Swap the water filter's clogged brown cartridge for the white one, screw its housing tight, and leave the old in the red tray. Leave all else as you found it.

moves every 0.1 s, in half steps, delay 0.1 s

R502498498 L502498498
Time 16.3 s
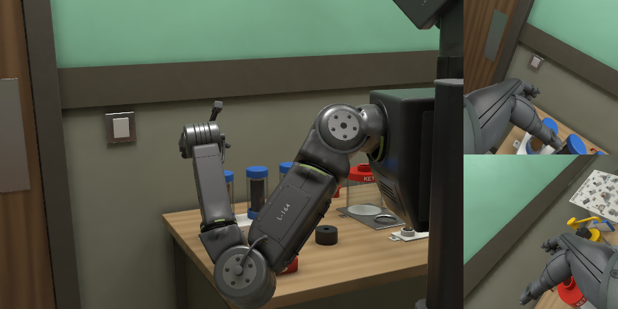C512 R597554602416502554554502584081t513490603i518589604m503590605r489590602l476588586e667609538 L484559557547534582586503449081t513510603i518411604m503411605r489410602l476412586e503599460

R504498499503498494500
R508498500507492485500
R512500500511488474500
R516500501515484464500
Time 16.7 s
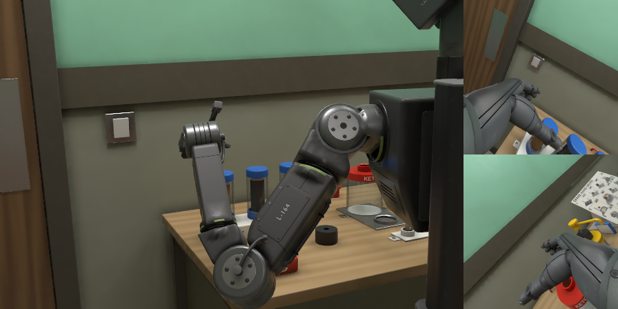C512 R597554602415505552552498585081t513490603i518589604m503590605r489590602l476588586e669608539 L484559557547534581586503449081t513510603i518411604m503411605r489410602l476412586e503599460

R518500503516482460500
R518498503516480458500
R518498503516480458500e581438523
R518498501516480458500
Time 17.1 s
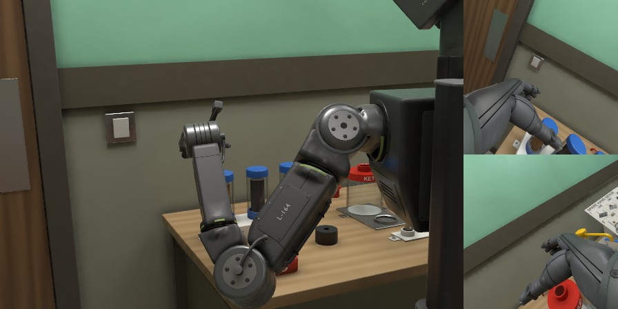C512 R600555603413520545541480589081t513490603i518589604m503590605r489590602l476588586e680602542 L484559558547534581586503449081t513510603i518411604m503411605r489410602l476412586e503599460

R518498501516480458500
R516498501516480458500
R516498503516480458500
R516498503516480458500
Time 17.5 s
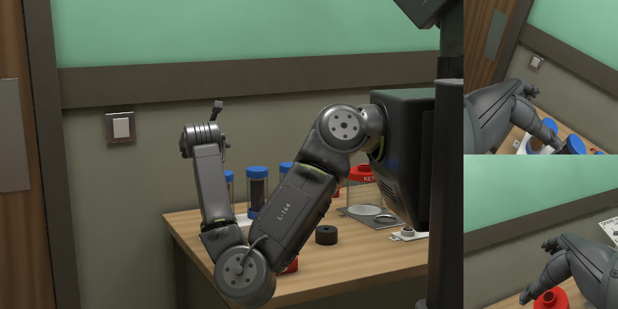C512 R602555603415537538524464590081t513490603i518589604m503590605r489590602l476588586e692592545 L484559557547534582586503449081t513510603i518411604m503411605r489410602l476412586e503599460

R516500503516480458500
R516498501516480458500
R514500501516480458500
R514498501516480458500
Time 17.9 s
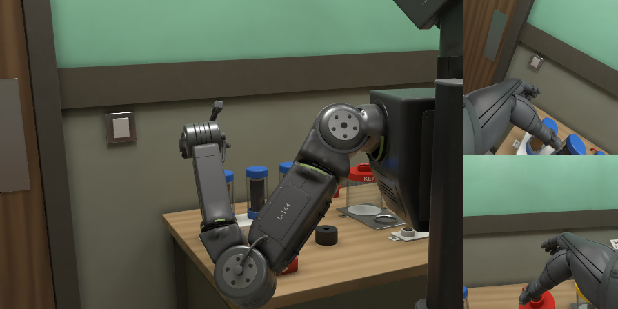C512 R604556604422554532503452588081t513490603i518589604m503590605r489590602l476588586e700581547 L484559557547534582586503449081t513510603i518411604m503411605r489410602l476412586e503599460

R514500503516480456500
R514498503516480456500
R512498500516480458500
R512498500516480458500
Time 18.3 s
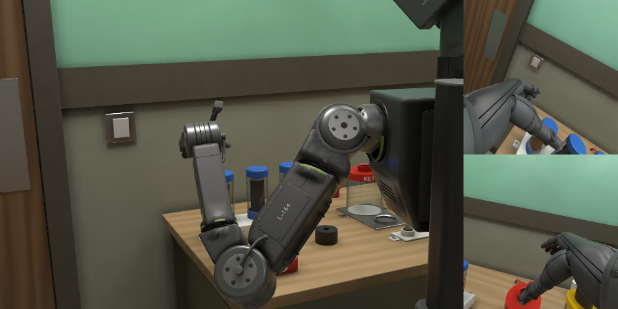C512 R607557604434569530481446582081t513490603i518589604m503590605r489590602l476588586e705571548 L484559557547534582586503449081t513510603i518411604m503411605r489410602l476412586e503599460

R512500500516480458500
R512500500516480458500
R512500500516480458500e506454509
R512500500516480458500e502456511
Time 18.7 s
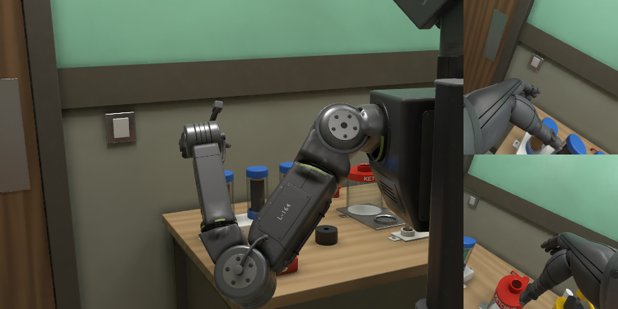C512 R609557605448580530459446574081t513490603i518589604m503590605r489590602l476588586e707563550 L484559557547534582586503449081t513510603i518411604m503411605r489410602l476412586e503599460

R512500500516480458500e498460512
R512502500516480458500e496466511
R510502500518480459500
R510502500518480459500
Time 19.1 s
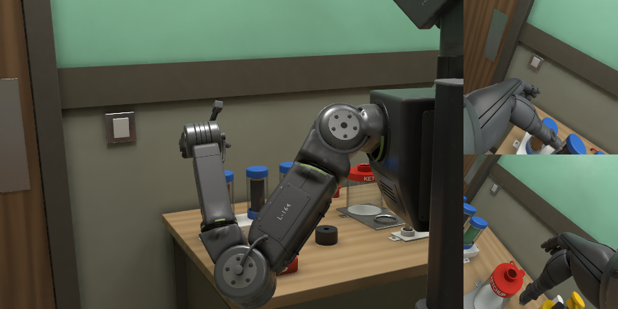C512 R611558605465588533439452563081t513490603i518589604m503590605r489590602l476588586e707557551 L484559557547534582586503449081t513510603i518411604m503411605r489410602l476412586e503599460

R511502498516480456500
R511502498516480456500
R511502498516480458500
R512502500516480458500
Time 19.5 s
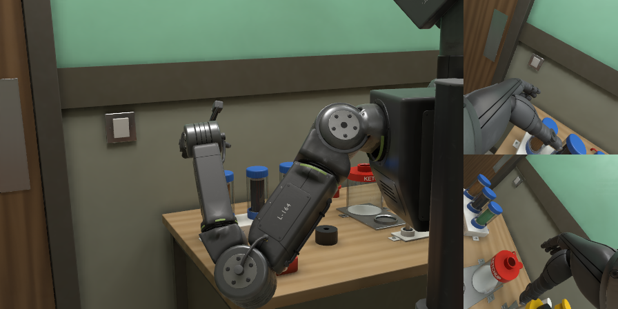C512 R613559606483591539422464551081t513490603i518589604m503590605r489590602l476588586e706552554 L484559557547534582586503449081t513510603i518411604m503411605r489410602l476412586e503599460

R512502500516480458500
R513504498516480458500
R511504498516480458500
R511504498516482458500
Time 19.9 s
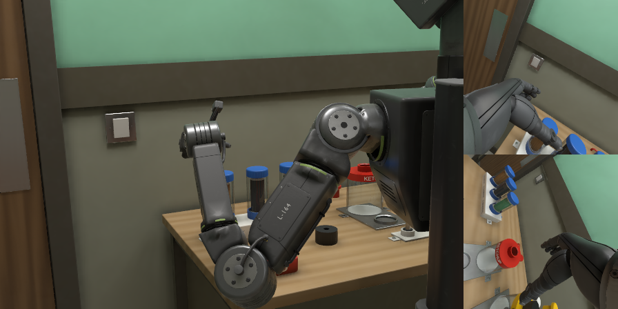C512 R616559606500589546410480539081t513490603i518589604m503590605r489590602l476588586e704549556 L484559557547534582586503449081t513510603i518411604m503411605r489410602l476412586e503599460

R511502498515484462500
R511502498512486468500
R507502497508490477500
R504500499505494487500
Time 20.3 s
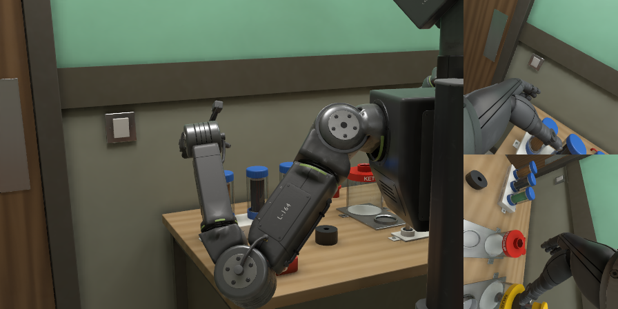C512 R618560606513583554404497529081t513490603i518589604m503590605r489590602l476588586e702546558 L484559557547534582586503449081t513510603i518411604m503411605r489410602l476412586e503599460

hold
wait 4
R503498496
hold
hold
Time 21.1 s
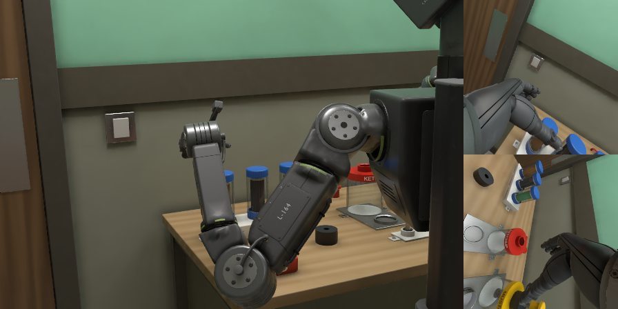C512 R618560607516582555404500527081t513490603i518589604m503590605r489590602l476588586e702545558 L484559557547534581586503449081t513510603i518411604m503411605r489410602l476412586e503599460

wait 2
B500499504
B500497514
B500493527
B499490541
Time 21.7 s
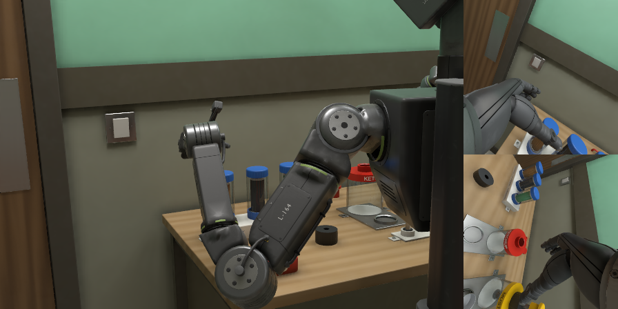C512 R617560607515582555403500526081t513490603i518589604m503590605r489590602l476588586e701545560 L483559556546534582587503451081t513510603i518411604m503411605r489410602l476412586e504599459

B499486553
B499484564
B500482571
B500481577
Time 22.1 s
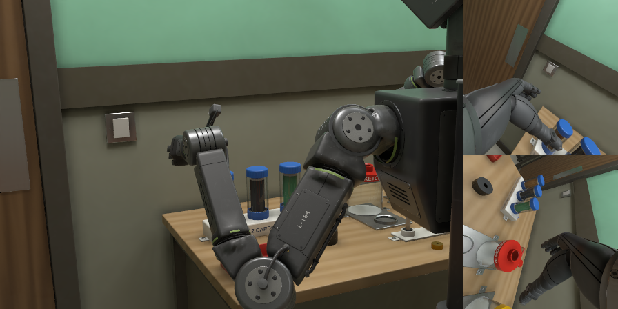C512 R603560608507582557401500512081t513490603i518589604m503590605r489590602l476588586e694545573 L479559538533534588593503464081t513510603i518411604m503411605r489410602l476412586e513599445

B500480579
R502500498 B500480579
B500481576
B499483570
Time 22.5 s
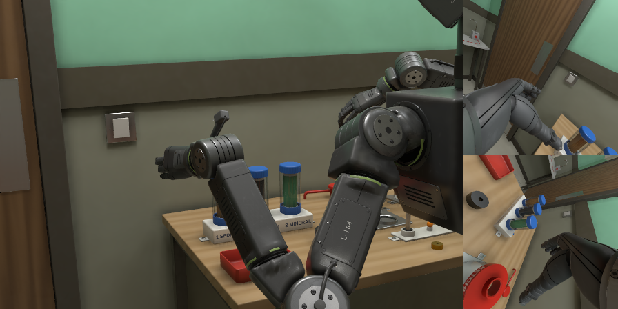C512 R582560606494582557401500489081t513490603i518589604m503590605r489590602l476588586e678545592 L476559511513534593599503485081t513510603i518411604m503411605r489410602l476412586e530599427

B499485562
B500487551
B500490539
B500494526
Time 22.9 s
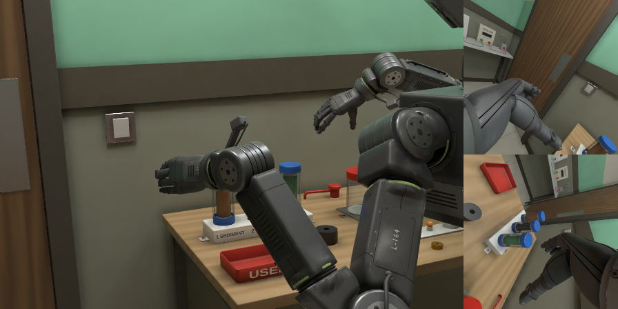C512 R566560601484582555404500472081t513490603i518589604m503590605r489590602l476588586e662545605 L479559488496534594600503503081t513510603i518411604m503411605r489410602l476412586e547599416

B499497512
hold
hold
hold
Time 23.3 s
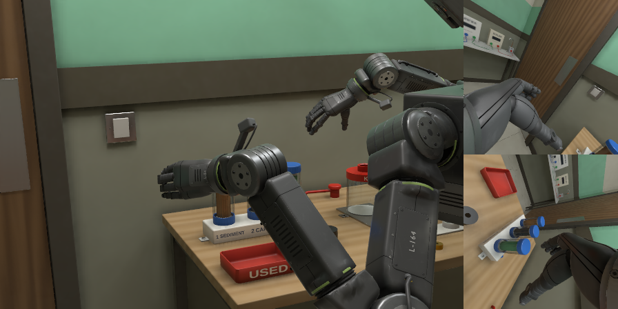C512 R562560599481582554406500467081t513490603i518589604m503590605r489590602l476588586e658545608 L480559482491534594600503508081t513510603i518411604m503411605r489410602l476412586e552599413

hold
hold
L504496503502502500500
L506490509506506501500
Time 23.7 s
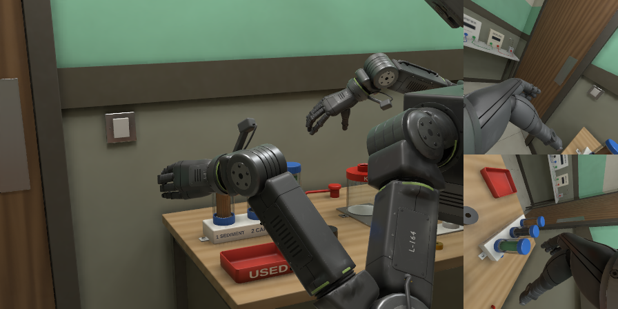C512 R562560599481582554406500467081t513490603i518589604m503590605r489590602l476588586e658545607 L480559482491534594600503508081t513510603i518411604m503411605r489410602l476412586e552599413

L510482524512512502500e490496500
L517470540520518502500e484492497
L523460553530524502500e480488496
L531446565539532497500e472488497
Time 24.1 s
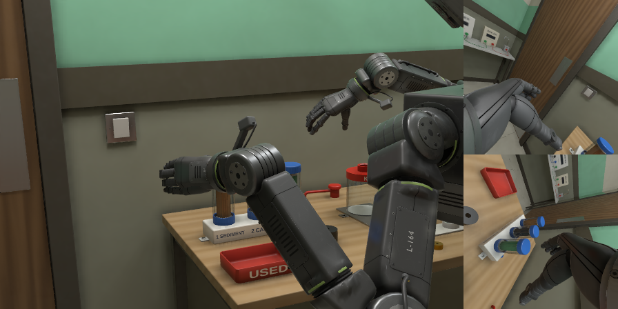C512 R562560599481582554406500467081t513490603i518589604m503590605r489590602l476588586e658545607 L482557485496529596600503503081t513510603i518411604m503411605r489410602l476412586e551599413

L536434570550538495500e465486500
L539424572559542491500e461482501
L540416569566544482500e457478502
L537408562572544473500e453474501
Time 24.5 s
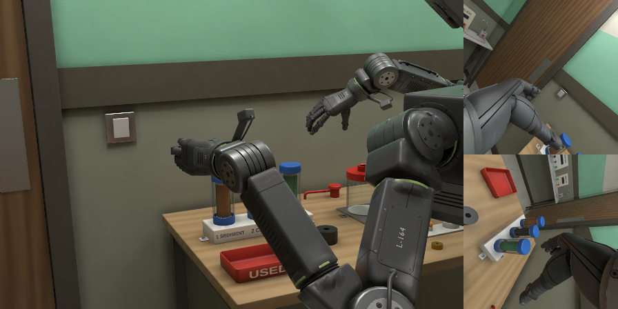C512 R562560599481582554406500467081t513490603i518589604m503590605r489590602l476588586e658545607 L487546497516504599599503484081t513510603i518411604m503411605r489410602l476412586e545597413

L525406551578542462500e447470502
L505412540581538446500e444468504
L471428525583534424500e444476514
L427450509587540392500e452502538
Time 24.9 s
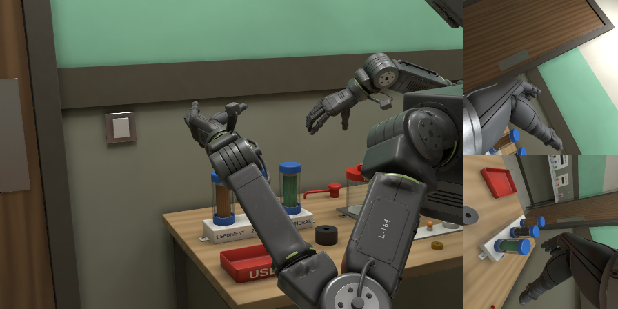C512 R562560599481582554406500467081t513490603i518589604m503590605r489590602l476588586e658545607 L493530506535460584592497460081t513510603i518411604m503411605r489410602l476412586e537592413

L390476500592554367500e455528565
L366502508597568349500e458540586
L358526528599578341500
L360546561598588337500
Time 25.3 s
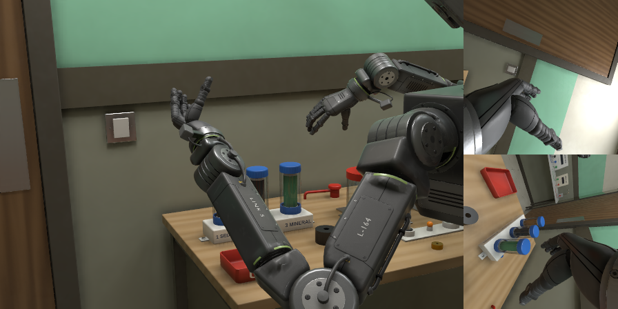C512 R562560599481582554406500467081t513490603i518589604m503590605r489590602l476588586e658545607 L477522506507410543564471429081t513510603i518411604m503411605r489410602l476412586e529594422

L376562599596596335500
L399570640592604332500
L436574689581608336500e440494635
L487586746550600351500e441478644
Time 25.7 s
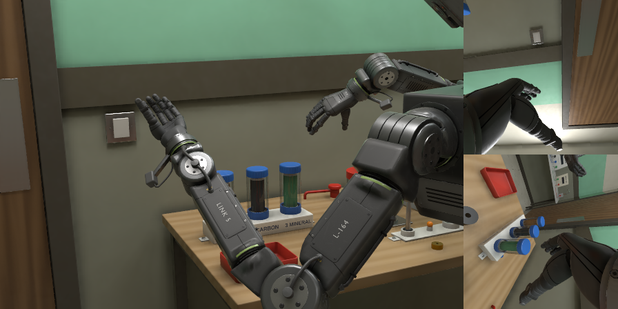C512 R562560599481582554406500467081t513490603i518589604m503590605r489590602l476588586e658545607 L452532518435425509494494400081t513510603i518411604m503410605r489410602l476412586e521599441

L545598791516594371500e441462650
L605602811483592393500e444442648
L654598799462590409500e447422643
L687590765449588423500
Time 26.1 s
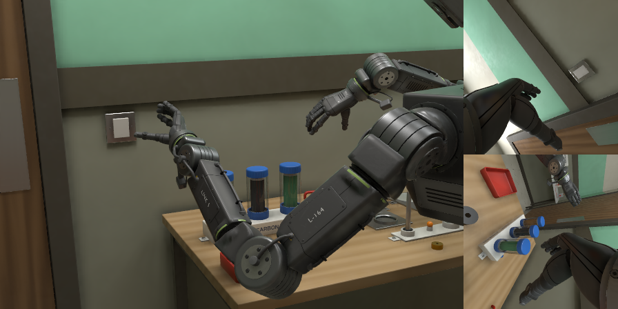C512 R562560599481582554406500467081t513490603i518589604m503590605r489590602l476588586e658545607 L453549563411486543455535418081t513510603i518411604m503410605r489410602l476412586e513595466

L701580719438582438500e456388624
L698572669432576449500e464374615
L681562621428566460500e474366605
L652552579428556470500e486364595
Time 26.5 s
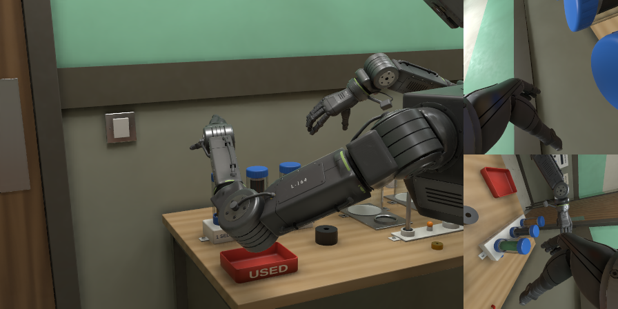C512 R562560599481582554406500467081t513490603i518589604m503590605r489590602l476588586e658545607 L484566604443535574434533433081t513510603i518411604m503410605r489410602l476412586e506580487

L616536542431544479500e495362582
L581520515434534484500e505366572
L545498496439524487500e512366555
Re498502502 L517480483447514490500e518374546
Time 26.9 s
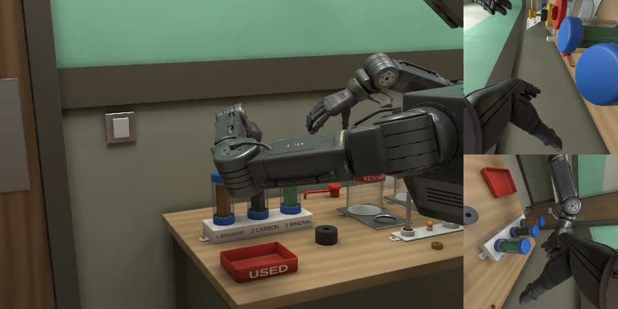C512 R562560599481582554406500467081t513490603i518589604m503590605r489590602l476588586e658545607 L507575614470570565421519442081t513510603i518411604m503410605r489410602l476412586e504558500

L495460475454506494500e522380535
L479444470462500495500e524392523
L463446457463492491500e522406512
L446468429455482479500e514428503
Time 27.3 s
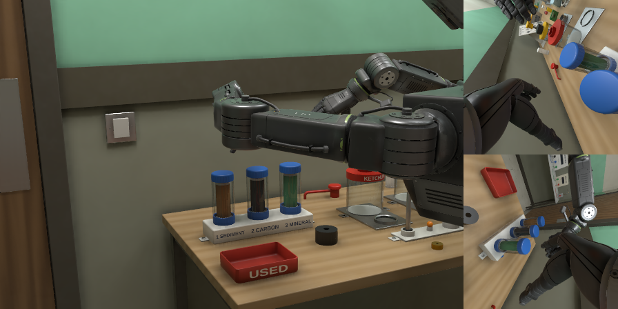C512 R562560599481582554406500467081t513490603i518589604m503590605r489590602l476588586e658545607 L508571611477587544418507444081t513510603i518411604m503410605r489410602l476412586e506538506

L436488409451474470500e505450493
L437492403452470465500e500466488
L446490410457472468500e500478490
L459486425467476471500e500482492
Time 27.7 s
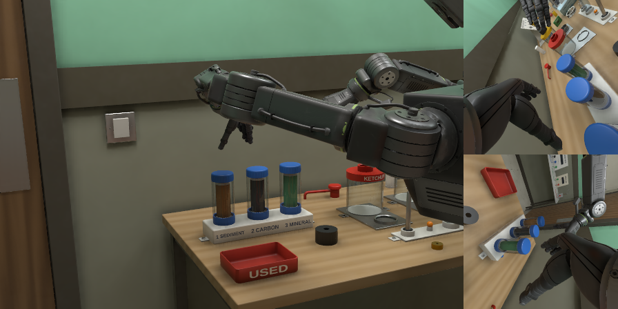C512 R562560599481582554406500467081t513490603i518589604m503590605r489590602l476588586e659545607 L499567598486597519426502433081t513510603i518411604m503410605r489410602l476412586e507527505

L470486442475482479500e501488496
L483488460485488485500e502492498
L492492476491494492500
L498496487
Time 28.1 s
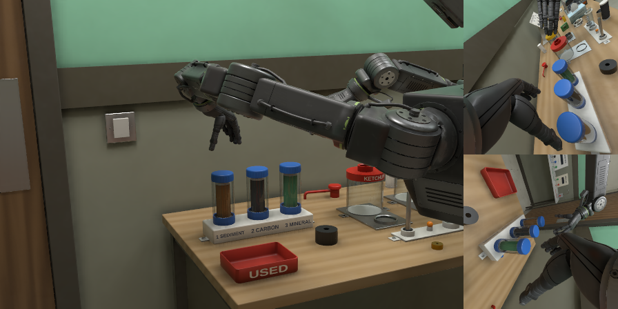C512 R562560599481582554406500467081t513490603i518589604m503590605r489590602l476588586e659545607 L493565587499600502434501425081t513510603i518411604m503410605r489410602l476412586e507524503

hold
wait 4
L503498496
L505498495
hold
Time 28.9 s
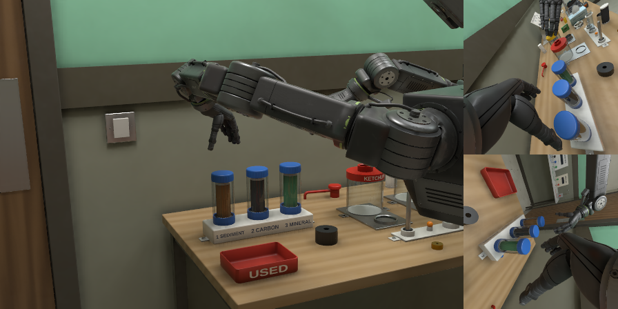C512 R562560599481582554406500467081t513490603i518589604m503590605r489590602l476588586e659545607 L493565585500600500435500424081t513510603i518411604m503410605r489410602l476412586e507524502

hold
hold
L501504496m500501500r500501500
L497526493500508500500t500496501i500505501m500505500r500505500l500503502
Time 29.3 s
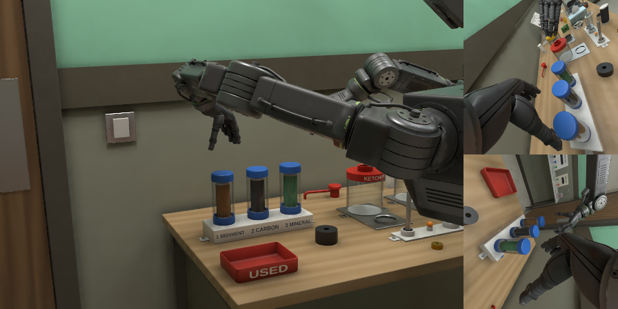C512 R562560599481582554406500467081t513490603i518589604m503590605r489590602l476588586e659545607 L493565585500600500435500424081t513510603i518411604m503410605r489410602l476412586e507523502

L496552489500516500500r500505500
L493574484498522500500t500496501i500506501m500505500r500505500l500503502
L493582484500524500500t500494501i500502500m500501500r500504500l500503502
L494574487500518502500t500482502i500508501m500504500
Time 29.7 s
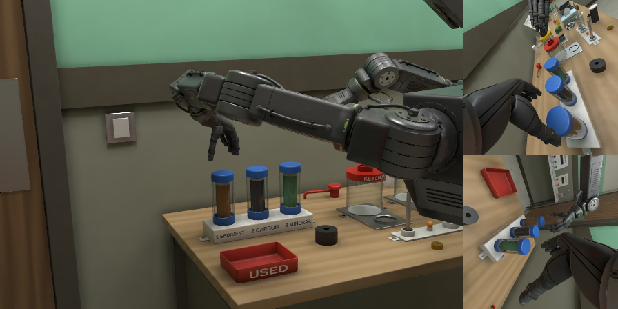C512 R562560599481582554406500467081t513490603i518589604m503590605r489590602l476588586e659545607 L492573584500600500429500430077t513506604i518417606m503416605r490416602l476415588e506528503

L498562489t500496501i500501500m500501500
L501550494t500487501i500507501m500505500
L503544494t500507498i500497499m500501500e500518508
L503530496500500500500e502512509
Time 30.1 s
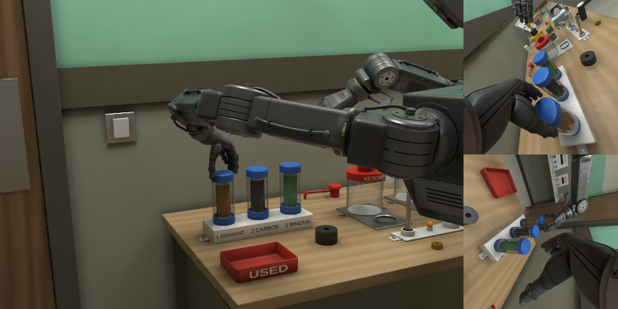C512 R562560599481582554406500467081t513490603i518589604m503590605r489590602l476588586e659545607 L491584583500600500424500435060t513494606i518423606m503419605r490418602l476417589e505534504

Lt500510498
Lt500504499m500499500
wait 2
Lt500493500i500506500m500505500r500505500l500502501
hold
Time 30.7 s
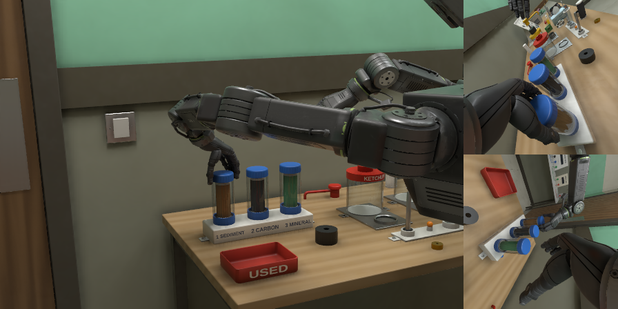C512 R562560599481582554406500467081t513490603i518589604m503590605r489590602l476588586e659545607 L491587583500600500424500435072t513503604i518418605m503419605r490418602l476417589e505535504

Lt500493500i500506500m500505500r500505500l500503501
Lt500494500i500506500m500505500r500505500l500504502
Lt500494500i500506500m500505500r500505500
Lt500494500i500506500m500505500r500505500l500506502
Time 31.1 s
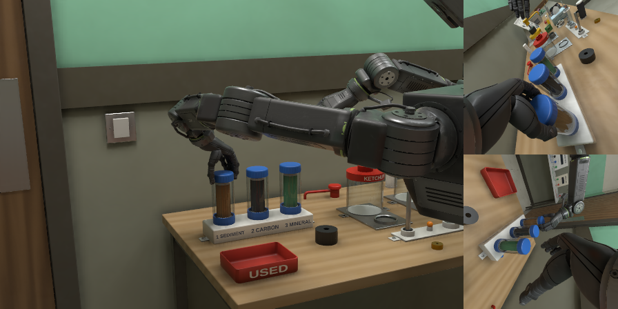C512 R562560599481582554406500467081t513490603i518589604m503590605r489590602l476588586e659545607 L491587583500600500424500435057t513495604i518426605m504425605r490424602l476421590e505535504

Lt500499500i500501500m500505500r500505500l501508501
Lt501481499i500510500r500505500
Lt502463491i499520497m500509498l500504500
Lt505450480i499528494m500514497
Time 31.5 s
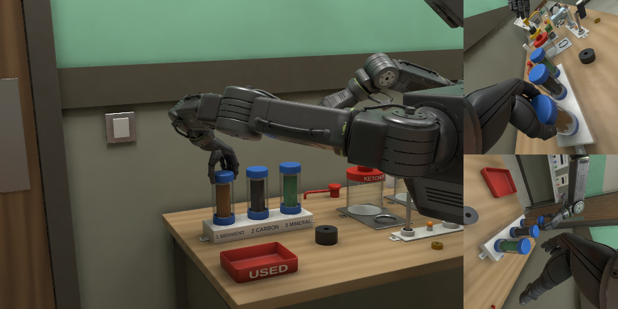C512 R562560599481582554406500467081t513490603i518589604m503590605r489590602l476588586e659545607 L491587583500600500424500435052t513493604i518429605m503428605r490431602l477430592e505535504

L502500498500496500500t505452481
L502500498500488500500t505452480i499530493m501517496r500507499l500503500
L502500498500472500500e483502472
L502500498500454500500
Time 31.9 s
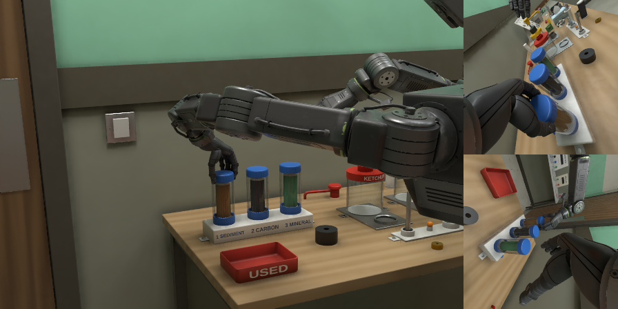C512 R562560599481582554406500467081t513490603i518589604m503590605r489590602l476588586e659545607 L491587582500600500426500433049t513490605i518429605m503427605r489432602l477432592e505535503

L502500500500426500500
L502498502502398502500
L499500504502376500500e491432441
L501500504502366500500t509451479
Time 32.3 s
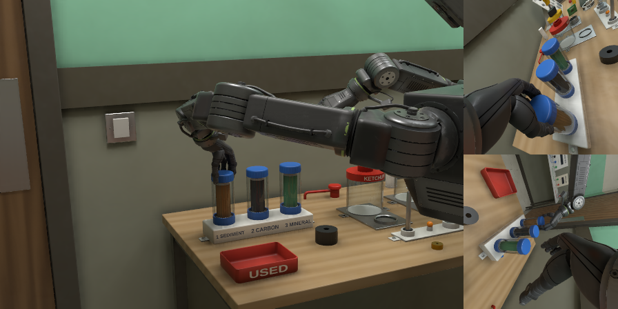C512 R562560599481582554406500467081t513490603i518589604m503590605r489590602l476588586e659545607 L492587583499600498453498412049t510490605i518429605m505427605r489433602l477433592e501531494

L503500505502368498500
L502500500502374500500e573378546
L500500500502378500500e573410558
L500500500502376502500t504451479m500516497r501505500e554456557
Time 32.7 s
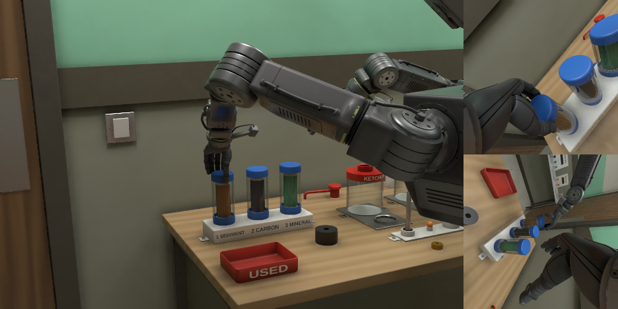C512 R562560599481582554406500467081t513490603i518589604m503590605r489590602l476588586e658545608 L492587583500600498525498403049t514490605i517429605m503428605r489435602l477433592e506513493

L498500502502368502500e532502557
L498498502501362504500e514542557
L496498501501360504500e513564570
L496500499499358504500
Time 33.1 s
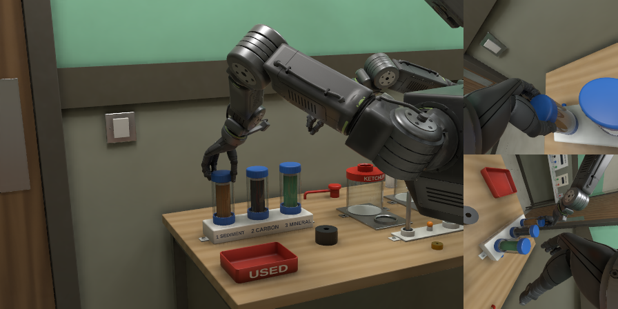C512 R562560599481582554406500467081t513490603i518589604m503590605r489590602l476588586e659545607 L491586584501600499583499444049t515490605i517429605m503428605r489435602l477433592e513509502

L496500497500366502500e552552593
L498500498500404502500t502451479m501515497r501502499
L501500496500446502500
Lr501505499
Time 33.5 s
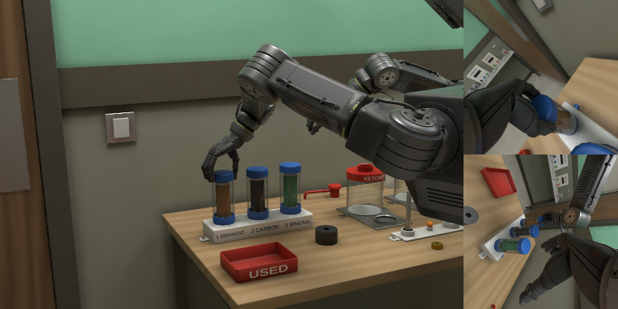C512 R562560599481582554406500467081t513490603i518589604m503590605r489590602l476588586e659545607 L491586584500600500599500514049t514491605i517429605m503428605r489435602l477433592e519518515

hold
hold
hold
L499500496498502500500t501473494i500515498m500508499r501503500
Lt500501500i500501500m500501500r500501500
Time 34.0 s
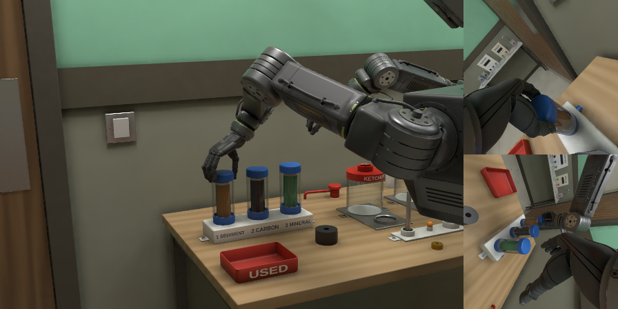C512 R562560599481582554406500467081t513490603i518589604m503590605r489590602l476588586e659545607 L491586584500600500597500523049t513490605i517429605m503428605r489434602l477433592e520519516

L499500496500506500500i500499500m500499500r500499500l500499500
L501500496500512502500t500501500i500498500m500498500r500498500l500498500
L503498496500528502500t499500500i500498500m500497500r500497500l500497500
L503498496500548500500t499501500i500497500m500497500r500496500l500496500
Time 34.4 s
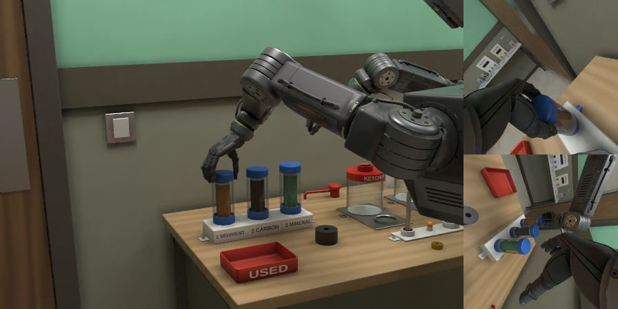C512 R562560599481582554406500467081t513490603i518589604m503590605r489590602l476588586e659545607 L491586584500600500598500520054t514494605i517427605m503427605r489433602l477433592e520518516

L503498496500580500500t499508499i500492500m500492500r500492500l500495500
L503500496500610498500t499510499i500490500m500490500r500490500l500492499e431502414
L503500496500630498500t500506500i500494500m500494500r501492500
L503498494500640498500t500501500i501500500m500499500l500495498
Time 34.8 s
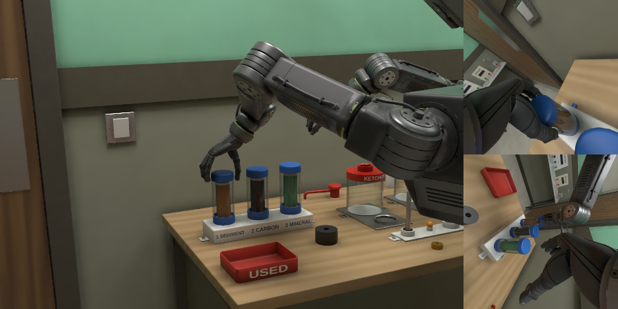C512 R562560599481582554406500467081t513490603i518589604m503590605r489590602l476588586e659545607 L491587584500600499598500482069t513500604i517419605m503419606r489425602l477425592e514516508

L503498494502642498500t500498501i500504500m500503500l500497499
L503496494502642498500t500498500i500504500m500504500
L501496494502640498500
L499496496504638501500t500499500
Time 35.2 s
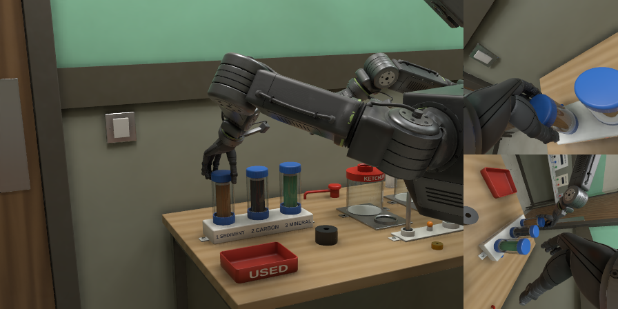C512 R562560599481582554406500467081t513490603i518589604m503590605r489590602l476588586e659545607 L492587583501600498556498417069t513501604i518421605m503419605r490421602l477421590e502521492

L497498495504638499500
L497498495502640498500
L499498496503644496500e519576573
L501498496503640496500
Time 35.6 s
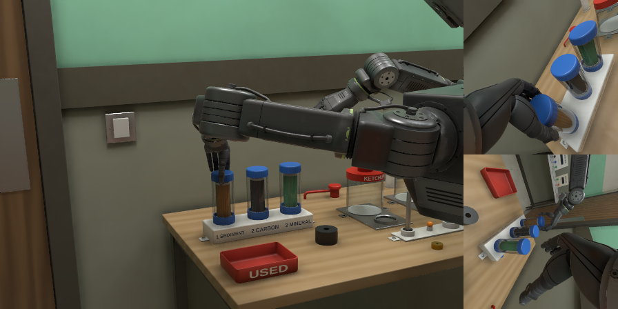C512 R562560599481582554406500467081t513490603i518589604m503590605r489590602l476588586e659545607 L491587583499600498481497402067t513500604i518422605m503421605r490421602l477420590e498535489

L505498497505604497500
L507498497503560496500
hold
hold
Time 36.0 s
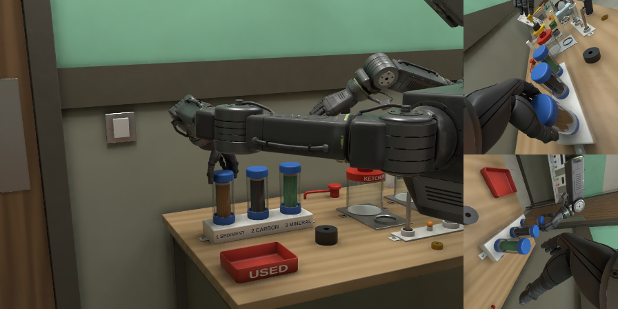C512 R562560599481582554406500467081t513490603i518589604m503590605r489590602l476588586e659545607 L491586583500600500426500432067t513500604i518422605m503421606r490421602l477420590e503542502

hold
hold
Lt500495500i500505500m500505500r500504500l500504502
L502498498500498500500
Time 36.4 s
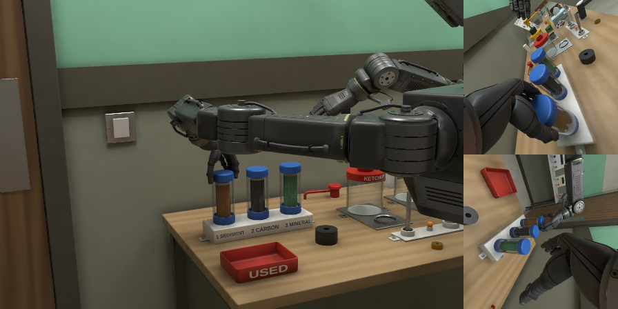C512 R562560599481582554406500467081t513490603i518589604m503590605r489590602l476588586e659545607 L491586583500600500424500435066t513500604i518422605m503421606r490421602l477420590e504542503

Lt500495500i500505500m500505500r500504500l500504501
L501498496500496500500t500495500i500505500m500505500r500505500l500505501
L503498496500492502500t500495500i500505500m500505500l500506500
L502500498500484502500t500499500i500501500m500505500r500505500l500505500
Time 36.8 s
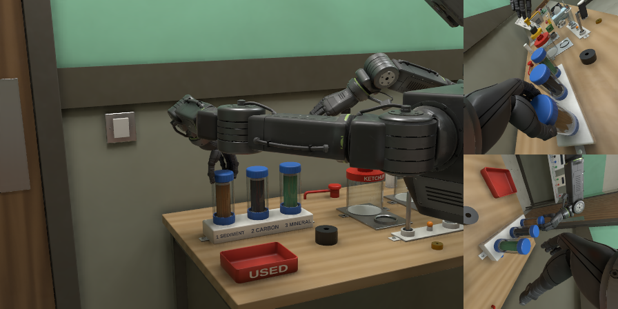C512 R562560599481582554406500467081t513490603i518589604m503590605r489590602l476588586e659545607 L491586583500600499425500434054t513494604i518427605m503427606r490427602l477427592e504542503

L502500498502464500500t500490500i500505500m500502499r500505500l500503500e480488464
L500498498502444500500t502470495i499515499m501507499
L500498498500412500500t504453485i499524496m501512497
L502498500500388500500t505451482i499527495m500514497
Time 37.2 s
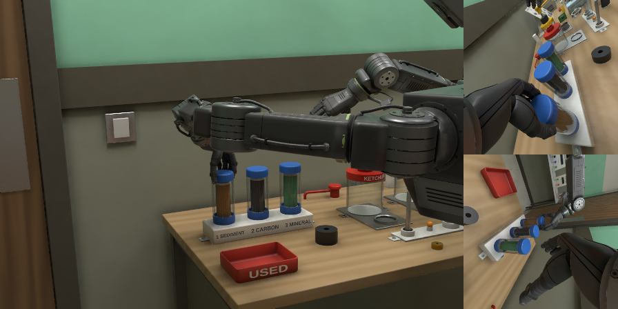C512 R562560599481582554406500467081t513490603i518589604m503590605r489590602l476588586e659545607 L491586583499600499441499419051t512492605i518428605m503428605r490433602l477431592e501540498

L504498501502372500500t505452480i499530493m500517496r500502500l500501500e490424445
L504500503504368501500i499531493m500518496r500503500l500503500
L504500503502368498500m501518496r500507499e523410506
L502500502502368498500e525442529
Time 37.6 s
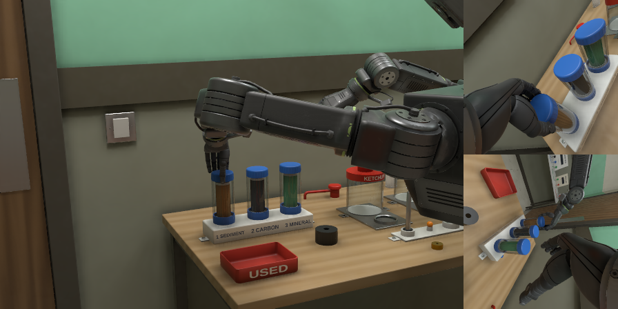C512 R562560599481582554406500467081t513490603i518589604m503590605r489590602l476588586e659545607 L491586583499600499508499400049t513490605i519428605m503428605r490433602l477433592e499529488

L501500504502366500500
L499500504502362502500
L497500504502360502500
L497500504500358502500e564490606
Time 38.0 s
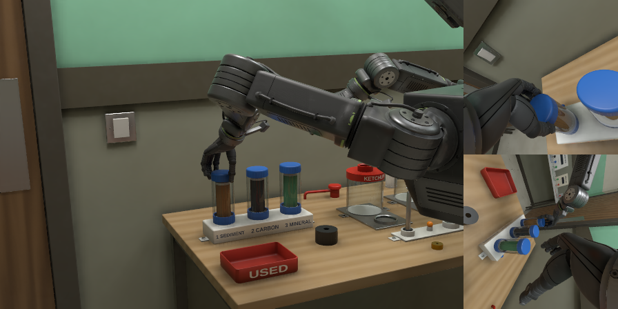C512 R562560599481582554406500467081t513490603i518589604m503590605r489590602l476588586e659545607 L491586583501600500574499433050t512491604i520429605m503428605r489434602l477434592e503520493

L496500501500358502500e574498614
L496500499498360502500t506451480i497529493r501506499e588504618
L498500500500394502500e576508596
L500500500500438502500
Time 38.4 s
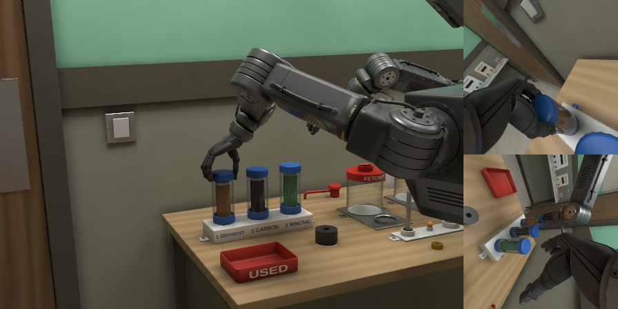C512 R563560599481582554406500467081t513490603i518589604m503590605r489590602l476588586e659545607 L491586584500600500600500505050t512492604i518430605m503430605r489436602l477434592e514519510

hold
hold
hold
hold
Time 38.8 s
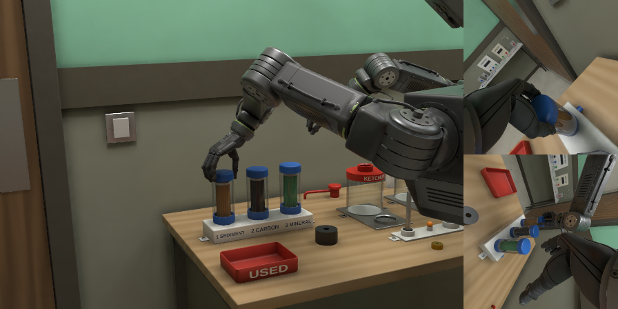C512 R562560599481582554406500467081t513490603i518589604m503590605r489590602l476588586e658545607 L491586584499600500598501522050t512492604i518430605m503429605r489436602l477434592e520519516

Lt504467492i499518497m501510498r501503500
L500500498498502498500t501494500i500503500m500502500r500501500
L500500498498506498500t500501500i500499500m500499500r500499500l500499500
L500500498498512498500t500501500i500498500m500498500r500498500l500498500
L502500498500526500500t500501500i500498500m500498500r500497500l500497500
L504500499500546500500i500497500m500497500r500497500l500497500
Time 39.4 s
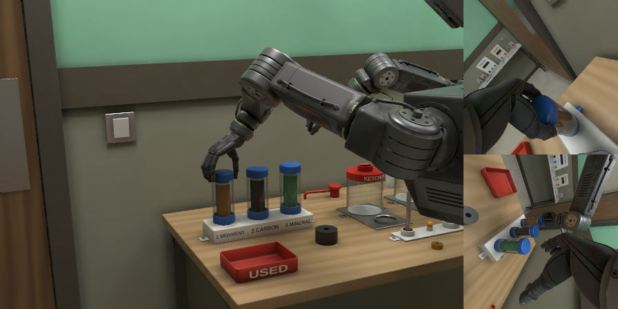C512 R562560599481582554406500467081t513490603i518589604m503590605r489590602l476588586e659545607 L490586584500600500598500519055t512496604i518428605m502428605r489435602l477433592e519519516

L505500497500580500500t500506499i500493500m500493500r500492500l500494500
L505500495498610498500i500492500m501492500r500490500l501493499e432504416
L505498495500630498500t500503500i500495500m501495500
L503498494500640498500t500499501i499500500m501500500
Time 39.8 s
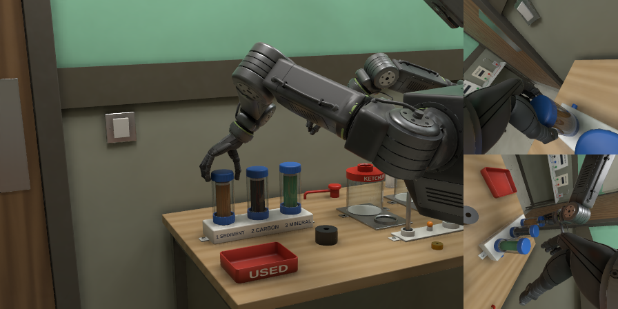C512 R562560599481582554406500467081t513490603i518589604m503590605r489590602l476588586e659545607 L491586584500600499598500482066t512500604i518422605m503421606r489427602l477426592e513516508

L503498494502642498500i500503500m500503500l500499500
L503496494502642498500
L501496494502640498500t500499500l500499500
L499496496502638498500l499498499
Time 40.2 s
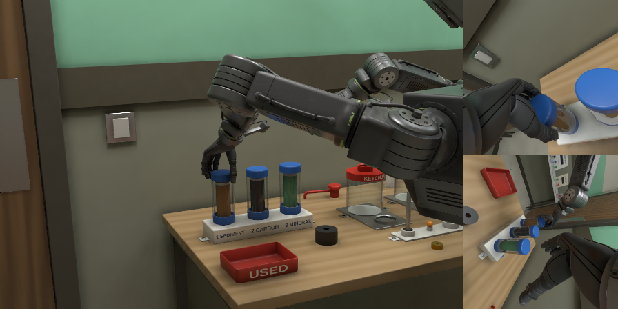C512 R562560599481582554406500467081t513490603i518589604m503590605r489590602l476588586e659545607 L492587584500600498556498417064t512499605i518422605m503422605r489423602l477424591e502522492

L497498495504640499500
L497498495504642499500
L499500494503644496500l500499500e520574569
L501500496503638496500
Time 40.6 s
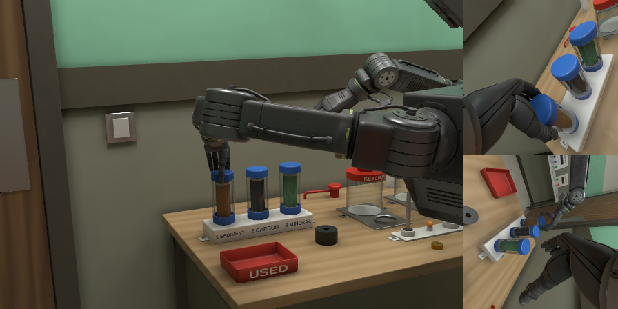C512 R562560599481582554406500467081t513490603i518589604m503590605r489590602l476588586e659545607 L491586583499600498481498402063t512499604i518423605m503423605r489423602l477422590e498535489

L505498497503604496500
L507498497503560496500
hold
hold
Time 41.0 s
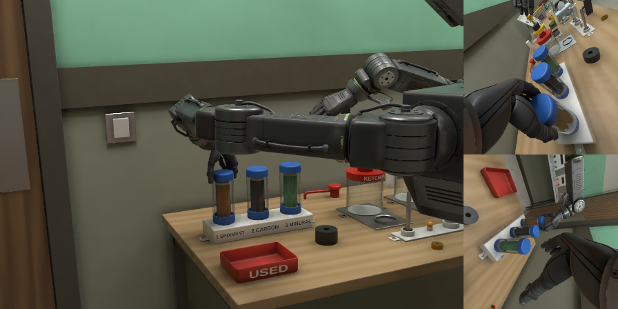C512 R562560599481582554406500467081t513490603i518589604m503590605r489590602l476588586e659544607 L491586583500600500426500433063t512499604i518423605m503423605r489423602l477421590e503542502

hold
hold
Lt500495500i500505500m500505500r500505500l500505501
L502498498500498500500
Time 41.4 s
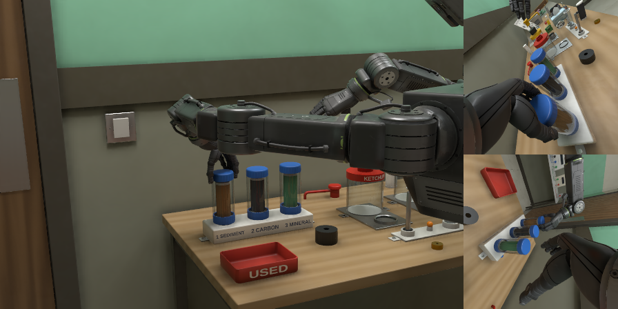C512 R562560599481582554406500467081t513490603i518589604m503590605r489590602l476588586e659544607 L491586583500600500424500435063t512499604i518423605m503423605r489423602l477421590e504542503

L502498498500496500500t500495500i500505500m500505500r500505500l500504501
L502498498500494500500t500495500i500505500m500505500r500505500l500506500
L503498496500492500500t500499500i500501500m500500499r500505500
L501498496500484500500t501482499i499509500m500505499l500503500
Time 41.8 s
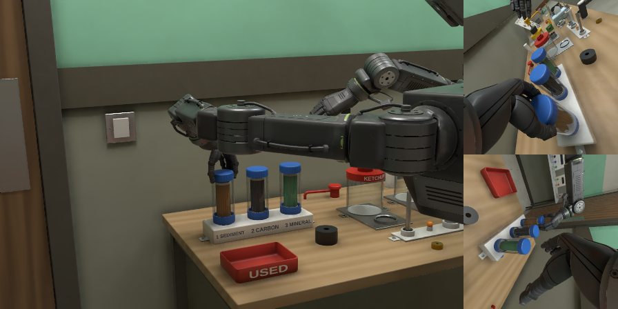C512 R562560599481582554406500467081t513490603i518589604m503590605r489590602l476588586e659544607 L491586583500600499425500433054t512494604i518428605m503427606r489429602l477428592e504542503

L501498496500466500500t503463492i499518498m500510498e482490464
L502498498502444500500t506451482i499527495m500515497
L502498500502414502500i499527494e470466431
L504498501502388502500t505452480i499530493m501518496r500503500l500503500
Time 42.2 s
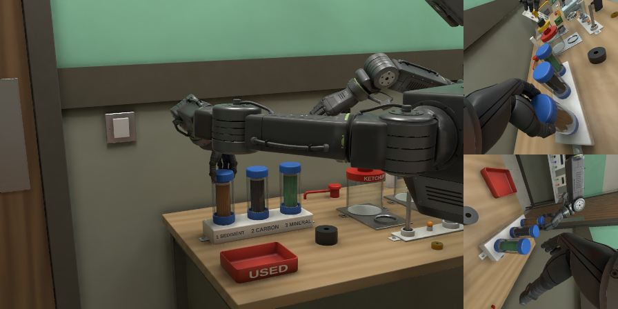C512 R562560599481582554406500467081t513490603i518589604m503590605r489590602l476588586e659544607 L491586583500600499437499422050t512490605i518428606m503427605r489432602l477431592e501541497

L504498503502372500500e491420448
L504500503502368498500m501519496
L504500503502368498500t504453480i498531493r501507499
L502500502502368498500e527438529
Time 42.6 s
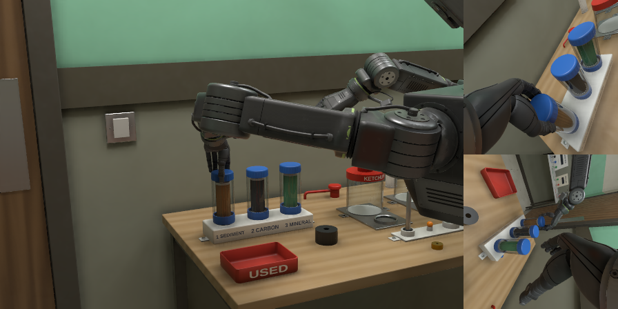C512 R562560599481582554406500467081t513490603i518589604m503590605r489590602l476588586e659545607 L491586583499600498499498400049t513490605i519428605m503428605r489434602l477434592e499529488

L501500504502366500500e528470548
L499500504504362503500
L497500504502360502500e547490588
L497500504502358502500e562490603
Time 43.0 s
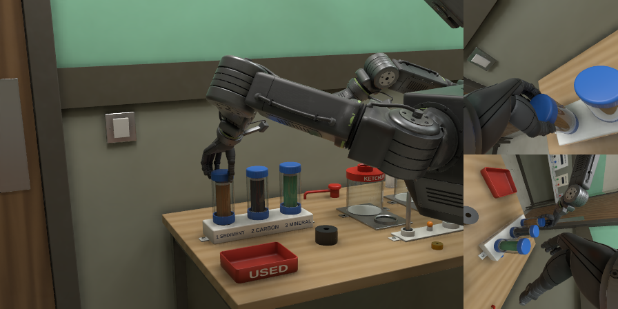C512 R562560599481582554406500467081t513490603i518589604m503590605r489590602l476588586e659545607 L491586583501600499567499426049t513490605i518428605m503428605r489435602l477434592e503521493

L496500501500358502500e574498614
L496500499500360502500e588502616
L498500500500394502500i499529493m501516497r500503499e576504594
L500500500500438502500
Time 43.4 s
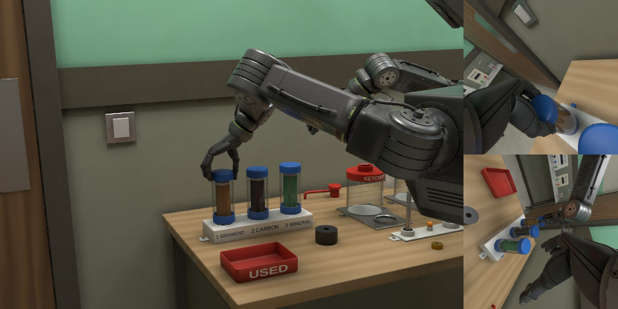C512 R562560599481582554406500467081t513490603i518589604m503590605r489590602l476588586e658545607 L491586584501600500600499495049t513492605i518430605m503429605r489436602l477434592e514519509

hold
Lt506451480i498528493m501517496r501506499
hold
hold
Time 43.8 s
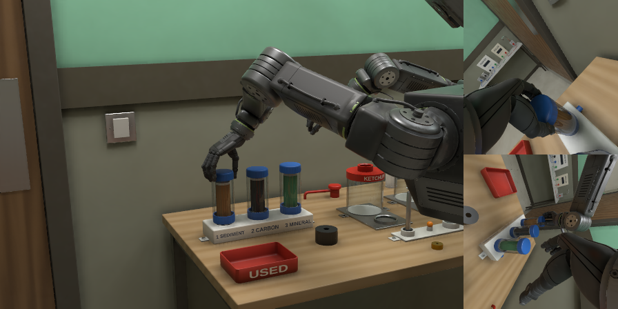C512 R562560599481582554406500467081t513490603i518589604m503590605r489590602l476588586e659545607 L491586584500600500598500522049t511491604i519430605m503429605r489435602l477434592e520519516

Lt504468492i499517497m501510498r501503500
L500500498498502500500t501494500i500503500m500502500r500501500
L500500498498506500500t500501500i500499500m500499500r500499500l500499500
L500500498498512500500t500501500i500498500m500498500r500498500l500498500
L503500496500526500500t500501500i500498500m500498500r500497500l500497500
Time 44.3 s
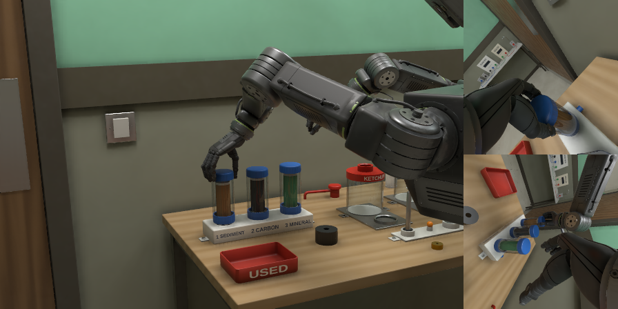C512 R562560599481582554406500467081t513490603i518589604m503590605r489590602l476588586e659545607 L490586584500600500598500521053t511494604i518429605m503428605r489435602l477434592e520519516

L503500496500546500500t500501500i500497500m500497500r500497500l500497500
L505500497500580500500t500506499i500493500m500493500r500492500l500494500
L505500495500610498500t501508499i500492500m500492500r500490500l500493499e433502414
L505498495500630498500t501504500i500496500m501496500r501492500e420520395
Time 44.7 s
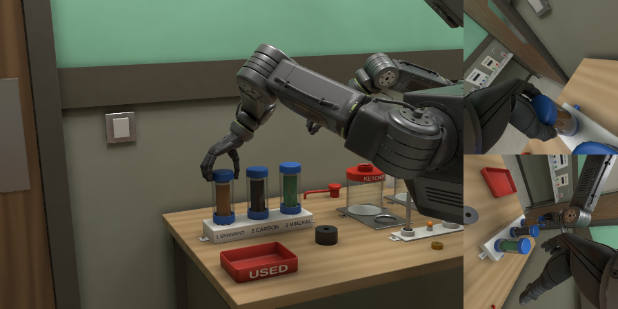C512 R562560599481582554406500467081t513490603i518589604m503590605r489590602l476588586e659545607 L491586584500600499600500498060t511497604i518425606m503424605r489430602l477429592e516517511

L503498494500640498500t501499501i499500500m501500500
L503498494500642498500i500503500m500503500
L501496494502642498500m500503500
L501498494502640498500
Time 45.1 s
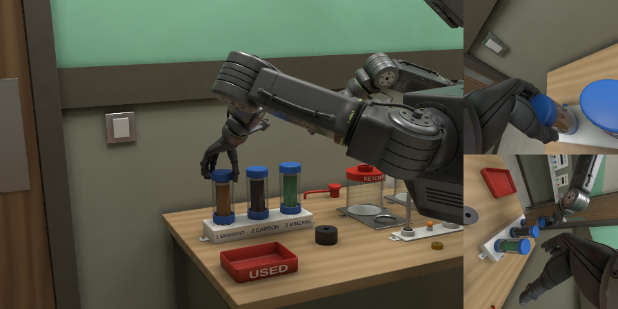C512 R562560599481582554406500467081t513490603i518589604m503590605r489590602l476588586e659545607 L491586584500600498571499430066t512500604i518422606m503421606r490423602l477424591e504520495

L499496496504638499500t500499500
L497496495504640499500m500501500
L497498495504642499500
L499500496503644496500e523566573
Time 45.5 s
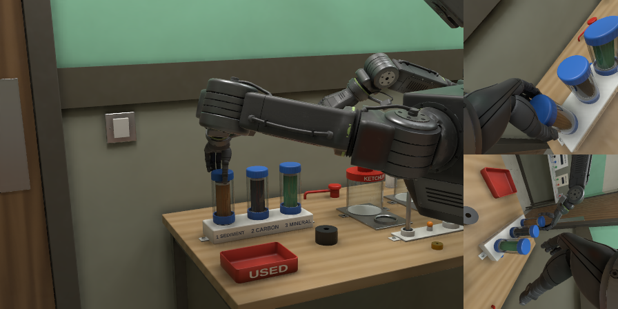C512 R562560599481582554406500467081t513490603i518589604m503590605r489590602l476588586e659545607 L492586583499600498501498400063t512499605i518423605m503423606r490422602l477424591e498531487

L501500496503638496500
L504496499503604496500
L507496497503560496500
hold
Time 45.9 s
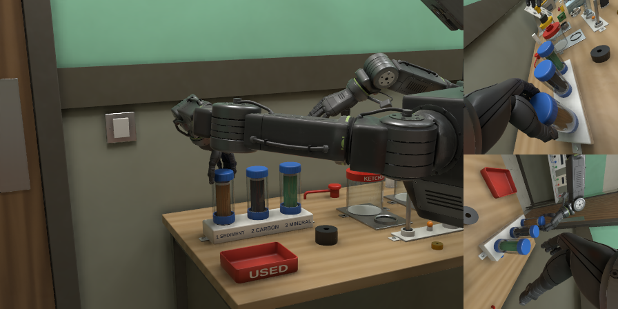C512 R562560599481582554406500467081t513490603i518589604m503590605r489590602l476588586e658545607 L491586583499600499432499427063t512499605i518423606m503423606r490422602l477424591e502541500

L503498494
hold
hold
hold
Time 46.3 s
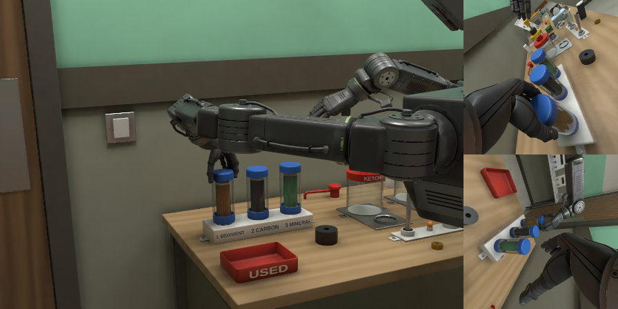C512 R562560599481582554406500467081t513490603i518589604m503590605r489590602l476588586e658545607 L491586583500600500424500435063t512498605i518423606m503423606r490422602l477424591e504542503

Lt500496500i500504500m500505500r500505500l500508501
L503498496500498500500
L503498496500496500500t500496500i500504500m500505500l500507500
Lt500496500i500504500m500505500r500505500l500505500
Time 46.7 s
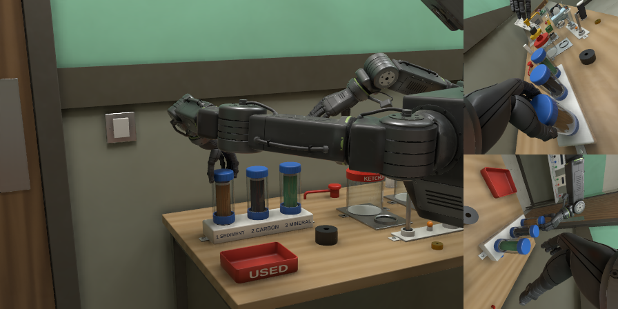C512 R562560599481582554406500467081t513490603i518589604m503590605r489590602l476588586e658545607 L491586583500600499425500434057t512496605i518426605m503427606r490426602l477430592e504542503

L502500498500492500500t500496500i500504500m500500499r500505500l500505500
L500498498502484500500t501500500i499500500m500500499r500505500l500498500
L500498498502466502500t501481498i499509499m500505499
L502498498500444502500t503462491i499519497m500511498
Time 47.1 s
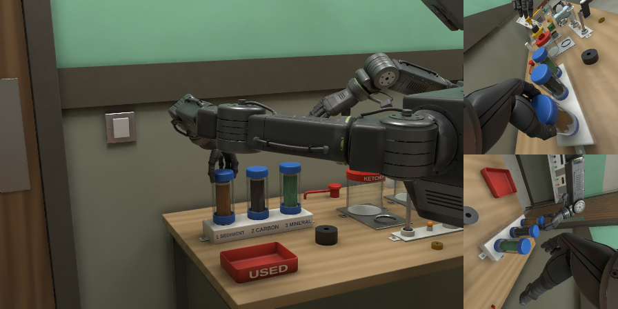C512 R562560599481582554406500467081t513490603i518589604m503590605r489590602l476588586e658545607 L491586583500600499427500431054t512495605i518428605m503427605r490432602l477435592e503542502

L502498498500412502500t505451482i499527494m500515497e470466429
L504498501500388500500i499527495
L504500501502372500500t505452480i499530493m501519496r500504500l500503500
L504500503502368498500e511406476
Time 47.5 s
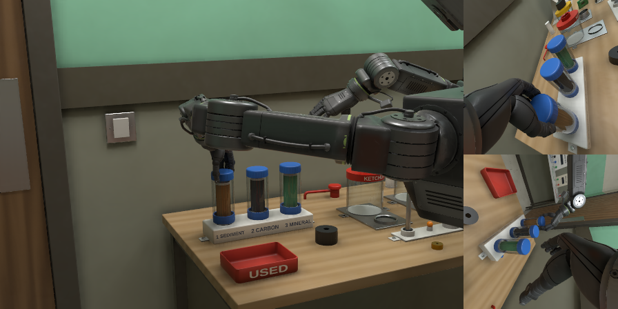C512 R562560599481582554406500467081t513490603i518589604m503590605r489590602l476588586e658545607 L491586583499600498462498407050t513490605i518428605m503428605r490433602l477432592e499537491

L504500503502368498500r500507499e526406505
L502500502502368498500e527438528
L502500502502366500500
L499500504502362502500
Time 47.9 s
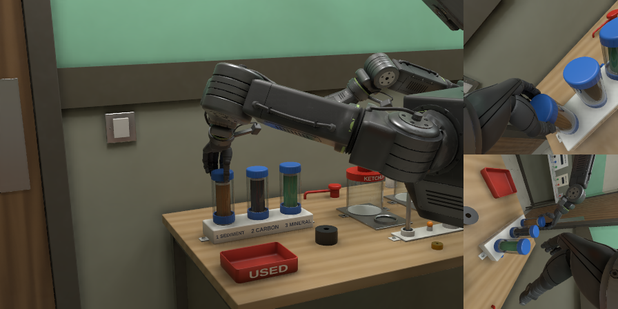C512 R562560599481582554406500467081t513490603i518589604m503590605r489590602l476588586e658545607 L491586583500600499535499406049t513490605i518429605m503428605r489435602l477434592e501523489

L497500504502360502500
L497500504500358502500e562492603
L496500501500358502500e572502613
L496502499498360502500e588506618
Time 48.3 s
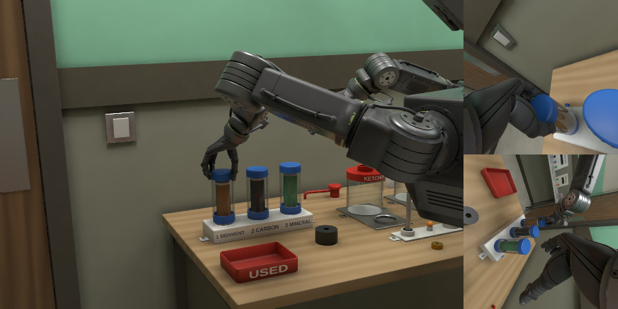C512 R562560599481582554406500467081t513490603i518589604m503590605r489590602l476588586e658545607 L491586584501600500590499457049t513491604i518429605m503429605r489436602l477434592e508519500

L498500500500394502500e576506594
L500500500500438502500
Lt505450480m501517497r501505499
hold
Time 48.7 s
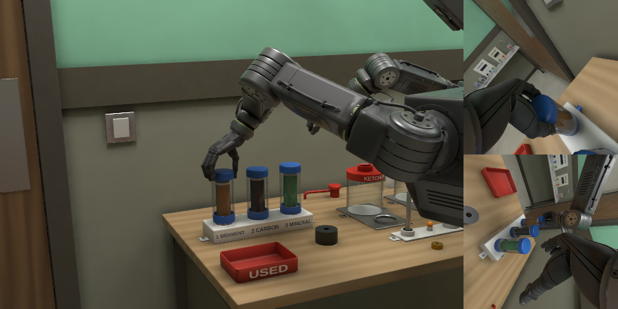C512 R562560599481582554406500467081t513490603i518589604m503590605r489590602l476588586e658545607 L491586584500600500598500519049t512492604i518430605m503430605r489436602l477434592e519519515

hold
hold
Lt503467492i499517497m500511498r500503499
L500500498498502500500t500494500i500503500m500502500r500501500
L500500498498506498500t500501500i500499500m500499500r500499500l500499500
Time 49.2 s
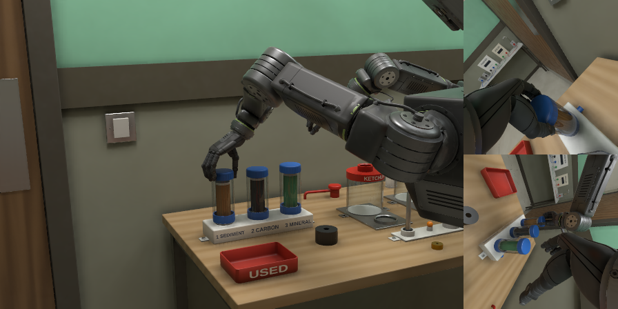C512 R562560599481582554406500467081t513490603i518589604m503590605r489590602l476588586e658545607 L491586584499600500598501522050t511492604i518430605m503429605r489436602l477434592e520519516

L502500498498512498500t500501500i500498500m500498500r500498500l500498500
L504500499500526498500t501500500i500498500m500498500r500497500l500497500
L505500497500546500500t500501500i500497500m500497500r500497500l500497500
L505500497500580500500t501506499i500493500m500493500r500492500l500491500
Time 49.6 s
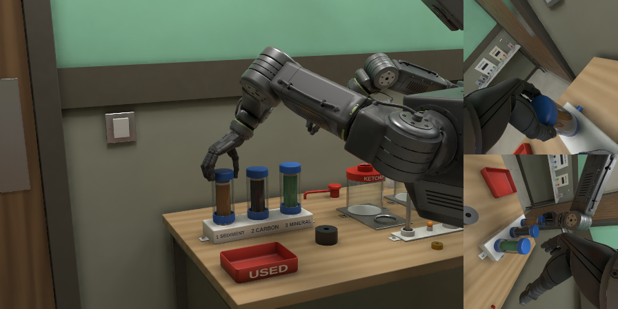C512 R562560599481582554406500467081t513490603i518589604m503590605r489590602l476588586e658545607 L490586584500600500599500516055t511496604i518428605m503427605r489434602l477433592e519518515

L505500495500610498500t501507499i500491500m500492500r500490500l500490499e431502414
L505500495500630498500t501503500i500495500m500495500
L503498494500640498500t501499501i499500500m501500500
L503496494502642500500i500503500m500503500
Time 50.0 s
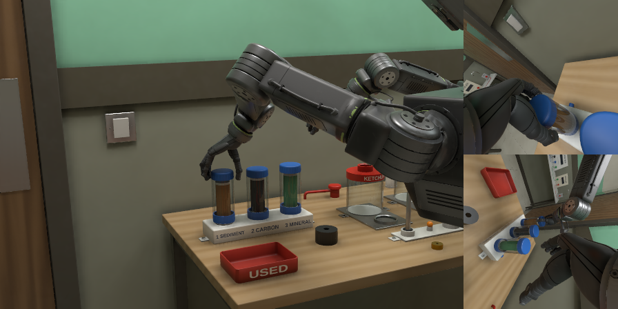C512 R562560599481582554406500467081t513490603i518589604m503590605r489590602l476588586e658545607 L491586584500600499593499464069t512501604i518420605m503420605r489424602l477422591e510517503

L503496494502642500500i500503500m500503500
L501496494502640498500t500499500
L499498496502640498500t500499500
L497498495502640498500
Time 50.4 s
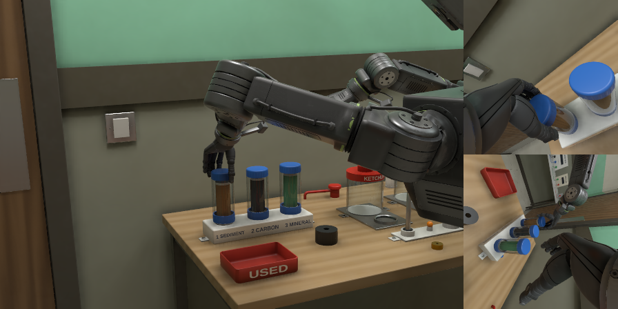C512 R562560599481582554406500467081t513490603i518589604m503590605r489590602l476588586e658545607 L492586583500600498538498408064t513499605i518423605m503423605r489423602l477422591e501524489

L497498495502640498500
L497498495503642496500e519574573
L501498496503638496500
L505498497503604494500
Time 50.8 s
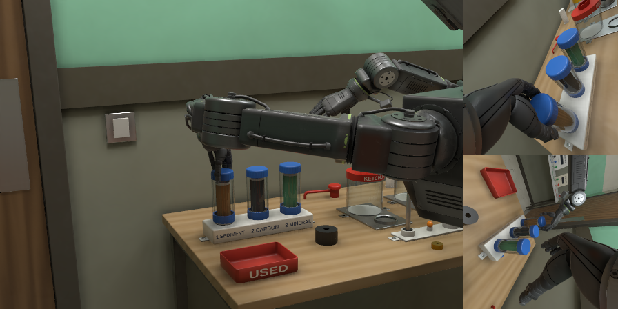C512 R562560599481582554406500467081t513490603i518589604m503590605r489590602l476588586e658545607 L491586583498600498462497408063t513499604i518423605m503423605r489423602l477422591e499538491

L507500497503560496500
hold
hold
hold
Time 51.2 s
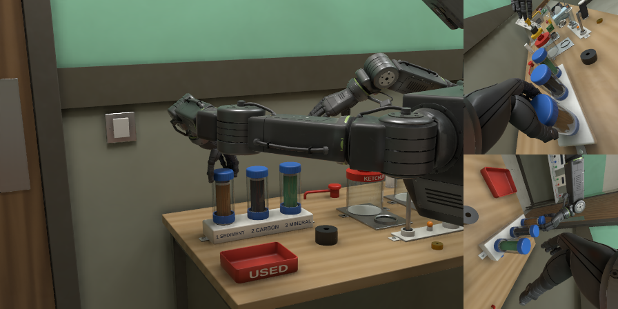C512 R562560599481582554406500467081t513490603i518589604m503590605r489590602l476588586e659545607 L491586583500600500425500434063t513499604i518423605m503423605r489423602l477422591e504542503

hold
Lt500495500i500505500m500505500r501505500l500505501
L502498498500498500500
Lt500495500i500505500m500505500r500505500l500504501
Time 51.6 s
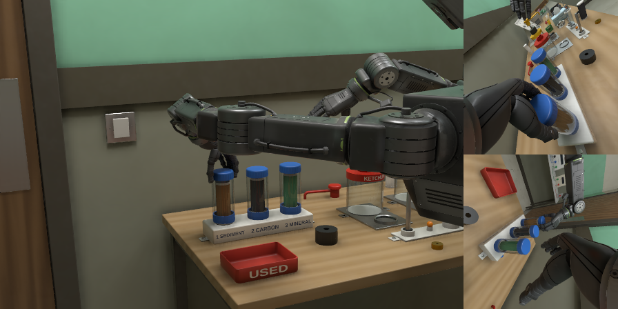C512 R562560599481582554406500467081t513490603i518589604m503590605r489590602l476588586e659545607 L491586583500600500425500434061t513498605i518424605m503424605r489424602l477423591e504542503

L503498496500496500500t500495500i500505500m500505500r500505500l500505500
L503498496500492500500t500499500i500501500m500500499r500505500
L503498496500484500500t501481498i500509499m500505499
L503498496500466500500t503462491i499519497m500510498e482490464
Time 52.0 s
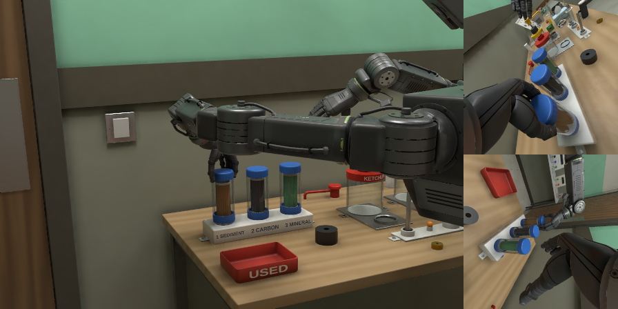C512 R562560599481582554406500467081t513490603i518589604m503590605r489590602l476588586e659545607 L491586583500600499426500433054t512495604i518428605m503428605r490431602l477431592e504542503

L502498498500444500500t505450482i499527495m500515497
L502498500502412502500t505453482e471462427
L502498500502388502500t506452480i499530493m501518496r500507499l500503500
L504498503502372500500m501519496
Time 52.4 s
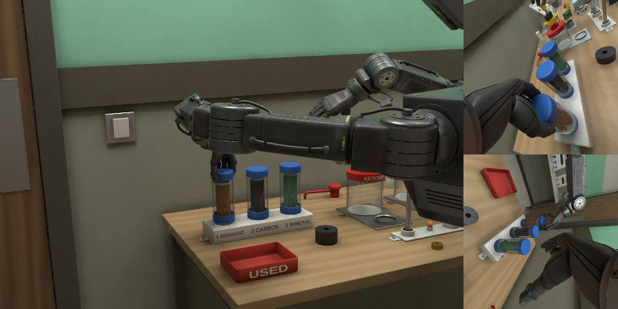C512 R562560599481582554406500467081t513490603i518589604m503590605r489590602l476588586e658545607 L491586583499600499447498415050t513491604i518428605m503428605r490432602l477431592e500539495

L504498503502368498500i498531493r500507499
L504500503504366499500t504452480
L502500502504364499500e529432528
L502498502504362501500e533458551
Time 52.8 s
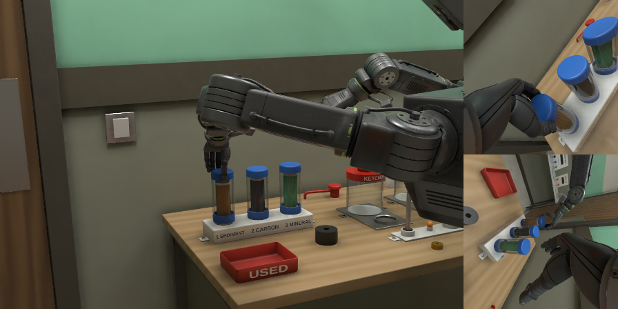C512 R562560599481582554406500467081t513490603i518589604m503590605r489590602l476588586e658545607 L491586583500600498517498402050t514491605i517428605m503428605r489435602l477434592e500526488

L499498504502360502500
L497498504502358502500
L498500502502358502500e564490606
L496500501502358502500e575498612
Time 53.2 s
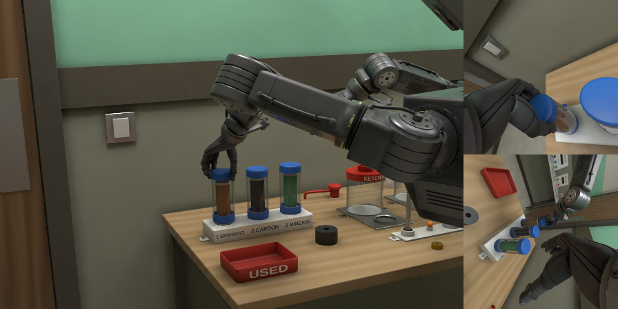C512 R562560599481582554406500467081t513490603i518589604m503590605r489590602l476588586e658545608 L491585584501600499581499442050t514491605i517429605m503429605r489435602l477434592e505520497

L496500499499364504500e590500617
L498500500500398502500e576504592
Lt503450479i500529493m501516496r501505499
L500500498500476502500
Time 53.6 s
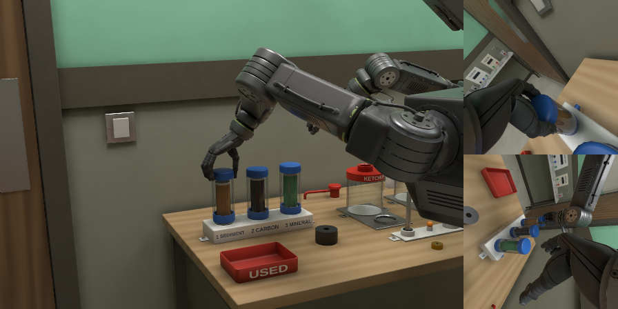C512 R563560599481582554406500467081t513490603i518589604m503590605r489590602l476588586e658545607 L491585584500600500599500513050t513492605i517430605m503429605r489436602l477434592e518519513

hold
hold
hold
L500500498498500500500t502470494i499516498m500510499r501503500
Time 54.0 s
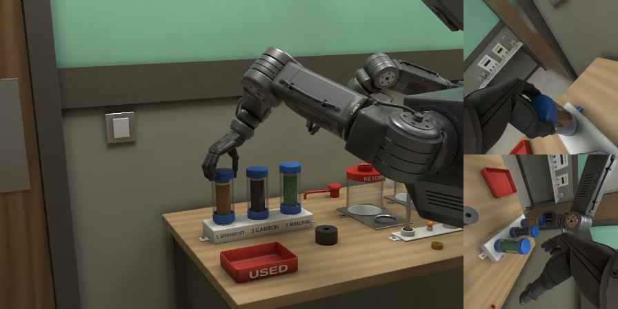C512 R562560599481582554406500467081t513490603i518589604m503590605r489590602l476588586e658546607 L491585584500600501597500523050t511492604i518430605m503429605r489435602l477434592e520519516

L500500498498502500500t500497500i500502500m500501500r500501500
L500500498498506500500t500501500i500499500m500499500r500499500l500499500
L500500498498512500500t500501500i500498500m500498500r500498500l500498500
L503500496500528500500t500501500i500498500m500498500r500497500l500497500
L503500496500546500500i500497500m500497500r500497500l500497500
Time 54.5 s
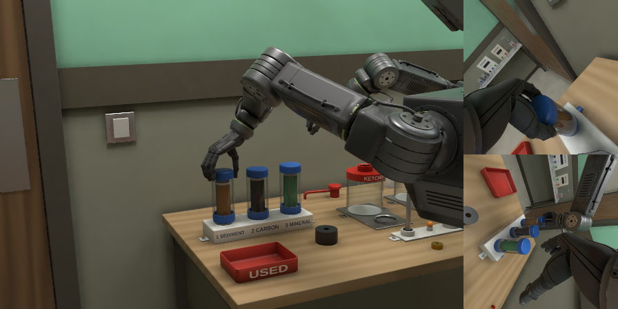C512 R562560599481582554406500467081t513490603i518589604m503590605r489590602l476588586e658545608 L490585584500600500598500520055t511495604i518428605m503427605r489434602l477433592e520519516

L503500496500580500500t501506499i500493500m500493500r500492500l500493500
L505500495500610498500t501507499i500492500m500492500r500491500l500492499e431502414
L505498495500632498500t501504500i500496500m500496500e416522395
L505496495500640498500t501500501i499501500m501500500r501496500
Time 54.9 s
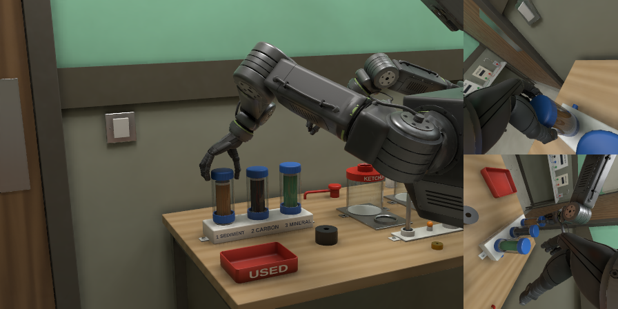C512 R562560599481582554406500467081t513490603i518589604m503590605r489590602l476588586e658545608 L491586584500600499598500482066t512500604i518421605m503421606r489426602l477425592e514516508

L503496494500642500500t501497501i499503500m501503500
L503498494502642498500m500503500
L501496494502640498500t500498500i500501500
L499498496502638498500
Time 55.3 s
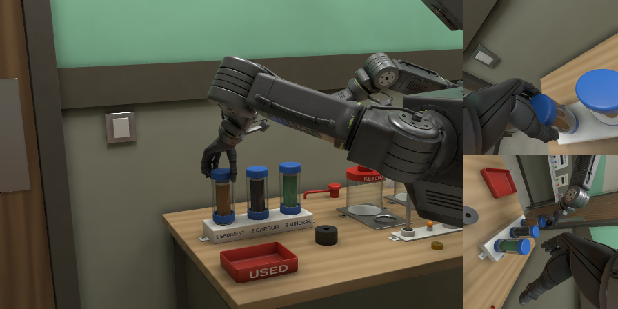C512 R562560599481582554406500467081t513490603i518589604m503590605r489590602l476588586e658545607 L492586584500600498556498417064t513499605i517423605m504422606r490423602l477423591e502522491

L497496495504640499500
L497498495502642498500e500582535
L499498496503644496500
L501498496503638496500e543548610
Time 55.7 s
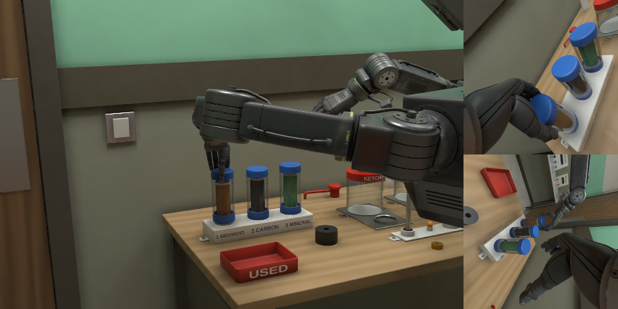C512 R562560599481582554406500467081t513490603i518589604m503590605r489590602l476588586e658545607 L491586583498600498481497402063t513498605i518423605m503423606r490422602l477423591e498535488

L505498497503604494500
L507498497503560496500
hold
hold
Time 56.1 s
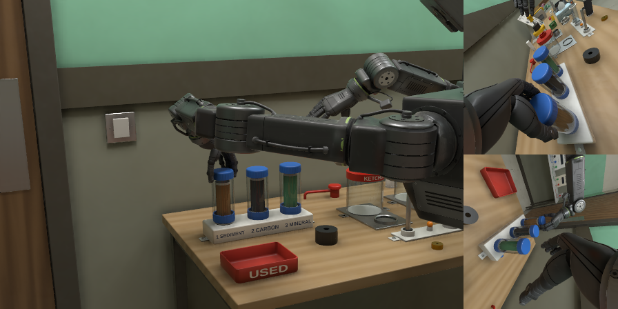C512 R562560599481582554406500467081t513490603i518589604m503590605r489590602l476588586e658546608 L491586583500600500426500432063t513498605i518423605m503423606r490422602l477423591e504541502

hold
hold
L502498498500498500500t500495500i500505500m500505500r500505500l500508501
L502498498
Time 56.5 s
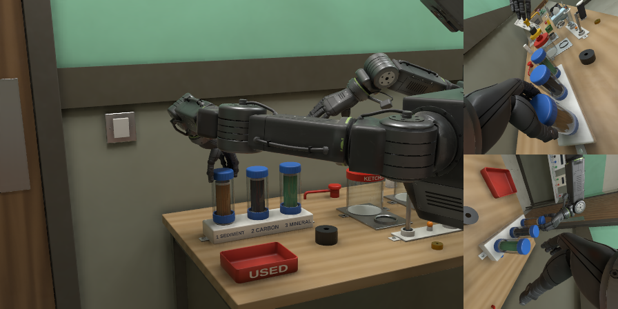C512 R562560599481582554406500467081t513490603i518589604m503590605r489590602l476588586e658546607 L491586583500600500424500435063t513498605i518423605m503423606r490423602l477424591e504542503

L502498498500496500500t500495500i500505500m500505500l500507501
L503498496500496500500t500495500i500505500m500505500r500505500l500505500
L503498496500492500500t499500500i500501500m500500499r500505500l500502500
L503498496500484500500t501481498i500509500m500505499l500498500
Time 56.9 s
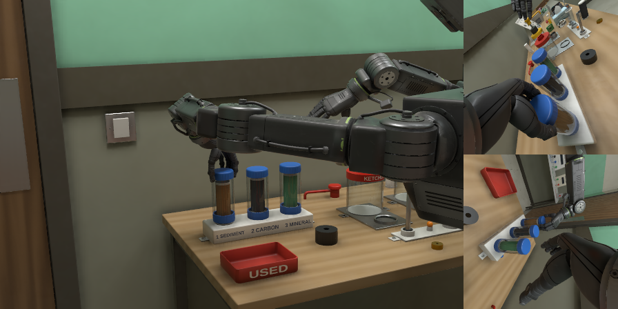C512 R562560599481582554406500467081t513490603i518589604m503590605r489590602l476588586e658546607 L491585583500600499426500433054t512494604i518428605m503428606r490429602l477433592e504542503

L502498498500466500500t503462491i499519498m500510498
L500498498502444500500t506450482i499527495m501515497
L502498500502414502500t506452482e470468429
L504498501502388502500t506452480i499530493m501518496r500504500l500503500
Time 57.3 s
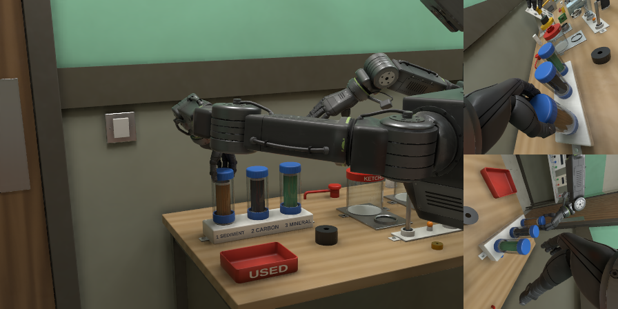C512 R562560599481582554406500467081t513490603i518589604m503590605r489590602l476588586e658546607 L491585583500600499441499419050t513491604i518428605m503428605r490432602l477430592e501541498

L504498503502372500500
L504498503502368498500e511406476
L504498503502366498500r500507499e525408507
L502498502502364498500e531430530
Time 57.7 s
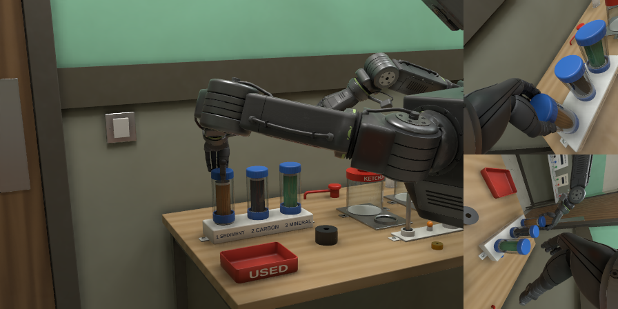C512 R562560599481582554406500467081t513490603i518589604m503590605r489590602l476588586e658545607 L491585583499600498508499400050t514490605i518428605m503428605r490434602l477433592e499530487

L501496504502362500500e531464551
L499496504504360503500
L497494504502358502500e549486586
L497494504502358502500t503452480r501506499e566486606
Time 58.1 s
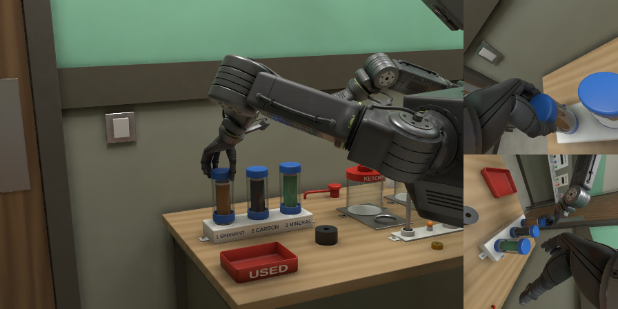C512 R562560599481582554406500467081t513490603i518589604m503590605r489590602l476588586e658545608 L491585583501600499575499434050t514491605i518428605m503428605r489435602l477433592e503521493

L496494501500358502500e578494616
L496494499499362504500e592498617
L498492500499398504500e578500592
L500492500500442502500
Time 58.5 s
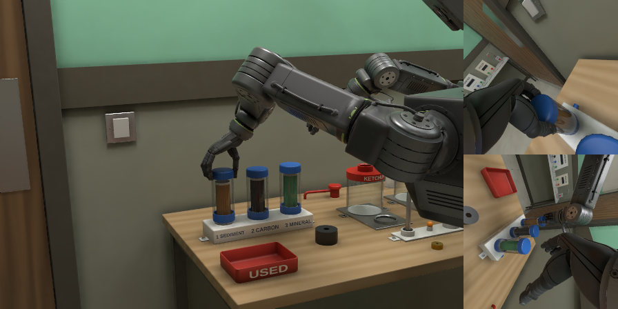C512 R562560599481582554406500467081t513490603i518589604m503590605r489590602l476588586e658545607 L491585584501600500600499506050t514492605i518430605m503429605r490436602l477433592e514519510

hold
L500494498500492500500
hold
hold
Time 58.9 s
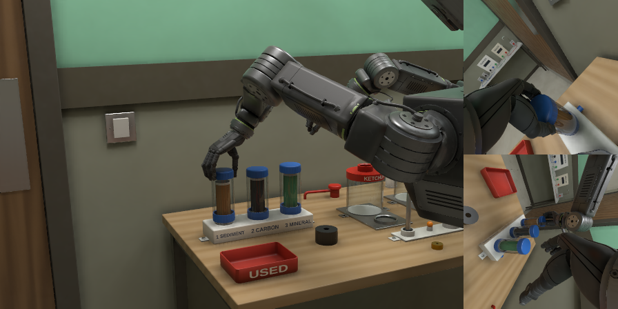C512 R562560599481582554406500467081t513490603i518589604m503590605r489590602l476588586e658545607 L491585584500600500597500522050t512492604i518430605m503429605r489435602l477433592e520518516

hold
L500494498500502500500t502470494i499516498m501509499r500503499
Lt500497500i500502500m500501500r500501500
L500494498500506500500t500501500i500499500m500499500r500499500l500499500
L500496498500512500500t500501500i500498500m500498500r500498500l500498500
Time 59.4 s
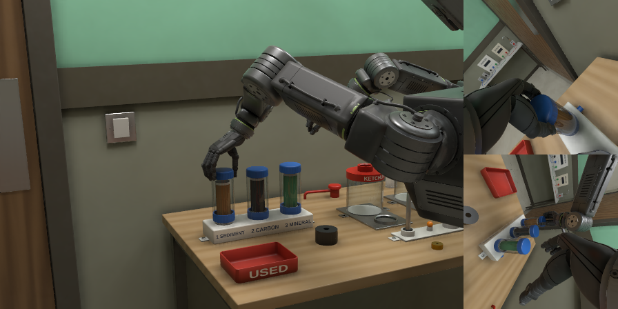C512 R562560599481582554406500467081t513490603i518589604m503590605r489590602l476588586e658545607 L491585584500600500598500522052t512493605i518429605m503429605r489435602l477433592e520518516

L502496498500526500500t500500499i500498500m500498500r500497500l500497500
L503498496500546500500t500501500i500497500m500497500r500497500l500497500
L503500496498580500500t500507499i500493500m500493500r500492500l500493500
L505502495498610498500i500492500m500492500r500491500l500492499e432504416
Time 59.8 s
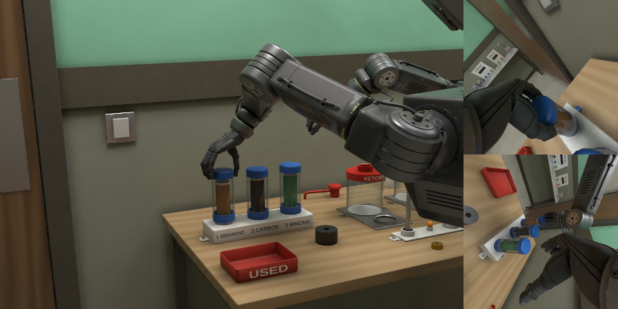C512 R562560599481582554406500467081t513490603i518589604m503590605r489590602l476588586e658545608 L491584584500600500600500510056t512495604i518427605m503426605r489432602l477430592e519517513

L505500495500632498500t501503500i500496500m501496500
L505500495500640498500t501499501i499500500m501500500l500497499
L503498494502642500500i500503500m500503500
L503498494502642500500i500503500m500503500
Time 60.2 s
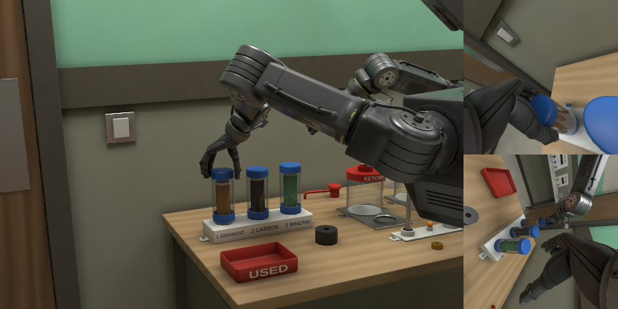C512 R562560599481582554406500467081t513490603i518589604m503590605r489590602l476588586e658545607 L491585584500600499584499446068t513501604i518420605m503420605r489423602l477422591e508517499

L501498494502640498500t500499500
L499498494502638498500t500499500
L497498495502638498500
L497500495502642498500
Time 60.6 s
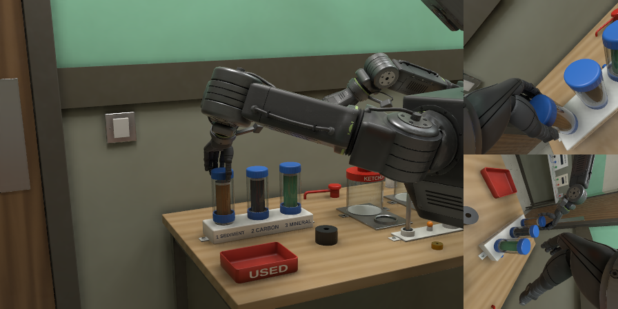C512 R562560599481582554406500467081t513490603i518589604m503590605r489590602l476588586e658545607 L492585583499600498520498402063t513499605i518423605m503423605r489423602l477422591e499527487

L499502496503644496500e519572575
L501502496503640494500
L505498497505604497500
L507498497503560496500
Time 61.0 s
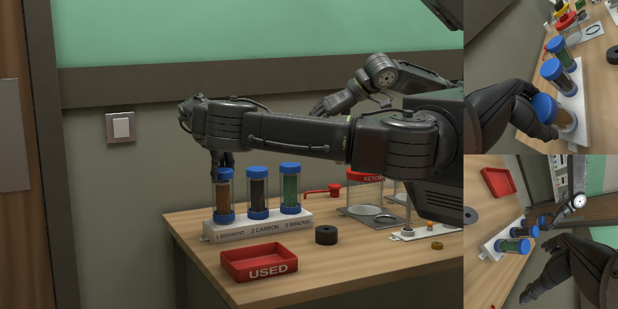C512 R562560599481582554406500467081t513490603i518589604m503590605r489590602l476588586e658545607 L490585583499600498444498417063t513499605i518423605m503423605r489423602l477422591e500540496

hold
hold
hold
L502498498
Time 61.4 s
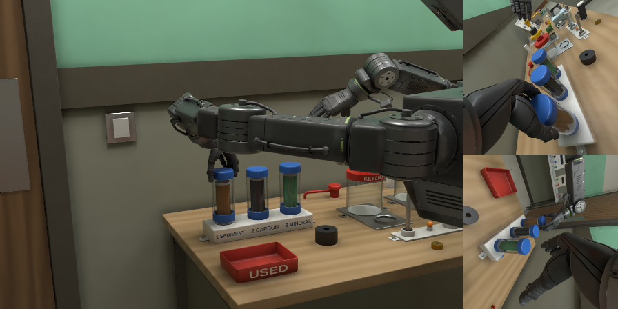C512 R562560599481582554406500467081t513490603i518589604m503590605r489590602l476588586e658545607 L491585583500600500424500434063t513499605i518423605m503423605r489423602l477422591e504542503

hold
Lt500495500i500504500m500505500r500505500l500505501
hold
L503498496502498500500i500504500m500505500l500504501
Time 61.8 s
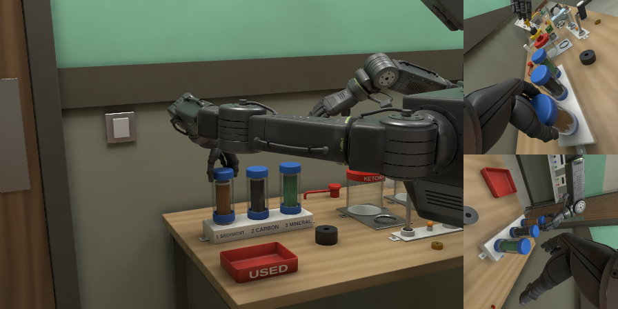C512 R562560599481582554406500467081t513490603i518589604m503590605r489590602l476588586e658545607 L491585583500600499424500434061t513498605i518424605m503424605r489424602l477423591e504542504

L503498496502496500500t500496500i500505500m500505500r500505500l500506500
L501498496500494500500t499500500m500500499r500505500
L501498496500488500500t500493500i500503500m500502500l500503500
L501498496500476500500t502473496i499512499m500507499
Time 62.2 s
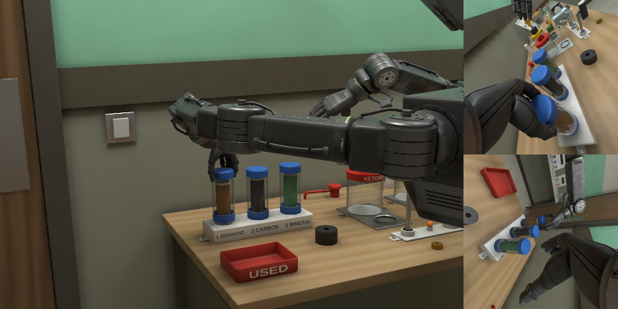C512 R562560599481582554406500467081t513490603i518589604m503590605r489590602l476588586e658545607 L491585583500600500425500433054t513495605i518428605m503428605r489431602l477431592e504542503

L502498498500458500500t504456487i499522497m500513498l500499500e481484458
L502498498500432500500t505452482i499527495m500516497
L504498501500402502500t505452481i499530493m501519496
L504498503500380502500r500503500l500503500
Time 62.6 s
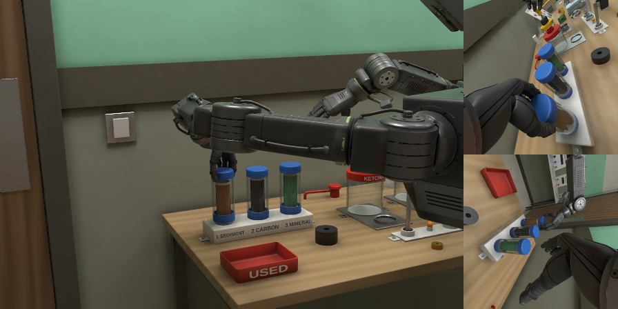C512 R562560599481582554406500467081t513490603i518589604m503590605r489590602l476588586e658546607 L491585583500600499441499419050t513490605i519428605m503427605r489432602l477431592e501539496

L504500503502370500500
L504498503504368499500t505453480
L504498503504366499500t505452480r501507499e526418515
L502498502502364500500e530444538
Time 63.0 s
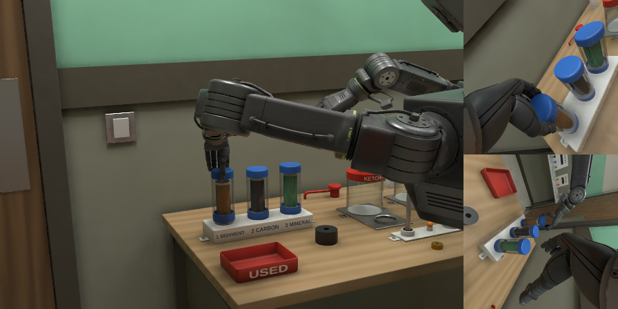C512 R562560599481582554406500467081t513490603i518589604m503590605r489590602l476588586e658546607 L491585583499600498506499400050t513490605i520429605m503428605r489434602l477434592e499528487

L499496504502360500500
L499496504502358502500
L497496504502358502500e557484598
L497494504502358502500e569492609
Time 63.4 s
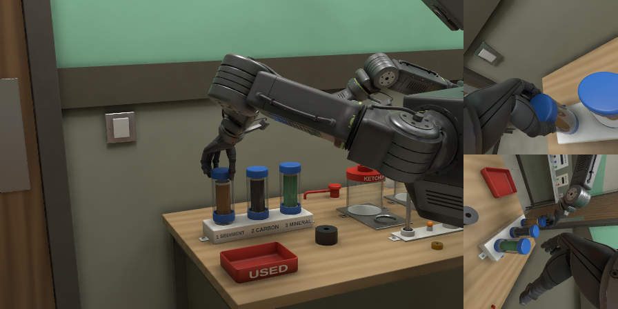C512 R562560599481582554406500467081t513490603i518589604m503590605r489590602l476588586e658545608 L491585583501600499574499433049t514491605i519429605m503428605r489435602l477434592e504520494

L496494501500358502500e582498615
L498494500500376502500e588500608
L498494500500416502500t504450479r500503499
hold
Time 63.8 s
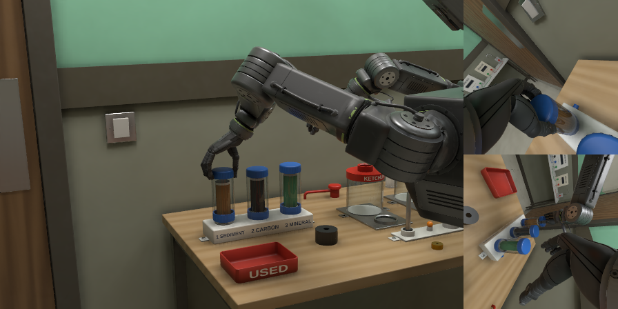C512 R562560599481582554406500467081t513490603i518589604m503590605r489590602l476588586e658545607 L491585584501600500600499504049t513492605i519430605m503429605r489436602l477434592e516518511

hold
Lt507451479r501506499
hold
L500494498t507455485i498524495m501515497r501505499
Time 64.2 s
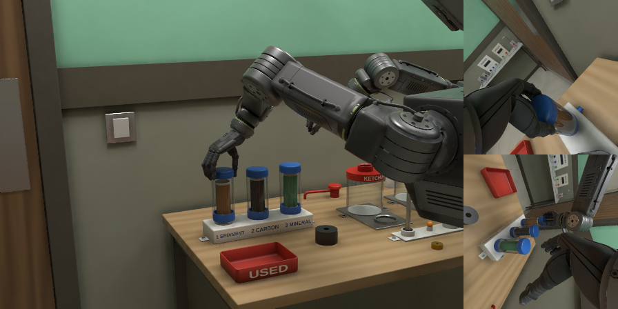C512 R562560599481582554406500467081t513490603i518589604m503590605r489590602l476588586e658545607 L491585584500600500597500522049t511492605i519430605m503429606r489435602l477434592e520518516

Lt502480497i499510499m500506499r500502500
L500494498498502500500t499500500i500499500m500499500r500499500
L500496498498504500500t499501500m500499500r500498500l500499500
L502496498498508500500t500501500i500498500m500498500r500497500l500497500
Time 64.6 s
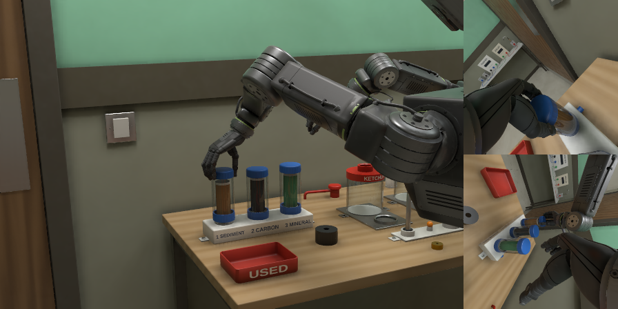C512 R562560599481582554406500467081t513490603i518589604m503590605r489590602l476588586e658545607 L490585584499600500598501522052t512494605i519430605m503428606r489435602l477434592e520518516

L503498496500522498500i500497500m500497500r500497500l500496500
L503500496500540498500t500502499i500495500m500495500r500495500l500495500e484484475
L503500496500568498500t501509499i500491500m500491500r500490500l500493500
L503502496500592500500t501507500i499494500m500494500e449490434
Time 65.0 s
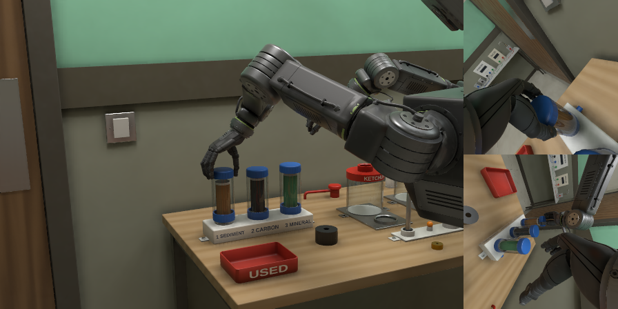C512 R562560599481582554406500467081t513490603i518589604m503590605r489590602l476588586e658545608 L491584584500600500599500512057t512495604i519426605m503425606r489431602l477429592e519517514

L505500497500608500500t501502501i499498500m501498500l501497499e427516413
L505500495500616498500i499502500m501502500r501498500l500497499
L503500494500618498500t500497500i499503500m500504499
L503500494502618498500t500498500
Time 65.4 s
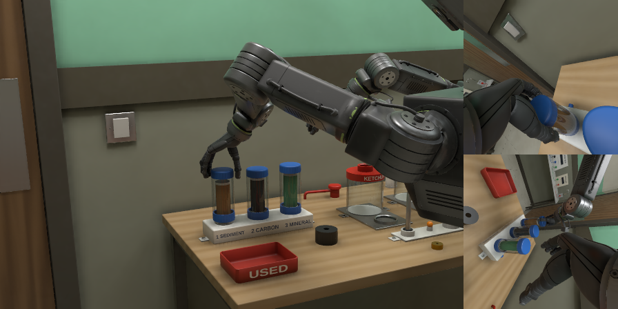C512 R562560599481582554406500467081t513490603i518589604m503590605r489590602l476588586e658545607 L491585584500600499590500457068t513501605i518421605m503420606r489423602l477423591e509517501

L503500494502618500500m500502500
L503500494502618498500t500499500
L501498496502618500500
L499498496502616498500
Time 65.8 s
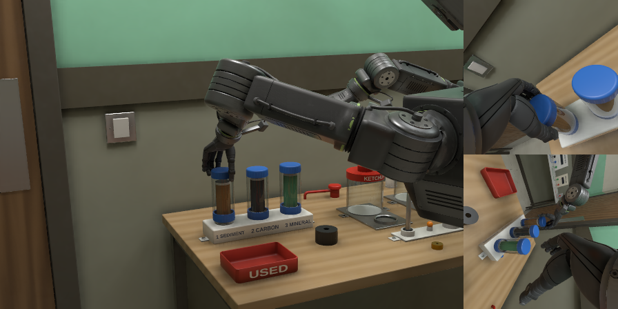C512 R562560599481582554406500467081t513490603i518589604m503590605r489590602l476588586e658545607 L492585583500600499544499410063t513499605i517423605m503423605r490422603l477421590e501523489

L498498498502588498500e487560495
L498500498502552498500
L500500498502522498500
hold
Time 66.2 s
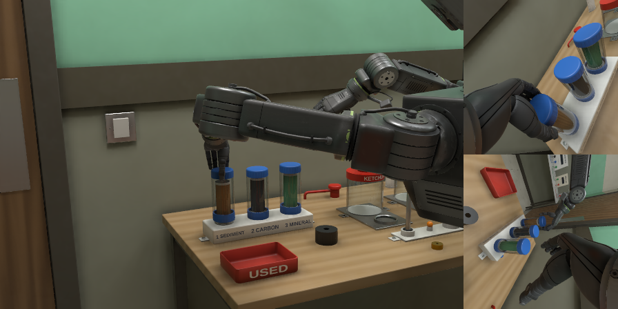C512 R562560599481582554406500467081t513490603i518589604m503590605r489590602l476588586e658545607 L491585583500600499492499400062t513498605i517423605m503423605r490422603l477421590e498533487

hold
L502498498
Lt500496500i500504500m500504500r500503500l500503501
L502498498500498500500m500505500r500504500l500504501
L502498498500496500500t500496500i500504500m500505500r500504500
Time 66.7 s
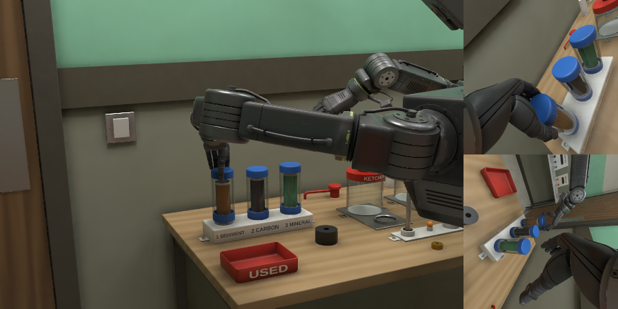C512 R562560599481582554406500467081t513490603i518589604m503590605r489590602l476588586e658545607 L491585583500600500489500401061t513497605i517424605m503424606r490423603l477422591e498534487

Lt500496500i500505500m500505500r500504500l500506500
L502498498500494500500t500501500m500500499r500504500l500506500
L502498498500490500500t500495500i500502500m500501499r500506500l500504500
L502498498500480500500t502474497i500511499m500507499
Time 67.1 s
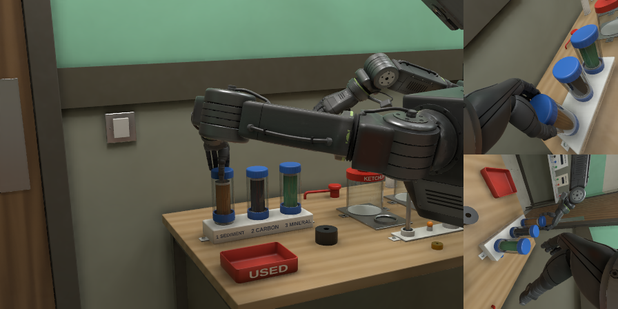C512 R562560599481582554406500467081t513490603i518589604m503590605r489590602l476588586e658545607 L491585583500600500491500400055t513495605i518428605m503427605r490428602l477430592e498533487

L500498498500460500500t504456488i499521497m500512498e508468501
L500496500500436502500t505451482i499526495m500515497
L502496502500406502500
L500496502500384502500t505452480i499530493m501518496r500507499l500503500e530444538
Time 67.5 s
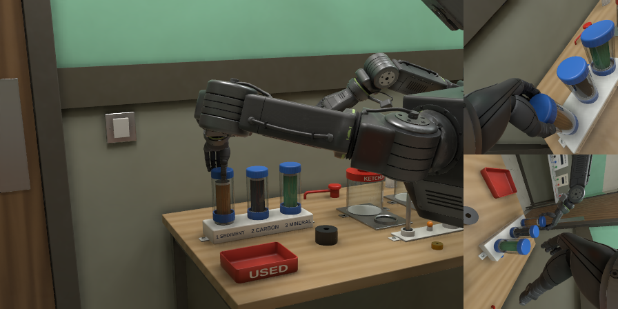C512 R562560599481582554406500467081t513490603i518589604m503590605r489590602l476588586e658545607 L491585583500600499510499401050t513491605i518429605m503428605r490432603l477431592e499529487

L499494504502368502500m501519496
L497494504504360503500r500507499
L498494502504356503500e555480596
L496492501501356504500e568488606
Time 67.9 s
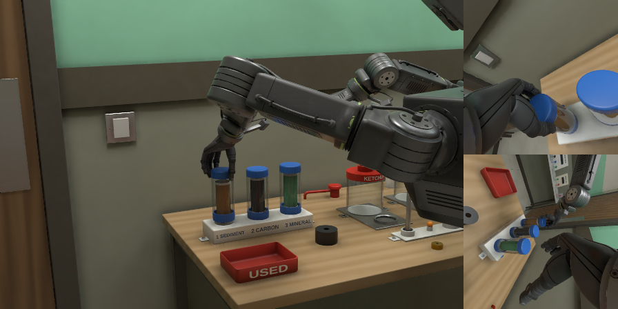C512 R562560599481582554406500467081t513490603i518589604m503590605r489590602l476588586e658545607 L491585584501600498571498430050t513491605i518429605m503428605r489434602l477434592e504520494

L498492500499356504500r501507499e582496615
L498494498499370504500e590498615
L502494498499410504500
hold
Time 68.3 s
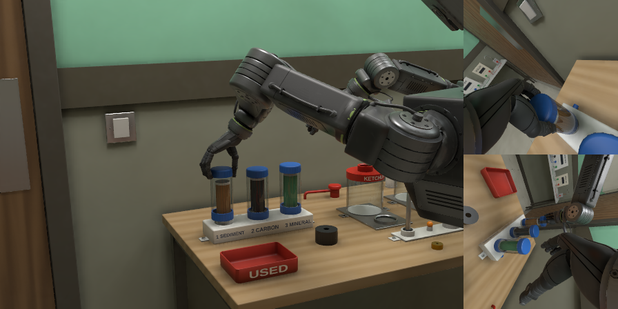C512 R562560599481582554406500467081t513490603i518589604m503590605r489590602l476588586e658545607 L490585584501600500600499502050t514491605i518429605m503428605r489435602l477434592e515519511

L503494496500484502500
L501498496
hold
hold
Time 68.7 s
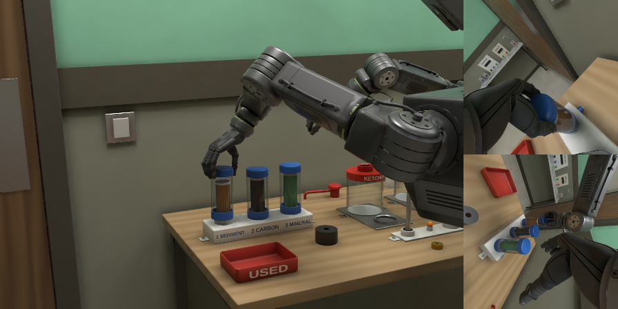C512 R562560599481582554406500467081t513490603i518589604m503590605r489590602l476588586e658545607 L491584584500600500597500523050t514491605i518429605m503428605r489435602l477434592e520518516

Rt500501500i500499500m500499500r500499500l500499500 L500488498500504500500
Rt500506501i500494501m500493500r500493500l500495503 L501476496500506500500t502452480e505486497
Rt500511501i500489501m500488500r500488500l500492504 L501458496500512500500
R495498495t500508501m500488500r500488500 L501444496500518500500
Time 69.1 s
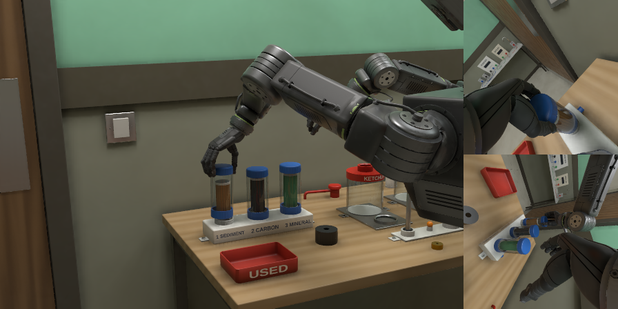C512 R562560599481582554406500467079t513493604i518585605m503585605r490585602l476585587e658545607 L491582584500600499598500521050t514491605i518429605m503428605r489435602l477434592e520518516

R470498486500498500500t500506500m500495500r500495500l501493503 L503430496500524500500
R437498478500496500500t500505500i500496500m500496500r500496500l500498501 L503420496500528500500
R405498466500494500500t500501500i500499500m500499500r500498500l500497501 L500414498500530500500
R383498460502492500500t500511500i500494500m500496499e387472493 L499412496500532500500e500460467
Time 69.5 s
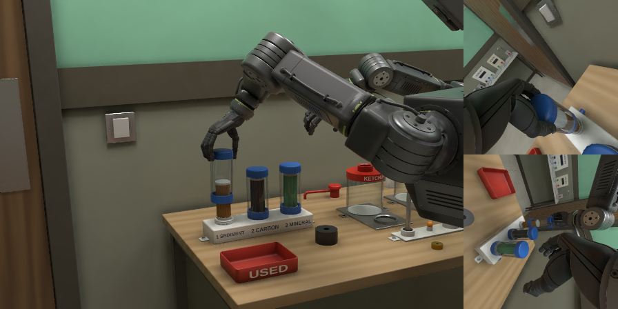C512 R556560597481582553406500466061t513502604i518576605m503576605r490576602l477578591e654545608 L491571584500600499600500507050t513491605i518429605m503428605r489435602l477434592e520512512

R374498456502492500500t500502500i500499500m500499500l500499500e379468483 L497410495500528500500
R372498456502492500500t500509500i500496500m500497500 L488412488502526500500e502462468
R372498456500492502500t500497500i500501500m500501501l500499500 L458434472502528500500e482474454
R370498455500492502500m500501500l500501500 L425462453500534500500e459488435
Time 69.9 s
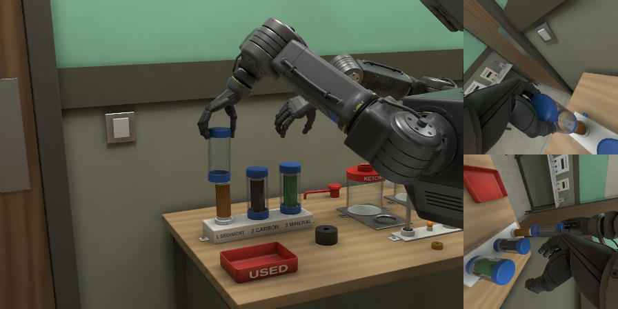C512 R536560591479582553407501462052t513509605i518573605m503574605r490575602l477576591e635541606 L490557584500600500600500491050t513491605i518429605m503428605r489435602l477434592e520505506

R368500455502492502500m500501500l500501500 L398488438500540500500e441508422
R366502455502490502500 L387500432500542500500e438522417
R368504455502490502500t500499500l500499500 L385502432500542500500e436538419
R374510456502490502500 L390502433500540500500e437554425
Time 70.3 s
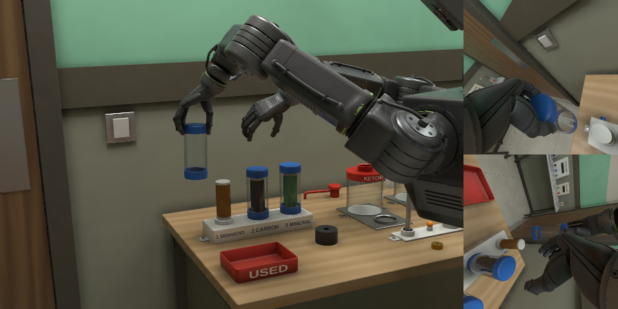C512 R514560584477582552409501458057t513505605i518574605m503575605r490575602l477577591e615539598 L473554574500600500595500469050t513491605i518429605m503428605r489435602l477434592e513504494

R391534461502492502500 L405500442500536500500
R410560469502492502500l501499501 L423500453500528500500
R442576481 L453498471500518502500
R473572491
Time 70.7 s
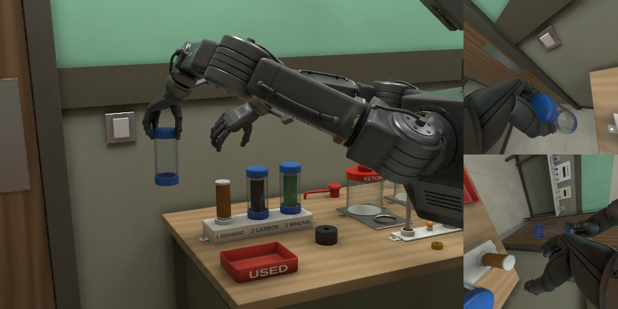C512 R495566578475582551411501454058t513504605i518574605m503575605r490575602l477576591e599541587 L457555565501600499587499451050t513491605i518429605m503428605r489435602l477434592e504512482

R494552497l500501500
R504526499500498502500 Lt502452480
R504508499
hold
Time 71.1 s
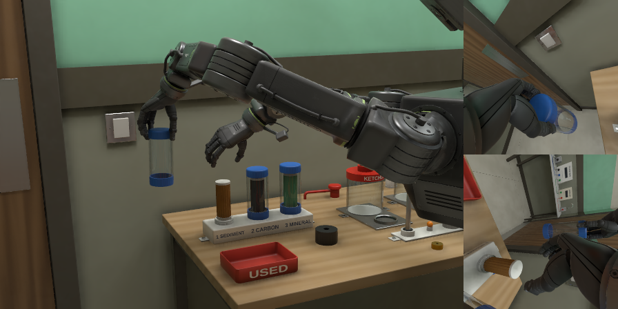C512 R493574577473582551412501453058t513504605i518574605m503575605r490575602l477577591e597546585 L456555564500600499586500449050t513491605i518429605m503428605r489435602l477434592e503513481

hold
L504498499
R501516506t500502500i500499500m500499500r500499500l500499500
R497546516t500508500i500496500m500498500
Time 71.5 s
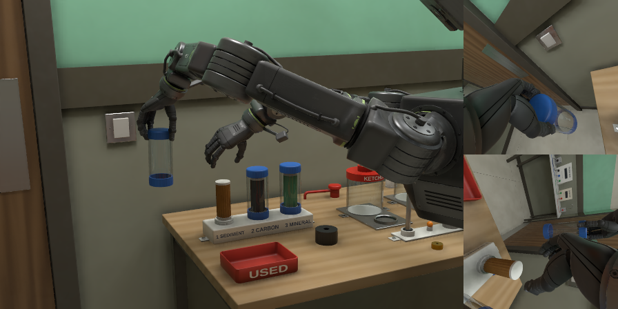C512 R493575577473582551412500452058t513504605i518574605m503575605r490575602l477577591e597547585 L456555564500600499586500449050t512491604i518429605m503428605r489435602l477434592e503513481

R494572521t500502500i500499500m500499500
R492582523500500502500t500498500i500501500
R494578519
R497570514
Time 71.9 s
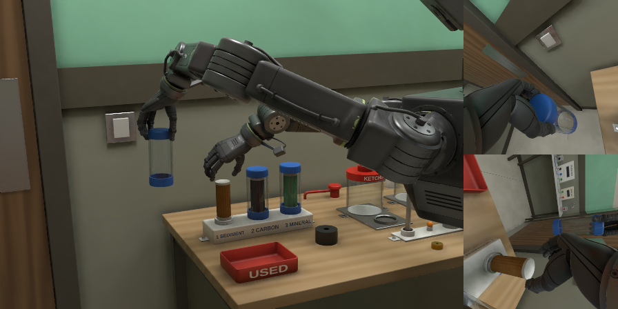C512 R491586581473582550412500452054t513507605i518573605m503573605r490574602l477576591e596552584 L456555564500600499586500449050t512491604i518429605m503428605r489435602l477434592e503513481

R500550508
R501528504
R502512500
hold
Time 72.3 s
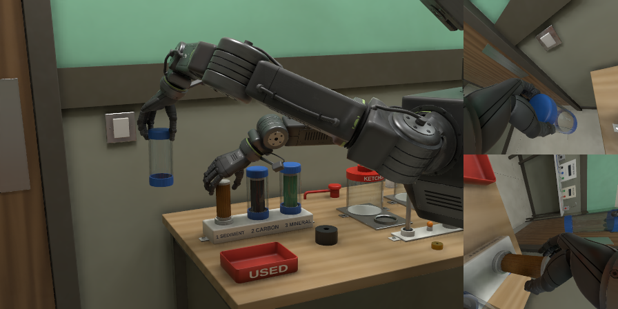C512 R491594582473582550412500453056t512505605i518574605m503573605r490574602l477576591e596557583 L456555564500600499586500449050t512491604i518429605m503428605r489435602l477434592e503513481

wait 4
R504496499
hold
hold
Lt504452480m501517497
hold
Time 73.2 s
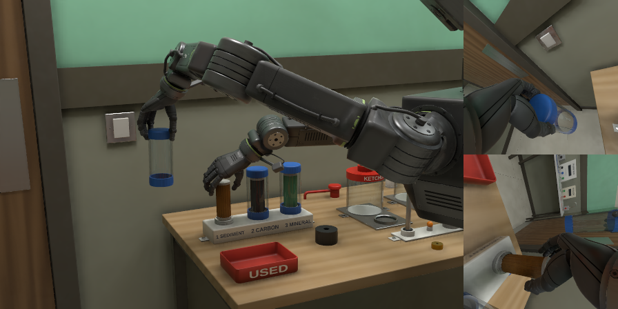C512 R491594582472582550412500452056t512505605i518574605m503573605r490574602l477576591e596557583 L456555564500600499586500449050t512491604i518429605m503428605r489435602l477434592e503513481

hold
Rt500504500i500496500m500495500r500495500l500493501
hold
Ri500495500m500495500r500495500
Rt500503500i500495500m500495500r500495500l500496500
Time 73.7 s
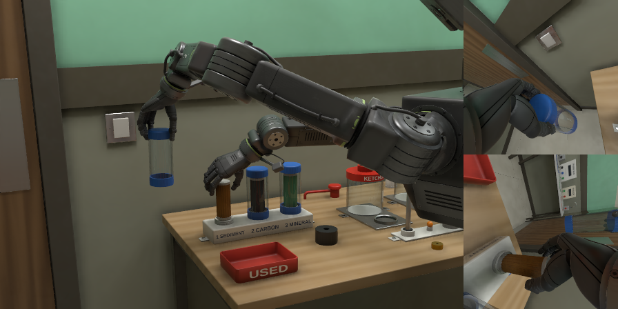C512 R491594582472582550412500452050t513508605i518571605m503570605r490571602l477570592e596557583 L456555564500600499586500449050t512491604i518429605m503428605r489435602l477434592e503513481

Rt500503500i500495500m500495500r500495500
Rt500504500i500495500m500495500r500495500l500497500
Rt500504500i500495500m500495500r500495500l500497500
Rt500504500i500495500m500495500r500495500l500496500
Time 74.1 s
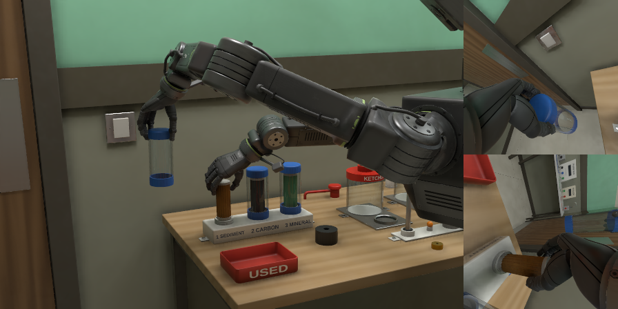C512 R491594582472582550412500452041t513511605i518565605m503564605r490565602l477566592e596557583 L456555564500600499586500449050t512491604i518429605m503428605r489435602l477434592e503513481

Rt500505500i500494500m500495500r500495500
Rt500501500i500499500m500499500r500494500l500496500
Rt500508499i500497499m500499499l500495500
Rt501515497i500494498m500497498
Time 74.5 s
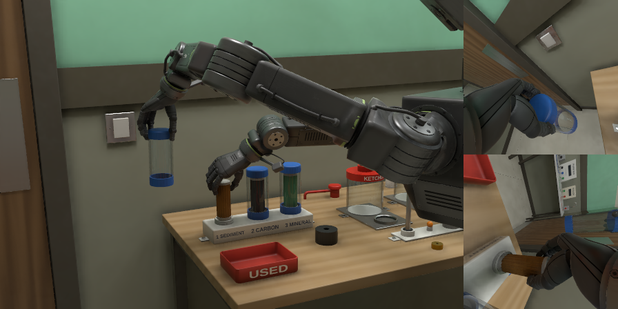C512 R491594582472582550412500452035t513513605i518561606m503560606r490558602l477562592e596557583 L456555564500600499586500449050t512491604i518429605m503428605r489435602l477434592e503513481

Rt501519496i500491498m500495499
Ri500490498m500495499
R504484499t501518496i499488497m500493498r500498500l500498500 Lt505452480m501518496
R507458495m500492498e499474504
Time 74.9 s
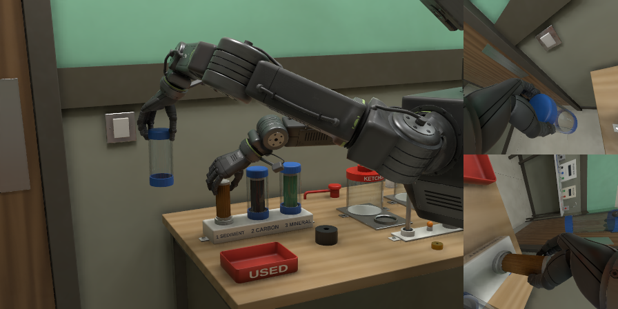C512 R491594582472582550412500452033t513516604i518561605m503561605r490556602l477558592e596557583 L456555564500600499586500449050t512491604i518429605m503428605r489435602l477434592e503513481

R515446476
R527456440500498500500i500488498r500497499
R540474408500494500500
R548490385500492500500
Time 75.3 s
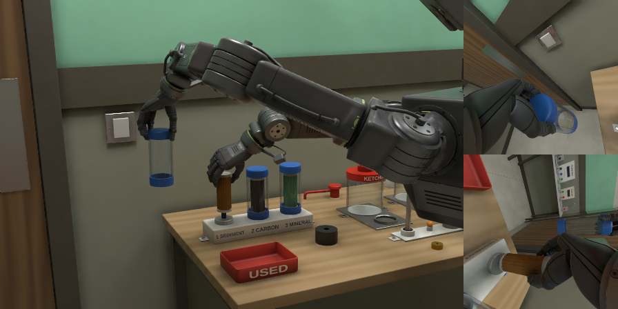C512 R492588579472582550412500452033t513515605i517561605m503560605r490555602l477556592e597554585 L456555564500600499586500449050t513491605i518429605m504428605r489435602l477434592e503513481

R550496375500492500500
R553498371500492500500
R553500371500492500500e488504488
R553500369498490500500e485496485
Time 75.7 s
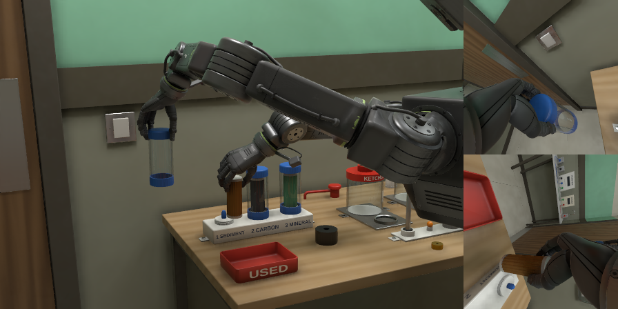C512 R499587560470581550414500449033t513515605i518561606m503560605r489554602l477556592e598554585 L456555564500600499586500449050t513491605i518429605m504428605r489435602l477434592e503513481

R553502369498490500500e477478479
R553508371498490498500e474480475
R545520390500492498500e473494471
R533538423e482518476
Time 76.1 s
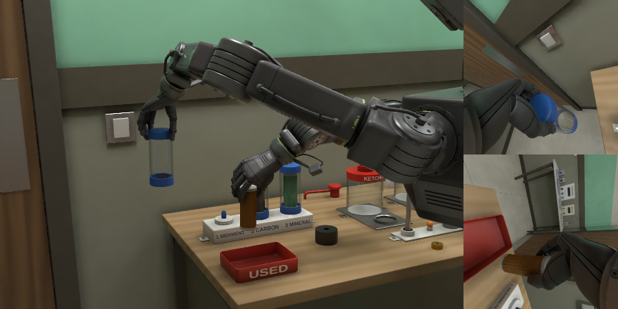C512 R507587538467582548417499444033t513515605i518560606m503560605r489554602l477556592e595552583 L456555564500600499586500449050t513491605i518429605m504428605r489435602l477434592e503513481

R520542457500496500500e489522484
R512530482
hold
hold
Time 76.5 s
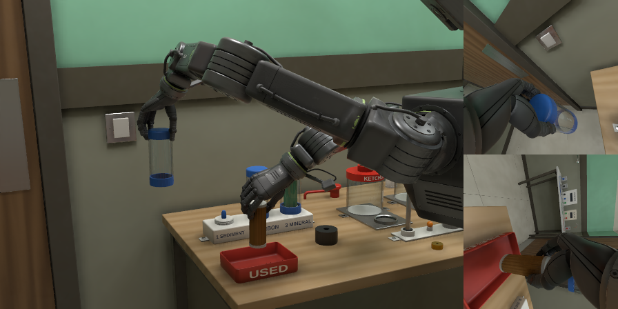C512 R511593528466582547419500442033t513515605i518560606m503560605r489554602l477556592e593555580 L456555564500600499586500449050t513491605i518429605m504428605r489435602l477434592e503513481

hold
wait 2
R502498500
R502514500
R502540500
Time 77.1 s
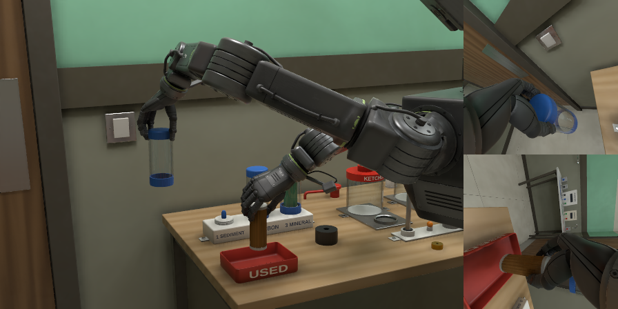C512 R511594528466582547419500442033t513515605i518560606m503560605r489554602l477556592e593555579 L456555564500600499586500449050t513491605i518429605m504428605r489435602l477434592e503513481

R502558500e507558493
R504560501e510566492
R504550499e510558492
R504538499e510548492
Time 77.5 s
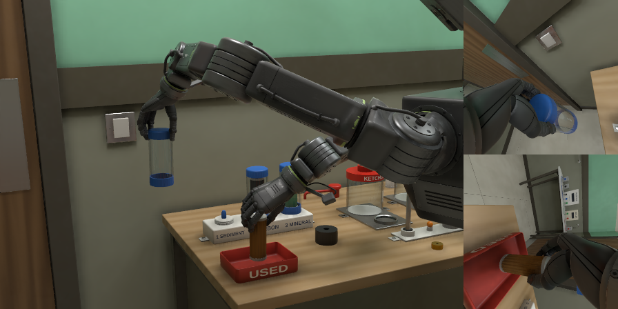C512 R511601528466582547419500442033t513515605i518560606m503560605r489554602l477556592e593562579 L456555564500600499586500449050t513491605i518429605m504428605r489435602l477434592e503513481

R504524499 Lt505452480i498530493r502507498
hold
R502504500t500519496m501494498
hold
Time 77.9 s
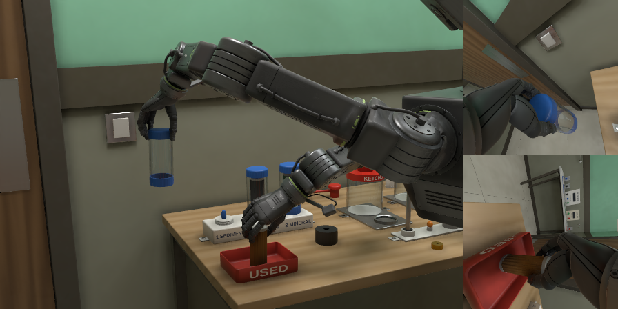C512 R511606528466582547419500442033t512515605i518560606m503560605r489554602l477556592e595568578 L456555564500600499586500449050t514491605i517429605m503429605r490435602l477434592e503513481

R502502500
hold
Rt501514497i499492498m500495499r500499500
Rt500505500i500497500m500498500
Rt500499500i500501500m500501500r500501500l500501500
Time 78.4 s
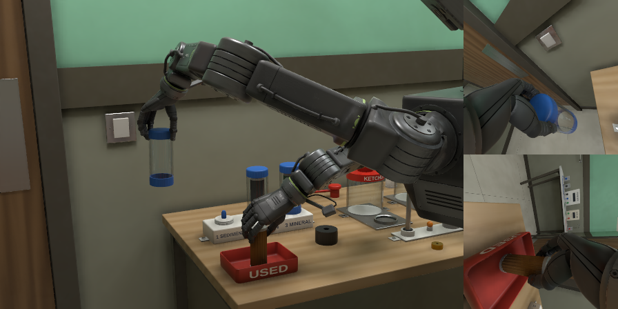C512 R511606528466582547419500442033t512515604i517560605m503560605r489554602l477556592e595568578 L456555564500600499586500449050t515491605i517429605m503429605r490435602l477434592e503513481

Rt500499500i501501500m500501500l500502500
Rt500499500i500502500m500502500r500502500l500503500
Rt501498500i500503500m500503500r500503500l500503500 Lt502452480i500529493r501505499
Rt501495500i500506500m500506500r500508500l500507500
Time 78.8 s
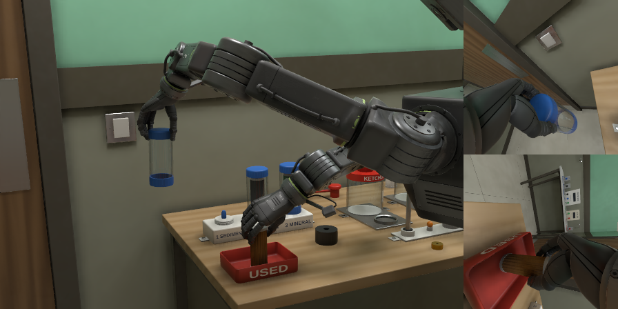C512 R511607528466582547419500442037t511512605i518562606m503562606r489556602l477558592e595568578 L456555564500600499586500449050t515491605i517429605m503429605r490435602l477434592e503513481

Rt501491500i500511500m500511500r500515500l500516500
Rt501489500i500513500m500513500r500519500l500518498
Rt500493500
hold
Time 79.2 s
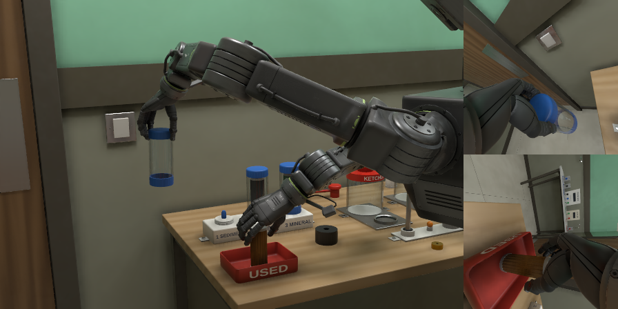C512 R511607528466582547419500442060t513503605i518575606m503574606r489574603l477576591e595568578 L456555564500600499586500449050t514491605i517429605m503429605r490435602l477434592e503513481

hold
R502492500
R502468500 Lt501452480
R506440501
R514414511
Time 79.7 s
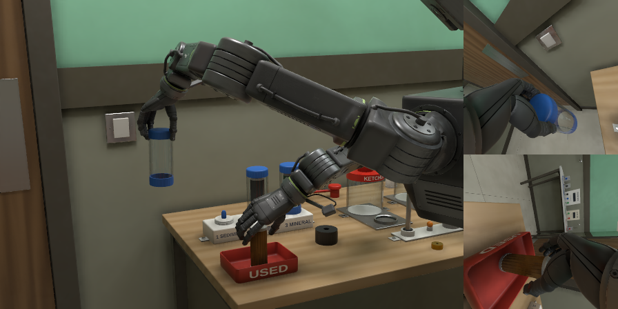C512 R511605528466582547419500442064t512501605i518578606m503577606r489578602l478576591e595567578 L456555564500600499586500449050t513491605i517429605m503429605r490435602l477434592e503513481

R526402525500502500500e508422534
R539390544500504500500e523406549
R548386558500506500500e534382555
R558388570500506500500
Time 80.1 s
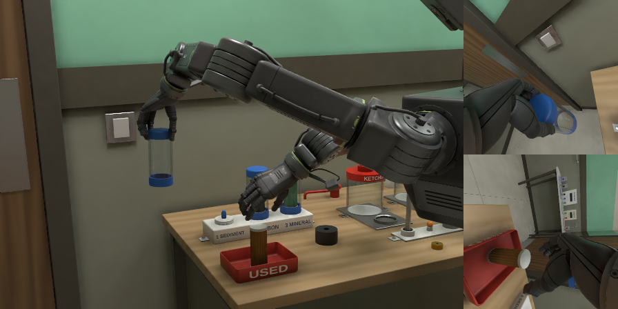C512 R514591532466582547418500442064t512501605i518578606m503577606r489578602l478576591e596557582 L456555564500600499586500449050t511491604i518429605m504429605r490434602l477434592e503513481

R567394578500506500500
R577412588502506500500
R583432599502506500500
R590458606 Lt505452480
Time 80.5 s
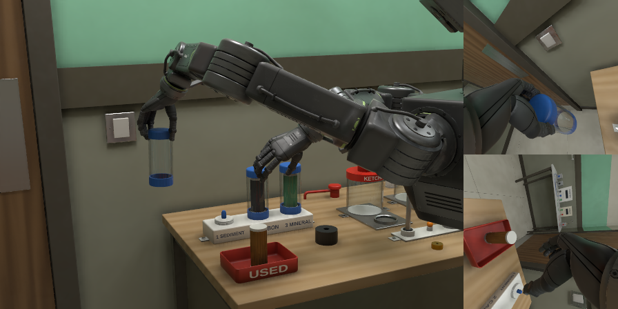C512 R524573544467581548417499445064t512501605i518578606m503577606r489578602l478576591e606543593 L456555564500600499586500449050t511491604i518429605m504429605r490434602l477434592e503513481

R593476611500506498500
R597490614500506498500
R596496616502506498500
R598500616502506500500
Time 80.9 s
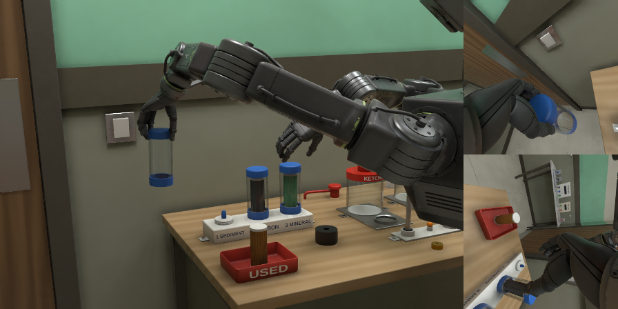C512 R538568562469581549415499447064t512501605i518578606m503577606r489578602l478576591e626542603 L456555564500600499586500449050t511491604i518429605m504429605r490434602l477434592e503513481

R597502614502506500500
R597502614500506500500 Lt506452480r501506500
R597500614500506498500
R596500616500506498500e641506488
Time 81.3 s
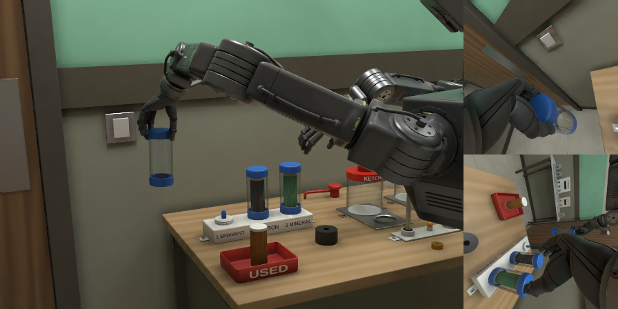C512 R554568580470581551414499449064t512501605i518578606m503577606r489578602l478576591e650544608 L456555564500600499586500449050t512491604i518429605m504429605r490434602l477434592e503513481

R597500614502506500500e634502478
R595500613502506500500e625502473
R595500611502506500500e612502466
R595500613500506500500e598502463
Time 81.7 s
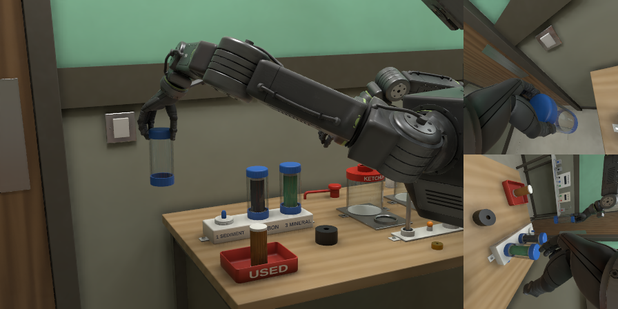C512 R569568599471580552412500452064t512501605i518578606m503577606r489578602l478576591e673545605 L456555564500600499586500449050t513491604i518429605m504429605r490435602l477434592e502513481

R595498613502506500500e587502461
R595500613502506500500e574502463
R595500611502506500500e561500467
R595498611502506500500e551498469
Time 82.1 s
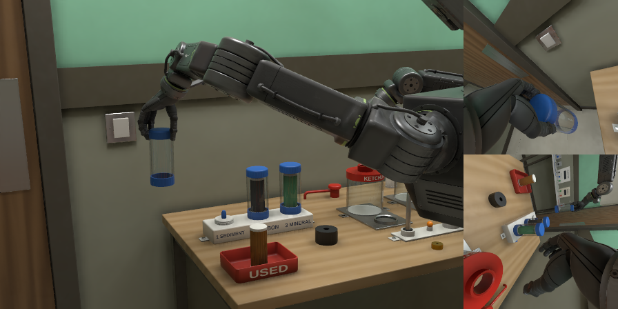C512 R585568618472580553411499454064t512501605i518578606m503577606r489578602l478576591e689546598 L456555564500600499586500449050t513491604i518429605m504429605r490435602l477434592e503513481

R593498611502506500500
R593498611502506498500
R593500611502506498500
R593500611
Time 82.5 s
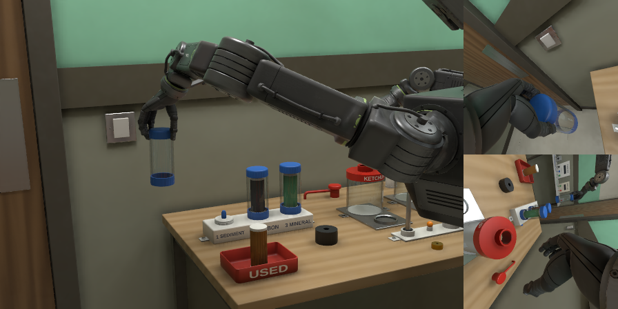C512 R600568637474580554410499457064t512501605i518578606m503577606r489578602l478576591e697545593 L456555564500600499586500449050t513491604i518429605m504429605r490435602l477434592e502513481

R595500611502506500500
R593500611502506500500
R593504611502506500500
R592516609502506498500
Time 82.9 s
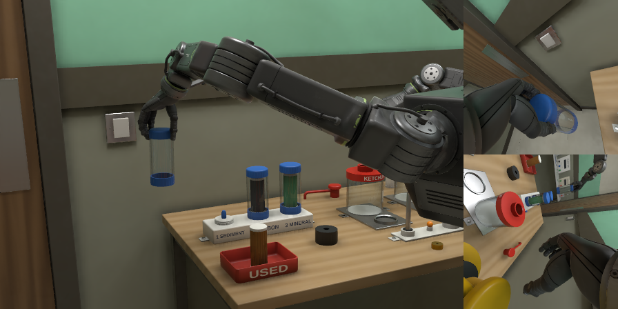C512 R616568656475580555408499460064t512501605i518578606m503577606r489578602l478576591e698546592 L456555564499600499586500449050t513491604i518429605m504429605r490435602l477434592e502513481

R588532604502506498500
R576560592502506498500e467512522
R565584577502506498500e466518520
R545592553502506498500e473520515
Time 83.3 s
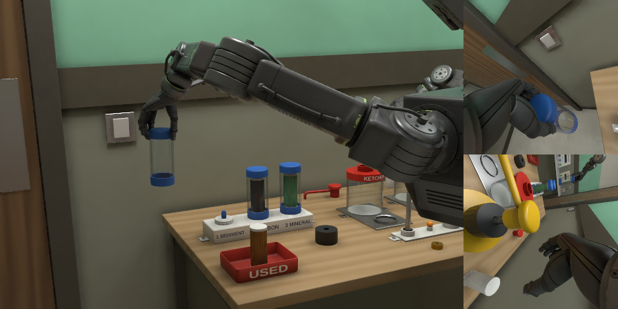C512 R630573674476579556407499462064t512501605i518578606m503577606r489578602l478576591e694547595 L456555564499600499586500449050t513491604i518429605m504429605r490435602l477434592e502513481

R527584529
R512558512
hold
R500508498
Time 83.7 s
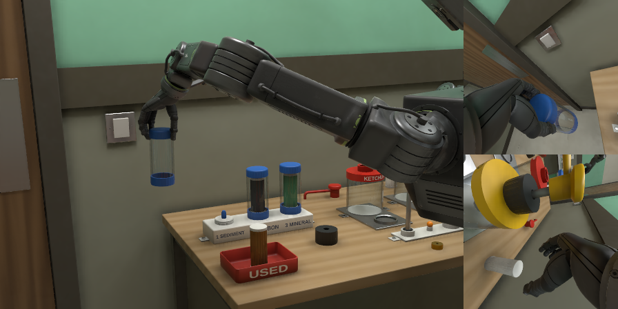C512 R636587681478579557407500464064t512501605i518578606m503577606r489578602l478576591e691550597 L456555565499600499586500449050t513491604i518429605m504429605r490435602l477434592e503513481

hold
hold
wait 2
R499498496
R495498495
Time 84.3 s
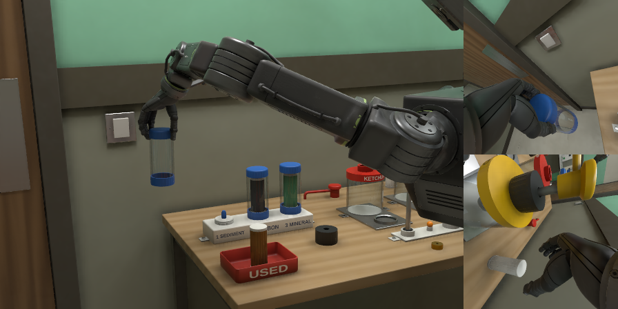C512 R636588682478579557406500465064t512501605i518578606m503577606r489578602l478576591e691551597 L456555565499600499586500449050t513491604i518429605m504429605r490435602l477434592e503513481

hold
R497498495
hold
hold
R488514508m500499500r500499500l499499500
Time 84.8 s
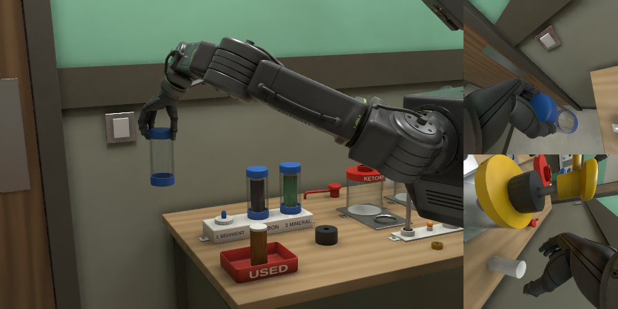C512 R636588681478579557407500464064t512501605i518578606m503577606r489578602l478576591e691551597 L456555564499600499586500449050t513491604i518429605m504429605r490435602l477434592e503513481

R478532520502500500500t501504500i500496500m500497500r500496500
R474554528
R478566529t501500500i500501500m500500499
R486566522t500505500i500499500m500498500
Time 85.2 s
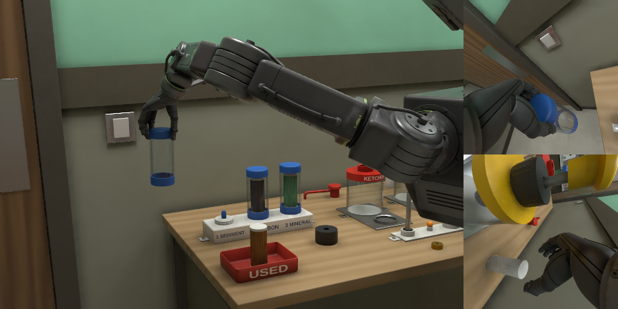C512 R633593684478579557407500464059t513504605i518575606m503575606r489575602l477573592e686553599 L456555564499600499586500449050t513491604i518429605m504429605r490435602l477434592e503513481

R493558515t500501500m500499500
R497548507t500504500
R497540506t500511500i500494500m500496500
R498528502t500499500i500499500m501500500
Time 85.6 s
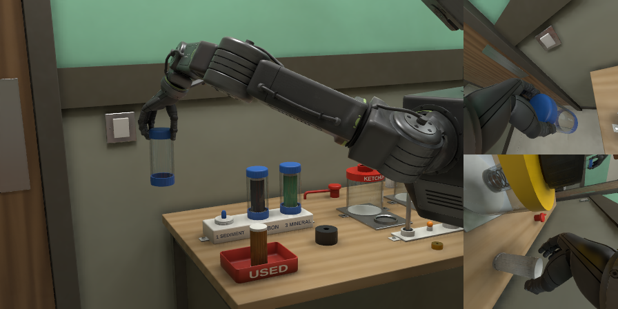C512 R632603688478579558407500464056t513506605i518574606m503574605r489574602l477573592e679558602 L456555565499600499586500449050t513491604i518429605m504429605r490435602l477434592e503513481

Ri500501500m500501500
hold
hold
hold
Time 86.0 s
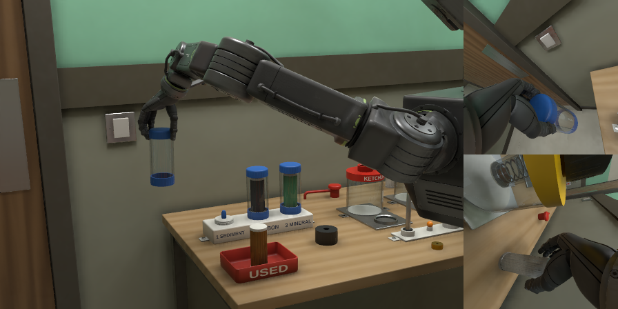C512 R631607688478579558407500464055t513506605i518573606m503574605r489574602l477573592e677559602 L456555565499600499586500449050t513491604i518429605m504429605r490435602l477434592e503513481

Rt500502500i500499500m500497500r500498500l500500499
Rt500504500i500496500m500495500r500495500l500498499
Rm500495500
Rt500504500i500496500m500495500r500495500
Rt500503500i500496500m500495500r500495500l499497500
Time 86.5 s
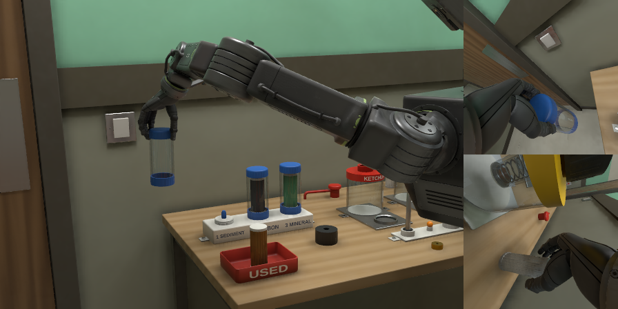C512 R631607688478579558407500465049t513508605i518570606m503569605r489570602l478570592e677559602 L456555564499600499586500449050t513491604i518429605m504429605r490435602l477434592e503513481

Rt500504500i500496500m500495500r500495500l500494500
Rt500504500i500495500m500495500r500495500
Rt500504500i500495500m500495500r500495500l500495500
Rt500504500i500494500m500495500r500494500l500495500
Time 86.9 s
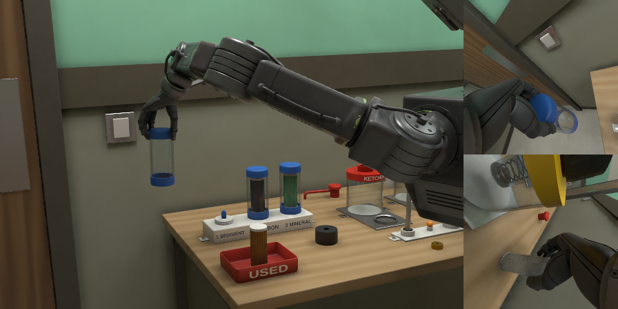C512 R631607688478579558407500464040t513512605i518565606m503563605r489564602l477565592e677559602 L456555564499600499586500449050t513491604i518429605m504429605r490435602l477434592e503513481

Rt499500500i500494500m500499500r500494500l500495500
Ri500494500r500494500l500495500
Rt500506499i500497499m500498499l500495500
Rt501514498i500495499m500496499l500497500
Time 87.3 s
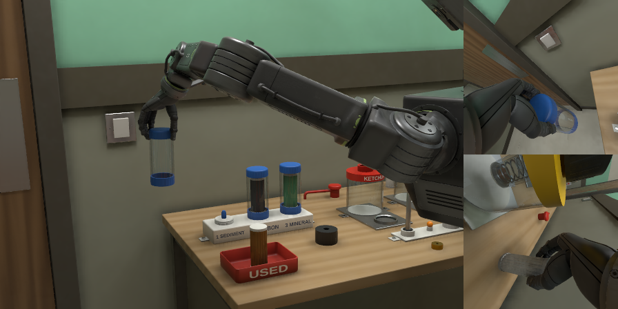C512 R631607688478579558407500464036t512512605i518560606m503561606r489557602l477559592e677559602 L456555564499600499586500449050t513491604i518429605m504429605r490435602l477434592e503513481

Rt502521496i500493498m500495499r500497499
R499492496t502520496i499491498m500495499
R497468495t501520495i499489497m500493498r501496499l500498500
R493438493
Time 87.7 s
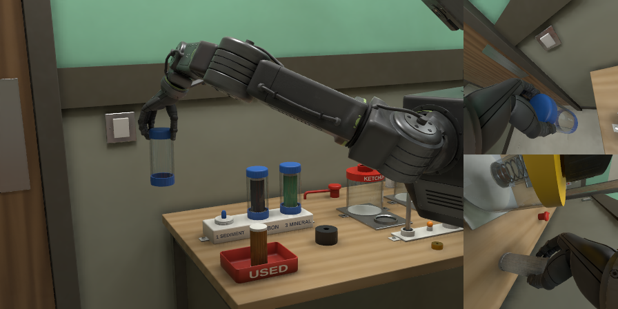C512 R631607688478579558407500464033t514515605i518560606m503561605r489556602l477557592e677559602 L456555564499600499586500449050t513491604i518429605m504429605r490435602l477434592e503513481

R486404485e525456499
R480380478500498500500
R473368472
R469364472
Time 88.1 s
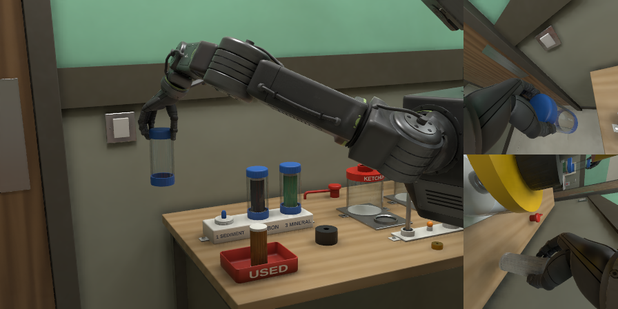C512 R629594687478579558407500464033t514515604i517560605m503560605r489555602l477555592e681554601 L456555565499600499586500449050t513491604i518429605m504429605r490435602l477434592e503513481

R467362471500498502500
R465362471
R458368464500496502500
R446378453t499520496e489458504
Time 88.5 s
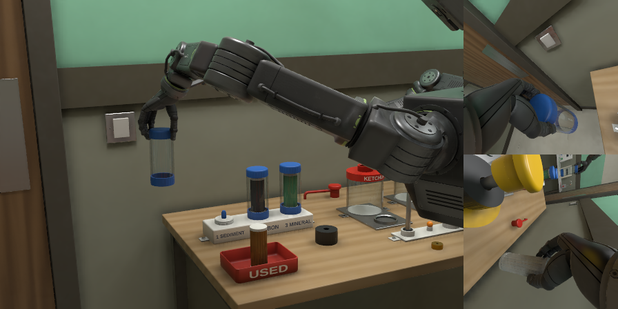C512 R624572683477579557407500463033t514515604i517560605m503560605r489555602l477555592e683546601 L456555565500600499586500449050t513491604i518429605m504429605r490435602l477434592e503513481

R426402439500496500500
R410426428
R397456418
R390476412500496500500
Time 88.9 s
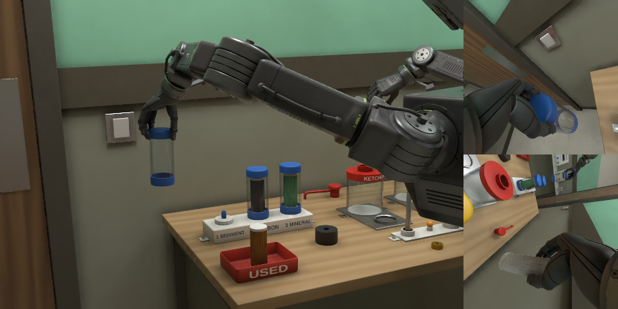C512 R613555674477579557408500462033t514515605i517559605m503560605r489555602l477555592e682541601 L456555564499600499586500449050t513491604i518429605m504429605r490435602l477434592e502513481

R388490412
R389496410e474492509
R389498410
R389498410500496502500
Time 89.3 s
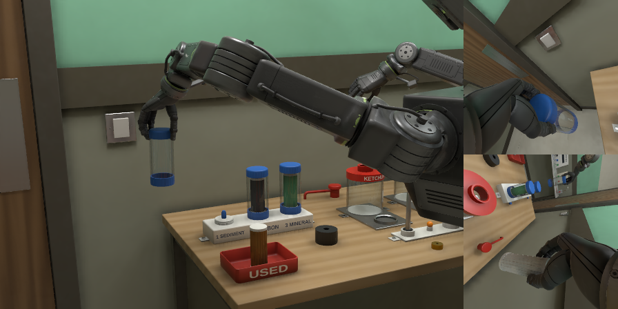C512 R595552661476579557408501461033t514515605i517559605m503560605r489555602l477555592e680540602 L456555564500600499586500449050t513491604i518429605m504429605r490435602l477434592e502513481

R389498410
R389500410t498520495
R389500410e432484516
R389498410500496500500e424480514
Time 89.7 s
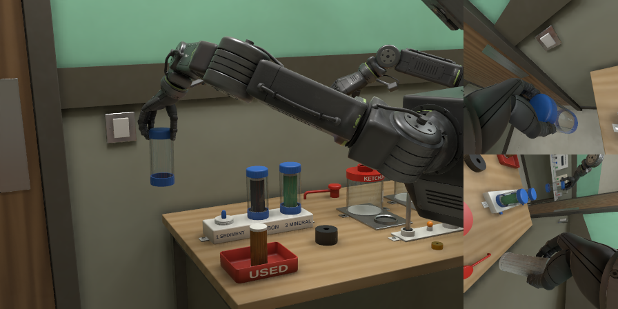C512 R576552646475579556409500460033t513515605i517559605m503560605r489555602l477555592e672538605 L456555564499600499586500449050t513491604i518429605m504429605r490435602l477434592e503513481

R388498412e419478511
R389496410
R389498410
R389498410502496502500
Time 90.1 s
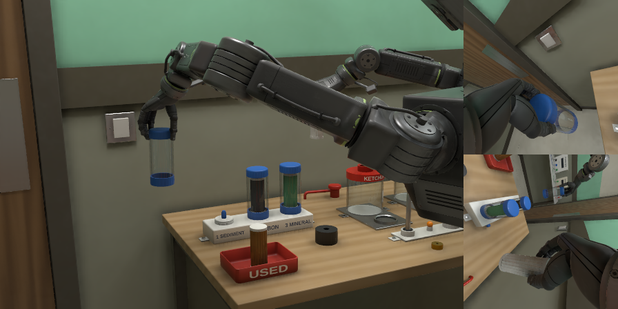C512 R558552632475579556409501458033t512515605i517559605m503560605r489555603l477555592e660535607 L456555564499600499586500449050t513491604i518429605m504429605r490435602l477434592e503513481

R389498410
R390500412e392482488
R390498412500498500500e392478480
R390498412
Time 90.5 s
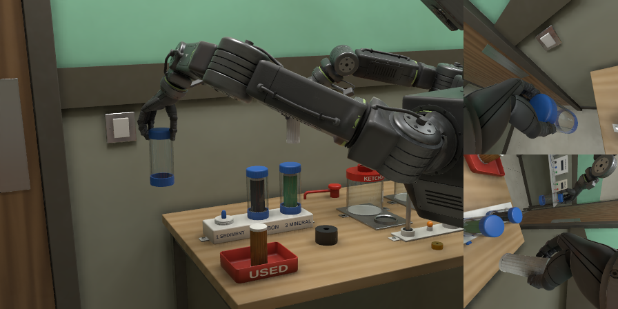C512 R539552618474579556410500457033t512515605i517559605m503560605r489555603l477555592e643532606 L456555564500600499586500449050t513491604i518429605m504429605r490435602l477434592e503513481

R391498410500496502500
R391498410
R390500412
R392506413e385492440
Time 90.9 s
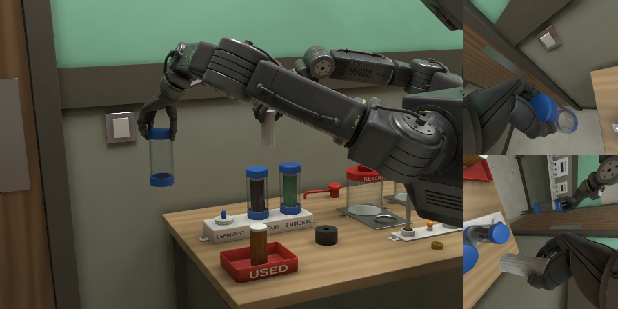C512 R520552603473579555410500456033t512515605i517559605m503560605r489555603l477555592e625529601 L456555564500600499586500449050t513491604i518429605m504429605r490435602l477434592e503513481

R396522415500496500500
R403544421 Lt503452480r500506499
R419574434
R438600450502498502500
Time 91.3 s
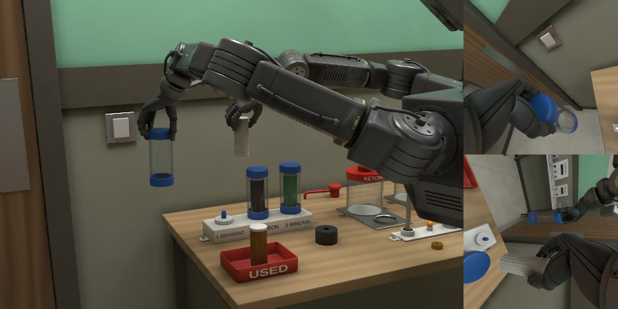C512 R502556589473579555411501454033t512515605i517559605m503560605r489555603l477555592e607529591 L456555564500600499586500449050t513491604i518429605m504429605r490435602l477434592e503513481

R458618466
R472624476502496502500e467562480
R485612485
R493592493
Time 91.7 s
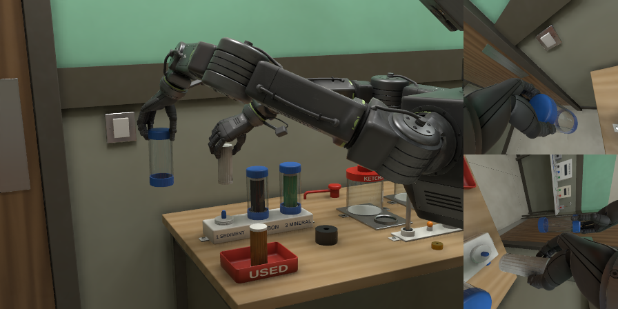C512 R492573582472579555411500454033t512515605i517559605m503560605r489555603l477555592e598538586 L456555564500600499586500449050t513491604i518429605m504429605r489435602l477434592e503513481

R501558496t500520496i500490498m501493498
hold
R504508499
hold
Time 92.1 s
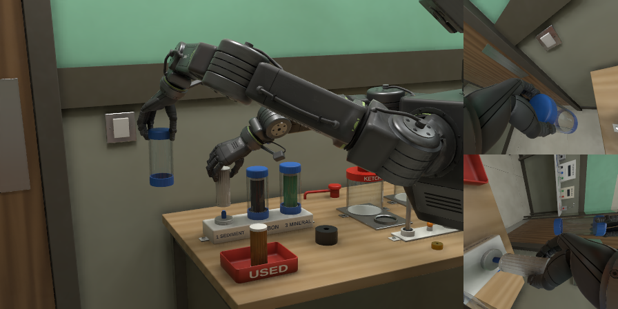C512 R491586581471578555412500453033t512514605i518559605m504560605r489555603l477555592e597544585 L456555564500600499586500449050t513491604i518429605m504429605r489435602l477434592e503513481

hold
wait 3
R508498501
hold
hold
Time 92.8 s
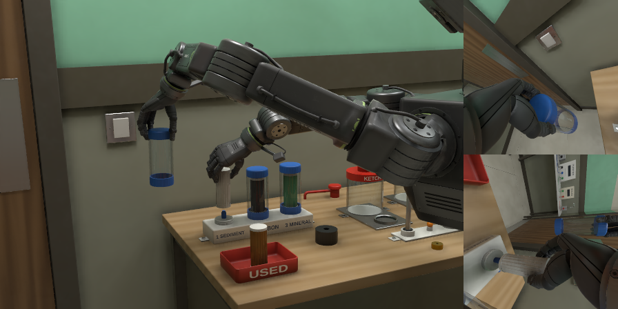C512 R491586581471578555412500453033t512514605i518559606m504560605r490555603l477555592e597545585 L456555564500600499586500449050t513491604i518429605m504429605r489435602l477434592e503513481

Rt501520496r500496499
hold
hold
R502508500496500499500 Le497492504
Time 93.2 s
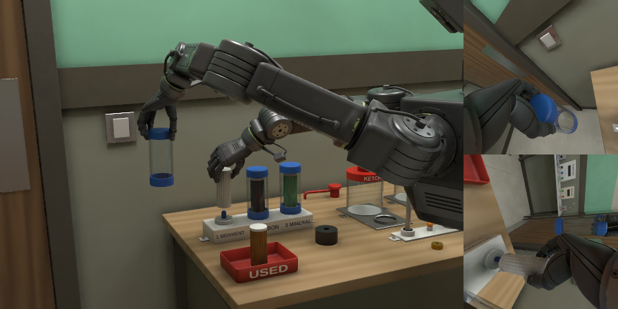C512 R492586581471578555412500453033t513514605i518559606m504560605r489555602l477555592e597545585 L456555564500600499586500449050t513491604i518429605m504429605r489435602l477434592e503513481

R500516502494500499500
R500524502
R500526500
R502526500
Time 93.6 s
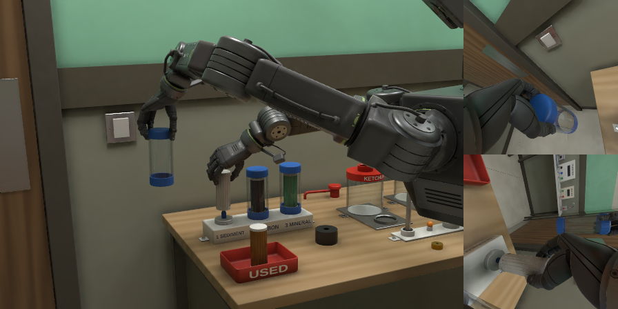C512 R491588582471580553412500453033t513514605i518559606m504560605r489555602l477555592e597545585 L456555564500600499586500449050t513491604i518429605m504429605r489435602l477434592e502512480

R502524498
R504524499
R504522499
R504516499
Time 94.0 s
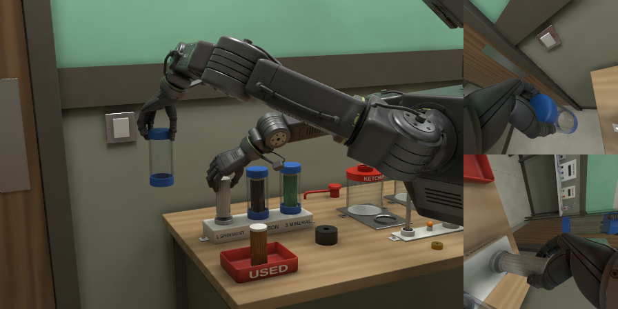C512 R491593582471580553412500453033t513514605i518559606m504560605r489555602l477555592e596548584 L456555564500600499586500449050t513491604i518429605m504429605r489435602l477434592e502512480

hold
hold
hold
hold
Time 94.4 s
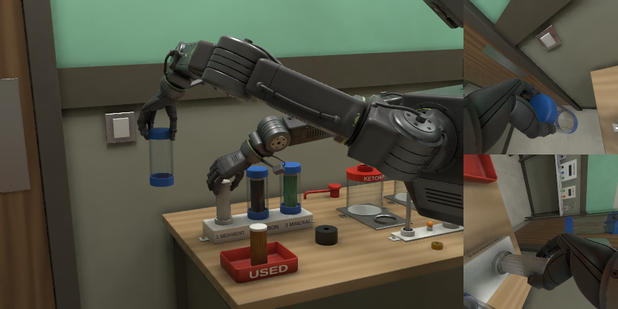C512 R491594581471580553412500453033t512514605i518559606m504560605r489555603l477555592e596549584 L456555564500600499586500449050t513491604i518429605m504429605r489435602l477434592e502512481

Rt501510498i500495499m500497499r500498499
R504502501t501500500i500499500m500499500r500499500
Rt500499500i500501500m500501500r500501500l500501500
Rt500499500i500502500m500502500r500502500l500502500
Rt500499500i500503500m500503500r500503500l500503500
Rt500498500i500503500m500503500r500503500l500504500
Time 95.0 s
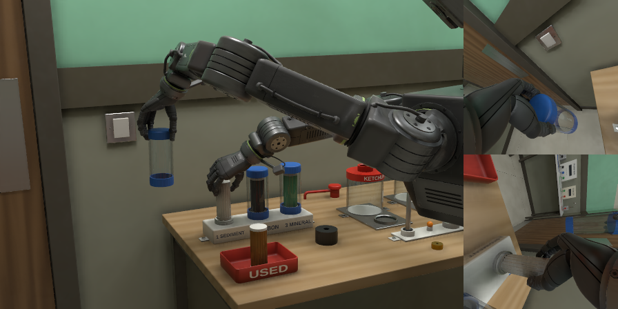C512 R491595582471580553412500453037t512512605i518561606m503561605r489556603l477556592e596549584 L456555564500600499586500449050t513491604i518429605m504429605r489435602l477434592e502512481

Rt500494500i500509500m500508500r500511500l500513500
Rt501490500i500513500m500512500r501516500l500517500
Ri500512500m500511500r501514500l500515499
Rm500507500r501510499
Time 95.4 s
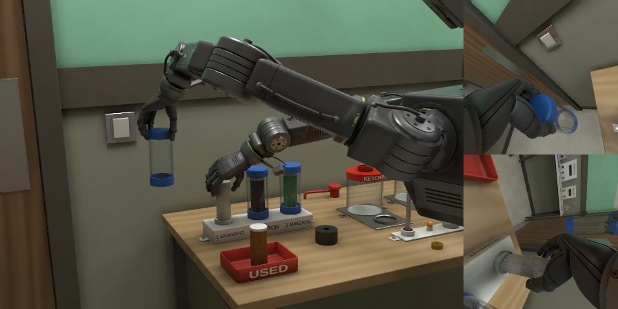C512 R491595582471580553412500453051t512507605i518570606m503570605r489567603l477569592e596549584 L456555564500600499586500449050t513491604i518429605m504429605r489435602l477434592e502512480

hold
Rl500502500
R504484499
R504460499l500501500
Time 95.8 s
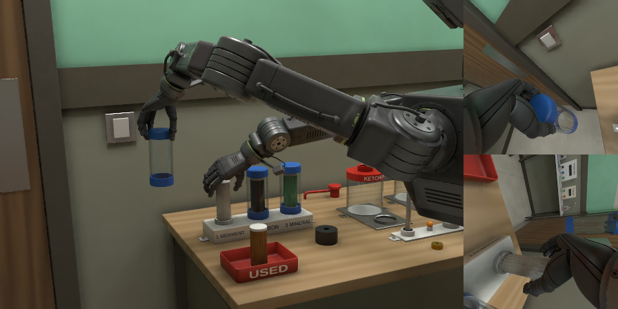C512 R491595582471580553412500453063t513501605i518577606m503576605r490577602l477577591e596549584 L456555564500600499586500449050t513491604i518429605m504429605r489435602l477434592e502512480

R511434496t500501500
R523416488
R542414473e526446523 L517496505502496500500
R565420457l500501500 L539496520502488500500
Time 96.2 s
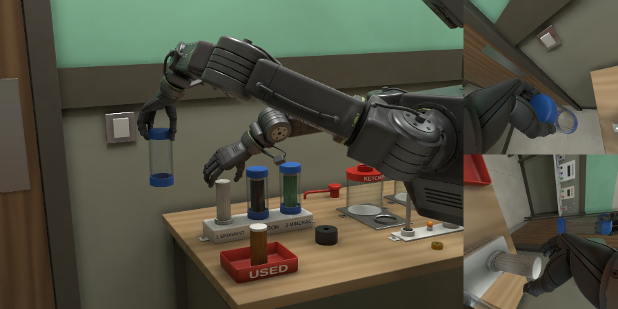C512 R492587581471580553412500453062t513502605i518577606m503576605r490577602l477578591e597545586 L456555564500600499586500449050t513491604i518429605m504429605r489435602l477434592e502512480

R586438443 L567496535500478500500
R602458434 L588496549500470500500
R609476429 L601498558500466500500e540474571
R611490427 L607498561500464500500e546474578
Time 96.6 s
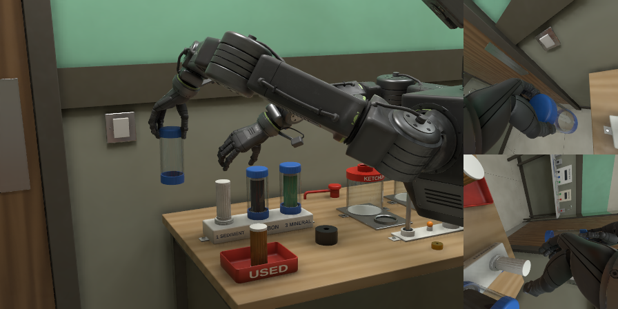C512 R503575573471580553412499452062t513502605i518577606m503576605r490577602l477578591e605537592 L464555569500600500591500458050t512491604i518429605m504429605r489435602l477434592e505510485

R612496425 L605498558500462500500e552478583
R612500423 L605496556500462500500e561478587
R610502423 L594498550500468500500e565480579
R610506425 L576502541500474500500e555488565
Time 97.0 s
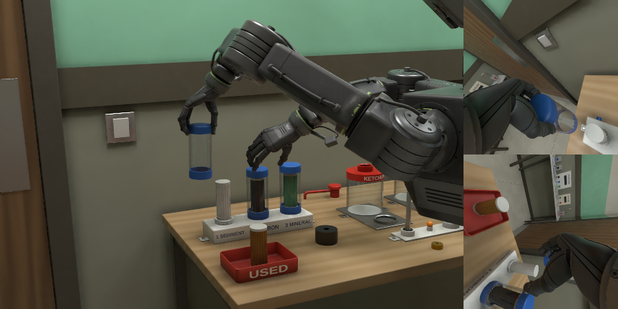C512 R521574561470580553412499452062t513502605i518577606m503576605r490577602l477578591e612534596 L481555579500600500598500478050t512491604i518429605m504429605r489435602l477434592e513505497

R598514435e515490507 L552504526500484500500e536498545
R575528449e508482501
R545532466e500484498
R522524482e498490498 Lt505452480r501507499
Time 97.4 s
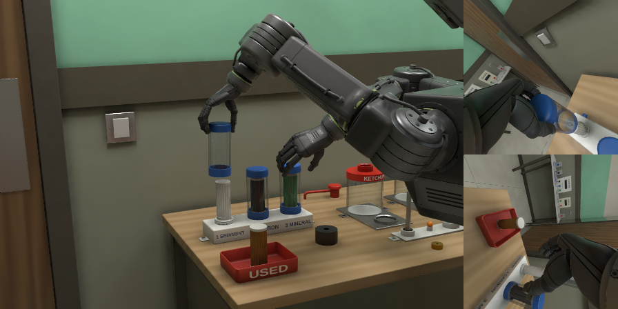C512 R537576550470580553412499452062t513502605i518577606m503576605r490577602l477578591e616533598 L491555584500600500599500490050t512491604i518429605m504429605r489435602l477434592e520503505

R510512492
hold
hold
hold
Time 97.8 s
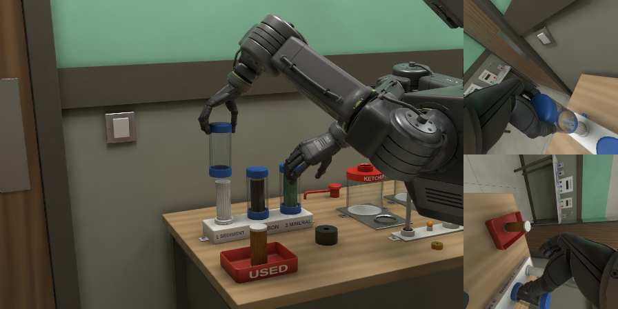C512 R540579548471580553412499453062t513502605i518577606m503576605r490577602l477578591e615531597 L491555584500600500599500490050t513491604i517429605m504429605r490435602l477434592e520503506

hold
L502498498
R500500498
hold
R500500498
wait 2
L505506497502498500500
L509516494
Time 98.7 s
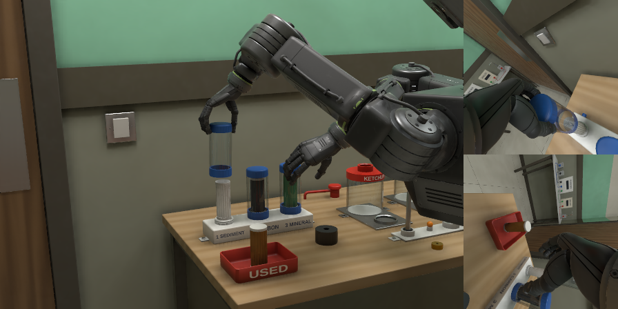C512 R540579548471580553412499453062t513502605i518577606m503576605r490577602l477578591e615531597 L491555584500600500599500490050t514491604i517429605m504429605r490435602l477434592e520504506

L509528494502496500500
L509534494500494500500t503452480
L505538497500490500500
L504544499500486500500
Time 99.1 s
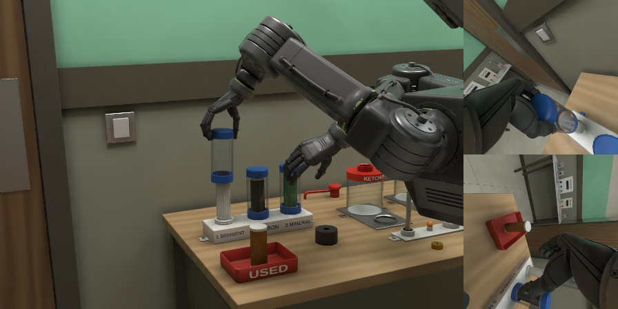C512 R540579548471580553412499453062t513502605i518577606m503576605r490577602l477578591e615531597 L492560584500600501600500492050t513491604i517429605m504429605r490435602l477434592e519504505

L502556500500478500500
L502566500500472500500e509534538
L502574500500468500500
L502576500500468500500
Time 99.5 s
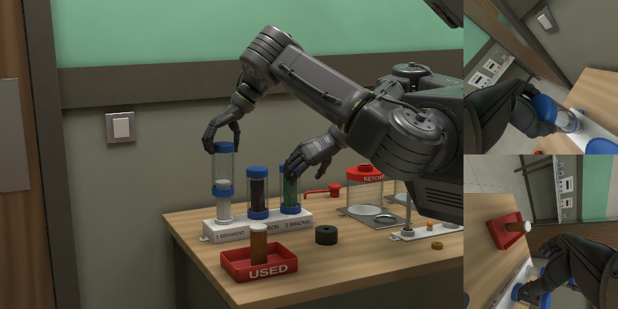C512 R540579548471580553412499453062t513502605i518577606m503576605r490577602l477578591e615531597 L492570584500600500600500505050t513491604i517429605m504429605r490435602l477434592e519508509

L502570498500470500500
L500558498500476500500
L502542498500484500500
L502530498
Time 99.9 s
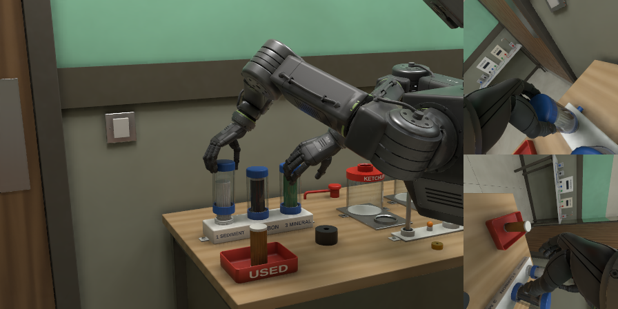C512 R540579548471580553412499453062t513502605i518577606m503576605r490577602l477578591e615531597 L492581584500600500598500521050t513491604i517429605m504429605r490435602l477434592e521515515

L502522498
L500516498e504510509
L496512499
L492508499t502452480r502507499
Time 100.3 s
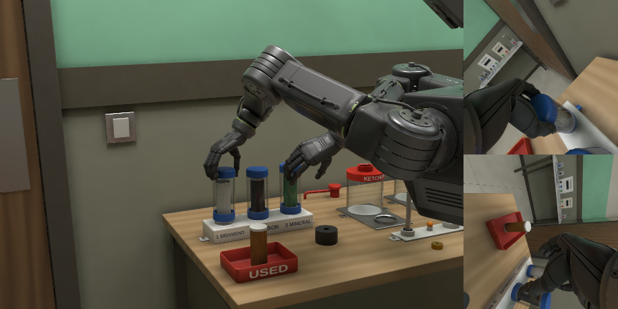C512 R540579548471580553412499453062t513502605i518577606m503576605r490577602l477578591e615531597 L491585584500600500597500524050t513490604i518428605m503427606r489434603l477434592e521518517

L498506500t505453480i500529494m500518496r500507498
hold
hold
hold
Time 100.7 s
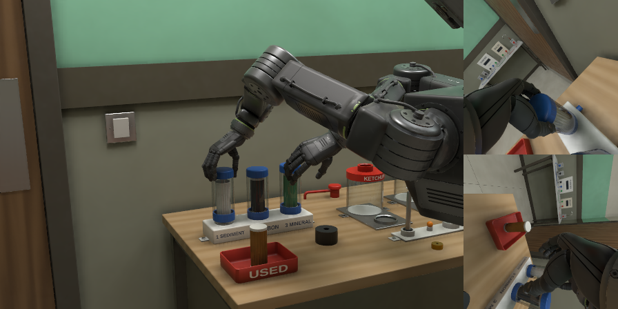C512 R540579548471580553412499453062t513502605i518577606m503576605r490577602l477578591e615531597 L491585584501600501597499523050t513491604i518429605m503428606r489434602l477434592e521518517

L500506500500512502500
L500506500500526502500
L500506500500550502500
L500506500500570500500
L502506500500596500500e438502427
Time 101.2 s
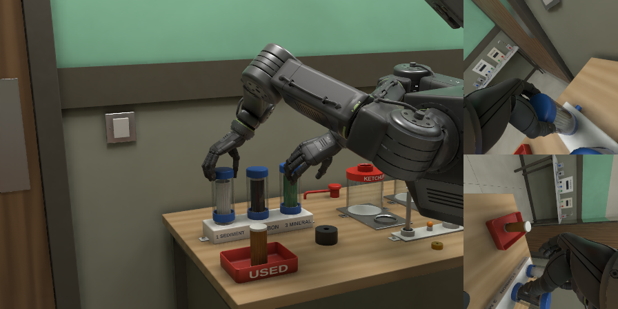C512 R540579548471580553412499453062t513502605i518577606m503576605r490577602l477578591e615532597 L491585584500600501599500512050t513491604i518429605m502428605r489435602l477434592e519517514

L502506500500616500500e416532405
L502504500500630500500
L502504498502636500500
L502502498502636502500
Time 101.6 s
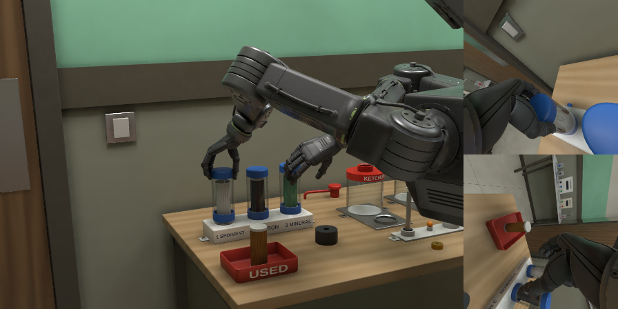C512 R540579548471580553412499452062t513502605i518577606m503576605r490577602l477578591e615532597 L491586584501600500589499455050t513491604i518429605m502428605r489435602l477434592e508519501

L504502499502636502500m501516496r501505500
L502500498502636502500
L502500498502638500500
L500498498504638501500
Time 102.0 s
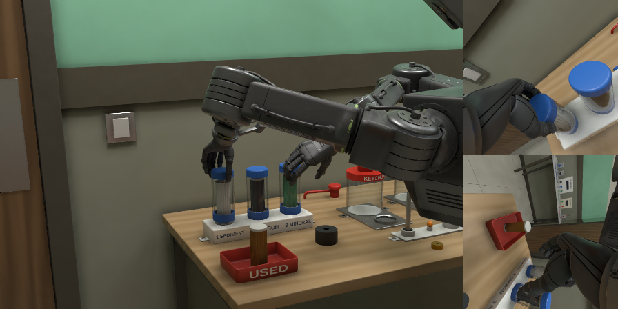C512 R539579548471580553412499453062t513502605i518577606m503576605r490577602l477578591e615532597 L492585583500600499533498406050t514491604i518429605m503429605r489435602l477434592e500526488

L502498498504638499500
L502498498504638499500t503451480i498528494r501506499e524558576
L502496498504632499500
L504494499507596497500
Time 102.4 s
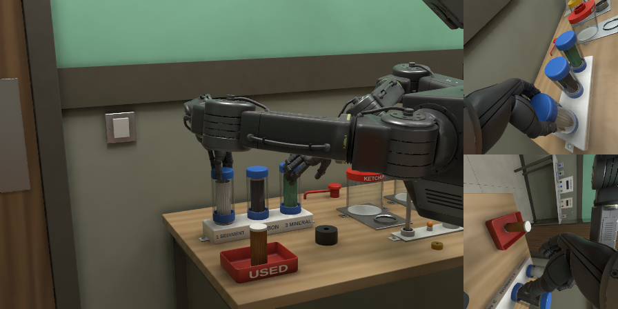C512 R540579548471580553412499453062t513502605i518577606m503576605r490577602l477578591e615532597 L491585583499600498458498409050t515491604i518429605m503429605r489436602l477434592e499539492

Lt501451480m502516497r501504499
hold
hold
L504494501502502500500t500452480r501506499
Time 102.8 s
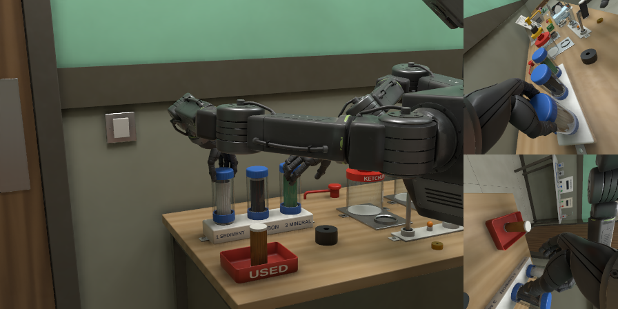C512 R540579548471580553412500453062t513502605i518577606m503576605r490577602l477578591e615531597 L491585583500600500425500434050t516491604i517428605m503428606r489435602l477434592e504542503

hold
hold
hold
L504496501502500498500t499473495i500515499m501508499r501503500
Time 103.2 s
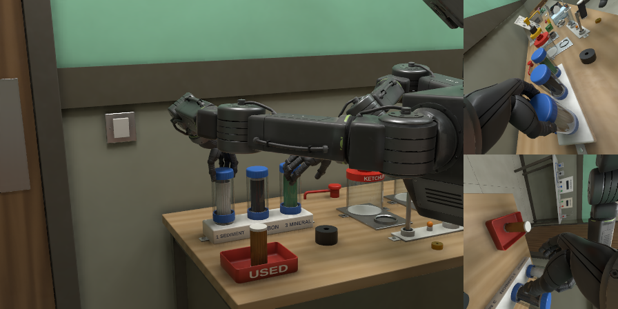C512 R540579548471580553412500453062t513502605i518577606m503576605r490577602l477578591e615531597 L491585583499600499425499434050t515491604i517429605m503428606r489435602l477434592e504542503

L504496499502498498500t499500500i500501500m500501500r500499500
L504496499502494498500t500501500i500499500m500499500l500499500
L504496499502488498500t500501500i499498500m500498500r500498500l500498500
L504496499502474498500t500500499i499498500m500498500r500498500l500497500
L504498499502454498500t500501500i500497500m500497500r500497500l500496500e476490455
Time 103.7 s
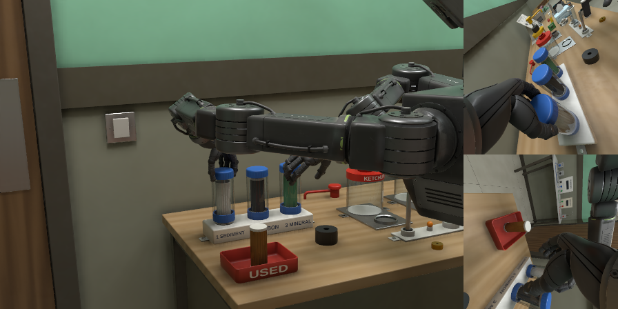C512 R540579548471580553412499453062t513502605i518577606m503576605r490577602l477578591e615531597 L491585583500600500428500431056t515495604i517427605m503427606r489434602l477432592e503541502

L504498501500420500500t499508499i500492500m500492499r500490500l500491499
R502498498 L504498501500390500500t499508500r500490500l500491499e474448424
L506498501500370500500t498504500i500497500m500497499
L506498501502366498500t499499501i500502500m500502500
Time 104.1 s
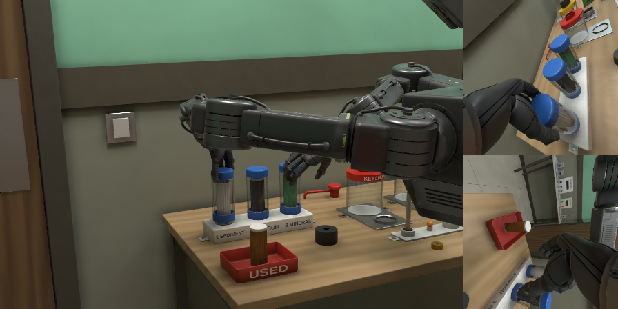C512 R540579548471580553412499453062t513502605i518577606m503576605r490577602l477578591e615531597 L491585583499600499466499406070t514502604i517419605m503419605r489424602l477422591e499538492

L506498501504364499500t499497501i501504500m500504500e517412495
L506498503504366499500
L503496505504362501500t500498500
L499496504502360500500
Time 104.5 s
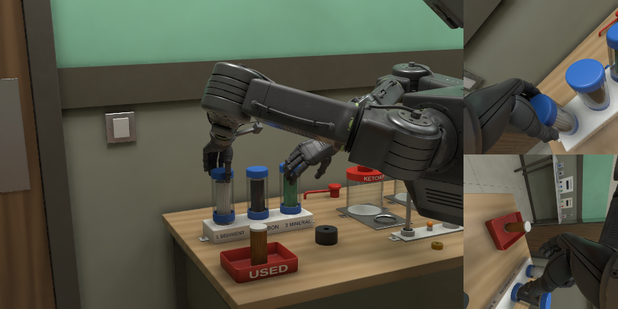C512 R540579548471580553412500453062t513502605i518577606m503576605r490577602l477578591e615531597 L492586584501600499541499409064t513499605i518423605m503423605r489423602l477422591e500523489

L497494504502356502500e547486584
L498496502502356502500
L500498500500354502500e569508611
L500498500498358502500e588506618
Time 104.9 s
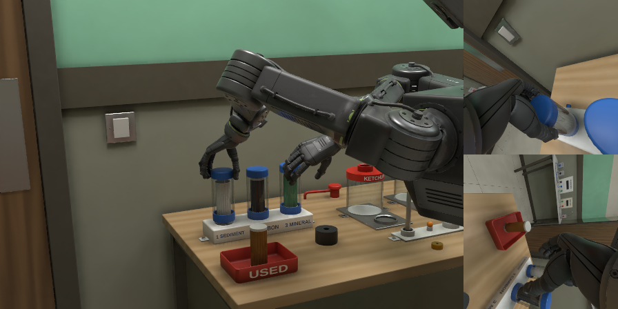C512 R540579548471580553412500453062t513502605i518577606m503576605r490577602l477578591e615531597 L491585584501600501594499465063t513498604i518423605m503423605r489423602l477422591e507519500

L504496501498392502500e581502599
L506494501500436502500
hold
hold
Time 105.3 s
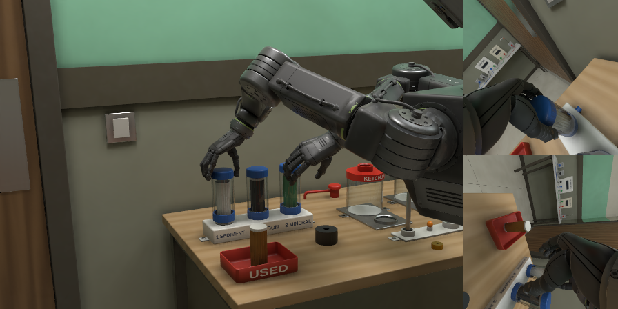C512 R540579548471580553412499453062t513502605i518577606m503576605r490577602l477578591e615531597 L491585585500600501598500521063t513498604i518423605m503423605r489423602l477422591e519519515

hold
hold
L502500498t500495500i500504500m500505500r500504500l500504501
L502500498498502500500i500505500
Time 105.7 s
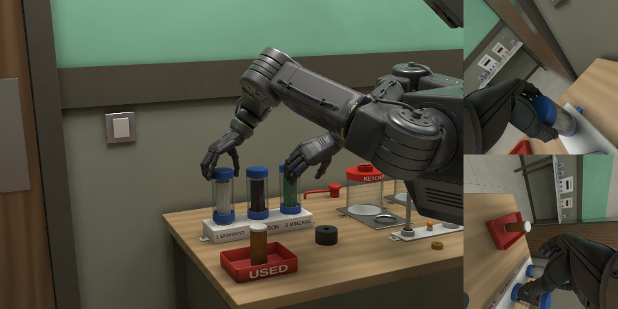C512 R540579548471580553412499453062t513502605i518577606m503576605r490577602l477578591e615531597 L490585584500600501597500523062t513498604i518423605m503423605r489423602l477422591e520519516

L503500496500504500500t500495500i500505500m500505500r500505500l500504501
L503498496500506500500t500495500i500505500m500501500r500505500l500506500
L502498498500508500500t499500500i500505500r500505500
L502498498500516500500t500492500m500503500r500504500
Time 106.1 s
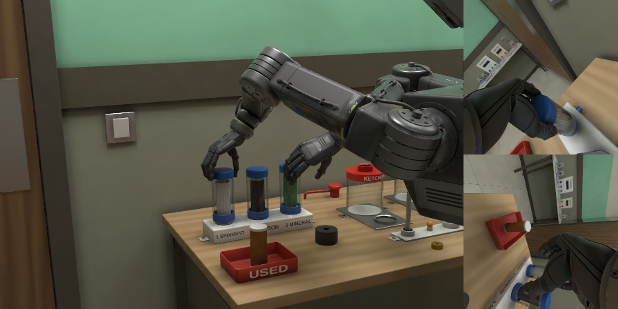C512 R540579548471580553412499453062t513502605i518577606m503576605r490577602l477578591e615531597 L491585584500600501598500521054t513494604i518428605m503427605r489429602l477430592e520518516

L504498499500534500500t501472496i499513499m500508499r500503500
L504500499500556500500t503455486i499523496m500513498e476482463
L503500496500586500500t504452482i499526495m501515497e455486439
L503500496500612500500t504452480i499529493m501518496r501508499l500501500e429512413
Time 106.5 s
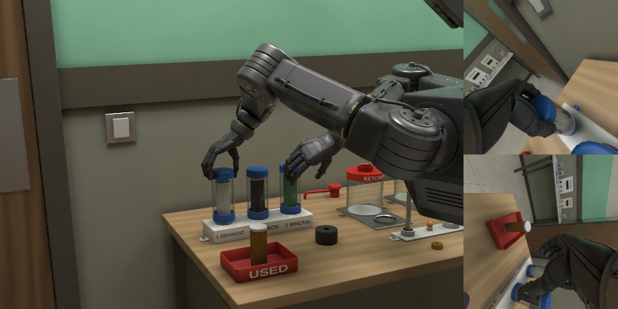C512 R540579548471580553412499453062t513502605i518577606m503576605r490577602l477578591e615531597 L491585585500600500600500500049t514490605i518429605m502427605r489432602l477431592e517517513

L503500496500630500500l500503500
L501500496502638500500t503453480m501519496
L501500496502640500500t502453480
L503500496502640502500
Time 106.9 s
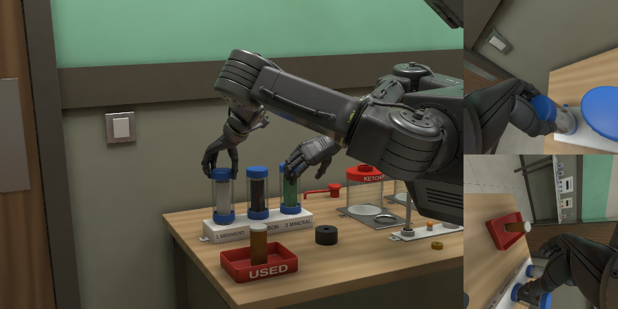C512 R540579548471580553412499453062t513502605i518577606m503576605r490577602l477578591e615531597 L492585584501600499576499434049t516490605i517430605m502428605r489434602l477434591e506518498

L501500496504638503500
L499500496504634501500
L498500498504634501500t500452480m502517496r501507499
L498500498504636501500
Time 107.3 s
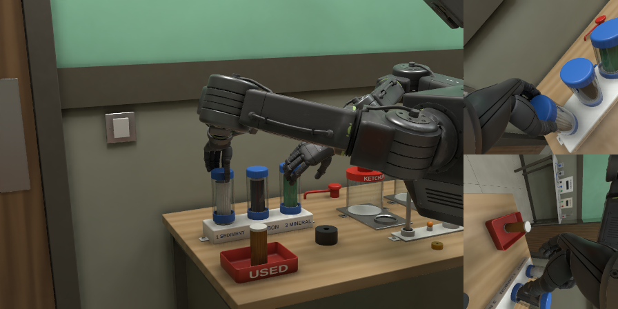C512 R540579548471580553412499453062t513502605i518577606m503576605r490577602l477578591e615531597 L492585583500600499508499400049t516490605i517430605m502428605r489434602l477434591e499528487

L496500497504640499500e521564573
L496500499502638498500t498452480m502517496
L500500500503602496500
L502500500505558497500
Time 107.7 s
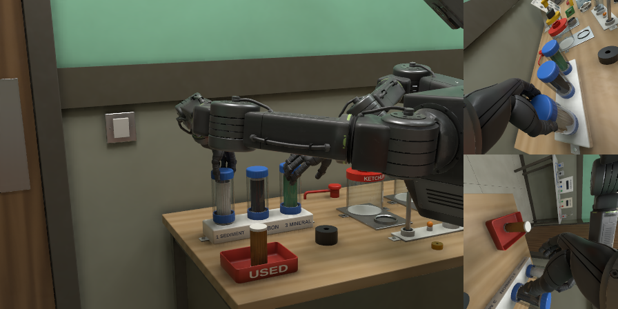C512 R540579548471580553412499453062t513502605i518577606m503576605r490577602l477578591e615532597 L491585583499600499437498423049t517490605i518430605m503428605r490435602l477434591e500539496

L502500500502522498500
Lt496452479
hold
hold
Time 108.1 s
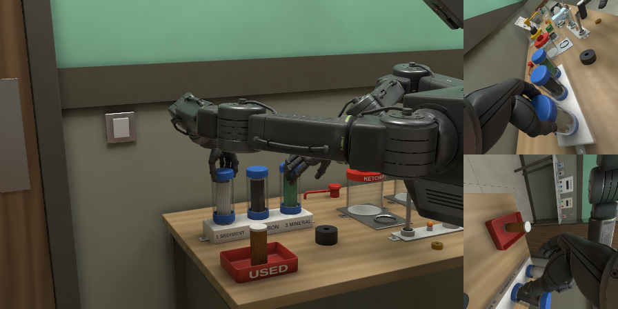C512 R540579548471580553412499453062t513502605i518577606m503576605r490577602l477578591e615532597 L491585582500600500425500434049t515490605i518430605m503428605r490434602l477434591e504541503

Lt497471493i499516498m501510498r500504499
L499500504502498498500t501497500i500501500m500501500r500501500
L499500504502494498500t501500500i500499500m500499500r500499500l500499500
L502498502500488498500t501501500i499498500m500498500r500498500l500498500
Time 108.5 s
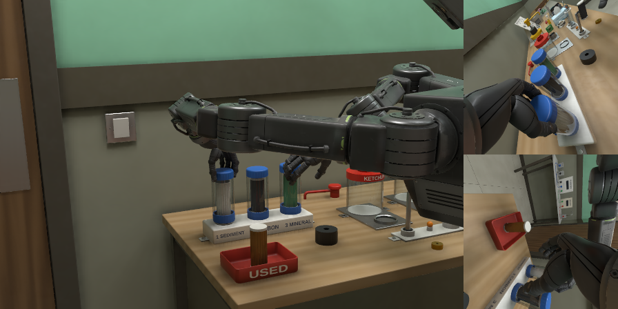C512 R540579548471580553412499453062t513502605i518577606m503576605r490577602l477578591e615532597 L491585583500600500425500434052t516493605i519429605m504428605r489434602l477434591e504541503

L502498500500472500500t499500500i499498500m500498500r500497500l500497500
L504498499500452500500t499501500i499498500m500497500r500497500l500497500
L504498499500420500500t498507499i500493500m500493500r500493500l500493500e468470431
L504498499500390500500t497509499i500492500m500492500r500491500l500492499
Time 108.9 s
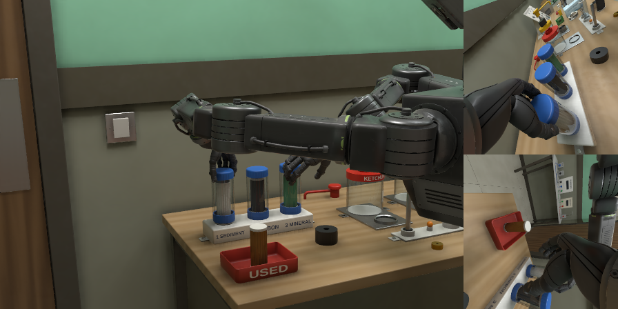C512 R539579548471580553412499453062t513502605i518577606m503576605r490577602l477578591e615532597 L491585583500600500438500422057t516495604i518426605m504425605r489430602l477430592e502541499

L506498501502372500500t497505500i500495500m500496500r500493500
L506498501504364499500t498500501i500501500m500501500
L507498503504366499500t499497501i500503500m500503500
L506498503504366499500t500497500i500503500m500504500e528426524
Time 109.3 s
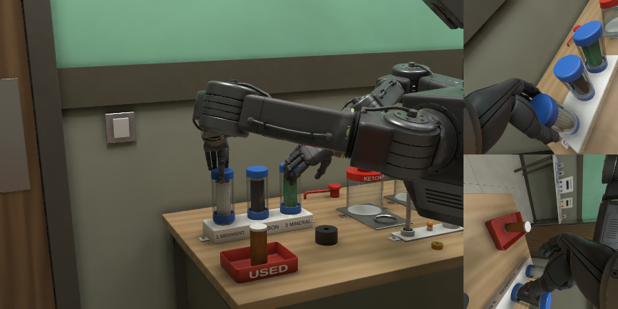C512 R540579548471580553412500453062t513502605i518577606m503576605r490577602l477578591e615531597 L491586583499600499504499400068t513501604i518421605m503420605r489423602l477423591e498530488

L503496505502362498500l500500501e532454547
L499496504502358500500t500499500
L497494504502356502500
L497496504500356502500l500499500e562490603
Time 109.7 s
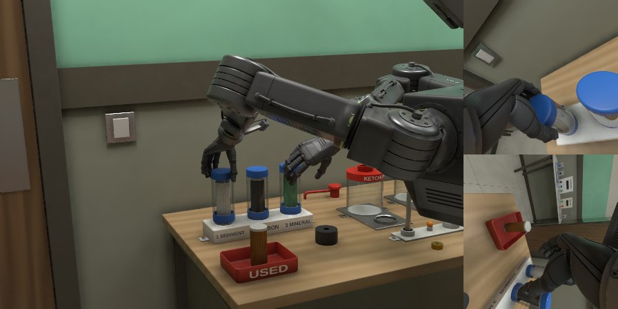C512 R540579548471580553412500453062t513502605i518577606m503576605r490577602l477578591e615531597 L491586584502600500573499431063t513499604i518423605m503423605r489422602l477423591e503521493

L498496502500356502500e574496614
L500498500498358502500e591500621
L502496498498392502500e580502596
L506496499500436502500
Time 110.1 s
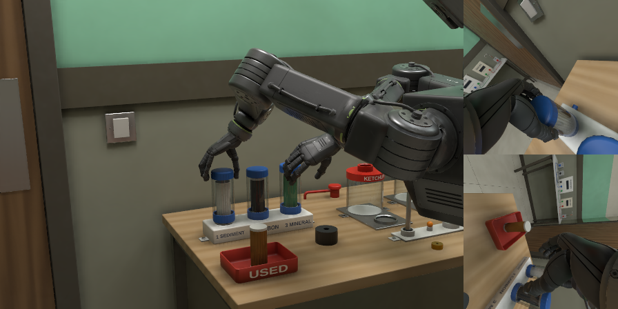C512 R540579548471580553412499453062t513502605i518577606m503576605r490577602l477578591e615531597 L490586584501600501600499504063t513499605i518423605m503423605r489422602l477422591e513519509

L504494499500474502500
hold
hold
L502500498
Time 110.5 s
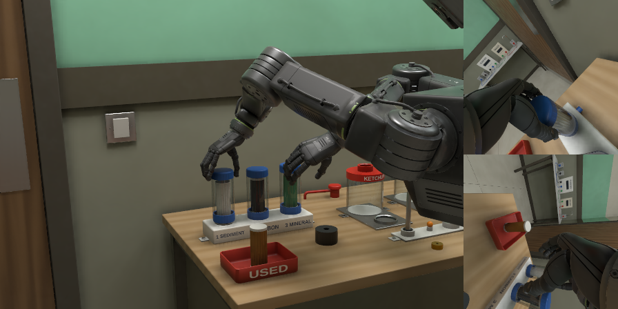C512 R540579548471580553412499453062t513502605i518577606m503576605r490577602l477578591e615531597 L490585584500600501597500523063t513499605i518423605m503423605r489422602l477422591e520519516

Lt500496500i500504500m500504500r500504500l500504501
Lm500505500l500505501
L503500496500502500500t500496500i500504500m500505500r500504500l500505501
L503500496500504500500t500496500i500504500m500505500r500504500l500505500
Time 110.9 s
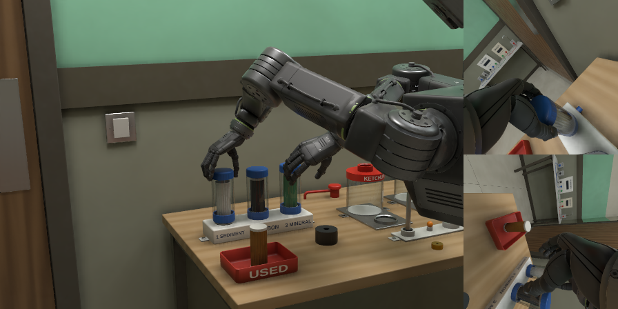C512 R540579548471580553412499453062t513502605i518577606m503576605r490577602l477578591e615531597 L491585585500600501597500523056t513495605i518427605m504427605r489426602l477427592e520519516

L502498498500506500500t500496500i500504500m500500499r500504500l500505500
L502498498500510500500t500501500i500501500m500499500r500505500l500504500
L504498499500520500500t500485499i499507500m500505500r500504500l500501500
L504498499500540500500t502466493i499517498m500511499
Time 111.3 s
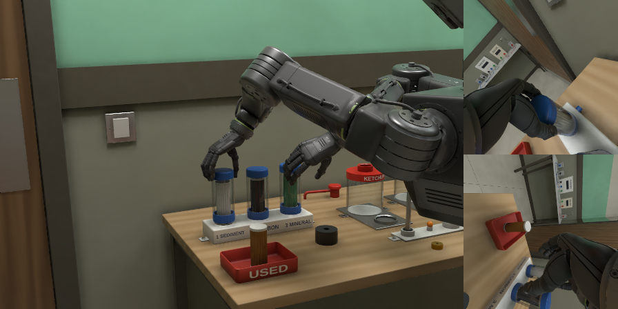C512 R540579548471580553412499453062t513502605i518577606m503576605r490577602l477578591e615531597 L491585584500600500598500519054t513494605i518428605m503427605r489431602l477432592e520518516

L504498499500564500500t504451482i499527494m500515497
L503500496500594500500t503453482m501516496r500507499e444494429
L503500496500618500500t503452481i500530493m501519496r501508499l500502500e424516406
L503500496502634500500l500503500
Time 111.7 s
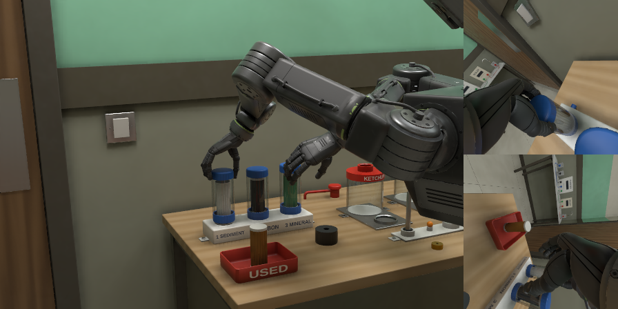C512 R540579548471580553412499453062t513502605i518577606m503576605r490577602l477578591e615531597 L491585584500600500598500481049t515490605i517429605m503428605r489433602l477432592e515516509

L503500496502640500500t502452480r501507499
L503500494502640500500
L503500494502638500500
L501500496502636500500
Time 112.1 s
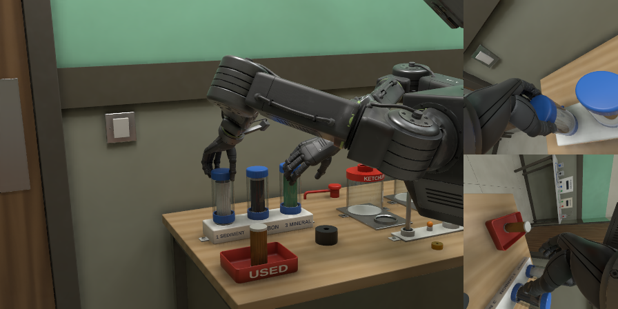C512 R540579548471580553412499453062t513502605i518577606m503576605r490577602l477578591e615531597 L492585584501600499556499417049t514491605i519430605m503428605r490433602l477435592e503521493

L499500496502636500500
L496500497504636501500
L496500497504638501500e505578550
L496500497502640498500
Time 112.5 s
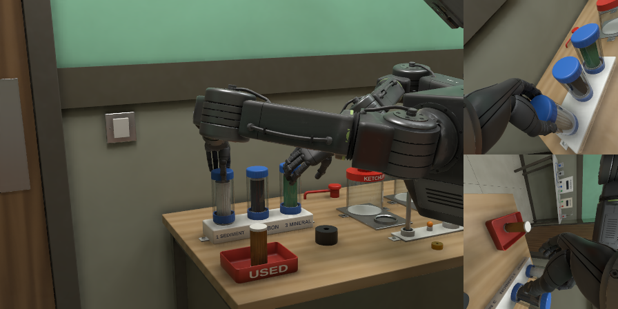C512 R540579548471580553412499453062t513502605i518577606m503576605r490577602l477578591e615531597 L492585583499600499483499401049t516491605i519430605m503429605r490434602l477435592e498533488

L498500498502628498500
L500500500503590496500
L502500500t498452480r500507499
hold
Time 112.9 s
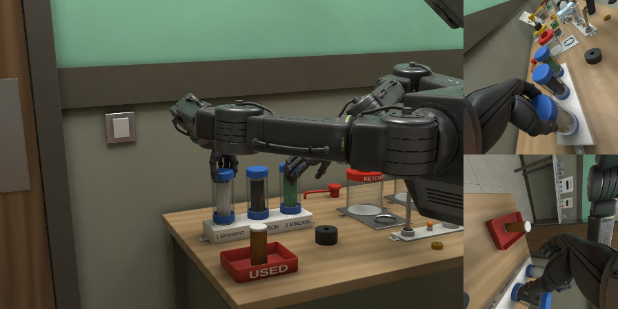C512 R540579548471580553412499453062t513502605i518577606m503576605r490577602l477578591e615531597 L491585583500600500427500432048t517491605i520430605m503429606r490435602l477435592e503542501

hold
Lt497452480
Lt499455483i498526494m501516496r501506499
Lt497478496i499512499m501507499r501503500
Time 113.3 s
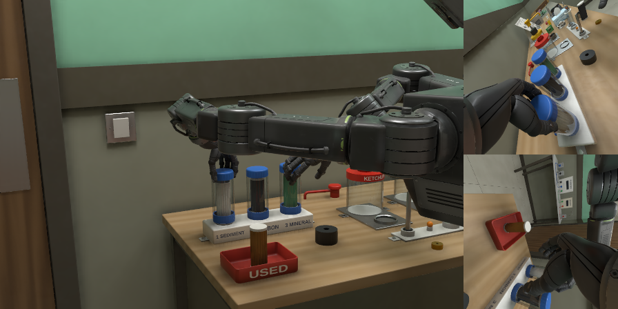C512 R540579548471580553412499453062t513502605i518577606m503576605r490577602l477578591e615531597 L491585583500600500425501434048t517491605i520430605m503429606r489435602l477435592e504542503

L502500500500498500500t501500500i500499500m499500500r500499500
L502500500500494500500t500501500m500499500l500499500
L502500500500490500500t500501500i500498500m500498500r499498500l500498500e497492493
L502498500500478500500t499501500i500498500m500498500r500497500l500497500
L504498499500462500500t499502500i500497500m500496500r500496500l500496500
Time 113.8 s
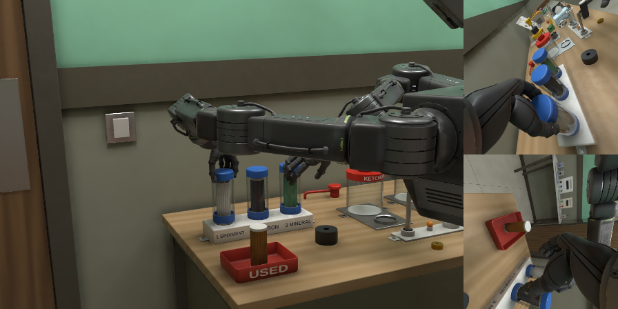C512 R540579548471580553412499453062t513502605i518577606m503576605r490577602l477578591e615531597 L491586583500600500426500432054t518494605i520428605m503427606r489434602l477434592e504542502

L504498499500430500500t497509499i499492500m500491500r500491500l500490499
L504498499500398500500t496508499m500493500r500491500l500490499
L504496501502376500500t496503500i498497500m500497500e479436429
L506496501502366500500t498498500i499501499m500502499
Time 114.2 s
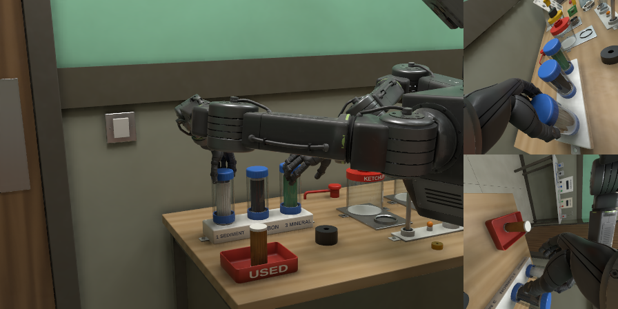C512 R539579548471580553412499453062t513502605i518577606m503576605r490577602l477578591e615531597 L491586583500600499453499412068t515501604i519421606m503420606r489425603l477424591e499539493

L508496501504364499500i499503500m500504500
L507498503504364499500t499498500m500503500e527418517
L503498505504364499500t499499500e529452540
L499496504502360500500
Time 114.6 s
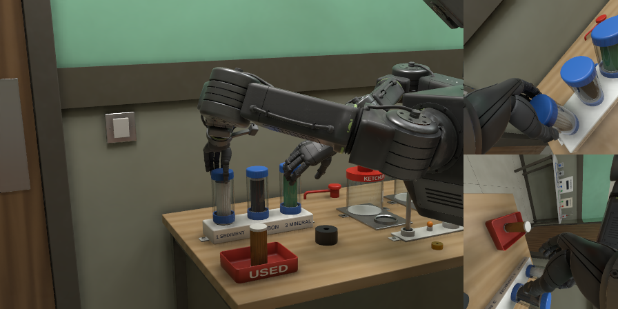C512 R540579548471580553412500453062t513502605i518577606m503576605r490577602l477578591e615531597 L492586583500600499526499404064t513499604i518423605m503422605r489423602l477423591e500524488

L497494504502358502500
L497496504500356502500e559486600
L498496502500356502500e570494613
L500498500498354502500e585502620
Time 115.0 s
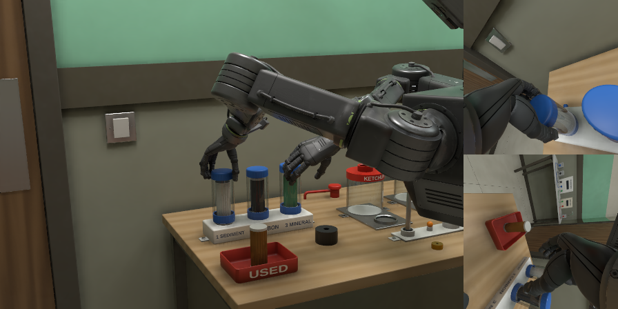C512 R539579548471580553412500453062t513502605i518577606m503576605r490577602l477578591e615531597 L491586584501600501587499451063t513499604i518423606m503423606r489422602l477423591e506520499

L502496500498380502500e584504605
L504496499498422502500
L506496499500464502500
hold
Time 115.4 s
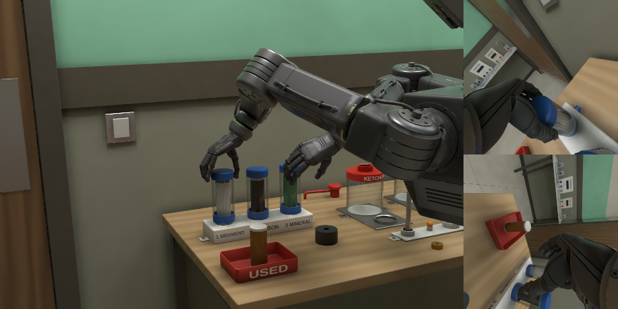C512 R540579548471580553412499453062t513502605i518577606m503576605r490577602l477578591e615531597 L490586584501600501598499518063t513499604i518423606m503423606r489422602l477423591e518519515

L503498496
hold
Lt500496500i500502500m500503500r500502500l500503501
Lt500494500i500504500m500505500r500504500l500505501
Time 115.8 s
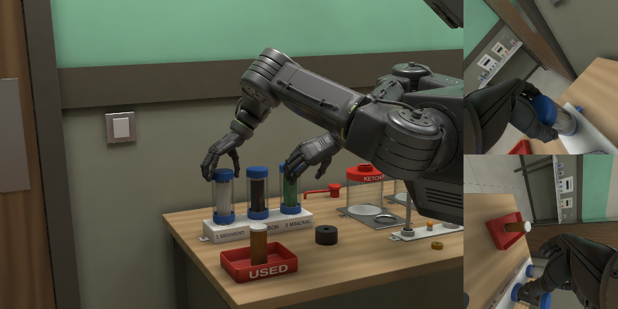C512 R540579548471580553412499453062t513502605i518577606m503576605r490577602l477578591e615531597 L491586584500600501597500523063t513499604i518423606m503423606r489422602l477423591e520519516

L502498498500502500500t500494500i500504500m500505500r500504500l500505500
L502498498500504500500t500495500i500504500m500505500r500504500l500503500
L502498498500506500500t500499500i500504500m500500499r500504500l499500499
L502498498500508500500i500504500r500505500l499498498
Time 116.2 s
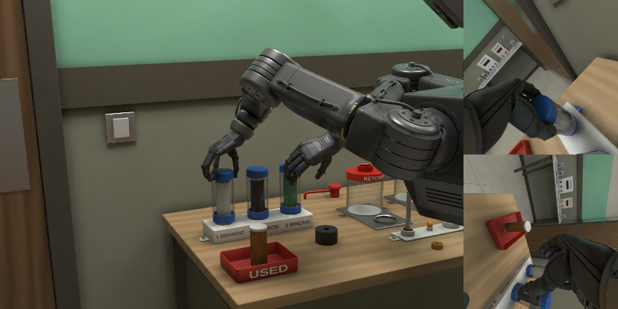C512 R540579548471580553412499453062t513502605i518577606m503576605r490577602l477578591e615531597 L491586584500600501597500522054t513494604i518427606m503427606r489427602l478431593e520519516

L502498498500516500500t500490500m500503500r500504500l499499498
L504498499500534500500t502470495i500513499m500509499
L504500499500556500500t504454485i499523496m500513498
L503500496500586500500t504452481i499527494m501515497r500501500
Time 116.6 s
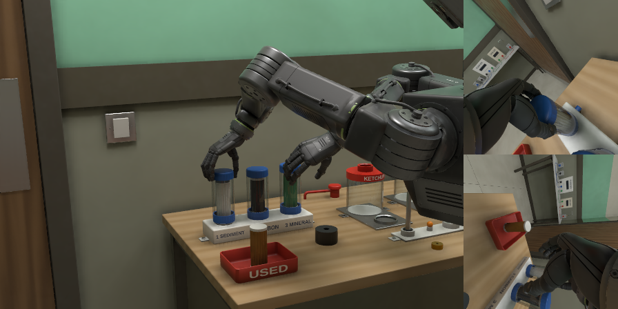C512 R540579548471580553412499453062t513502605i518577606m503576605r490577602l477578591e615531597 L491586585500600501599500514051t513492605i518428606m503427605r489432602l477431592e518518514

L503502496500612500500t504452480i499529493m501518496r501508499l500501500e429510409
L501500496500630500500t503453480l500502500
L501502496502638500500i500529493
L501502496502640502500r501507499
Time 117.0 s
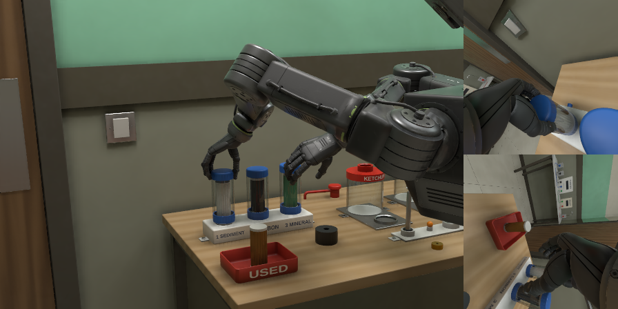C512 R540579548471580553412499453062t513502605i518577606m503576605r490577602l477578591e615531597 L492586584501600500591499459049t515490605i517429605m502428605r489433602l477432592e509518502

L501500496502640502500
L501500496502638502500
L499500496504636501500
L498500498504636501500t501452479
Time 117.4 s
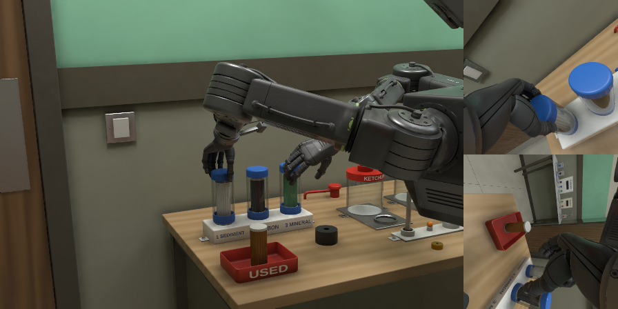C512 R540579548471580553412499453062t513502605i518577606m503576605r490577602l477578591e615531597 L492586584500600498535498407049t515490605i519430605m503428605r489433602l477433592e500525489

L498500498504636499500
L498500498502638498500e521566573
L498500500503636496500
L500500500505602497500
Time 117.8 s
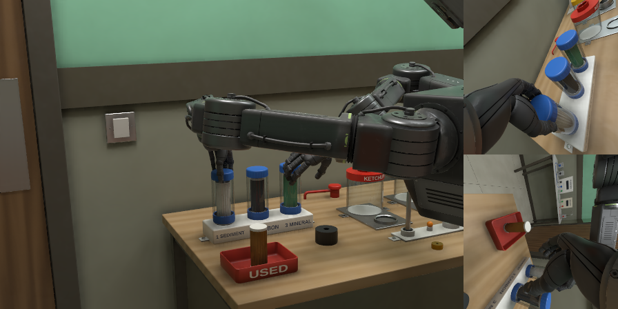C512 R540579548471580553412499453062t513502605i518577606m503576605r490577602l477578591e615531597 L492586583499600499461498408048t516490605i519430605m503428605r490434602l477433592e499538491

L502500500505560497500t498452480i498528494m501517497r500507499
hold
hold
hold
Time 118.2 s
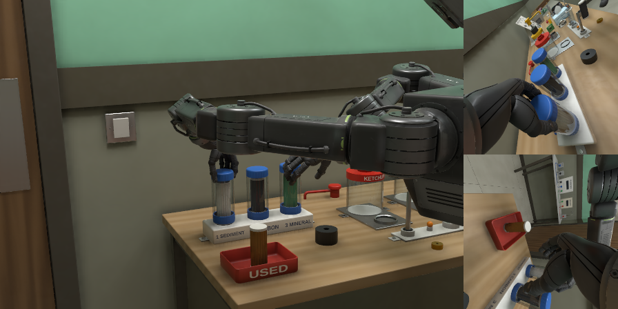C512 R540579548471580553412499453062t513502605i518577606m503576605r490577602l477578591e615531597 L491586583500600500425500434049t517490605i519429605m503428605r489434602l477433592e504542503

Lt497452479r501507499
Lt497471493i499516498m501510498r501504499
L502500502500498500500t500497500i500502500m500501500r500501500
L502500502500496500500t501501500i500499500m500499500r500499500l500499500
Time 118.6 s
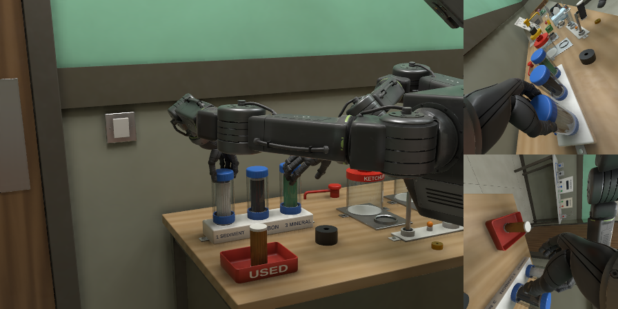C512 R540579548471580553412499453062t513502605i518577606m503576605r490577602l477578591e615531597 L491586582500600500424500434049t516490605i519429605m503428605r489434602l477433592e504542503

L502500502500492500500t500501500i500498500m500498500r500498500l500498500
L502500500500482498500t499500500i500498500m500498500r500497500l500497500
L504498499500466498500t499501500i500498500m500497500r500497500l500497500e482490464
L504498499500440500500t498507499i499493500m500493500r500492500l500492500
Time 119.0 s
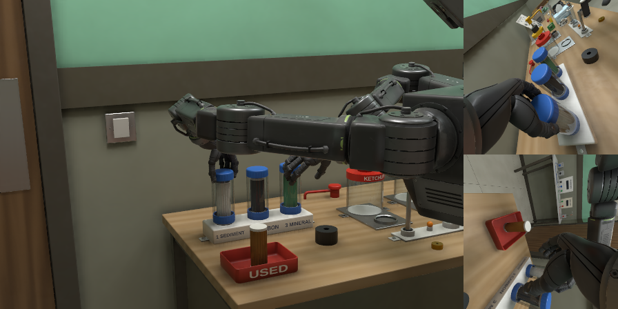C512 R540579548471580553412499453062t513502605i518577606m503576605r490577602l477578591e615531597 L491586583500600500427500431055t517494605i519427605m503426605r489432602l477431592e503542502

L504498499500406500500t496509499i499492500m500492500r500491500
L506498501502382500500t497505500i499496500m500496500e476442424
L506496501502368498500t498500500i499501500m500501500l500498499
L508496501504366499500t499497501i500503500m500503500
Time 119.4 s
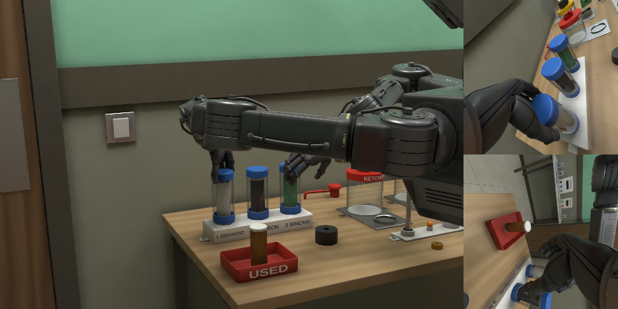C512 R539579548471580553412499453062t513502605i518577606m503576605r490577602l477578591e615531597 L491586583499600499465499407070t514502604i518420605m503419605r489423602l477424591e499537491

L506498501502368498500i500503500m500503500e525412509
L506498503502368498500m500502500e527444531
L501498504502364500500
L499496506502360502500
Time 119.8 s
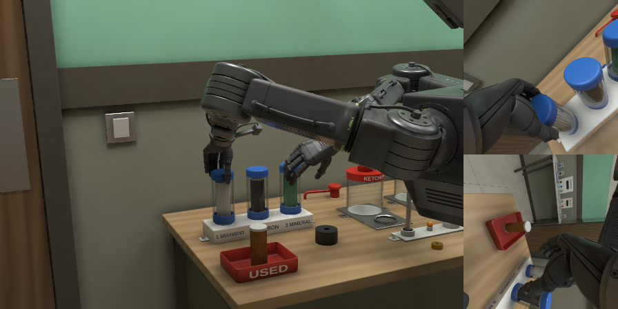C512 R540579548471580553412499453062t513502605i518577606m503576605r490577602l477578591e615531597 L492586583501600499538499407064t513499605i518423605m503422605r489422602l477425591e501523489

L497494506502356502500
L497496504502356502500e564494606
L500498500500356502500e576502614
L500498498498366502500e590500615
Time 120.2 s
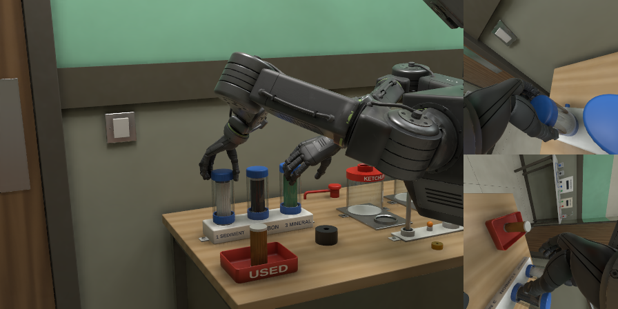C512 R540579548471580553412500453062t513502605i518577606m503576605r490577602l477578591e615531597 L491586584502600501592499462063t513499605i518423605m503423605r489422602l477425591e508520501

L504496499498404502500
hold
hold
hold
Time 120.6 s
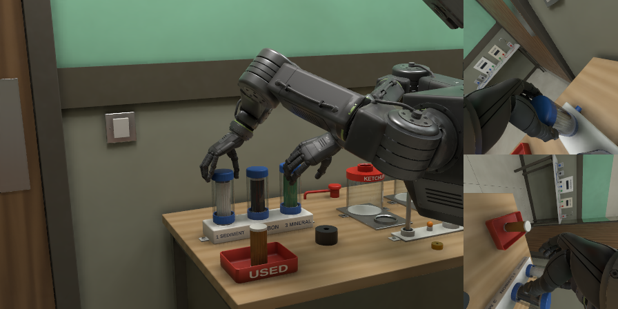C512 R540579548471580553412499453062t513502605i518577606m503576605r490577602l477578591e615531597 L490586585500600501598499521063t513499605i518423605m503423605r489422602l477425591e519519515

hold
L502498498t500501500l499500500
Lt500497500i500505500m500505500r500504500l500505500
L502498498500502500500l500504500
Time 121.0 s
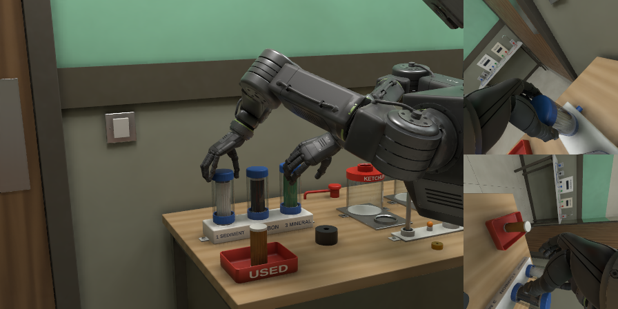C512 R540579548471580553412499453062t513502605i518577606m503576605r490577602l477578591e615531597 L491586584500600500597500523063t513499605i518423605m503423605r489422602l477425592e520520516

Li500504500m500505500r500504500l500502499
L502498498500504500500t500497500i500505500m500505500r500505500
L502498498500508500500t500497500m500500499
L504498499500516500500i500499500m500499500r500505500l499502499
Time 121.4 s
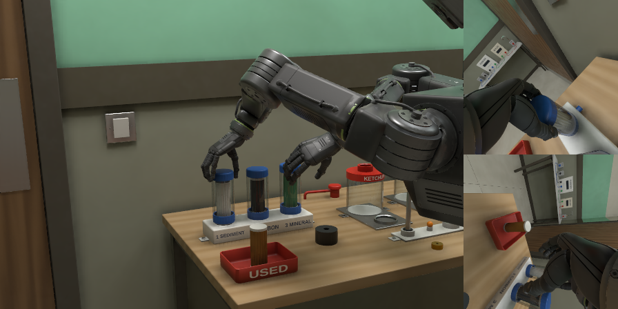C512 R540579548471580553412499453062t513502605i518577606m503576605r490577602l477578591e615531597 L490586584500600500598500522055t513496605i518428605m503428606r489427602l478431592e519519516

L504498499500534500500t499501500i500501500m500501500r500505500e488484479
L504498499500556500500t500482498i500511499m500507499
L505500497500586500500t502463492i499521497m500512498e453486436
L507500497502612500500t504451483i499527494m501515497e427512409
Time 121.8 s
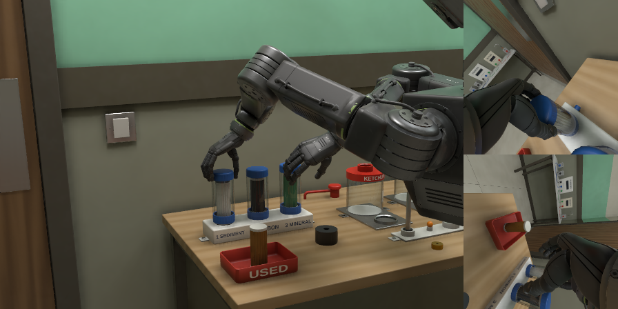C512 R540579548471580553412499453062t513502605i518577606m503576605r490577602l477578591e615531597 L491586584500600500600500506052t513494605i518429605m503428605r489433602l477433591e517517513

L505500497502630500500t504453483r501508498
L503500496502638500500t504452481i499530492m501519496l500504500
L503500494502640500500t503453481
L503500496502640500500
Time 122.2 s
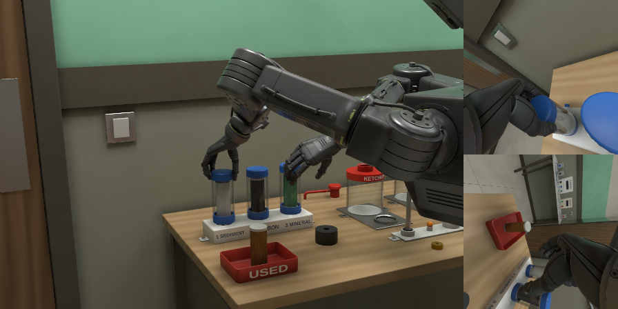C512 R540579548471580553412499453062t513502605i518577606m503576605r490577602l477578591e615531597 L492586584501600500582499442049t515491605i518430605m502429605r489434602l477434591e506519498

L501500496502636500500
L501500496502634500500
L499500496502634500500
L499500496502638500500t500452480
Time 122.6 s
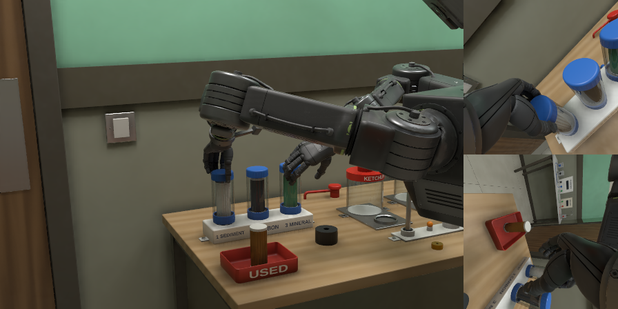C512 R540579548471580553412499453062t513502605i518577606m503576605r490577602l477578591e615531597 L492586584500600499517499402049t516491605i517430605m502429605r489435602l477436591e499528487

L497500495502640498500e521568573
L498500498502636498500
L500500498503602496500t497452480
hold
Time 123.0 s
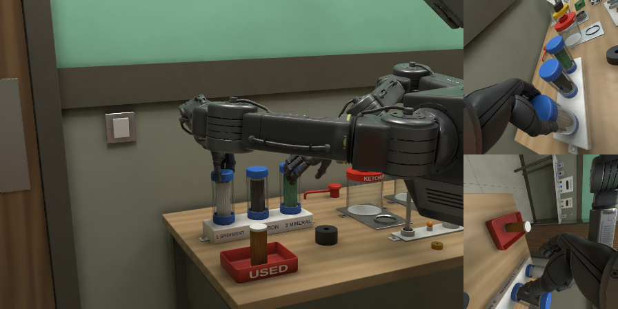C512 R540579548471580553412499453062t513502605i518577606m503576605r490577602l477578591e615531597 L491586583499600499444499417048t518491605i517430605m502430605r489435602l477436591e500540496

L502500500502524498500
hold
L500498500500502500500t495452480m502517496
hold
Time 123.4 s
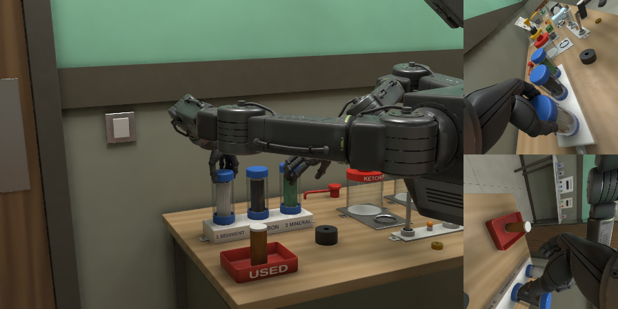C512 R540579548471580553412499453062t513502605i518577606m503576605r490577602l477578591e615531597 L491586583500600501424500435048t517491605i517430605m502430605r489435602l477436591e504542503

hold
hold
L500500502500498500500t497471494i500517498m501510499r500504500
L500500502500496500500t500497500i500502500m500501500r500501500
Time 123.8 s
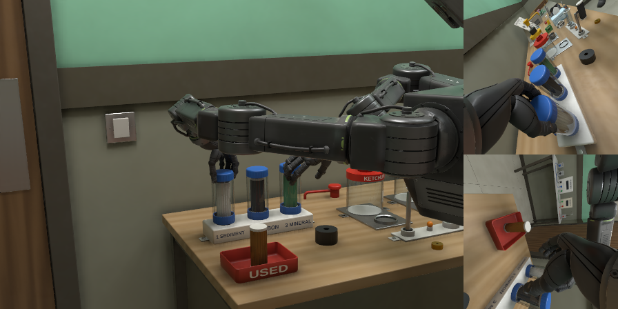C512 R540579548471580553412499453062t513502605i518577606m503576605r490577602l477578591e615531597 L491586583500600500424500435049t515491605i518430605m503429605r490435602l477436591e504542503

L502500502500492500500t500501500i499499500m500499500r500499500l500499500
L502500500500488500500t500501500i499498500m500499500r500498500l500498500
L502500500500472498500t499501500i499498500m500498500r500497500l500497500e487488471
L502498498500454498500t499501500i500498500m500497500r500497500l500496500
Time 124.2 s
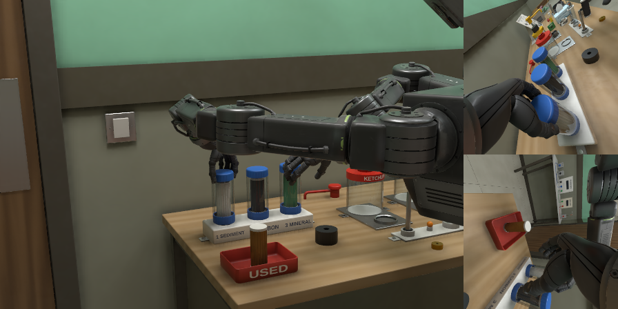C512 R540579548471580553412499453062t513502605i518577606m503576605r490577602l477578591e615531597 L491586583500600500427500431054t517495605i518428605m503428606r489433602l477435591e503542502

L504498499500420500500t498507499i500493500m500492500r500492500l500490500
L504496499500390500500t497508499i500492500m500492500r500491500l500488499
L506498501502370500500t497504500i500495500m500496500
L508496501504366499500t498499500i499500500m500500499
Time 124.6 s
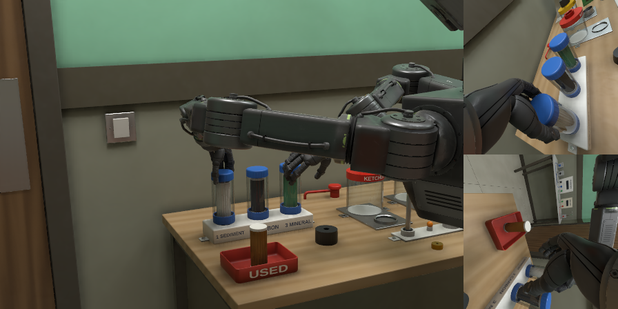C512 R539579548471580553412499453062t513502605i518577606m503576605r490577602l477578591e615532597 L491586583499600499466498406069t514501604i518421605m503420606r489425602l477423591e499537492

L507498503504368499500i500503500m500503500
L506498503502370498500t500497500m500503500e526428523
L502498502502366498500e526458544
L499496504502362500500
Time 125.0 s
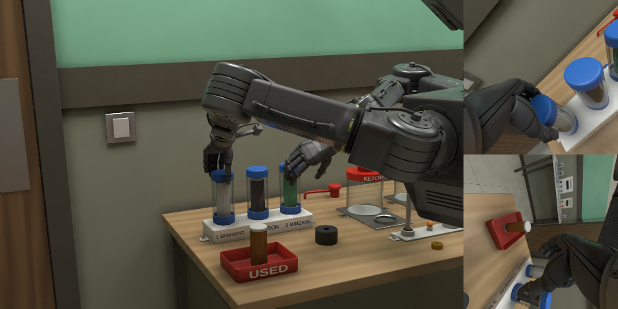C512 R540579548471580553412499453062t513502605i518577606m503576605r490577602l477578591e615532597 L492587584501600499539499408064t513499604i518423605m503423605r489423602l477421590e501524489

L497494504502356502500
L497496504501356504500e562488605
L500496502499354504500e574496614
L500496500500356502500e589500620
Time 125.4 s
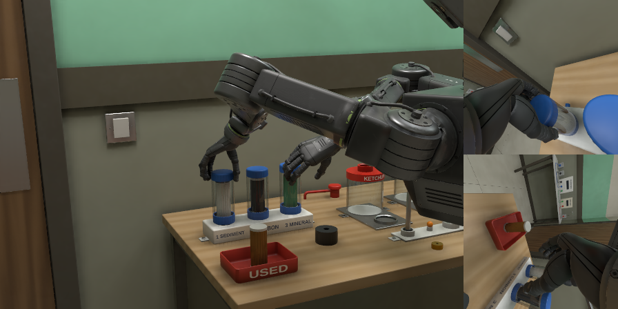C512 R539579548471580553412500453062t513502605i518577606m503576605r490577602l477578591e615531597 L491587584501600501593499464063t513498604i518423605m503423605r489423602l477421590e507520500

L502496500500388502500e581504601
L504496499500432502500
hold
hold
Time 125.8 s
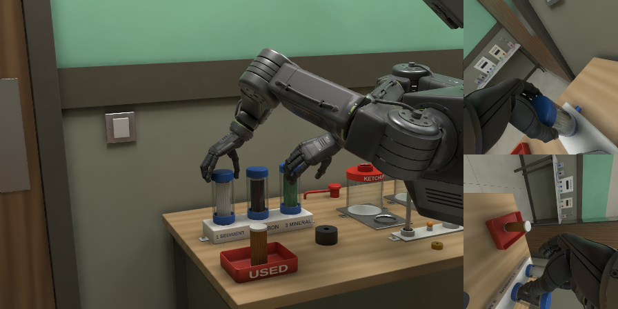C512 R540579548471580553412499453062t513502605i518577606m503576605r490577602l477578591e615531597 L490586585500600501598500521063t513498604i518423605m503423605r489423602l477421590e519519515

hold
L502498498
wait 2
L502498500
hold
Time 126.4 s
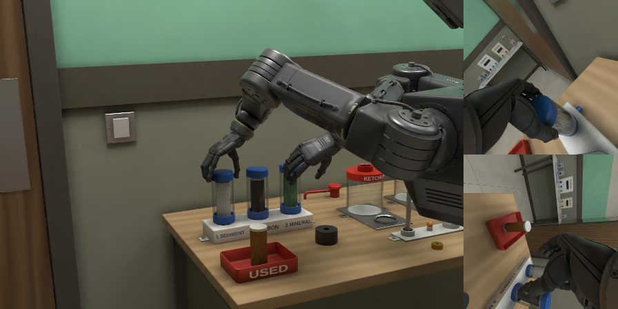C512 R540579548471580553412499453062t513502605i518577606m503576605r490577602l477578591e615531597 L491586584500600501597500523063t513498604i518423605m503423605r489423602l477421590e520519516

L502498500
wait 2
Lt500495500i500504500m500504500r500504500l500507501
L502498498500502500500t500494500i500505500m500505500r500505500l500509501
L502498498500504500500t500494500i500505500m500505500r500505500
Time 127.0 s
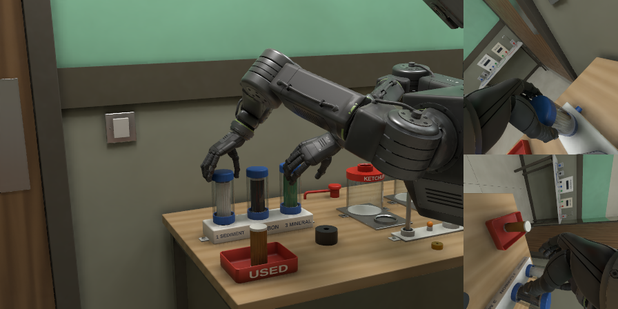C512 R540579548471580553412499453062t513502605i518577606m503576605r490577602l477578591e615531597 L491586585500600501597500523061t513497604i518424605m503424605r489424602l477423591e520520517

L502498498500506500500t500495500i500505500m500502500r500505500l500506500
L502498498500508500500t499500500i500505500m500499500r500505500l500506500
L503498496500516500500t500491500m500503500l500500501
L505498497500534500500t501471495i499514499m500509499l500498500
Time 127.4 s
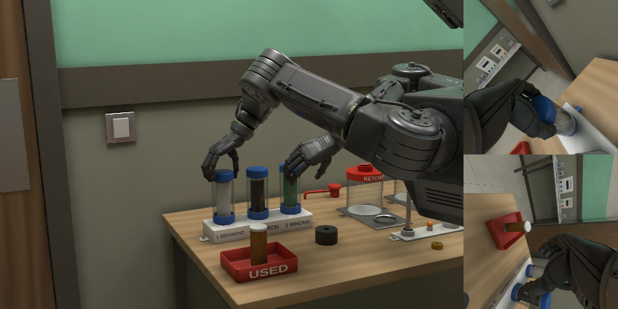C512 R540579548471580553412499453062t513502605i518577606m503576605r490577602l477578591e615531597 L491586585500600501598500520053t513493604i518428605m503426605r489431602l477434591e519519516

L505498497500556500500t503455485i499523496m501514497e476480465
L503500496500586500500t504452481i499527494m501515497r501507499e455486439
L503500496500612500500t503452480i499529493m501517496r501508499e429512413
L503500496500630500500m501518496l500502500
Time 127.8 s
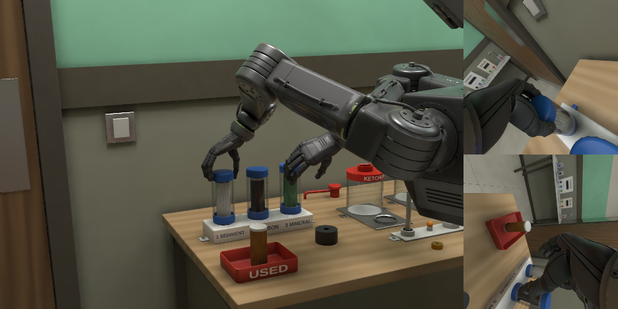C512 R540579548471580553412499453062t513502605i518577606m503576605r490577602l477578591e615531597 L491586585500600500600500493049t514489604i518429605m503427605r489432602l477432592e516516510

L501500496502638500500
L501500496502640500500t502452479r501508499
L501500496502640500500
L501500496502638502500
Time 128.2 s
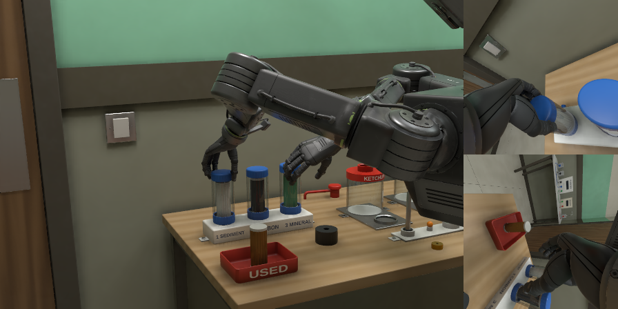C512 R540579548471580553412499453062t513502605i518577606m503576605r490577602l477578591e615531597 L492586584501600499569499427048t515490605i517430605m502428605r489433602l477433592e504521494

L498500498504636503500
L496500497504636501500
L496500499504636499500
L496500499502638498500e523564573
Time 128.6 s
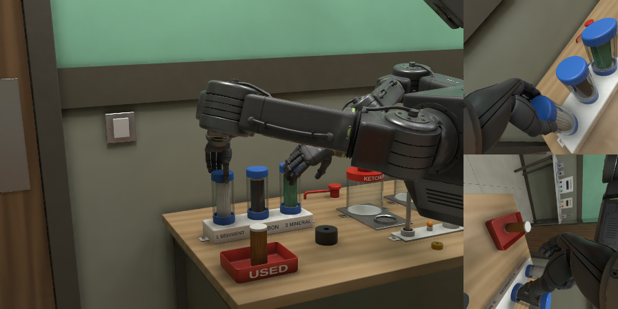C512 R540579548471580553412499453062t513502605i518577606m503576605r490577602l477578591e615531597 L492586583499600498498498400048t517490605i517430605m502429605r489434602l477434592e498532488

L498500500502636498500t497451479m501515497
L500498502504602499500
L502498502505560497500
Lt495451479m502515497
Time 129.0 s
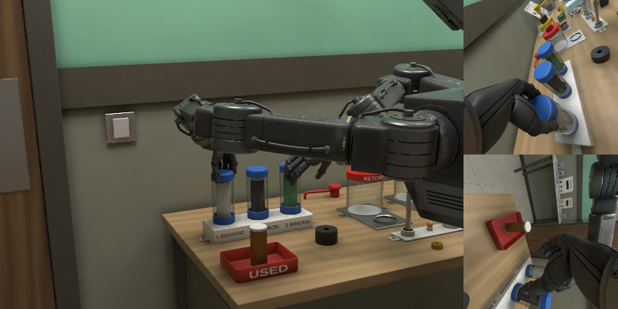C512 R540579548471580553412499453062t513502605i518577606m503576605r490577602l477578591e615532597 L491586583499600499432499427048t519490605i518430605m502429605r490435602l477434592e502541500

hold
Lt494452478r501506499
hold
Lt496470493i500516498m501509499r500504500
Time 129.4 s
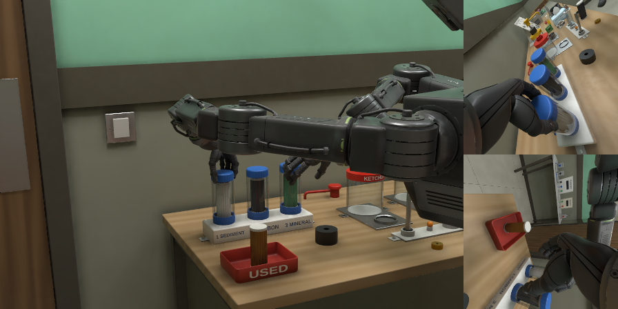C512 R540579548471580553412500453062t513502605i518577606m503576605r490577602l477578591e615532597 L491586583500600500424500434048t518490605i518430605m503429605r490434602l477434592e504542503

L501498504502498500500t501497500i500501500m500501500r500501500
L501498504500496500500t502500500i499499500m500499500r500499500l500499500
L502498502500492500500t501500500i499498500m499498500l500498500
L504498501500482498500t499500500i499498500m499498500r500497500l500497500
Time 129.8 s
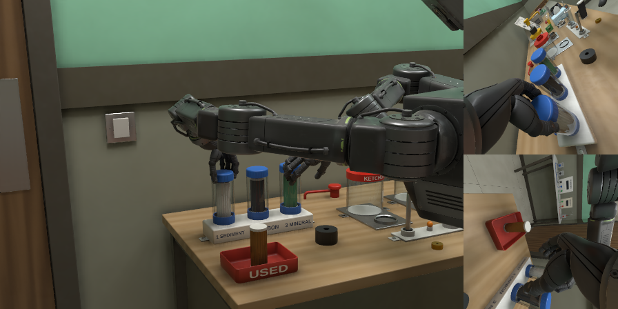C512 R540579548471580553412499453062t513502605i518577606m503576605r490577602l477578591e615532597 L491586583500600500425500434052t519493605i519429605m504428606r490434602l477433592e504542503

L504498501502466498500t498501500i500498500m500497500r500497500l500497500
L504498501500440500500t496506499i500493500m500493500r500492500l500494500e474478442
L504498501500406500500t494509499i500492500m500492500r500491500l500493499
L506500499500382500500t494506500i500495500m500495500
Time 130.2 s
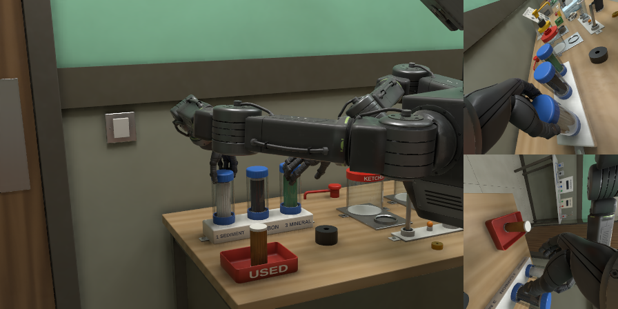C512 R539579548471580553412499453062t513502605i518577606m503576605r490577602l477578591e615532597 L491586584500600500437500422059t518496604i518425605m503424606r490430602l477429592e501541498

L506498499502368498500t497500500i499500500m500500499l501498500
L508498501504366499500i500503500m500503500e512400480
L506498503504368499500t500497500i500503500m500504500e524410511
L506498503502368498500t500498500l500498499e527440531
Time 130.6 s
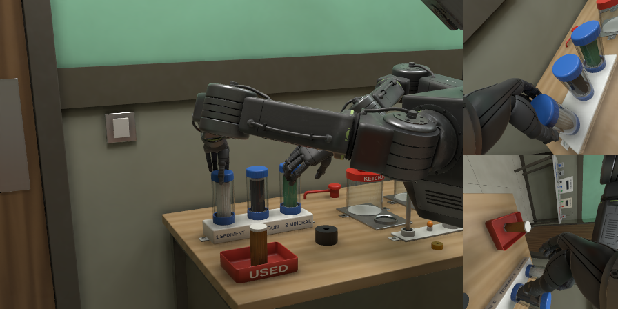C512 R539579548471580553412500453062t513502605i518577606m503576605r490577602l477578591e615532597 L491586584500600499502499400067t513500604i518421605m503421605r490423602l477423591e499529488

L501496504502364500500l499498499
L497496504502360500500
L497494506502356502500
L498496502500356502500e564496606
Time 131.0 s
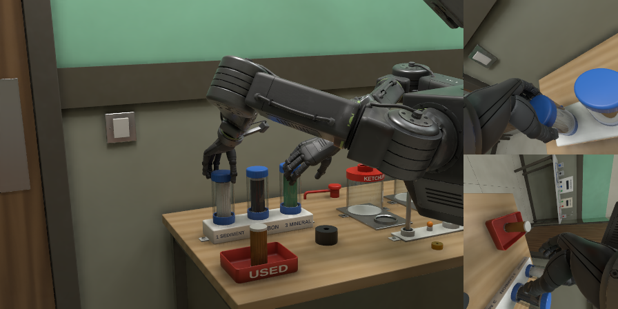C512 R540579548471580553412500453062t513502605i518577606m503576605r490577602l477578591e615531597 L492587584501600500570499428063t513499604i518423605m503423605r490423602l477424591e504520494

L500498502500356502500e578504618
L500498498498366502500e590502617
L504496499498404502500
hold
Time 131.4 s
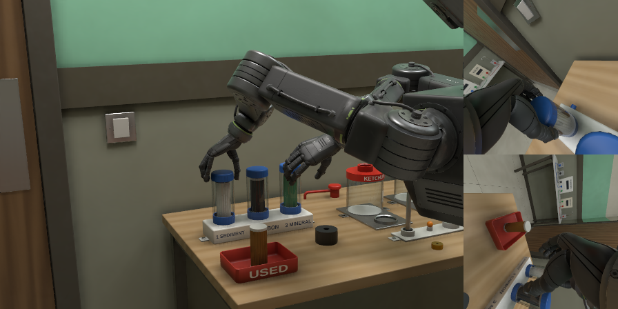C512 R540579548471580553412500453062t513502605i518577606m503576605r490577602l477578591e615531597 L490587585501600501600499500063t513498604i518423605m503423606r490423602l477425591e514520511

hold
L503498496
hold
hold
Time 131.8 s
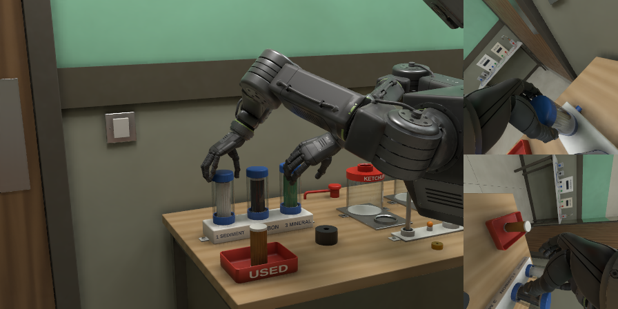C512 R540579548471580553412499453062t513502605i518577606m503576605r490577602l477578591e615531597 L491586585500600501597500523063t513498604i518423605m503423606r490423602l477425591e520520516

hold
Lt500495500i500503500m500503500r500503500l500503500
L502498498500502500500t500493500i500505500m500505500r500505500l500505500
Li500505500m500505500l499503500
L502498498500504500500t499494500i500505500m500502500r500505500l499500499
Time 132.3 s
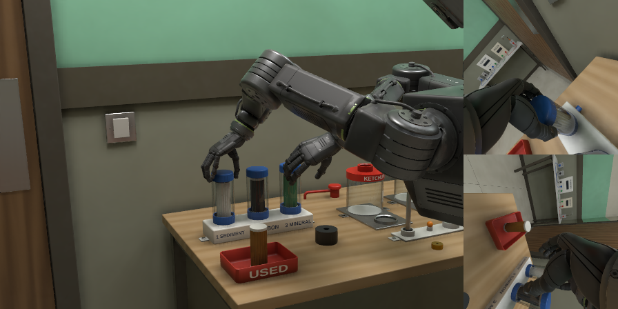C512 R540579548471580553412499453062t513502605i518577606m503576605r490577602l477578591e615531597 L491586585500600500597500522056t513495604i518426605m503426606r490425602l478429593e520520516

L502500498500508500500t499499500i500505500m500499500r500505500l499498498
L502500498502516500500t500490500m500503499r500505500l499499498
L502498498502534500500t502471495i499514499m500509499e488484479
L502498498500556502500t504455485i499524496m501514497r500506499
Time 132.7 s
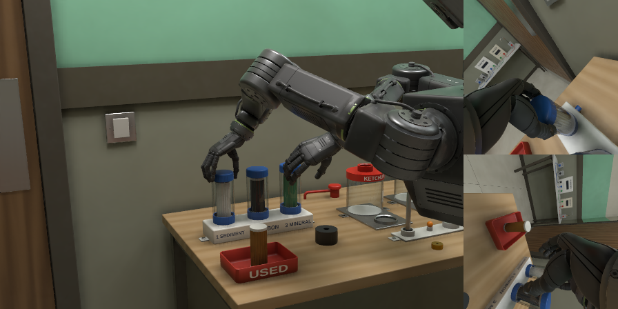C512 R540579548471580553412499453062t513502605i518577606m503576605r490577602l477578591e615531597 L491586585500600500598500518053t513493604i518428605m503426605r490431602l477431592e519519516

L503500496500586502500t504452481i499527495m501515497r500507499e455486439
L505500497500612500500t504451480i499528494m501517497r501507499l500501500e425514411
L503500496500630500500t503452479r501507499l500503500
L501500496502638500500i500529493
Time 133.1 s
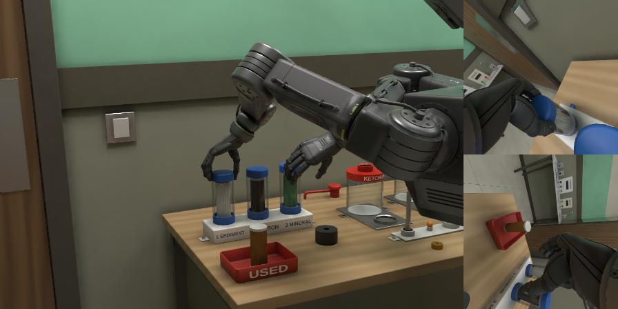C512 R540579548471580553412499453062t513502605i518577606m503576605r490577602l477578591e615531597 L491586585500600500597500477048t515489605i517429605m502428605r489432602l477431591e513517507

L501500496502640500500t502452479r501507499
L501500496502640500500
L500500498502638500500
L498500498504636501500
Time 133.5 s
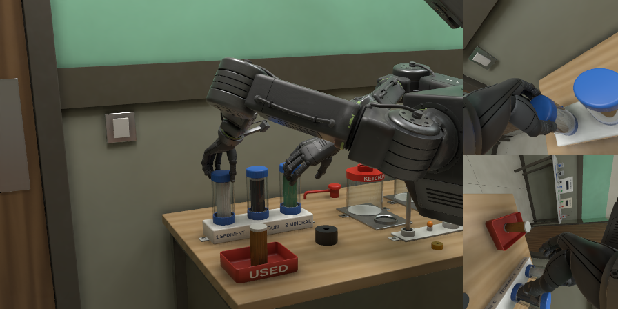C512 R540579548471580553412499453062t513502605i518577606m503576605r490577602l477578591e615531597 L492586584501600499553499415048t516490605i518430605m502428605r489433602l477434591e502523491

L498500498504636501500
L498500500504638501500
L498500500502640498500t499451479i498527494r501507499e523568573
L498500500502636498500
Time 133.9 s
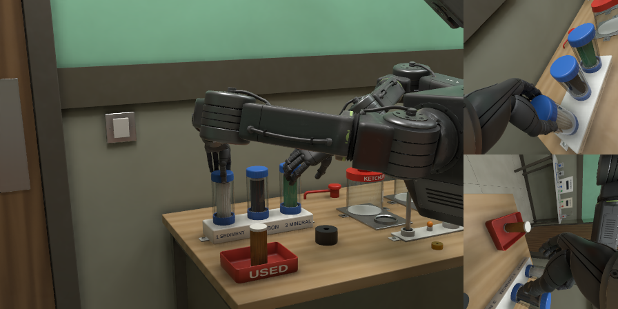C512 R540579548471580553412499453062t513502605i518577606m503576605r490577602l477578591e615531597 L492586583499600499480498402048t517490605i519430605m503429605r489434602l477434591e498536489

L500500502505602497500
L502500502
L502500502502524498500t496451479
hold
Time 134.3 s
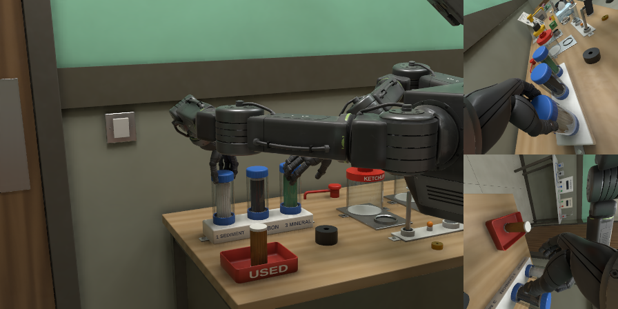C512 R540579548471580553412499453062t513502605i518577606m503576605r490577602l477578591e615531597 L491586583500600500427500432048t518490605i518430605m503429605r490435602l477434591e503542502

hold
Lt495451478
Lt497470493i500516498m501509499r500504500
L501498504500498500500t500497500i500502500m500501500r500501500
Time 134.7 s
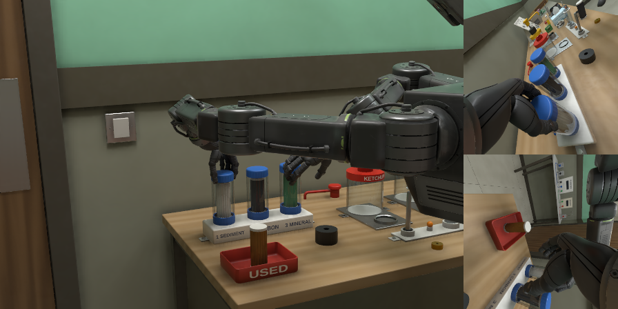C512 R540579548471580553412499453062t513502605i518577606m503576605r490577602l477578591e615531597 L491586583500600500424500435048t518490605i518430605m503429605r490434602l477434591e504542503

L501498504500494498500t500501500i500499500m500499500r500499500l500499500
L504500503500492498500t500501500i499498500m500498500r500498500l500498500
L504500501502482498500t499500500i499498500m500498500r500497500l500497500
L504498499502466500500t498501500i500498500m500497500r500497500l500497500
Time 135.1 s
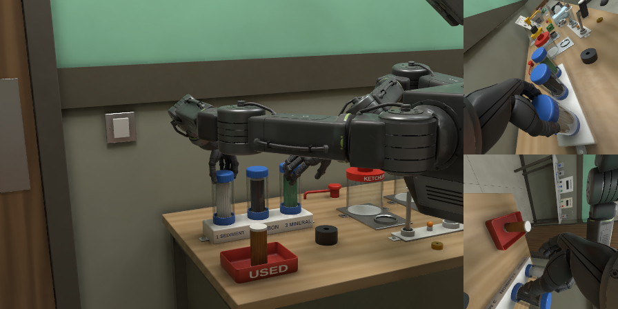C512 R540579548471580553412499453062t513502605i518577606m503576605r490577602l477578591e615531597 L491586583500600500426500433053t520494605i518428605m503428606r490433602l477433591e504542503

L504498499500442500500t496506499i500493500m500493500r500492500l501493500
L504498501500412500500t494508499i500492500m500492500r500491500l501492500e468472431
L504498501500388500500t495505500i500495500m500495500
L506498501502376500500t497500500i499500500m501500500l500497499
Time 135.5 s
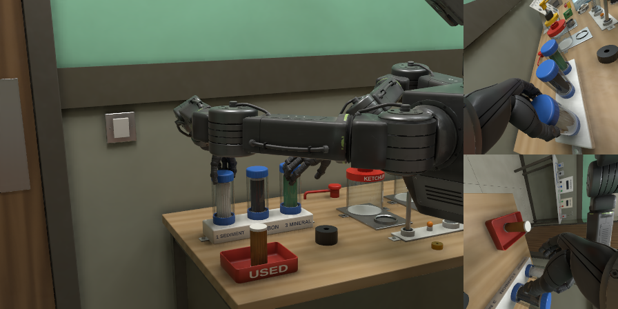C512 R539579548471580553412499453062t513502605i518577606m503576605r490577602l477578591e615531597 L491587584500600500447499415066t516499604i518421606m503421606r489426603l477424591e500541495

L508498501502372498500i500503500m501503500
L507496503504370499500t500497500i500503500m500504500
L506496503504368499500
L501496504504368501500e535440551
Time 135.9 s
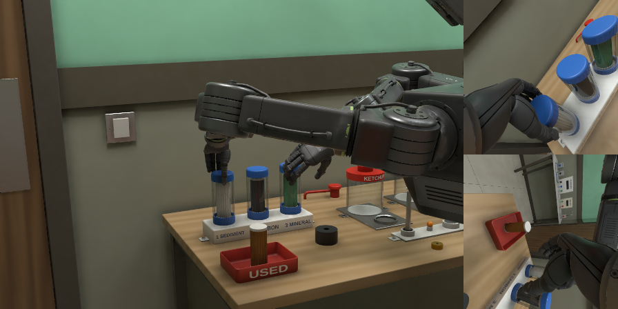C512 R540579548471580553412500453062t513502605i518577606m503576605r490577602l477578591e615531597 L492587584500600499516499401064t513499604i518422605m504422606r489423602l477422591e498529488

L499496504502368500500
L497496504502366500500
L498496502500366502500e555490596
L498498502500366502500e570492607
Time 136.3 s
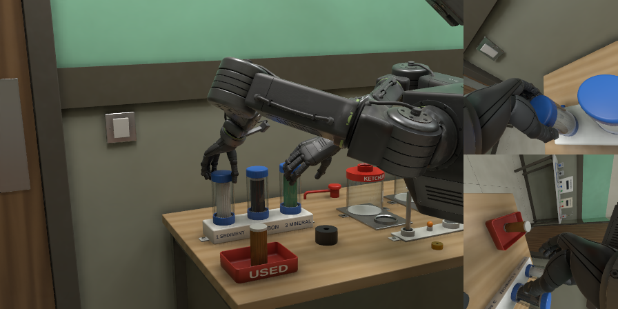C512 R540579548471580553412500453062t513502605i518577606m503576605r490577602l477578591e615531597 L491587584501600500578499438063t513499604i518423605m503423606r489423602l477422591e504521496

L500496500500386502500e573488599
L504496501500424502500
hold
hold
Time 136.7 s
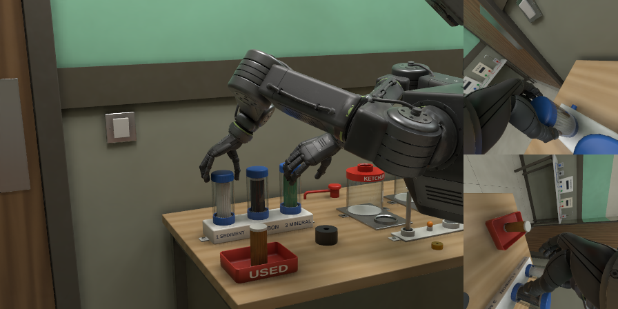C512 R540579548471580553412499453062t513502605i518577606m503576605r490577602l477578591e615531597 L491587585500600501600500498063t513499604i518423605m503423606r489423602l477422591e514519510

hold
hold
L502498498
hold
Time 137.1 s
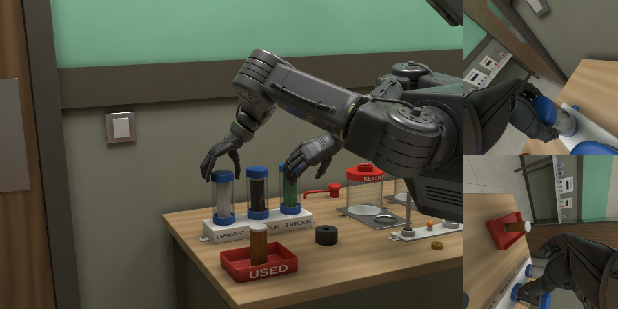C512 R540579548471580553412499453062t513502605i518577606m503576605r490577602l477578591e615531597 L491587585500600501600500504063t513499604i518423605m503423606r489423602l477422591e515519512

Lt499494500i500504500m500505500r500504500l500505501
L502498498500502500500
Lt500494500i500504500m500505500r500504500l500505501
L502500498500504500500t500495500i500504500m500500499r500505500l499502499
L502500498500506500500t500500501i500504500r500505500l499500499
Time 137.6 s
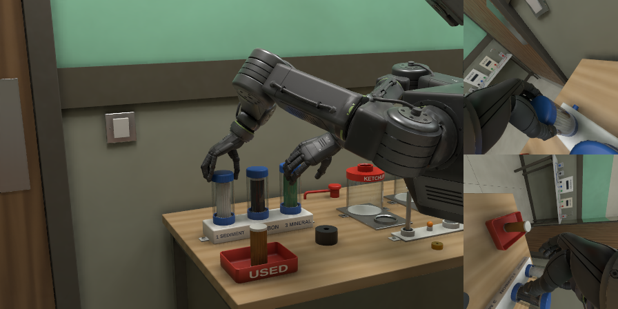C512 R540579548471580553412499453062t513502605i518577606m503576605r490577602l477578591e615531597 L491586585500600501600500503055t513494604i518427605m503427606r490427602l478429593e515519512

L503498496500510500500i500505500r500505500
L503498496500522500500t501483499i500507500m500505500l500501499
L503498496500542500500t502463491i499517498m501510499
L504500499500566500500t504449480i499526495m501515498
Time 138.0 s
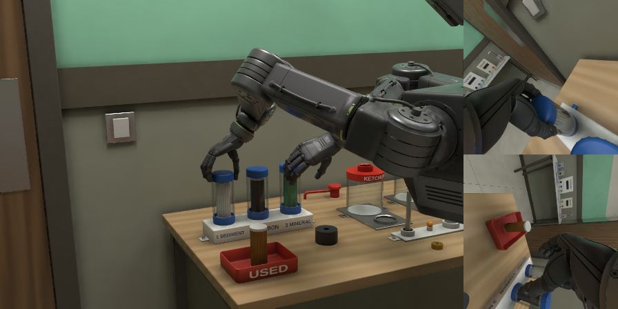C512 R540579548471580553412499453062t513502605i518577606m503576605r490577602l477578591e615531597 L491587585500600500600500498052t513493605i518429606m503427605r490432602l477430592e514519511

L502500498500590500500t504452480i499526494r500508499
L501500496500608500500t503452479i499529493m500517497l500502500
L501500496502618500500
L501500496502622500500r501508499
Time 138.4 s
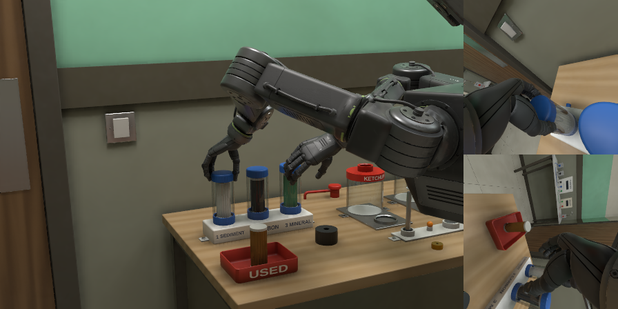C512 R540579548471580553412499453062t513502605i518577606m503576605r490577602l477578591e615531597 L492587584500600500589500455049t515490605i517430605m503427605r489433602l477432591e508518501

L501500496502624500500
L500500498502624500500
L500500498502624500500t497452479m502515497r502507499
L500498500504608501500t494452479r502504499
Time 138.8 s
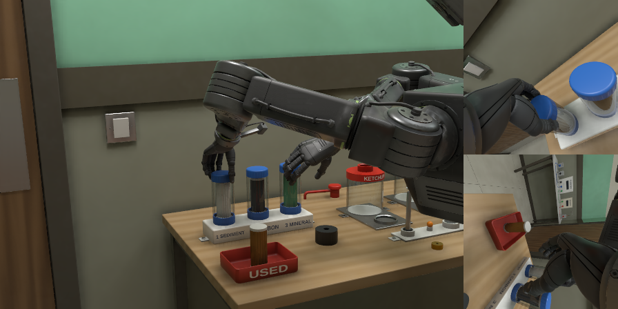C512 R539579548471580553412499453062t513502605i518577606m503576605r490577602l477578591e615531597 L492587584500600499541499409047t520489605i516430605m501429605r488435602l477433591e500524489

L504498501504574501500t489453479i502530493m503514497r502498500
Lt485454479
L500498500t483455479m503513497r501503500
Lr501508498
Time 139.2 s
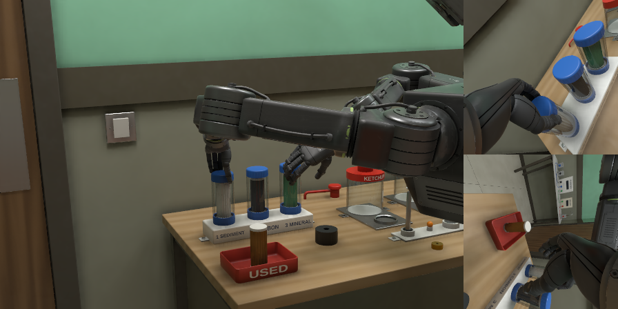C512 R540579548471580553412499453062t513502605i518577606m503576605r490577602l477578591e615531597 L492587584500600501495501400042t528486604i515432605m501431605r490434602l477433591e498533487

hold
Lt486461485i501522495m502511498r501505499
Lt495484497i501508499m501504499r500502500
Lt500501500i500499500m500499500r500499500
Lt499501500i500499500r500498500l500498500
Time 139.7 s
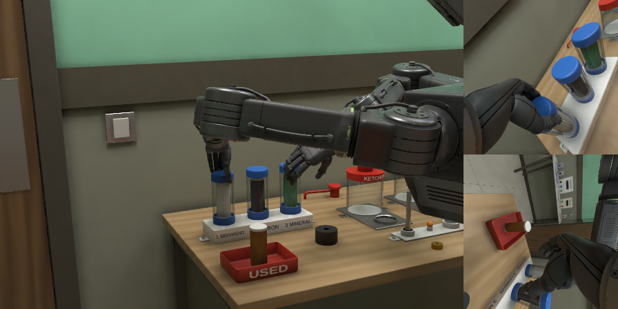C512 R540579548471580553412499453062t513502605i518577606m503576605r490577602l477578591e615531597 L492587584500600501494501400042t529486604i516432605m501431605r490436602l477433591e498533487

Lt497501500i499498500m500498500r500497500l500497500
Lt497501500i499498500m500497500r500496500l500497500
Lt495504500i500495500m500495500r500495500l500495500
Lt492513500i501489500m501490500r500490500l500492499
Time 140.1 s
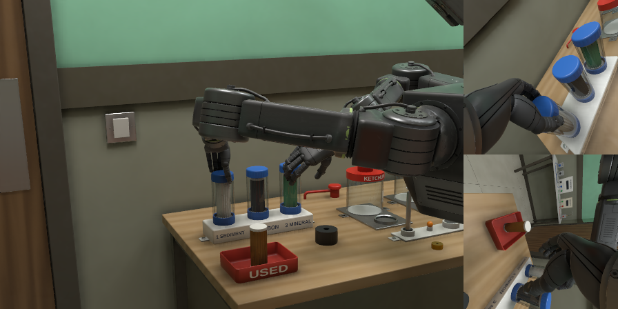C512 R540579548471580553412499453062t513502605i518577606m503576605r490577602l477578591e615531597 L492587584500600501493501400048t530489603i515429605m501429605r490433602l477430591e498533487

L502498498t490519500i502486500m501486500r500487500l500489497
Lt485517499m502486500r500488500l500489496
Lt490508500i501494499r500491500
Lt494501501i501499500m501498500r500495500l499496498
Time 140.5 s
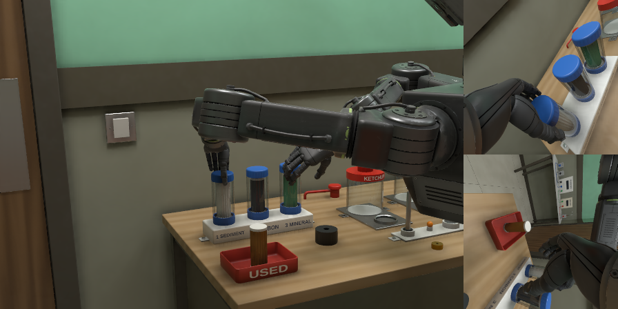C512 R539579548471580553412499453062t513502605i518577606m503576605r490577602l477578591e615531597 L491587584500600501493501400080t519507604i517414605m502414605r490419602l477419589e497533487

L504494499t499498501i501501500m500502500
L502474498m500503500e503484505
L502448498i500501500
L501424492t499499500
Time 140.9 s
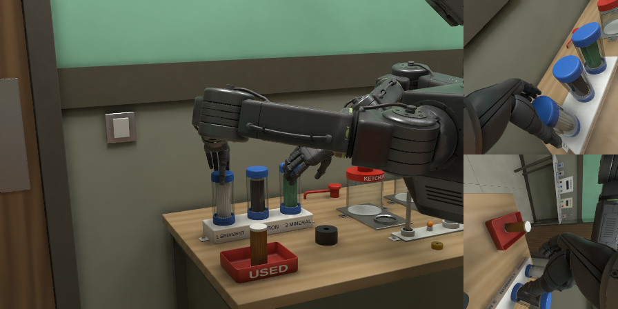C512 R539579548471580553412499453062t513502605i518577606m503576605r490577602l477578591e615531597 L491586584500600501493501400081t513508604i518415605m503413605r489414602l476415587e498533487

L499410484
L495404462
L490402443
L487412437e496468444
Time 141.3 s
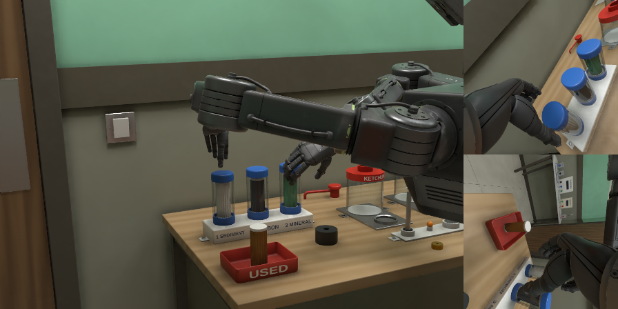C512 R540579548471580553412499453062t513502605i518577606m503576605r490577602l477578591e615531597 L491573582500600501493501400080t513507604i518415605m503414605r489414602l476415587e498527484

L488428443e498472455
L495454462
L499476482498500500500
hold
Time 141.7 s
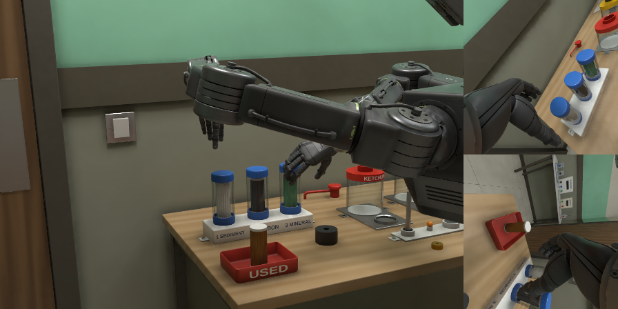C512 R540579548471580553412500453062t513502605i518577606m503576605r490577602l477578591e615531597 L489560572500600501493501400080t512507604i518415605m503414605r489414602l476415587e497522475

L502496498
hold
hold
hold
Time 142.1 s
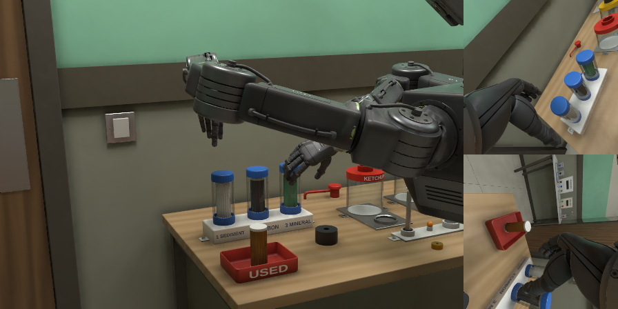C512 R539579548471580553412499453062t513502605i518577606m503576605r490577602l477578591e615531597 L488559571500600501493501400080t512507604i518415605m503414605r489414602l476415587e497522475

hold
hold
hold
hold
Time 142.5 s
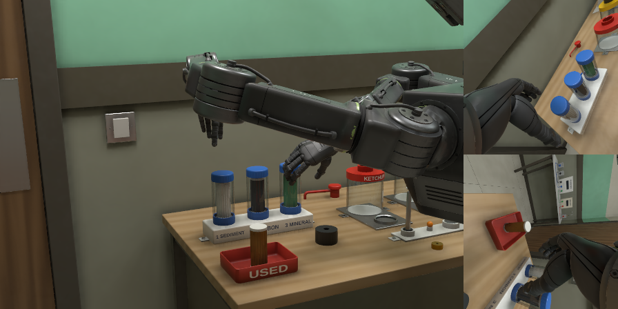C512 R540579548471580553412499453062t513502605i518577606m503576605r490577602l477578591e615531597 L488559571500600500493500400080t512507604i518415605m503414605r489414602l476415587e497522475

hold
hold
hold
hold
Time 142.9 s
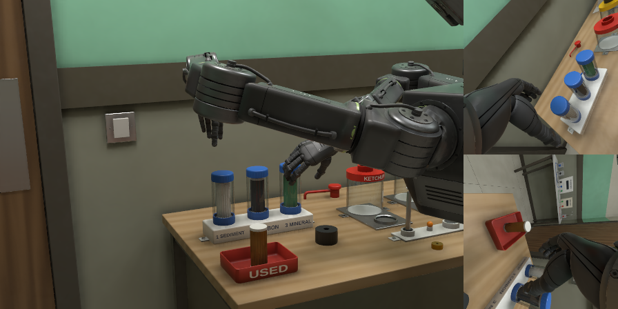C512 R539579548471580553412499453062t513502605i518577606m503576605r490577602l477578591e615531597 L488559571500600500493500400080t512507604i518415605m503414605r489414602l476415587e497522475

done
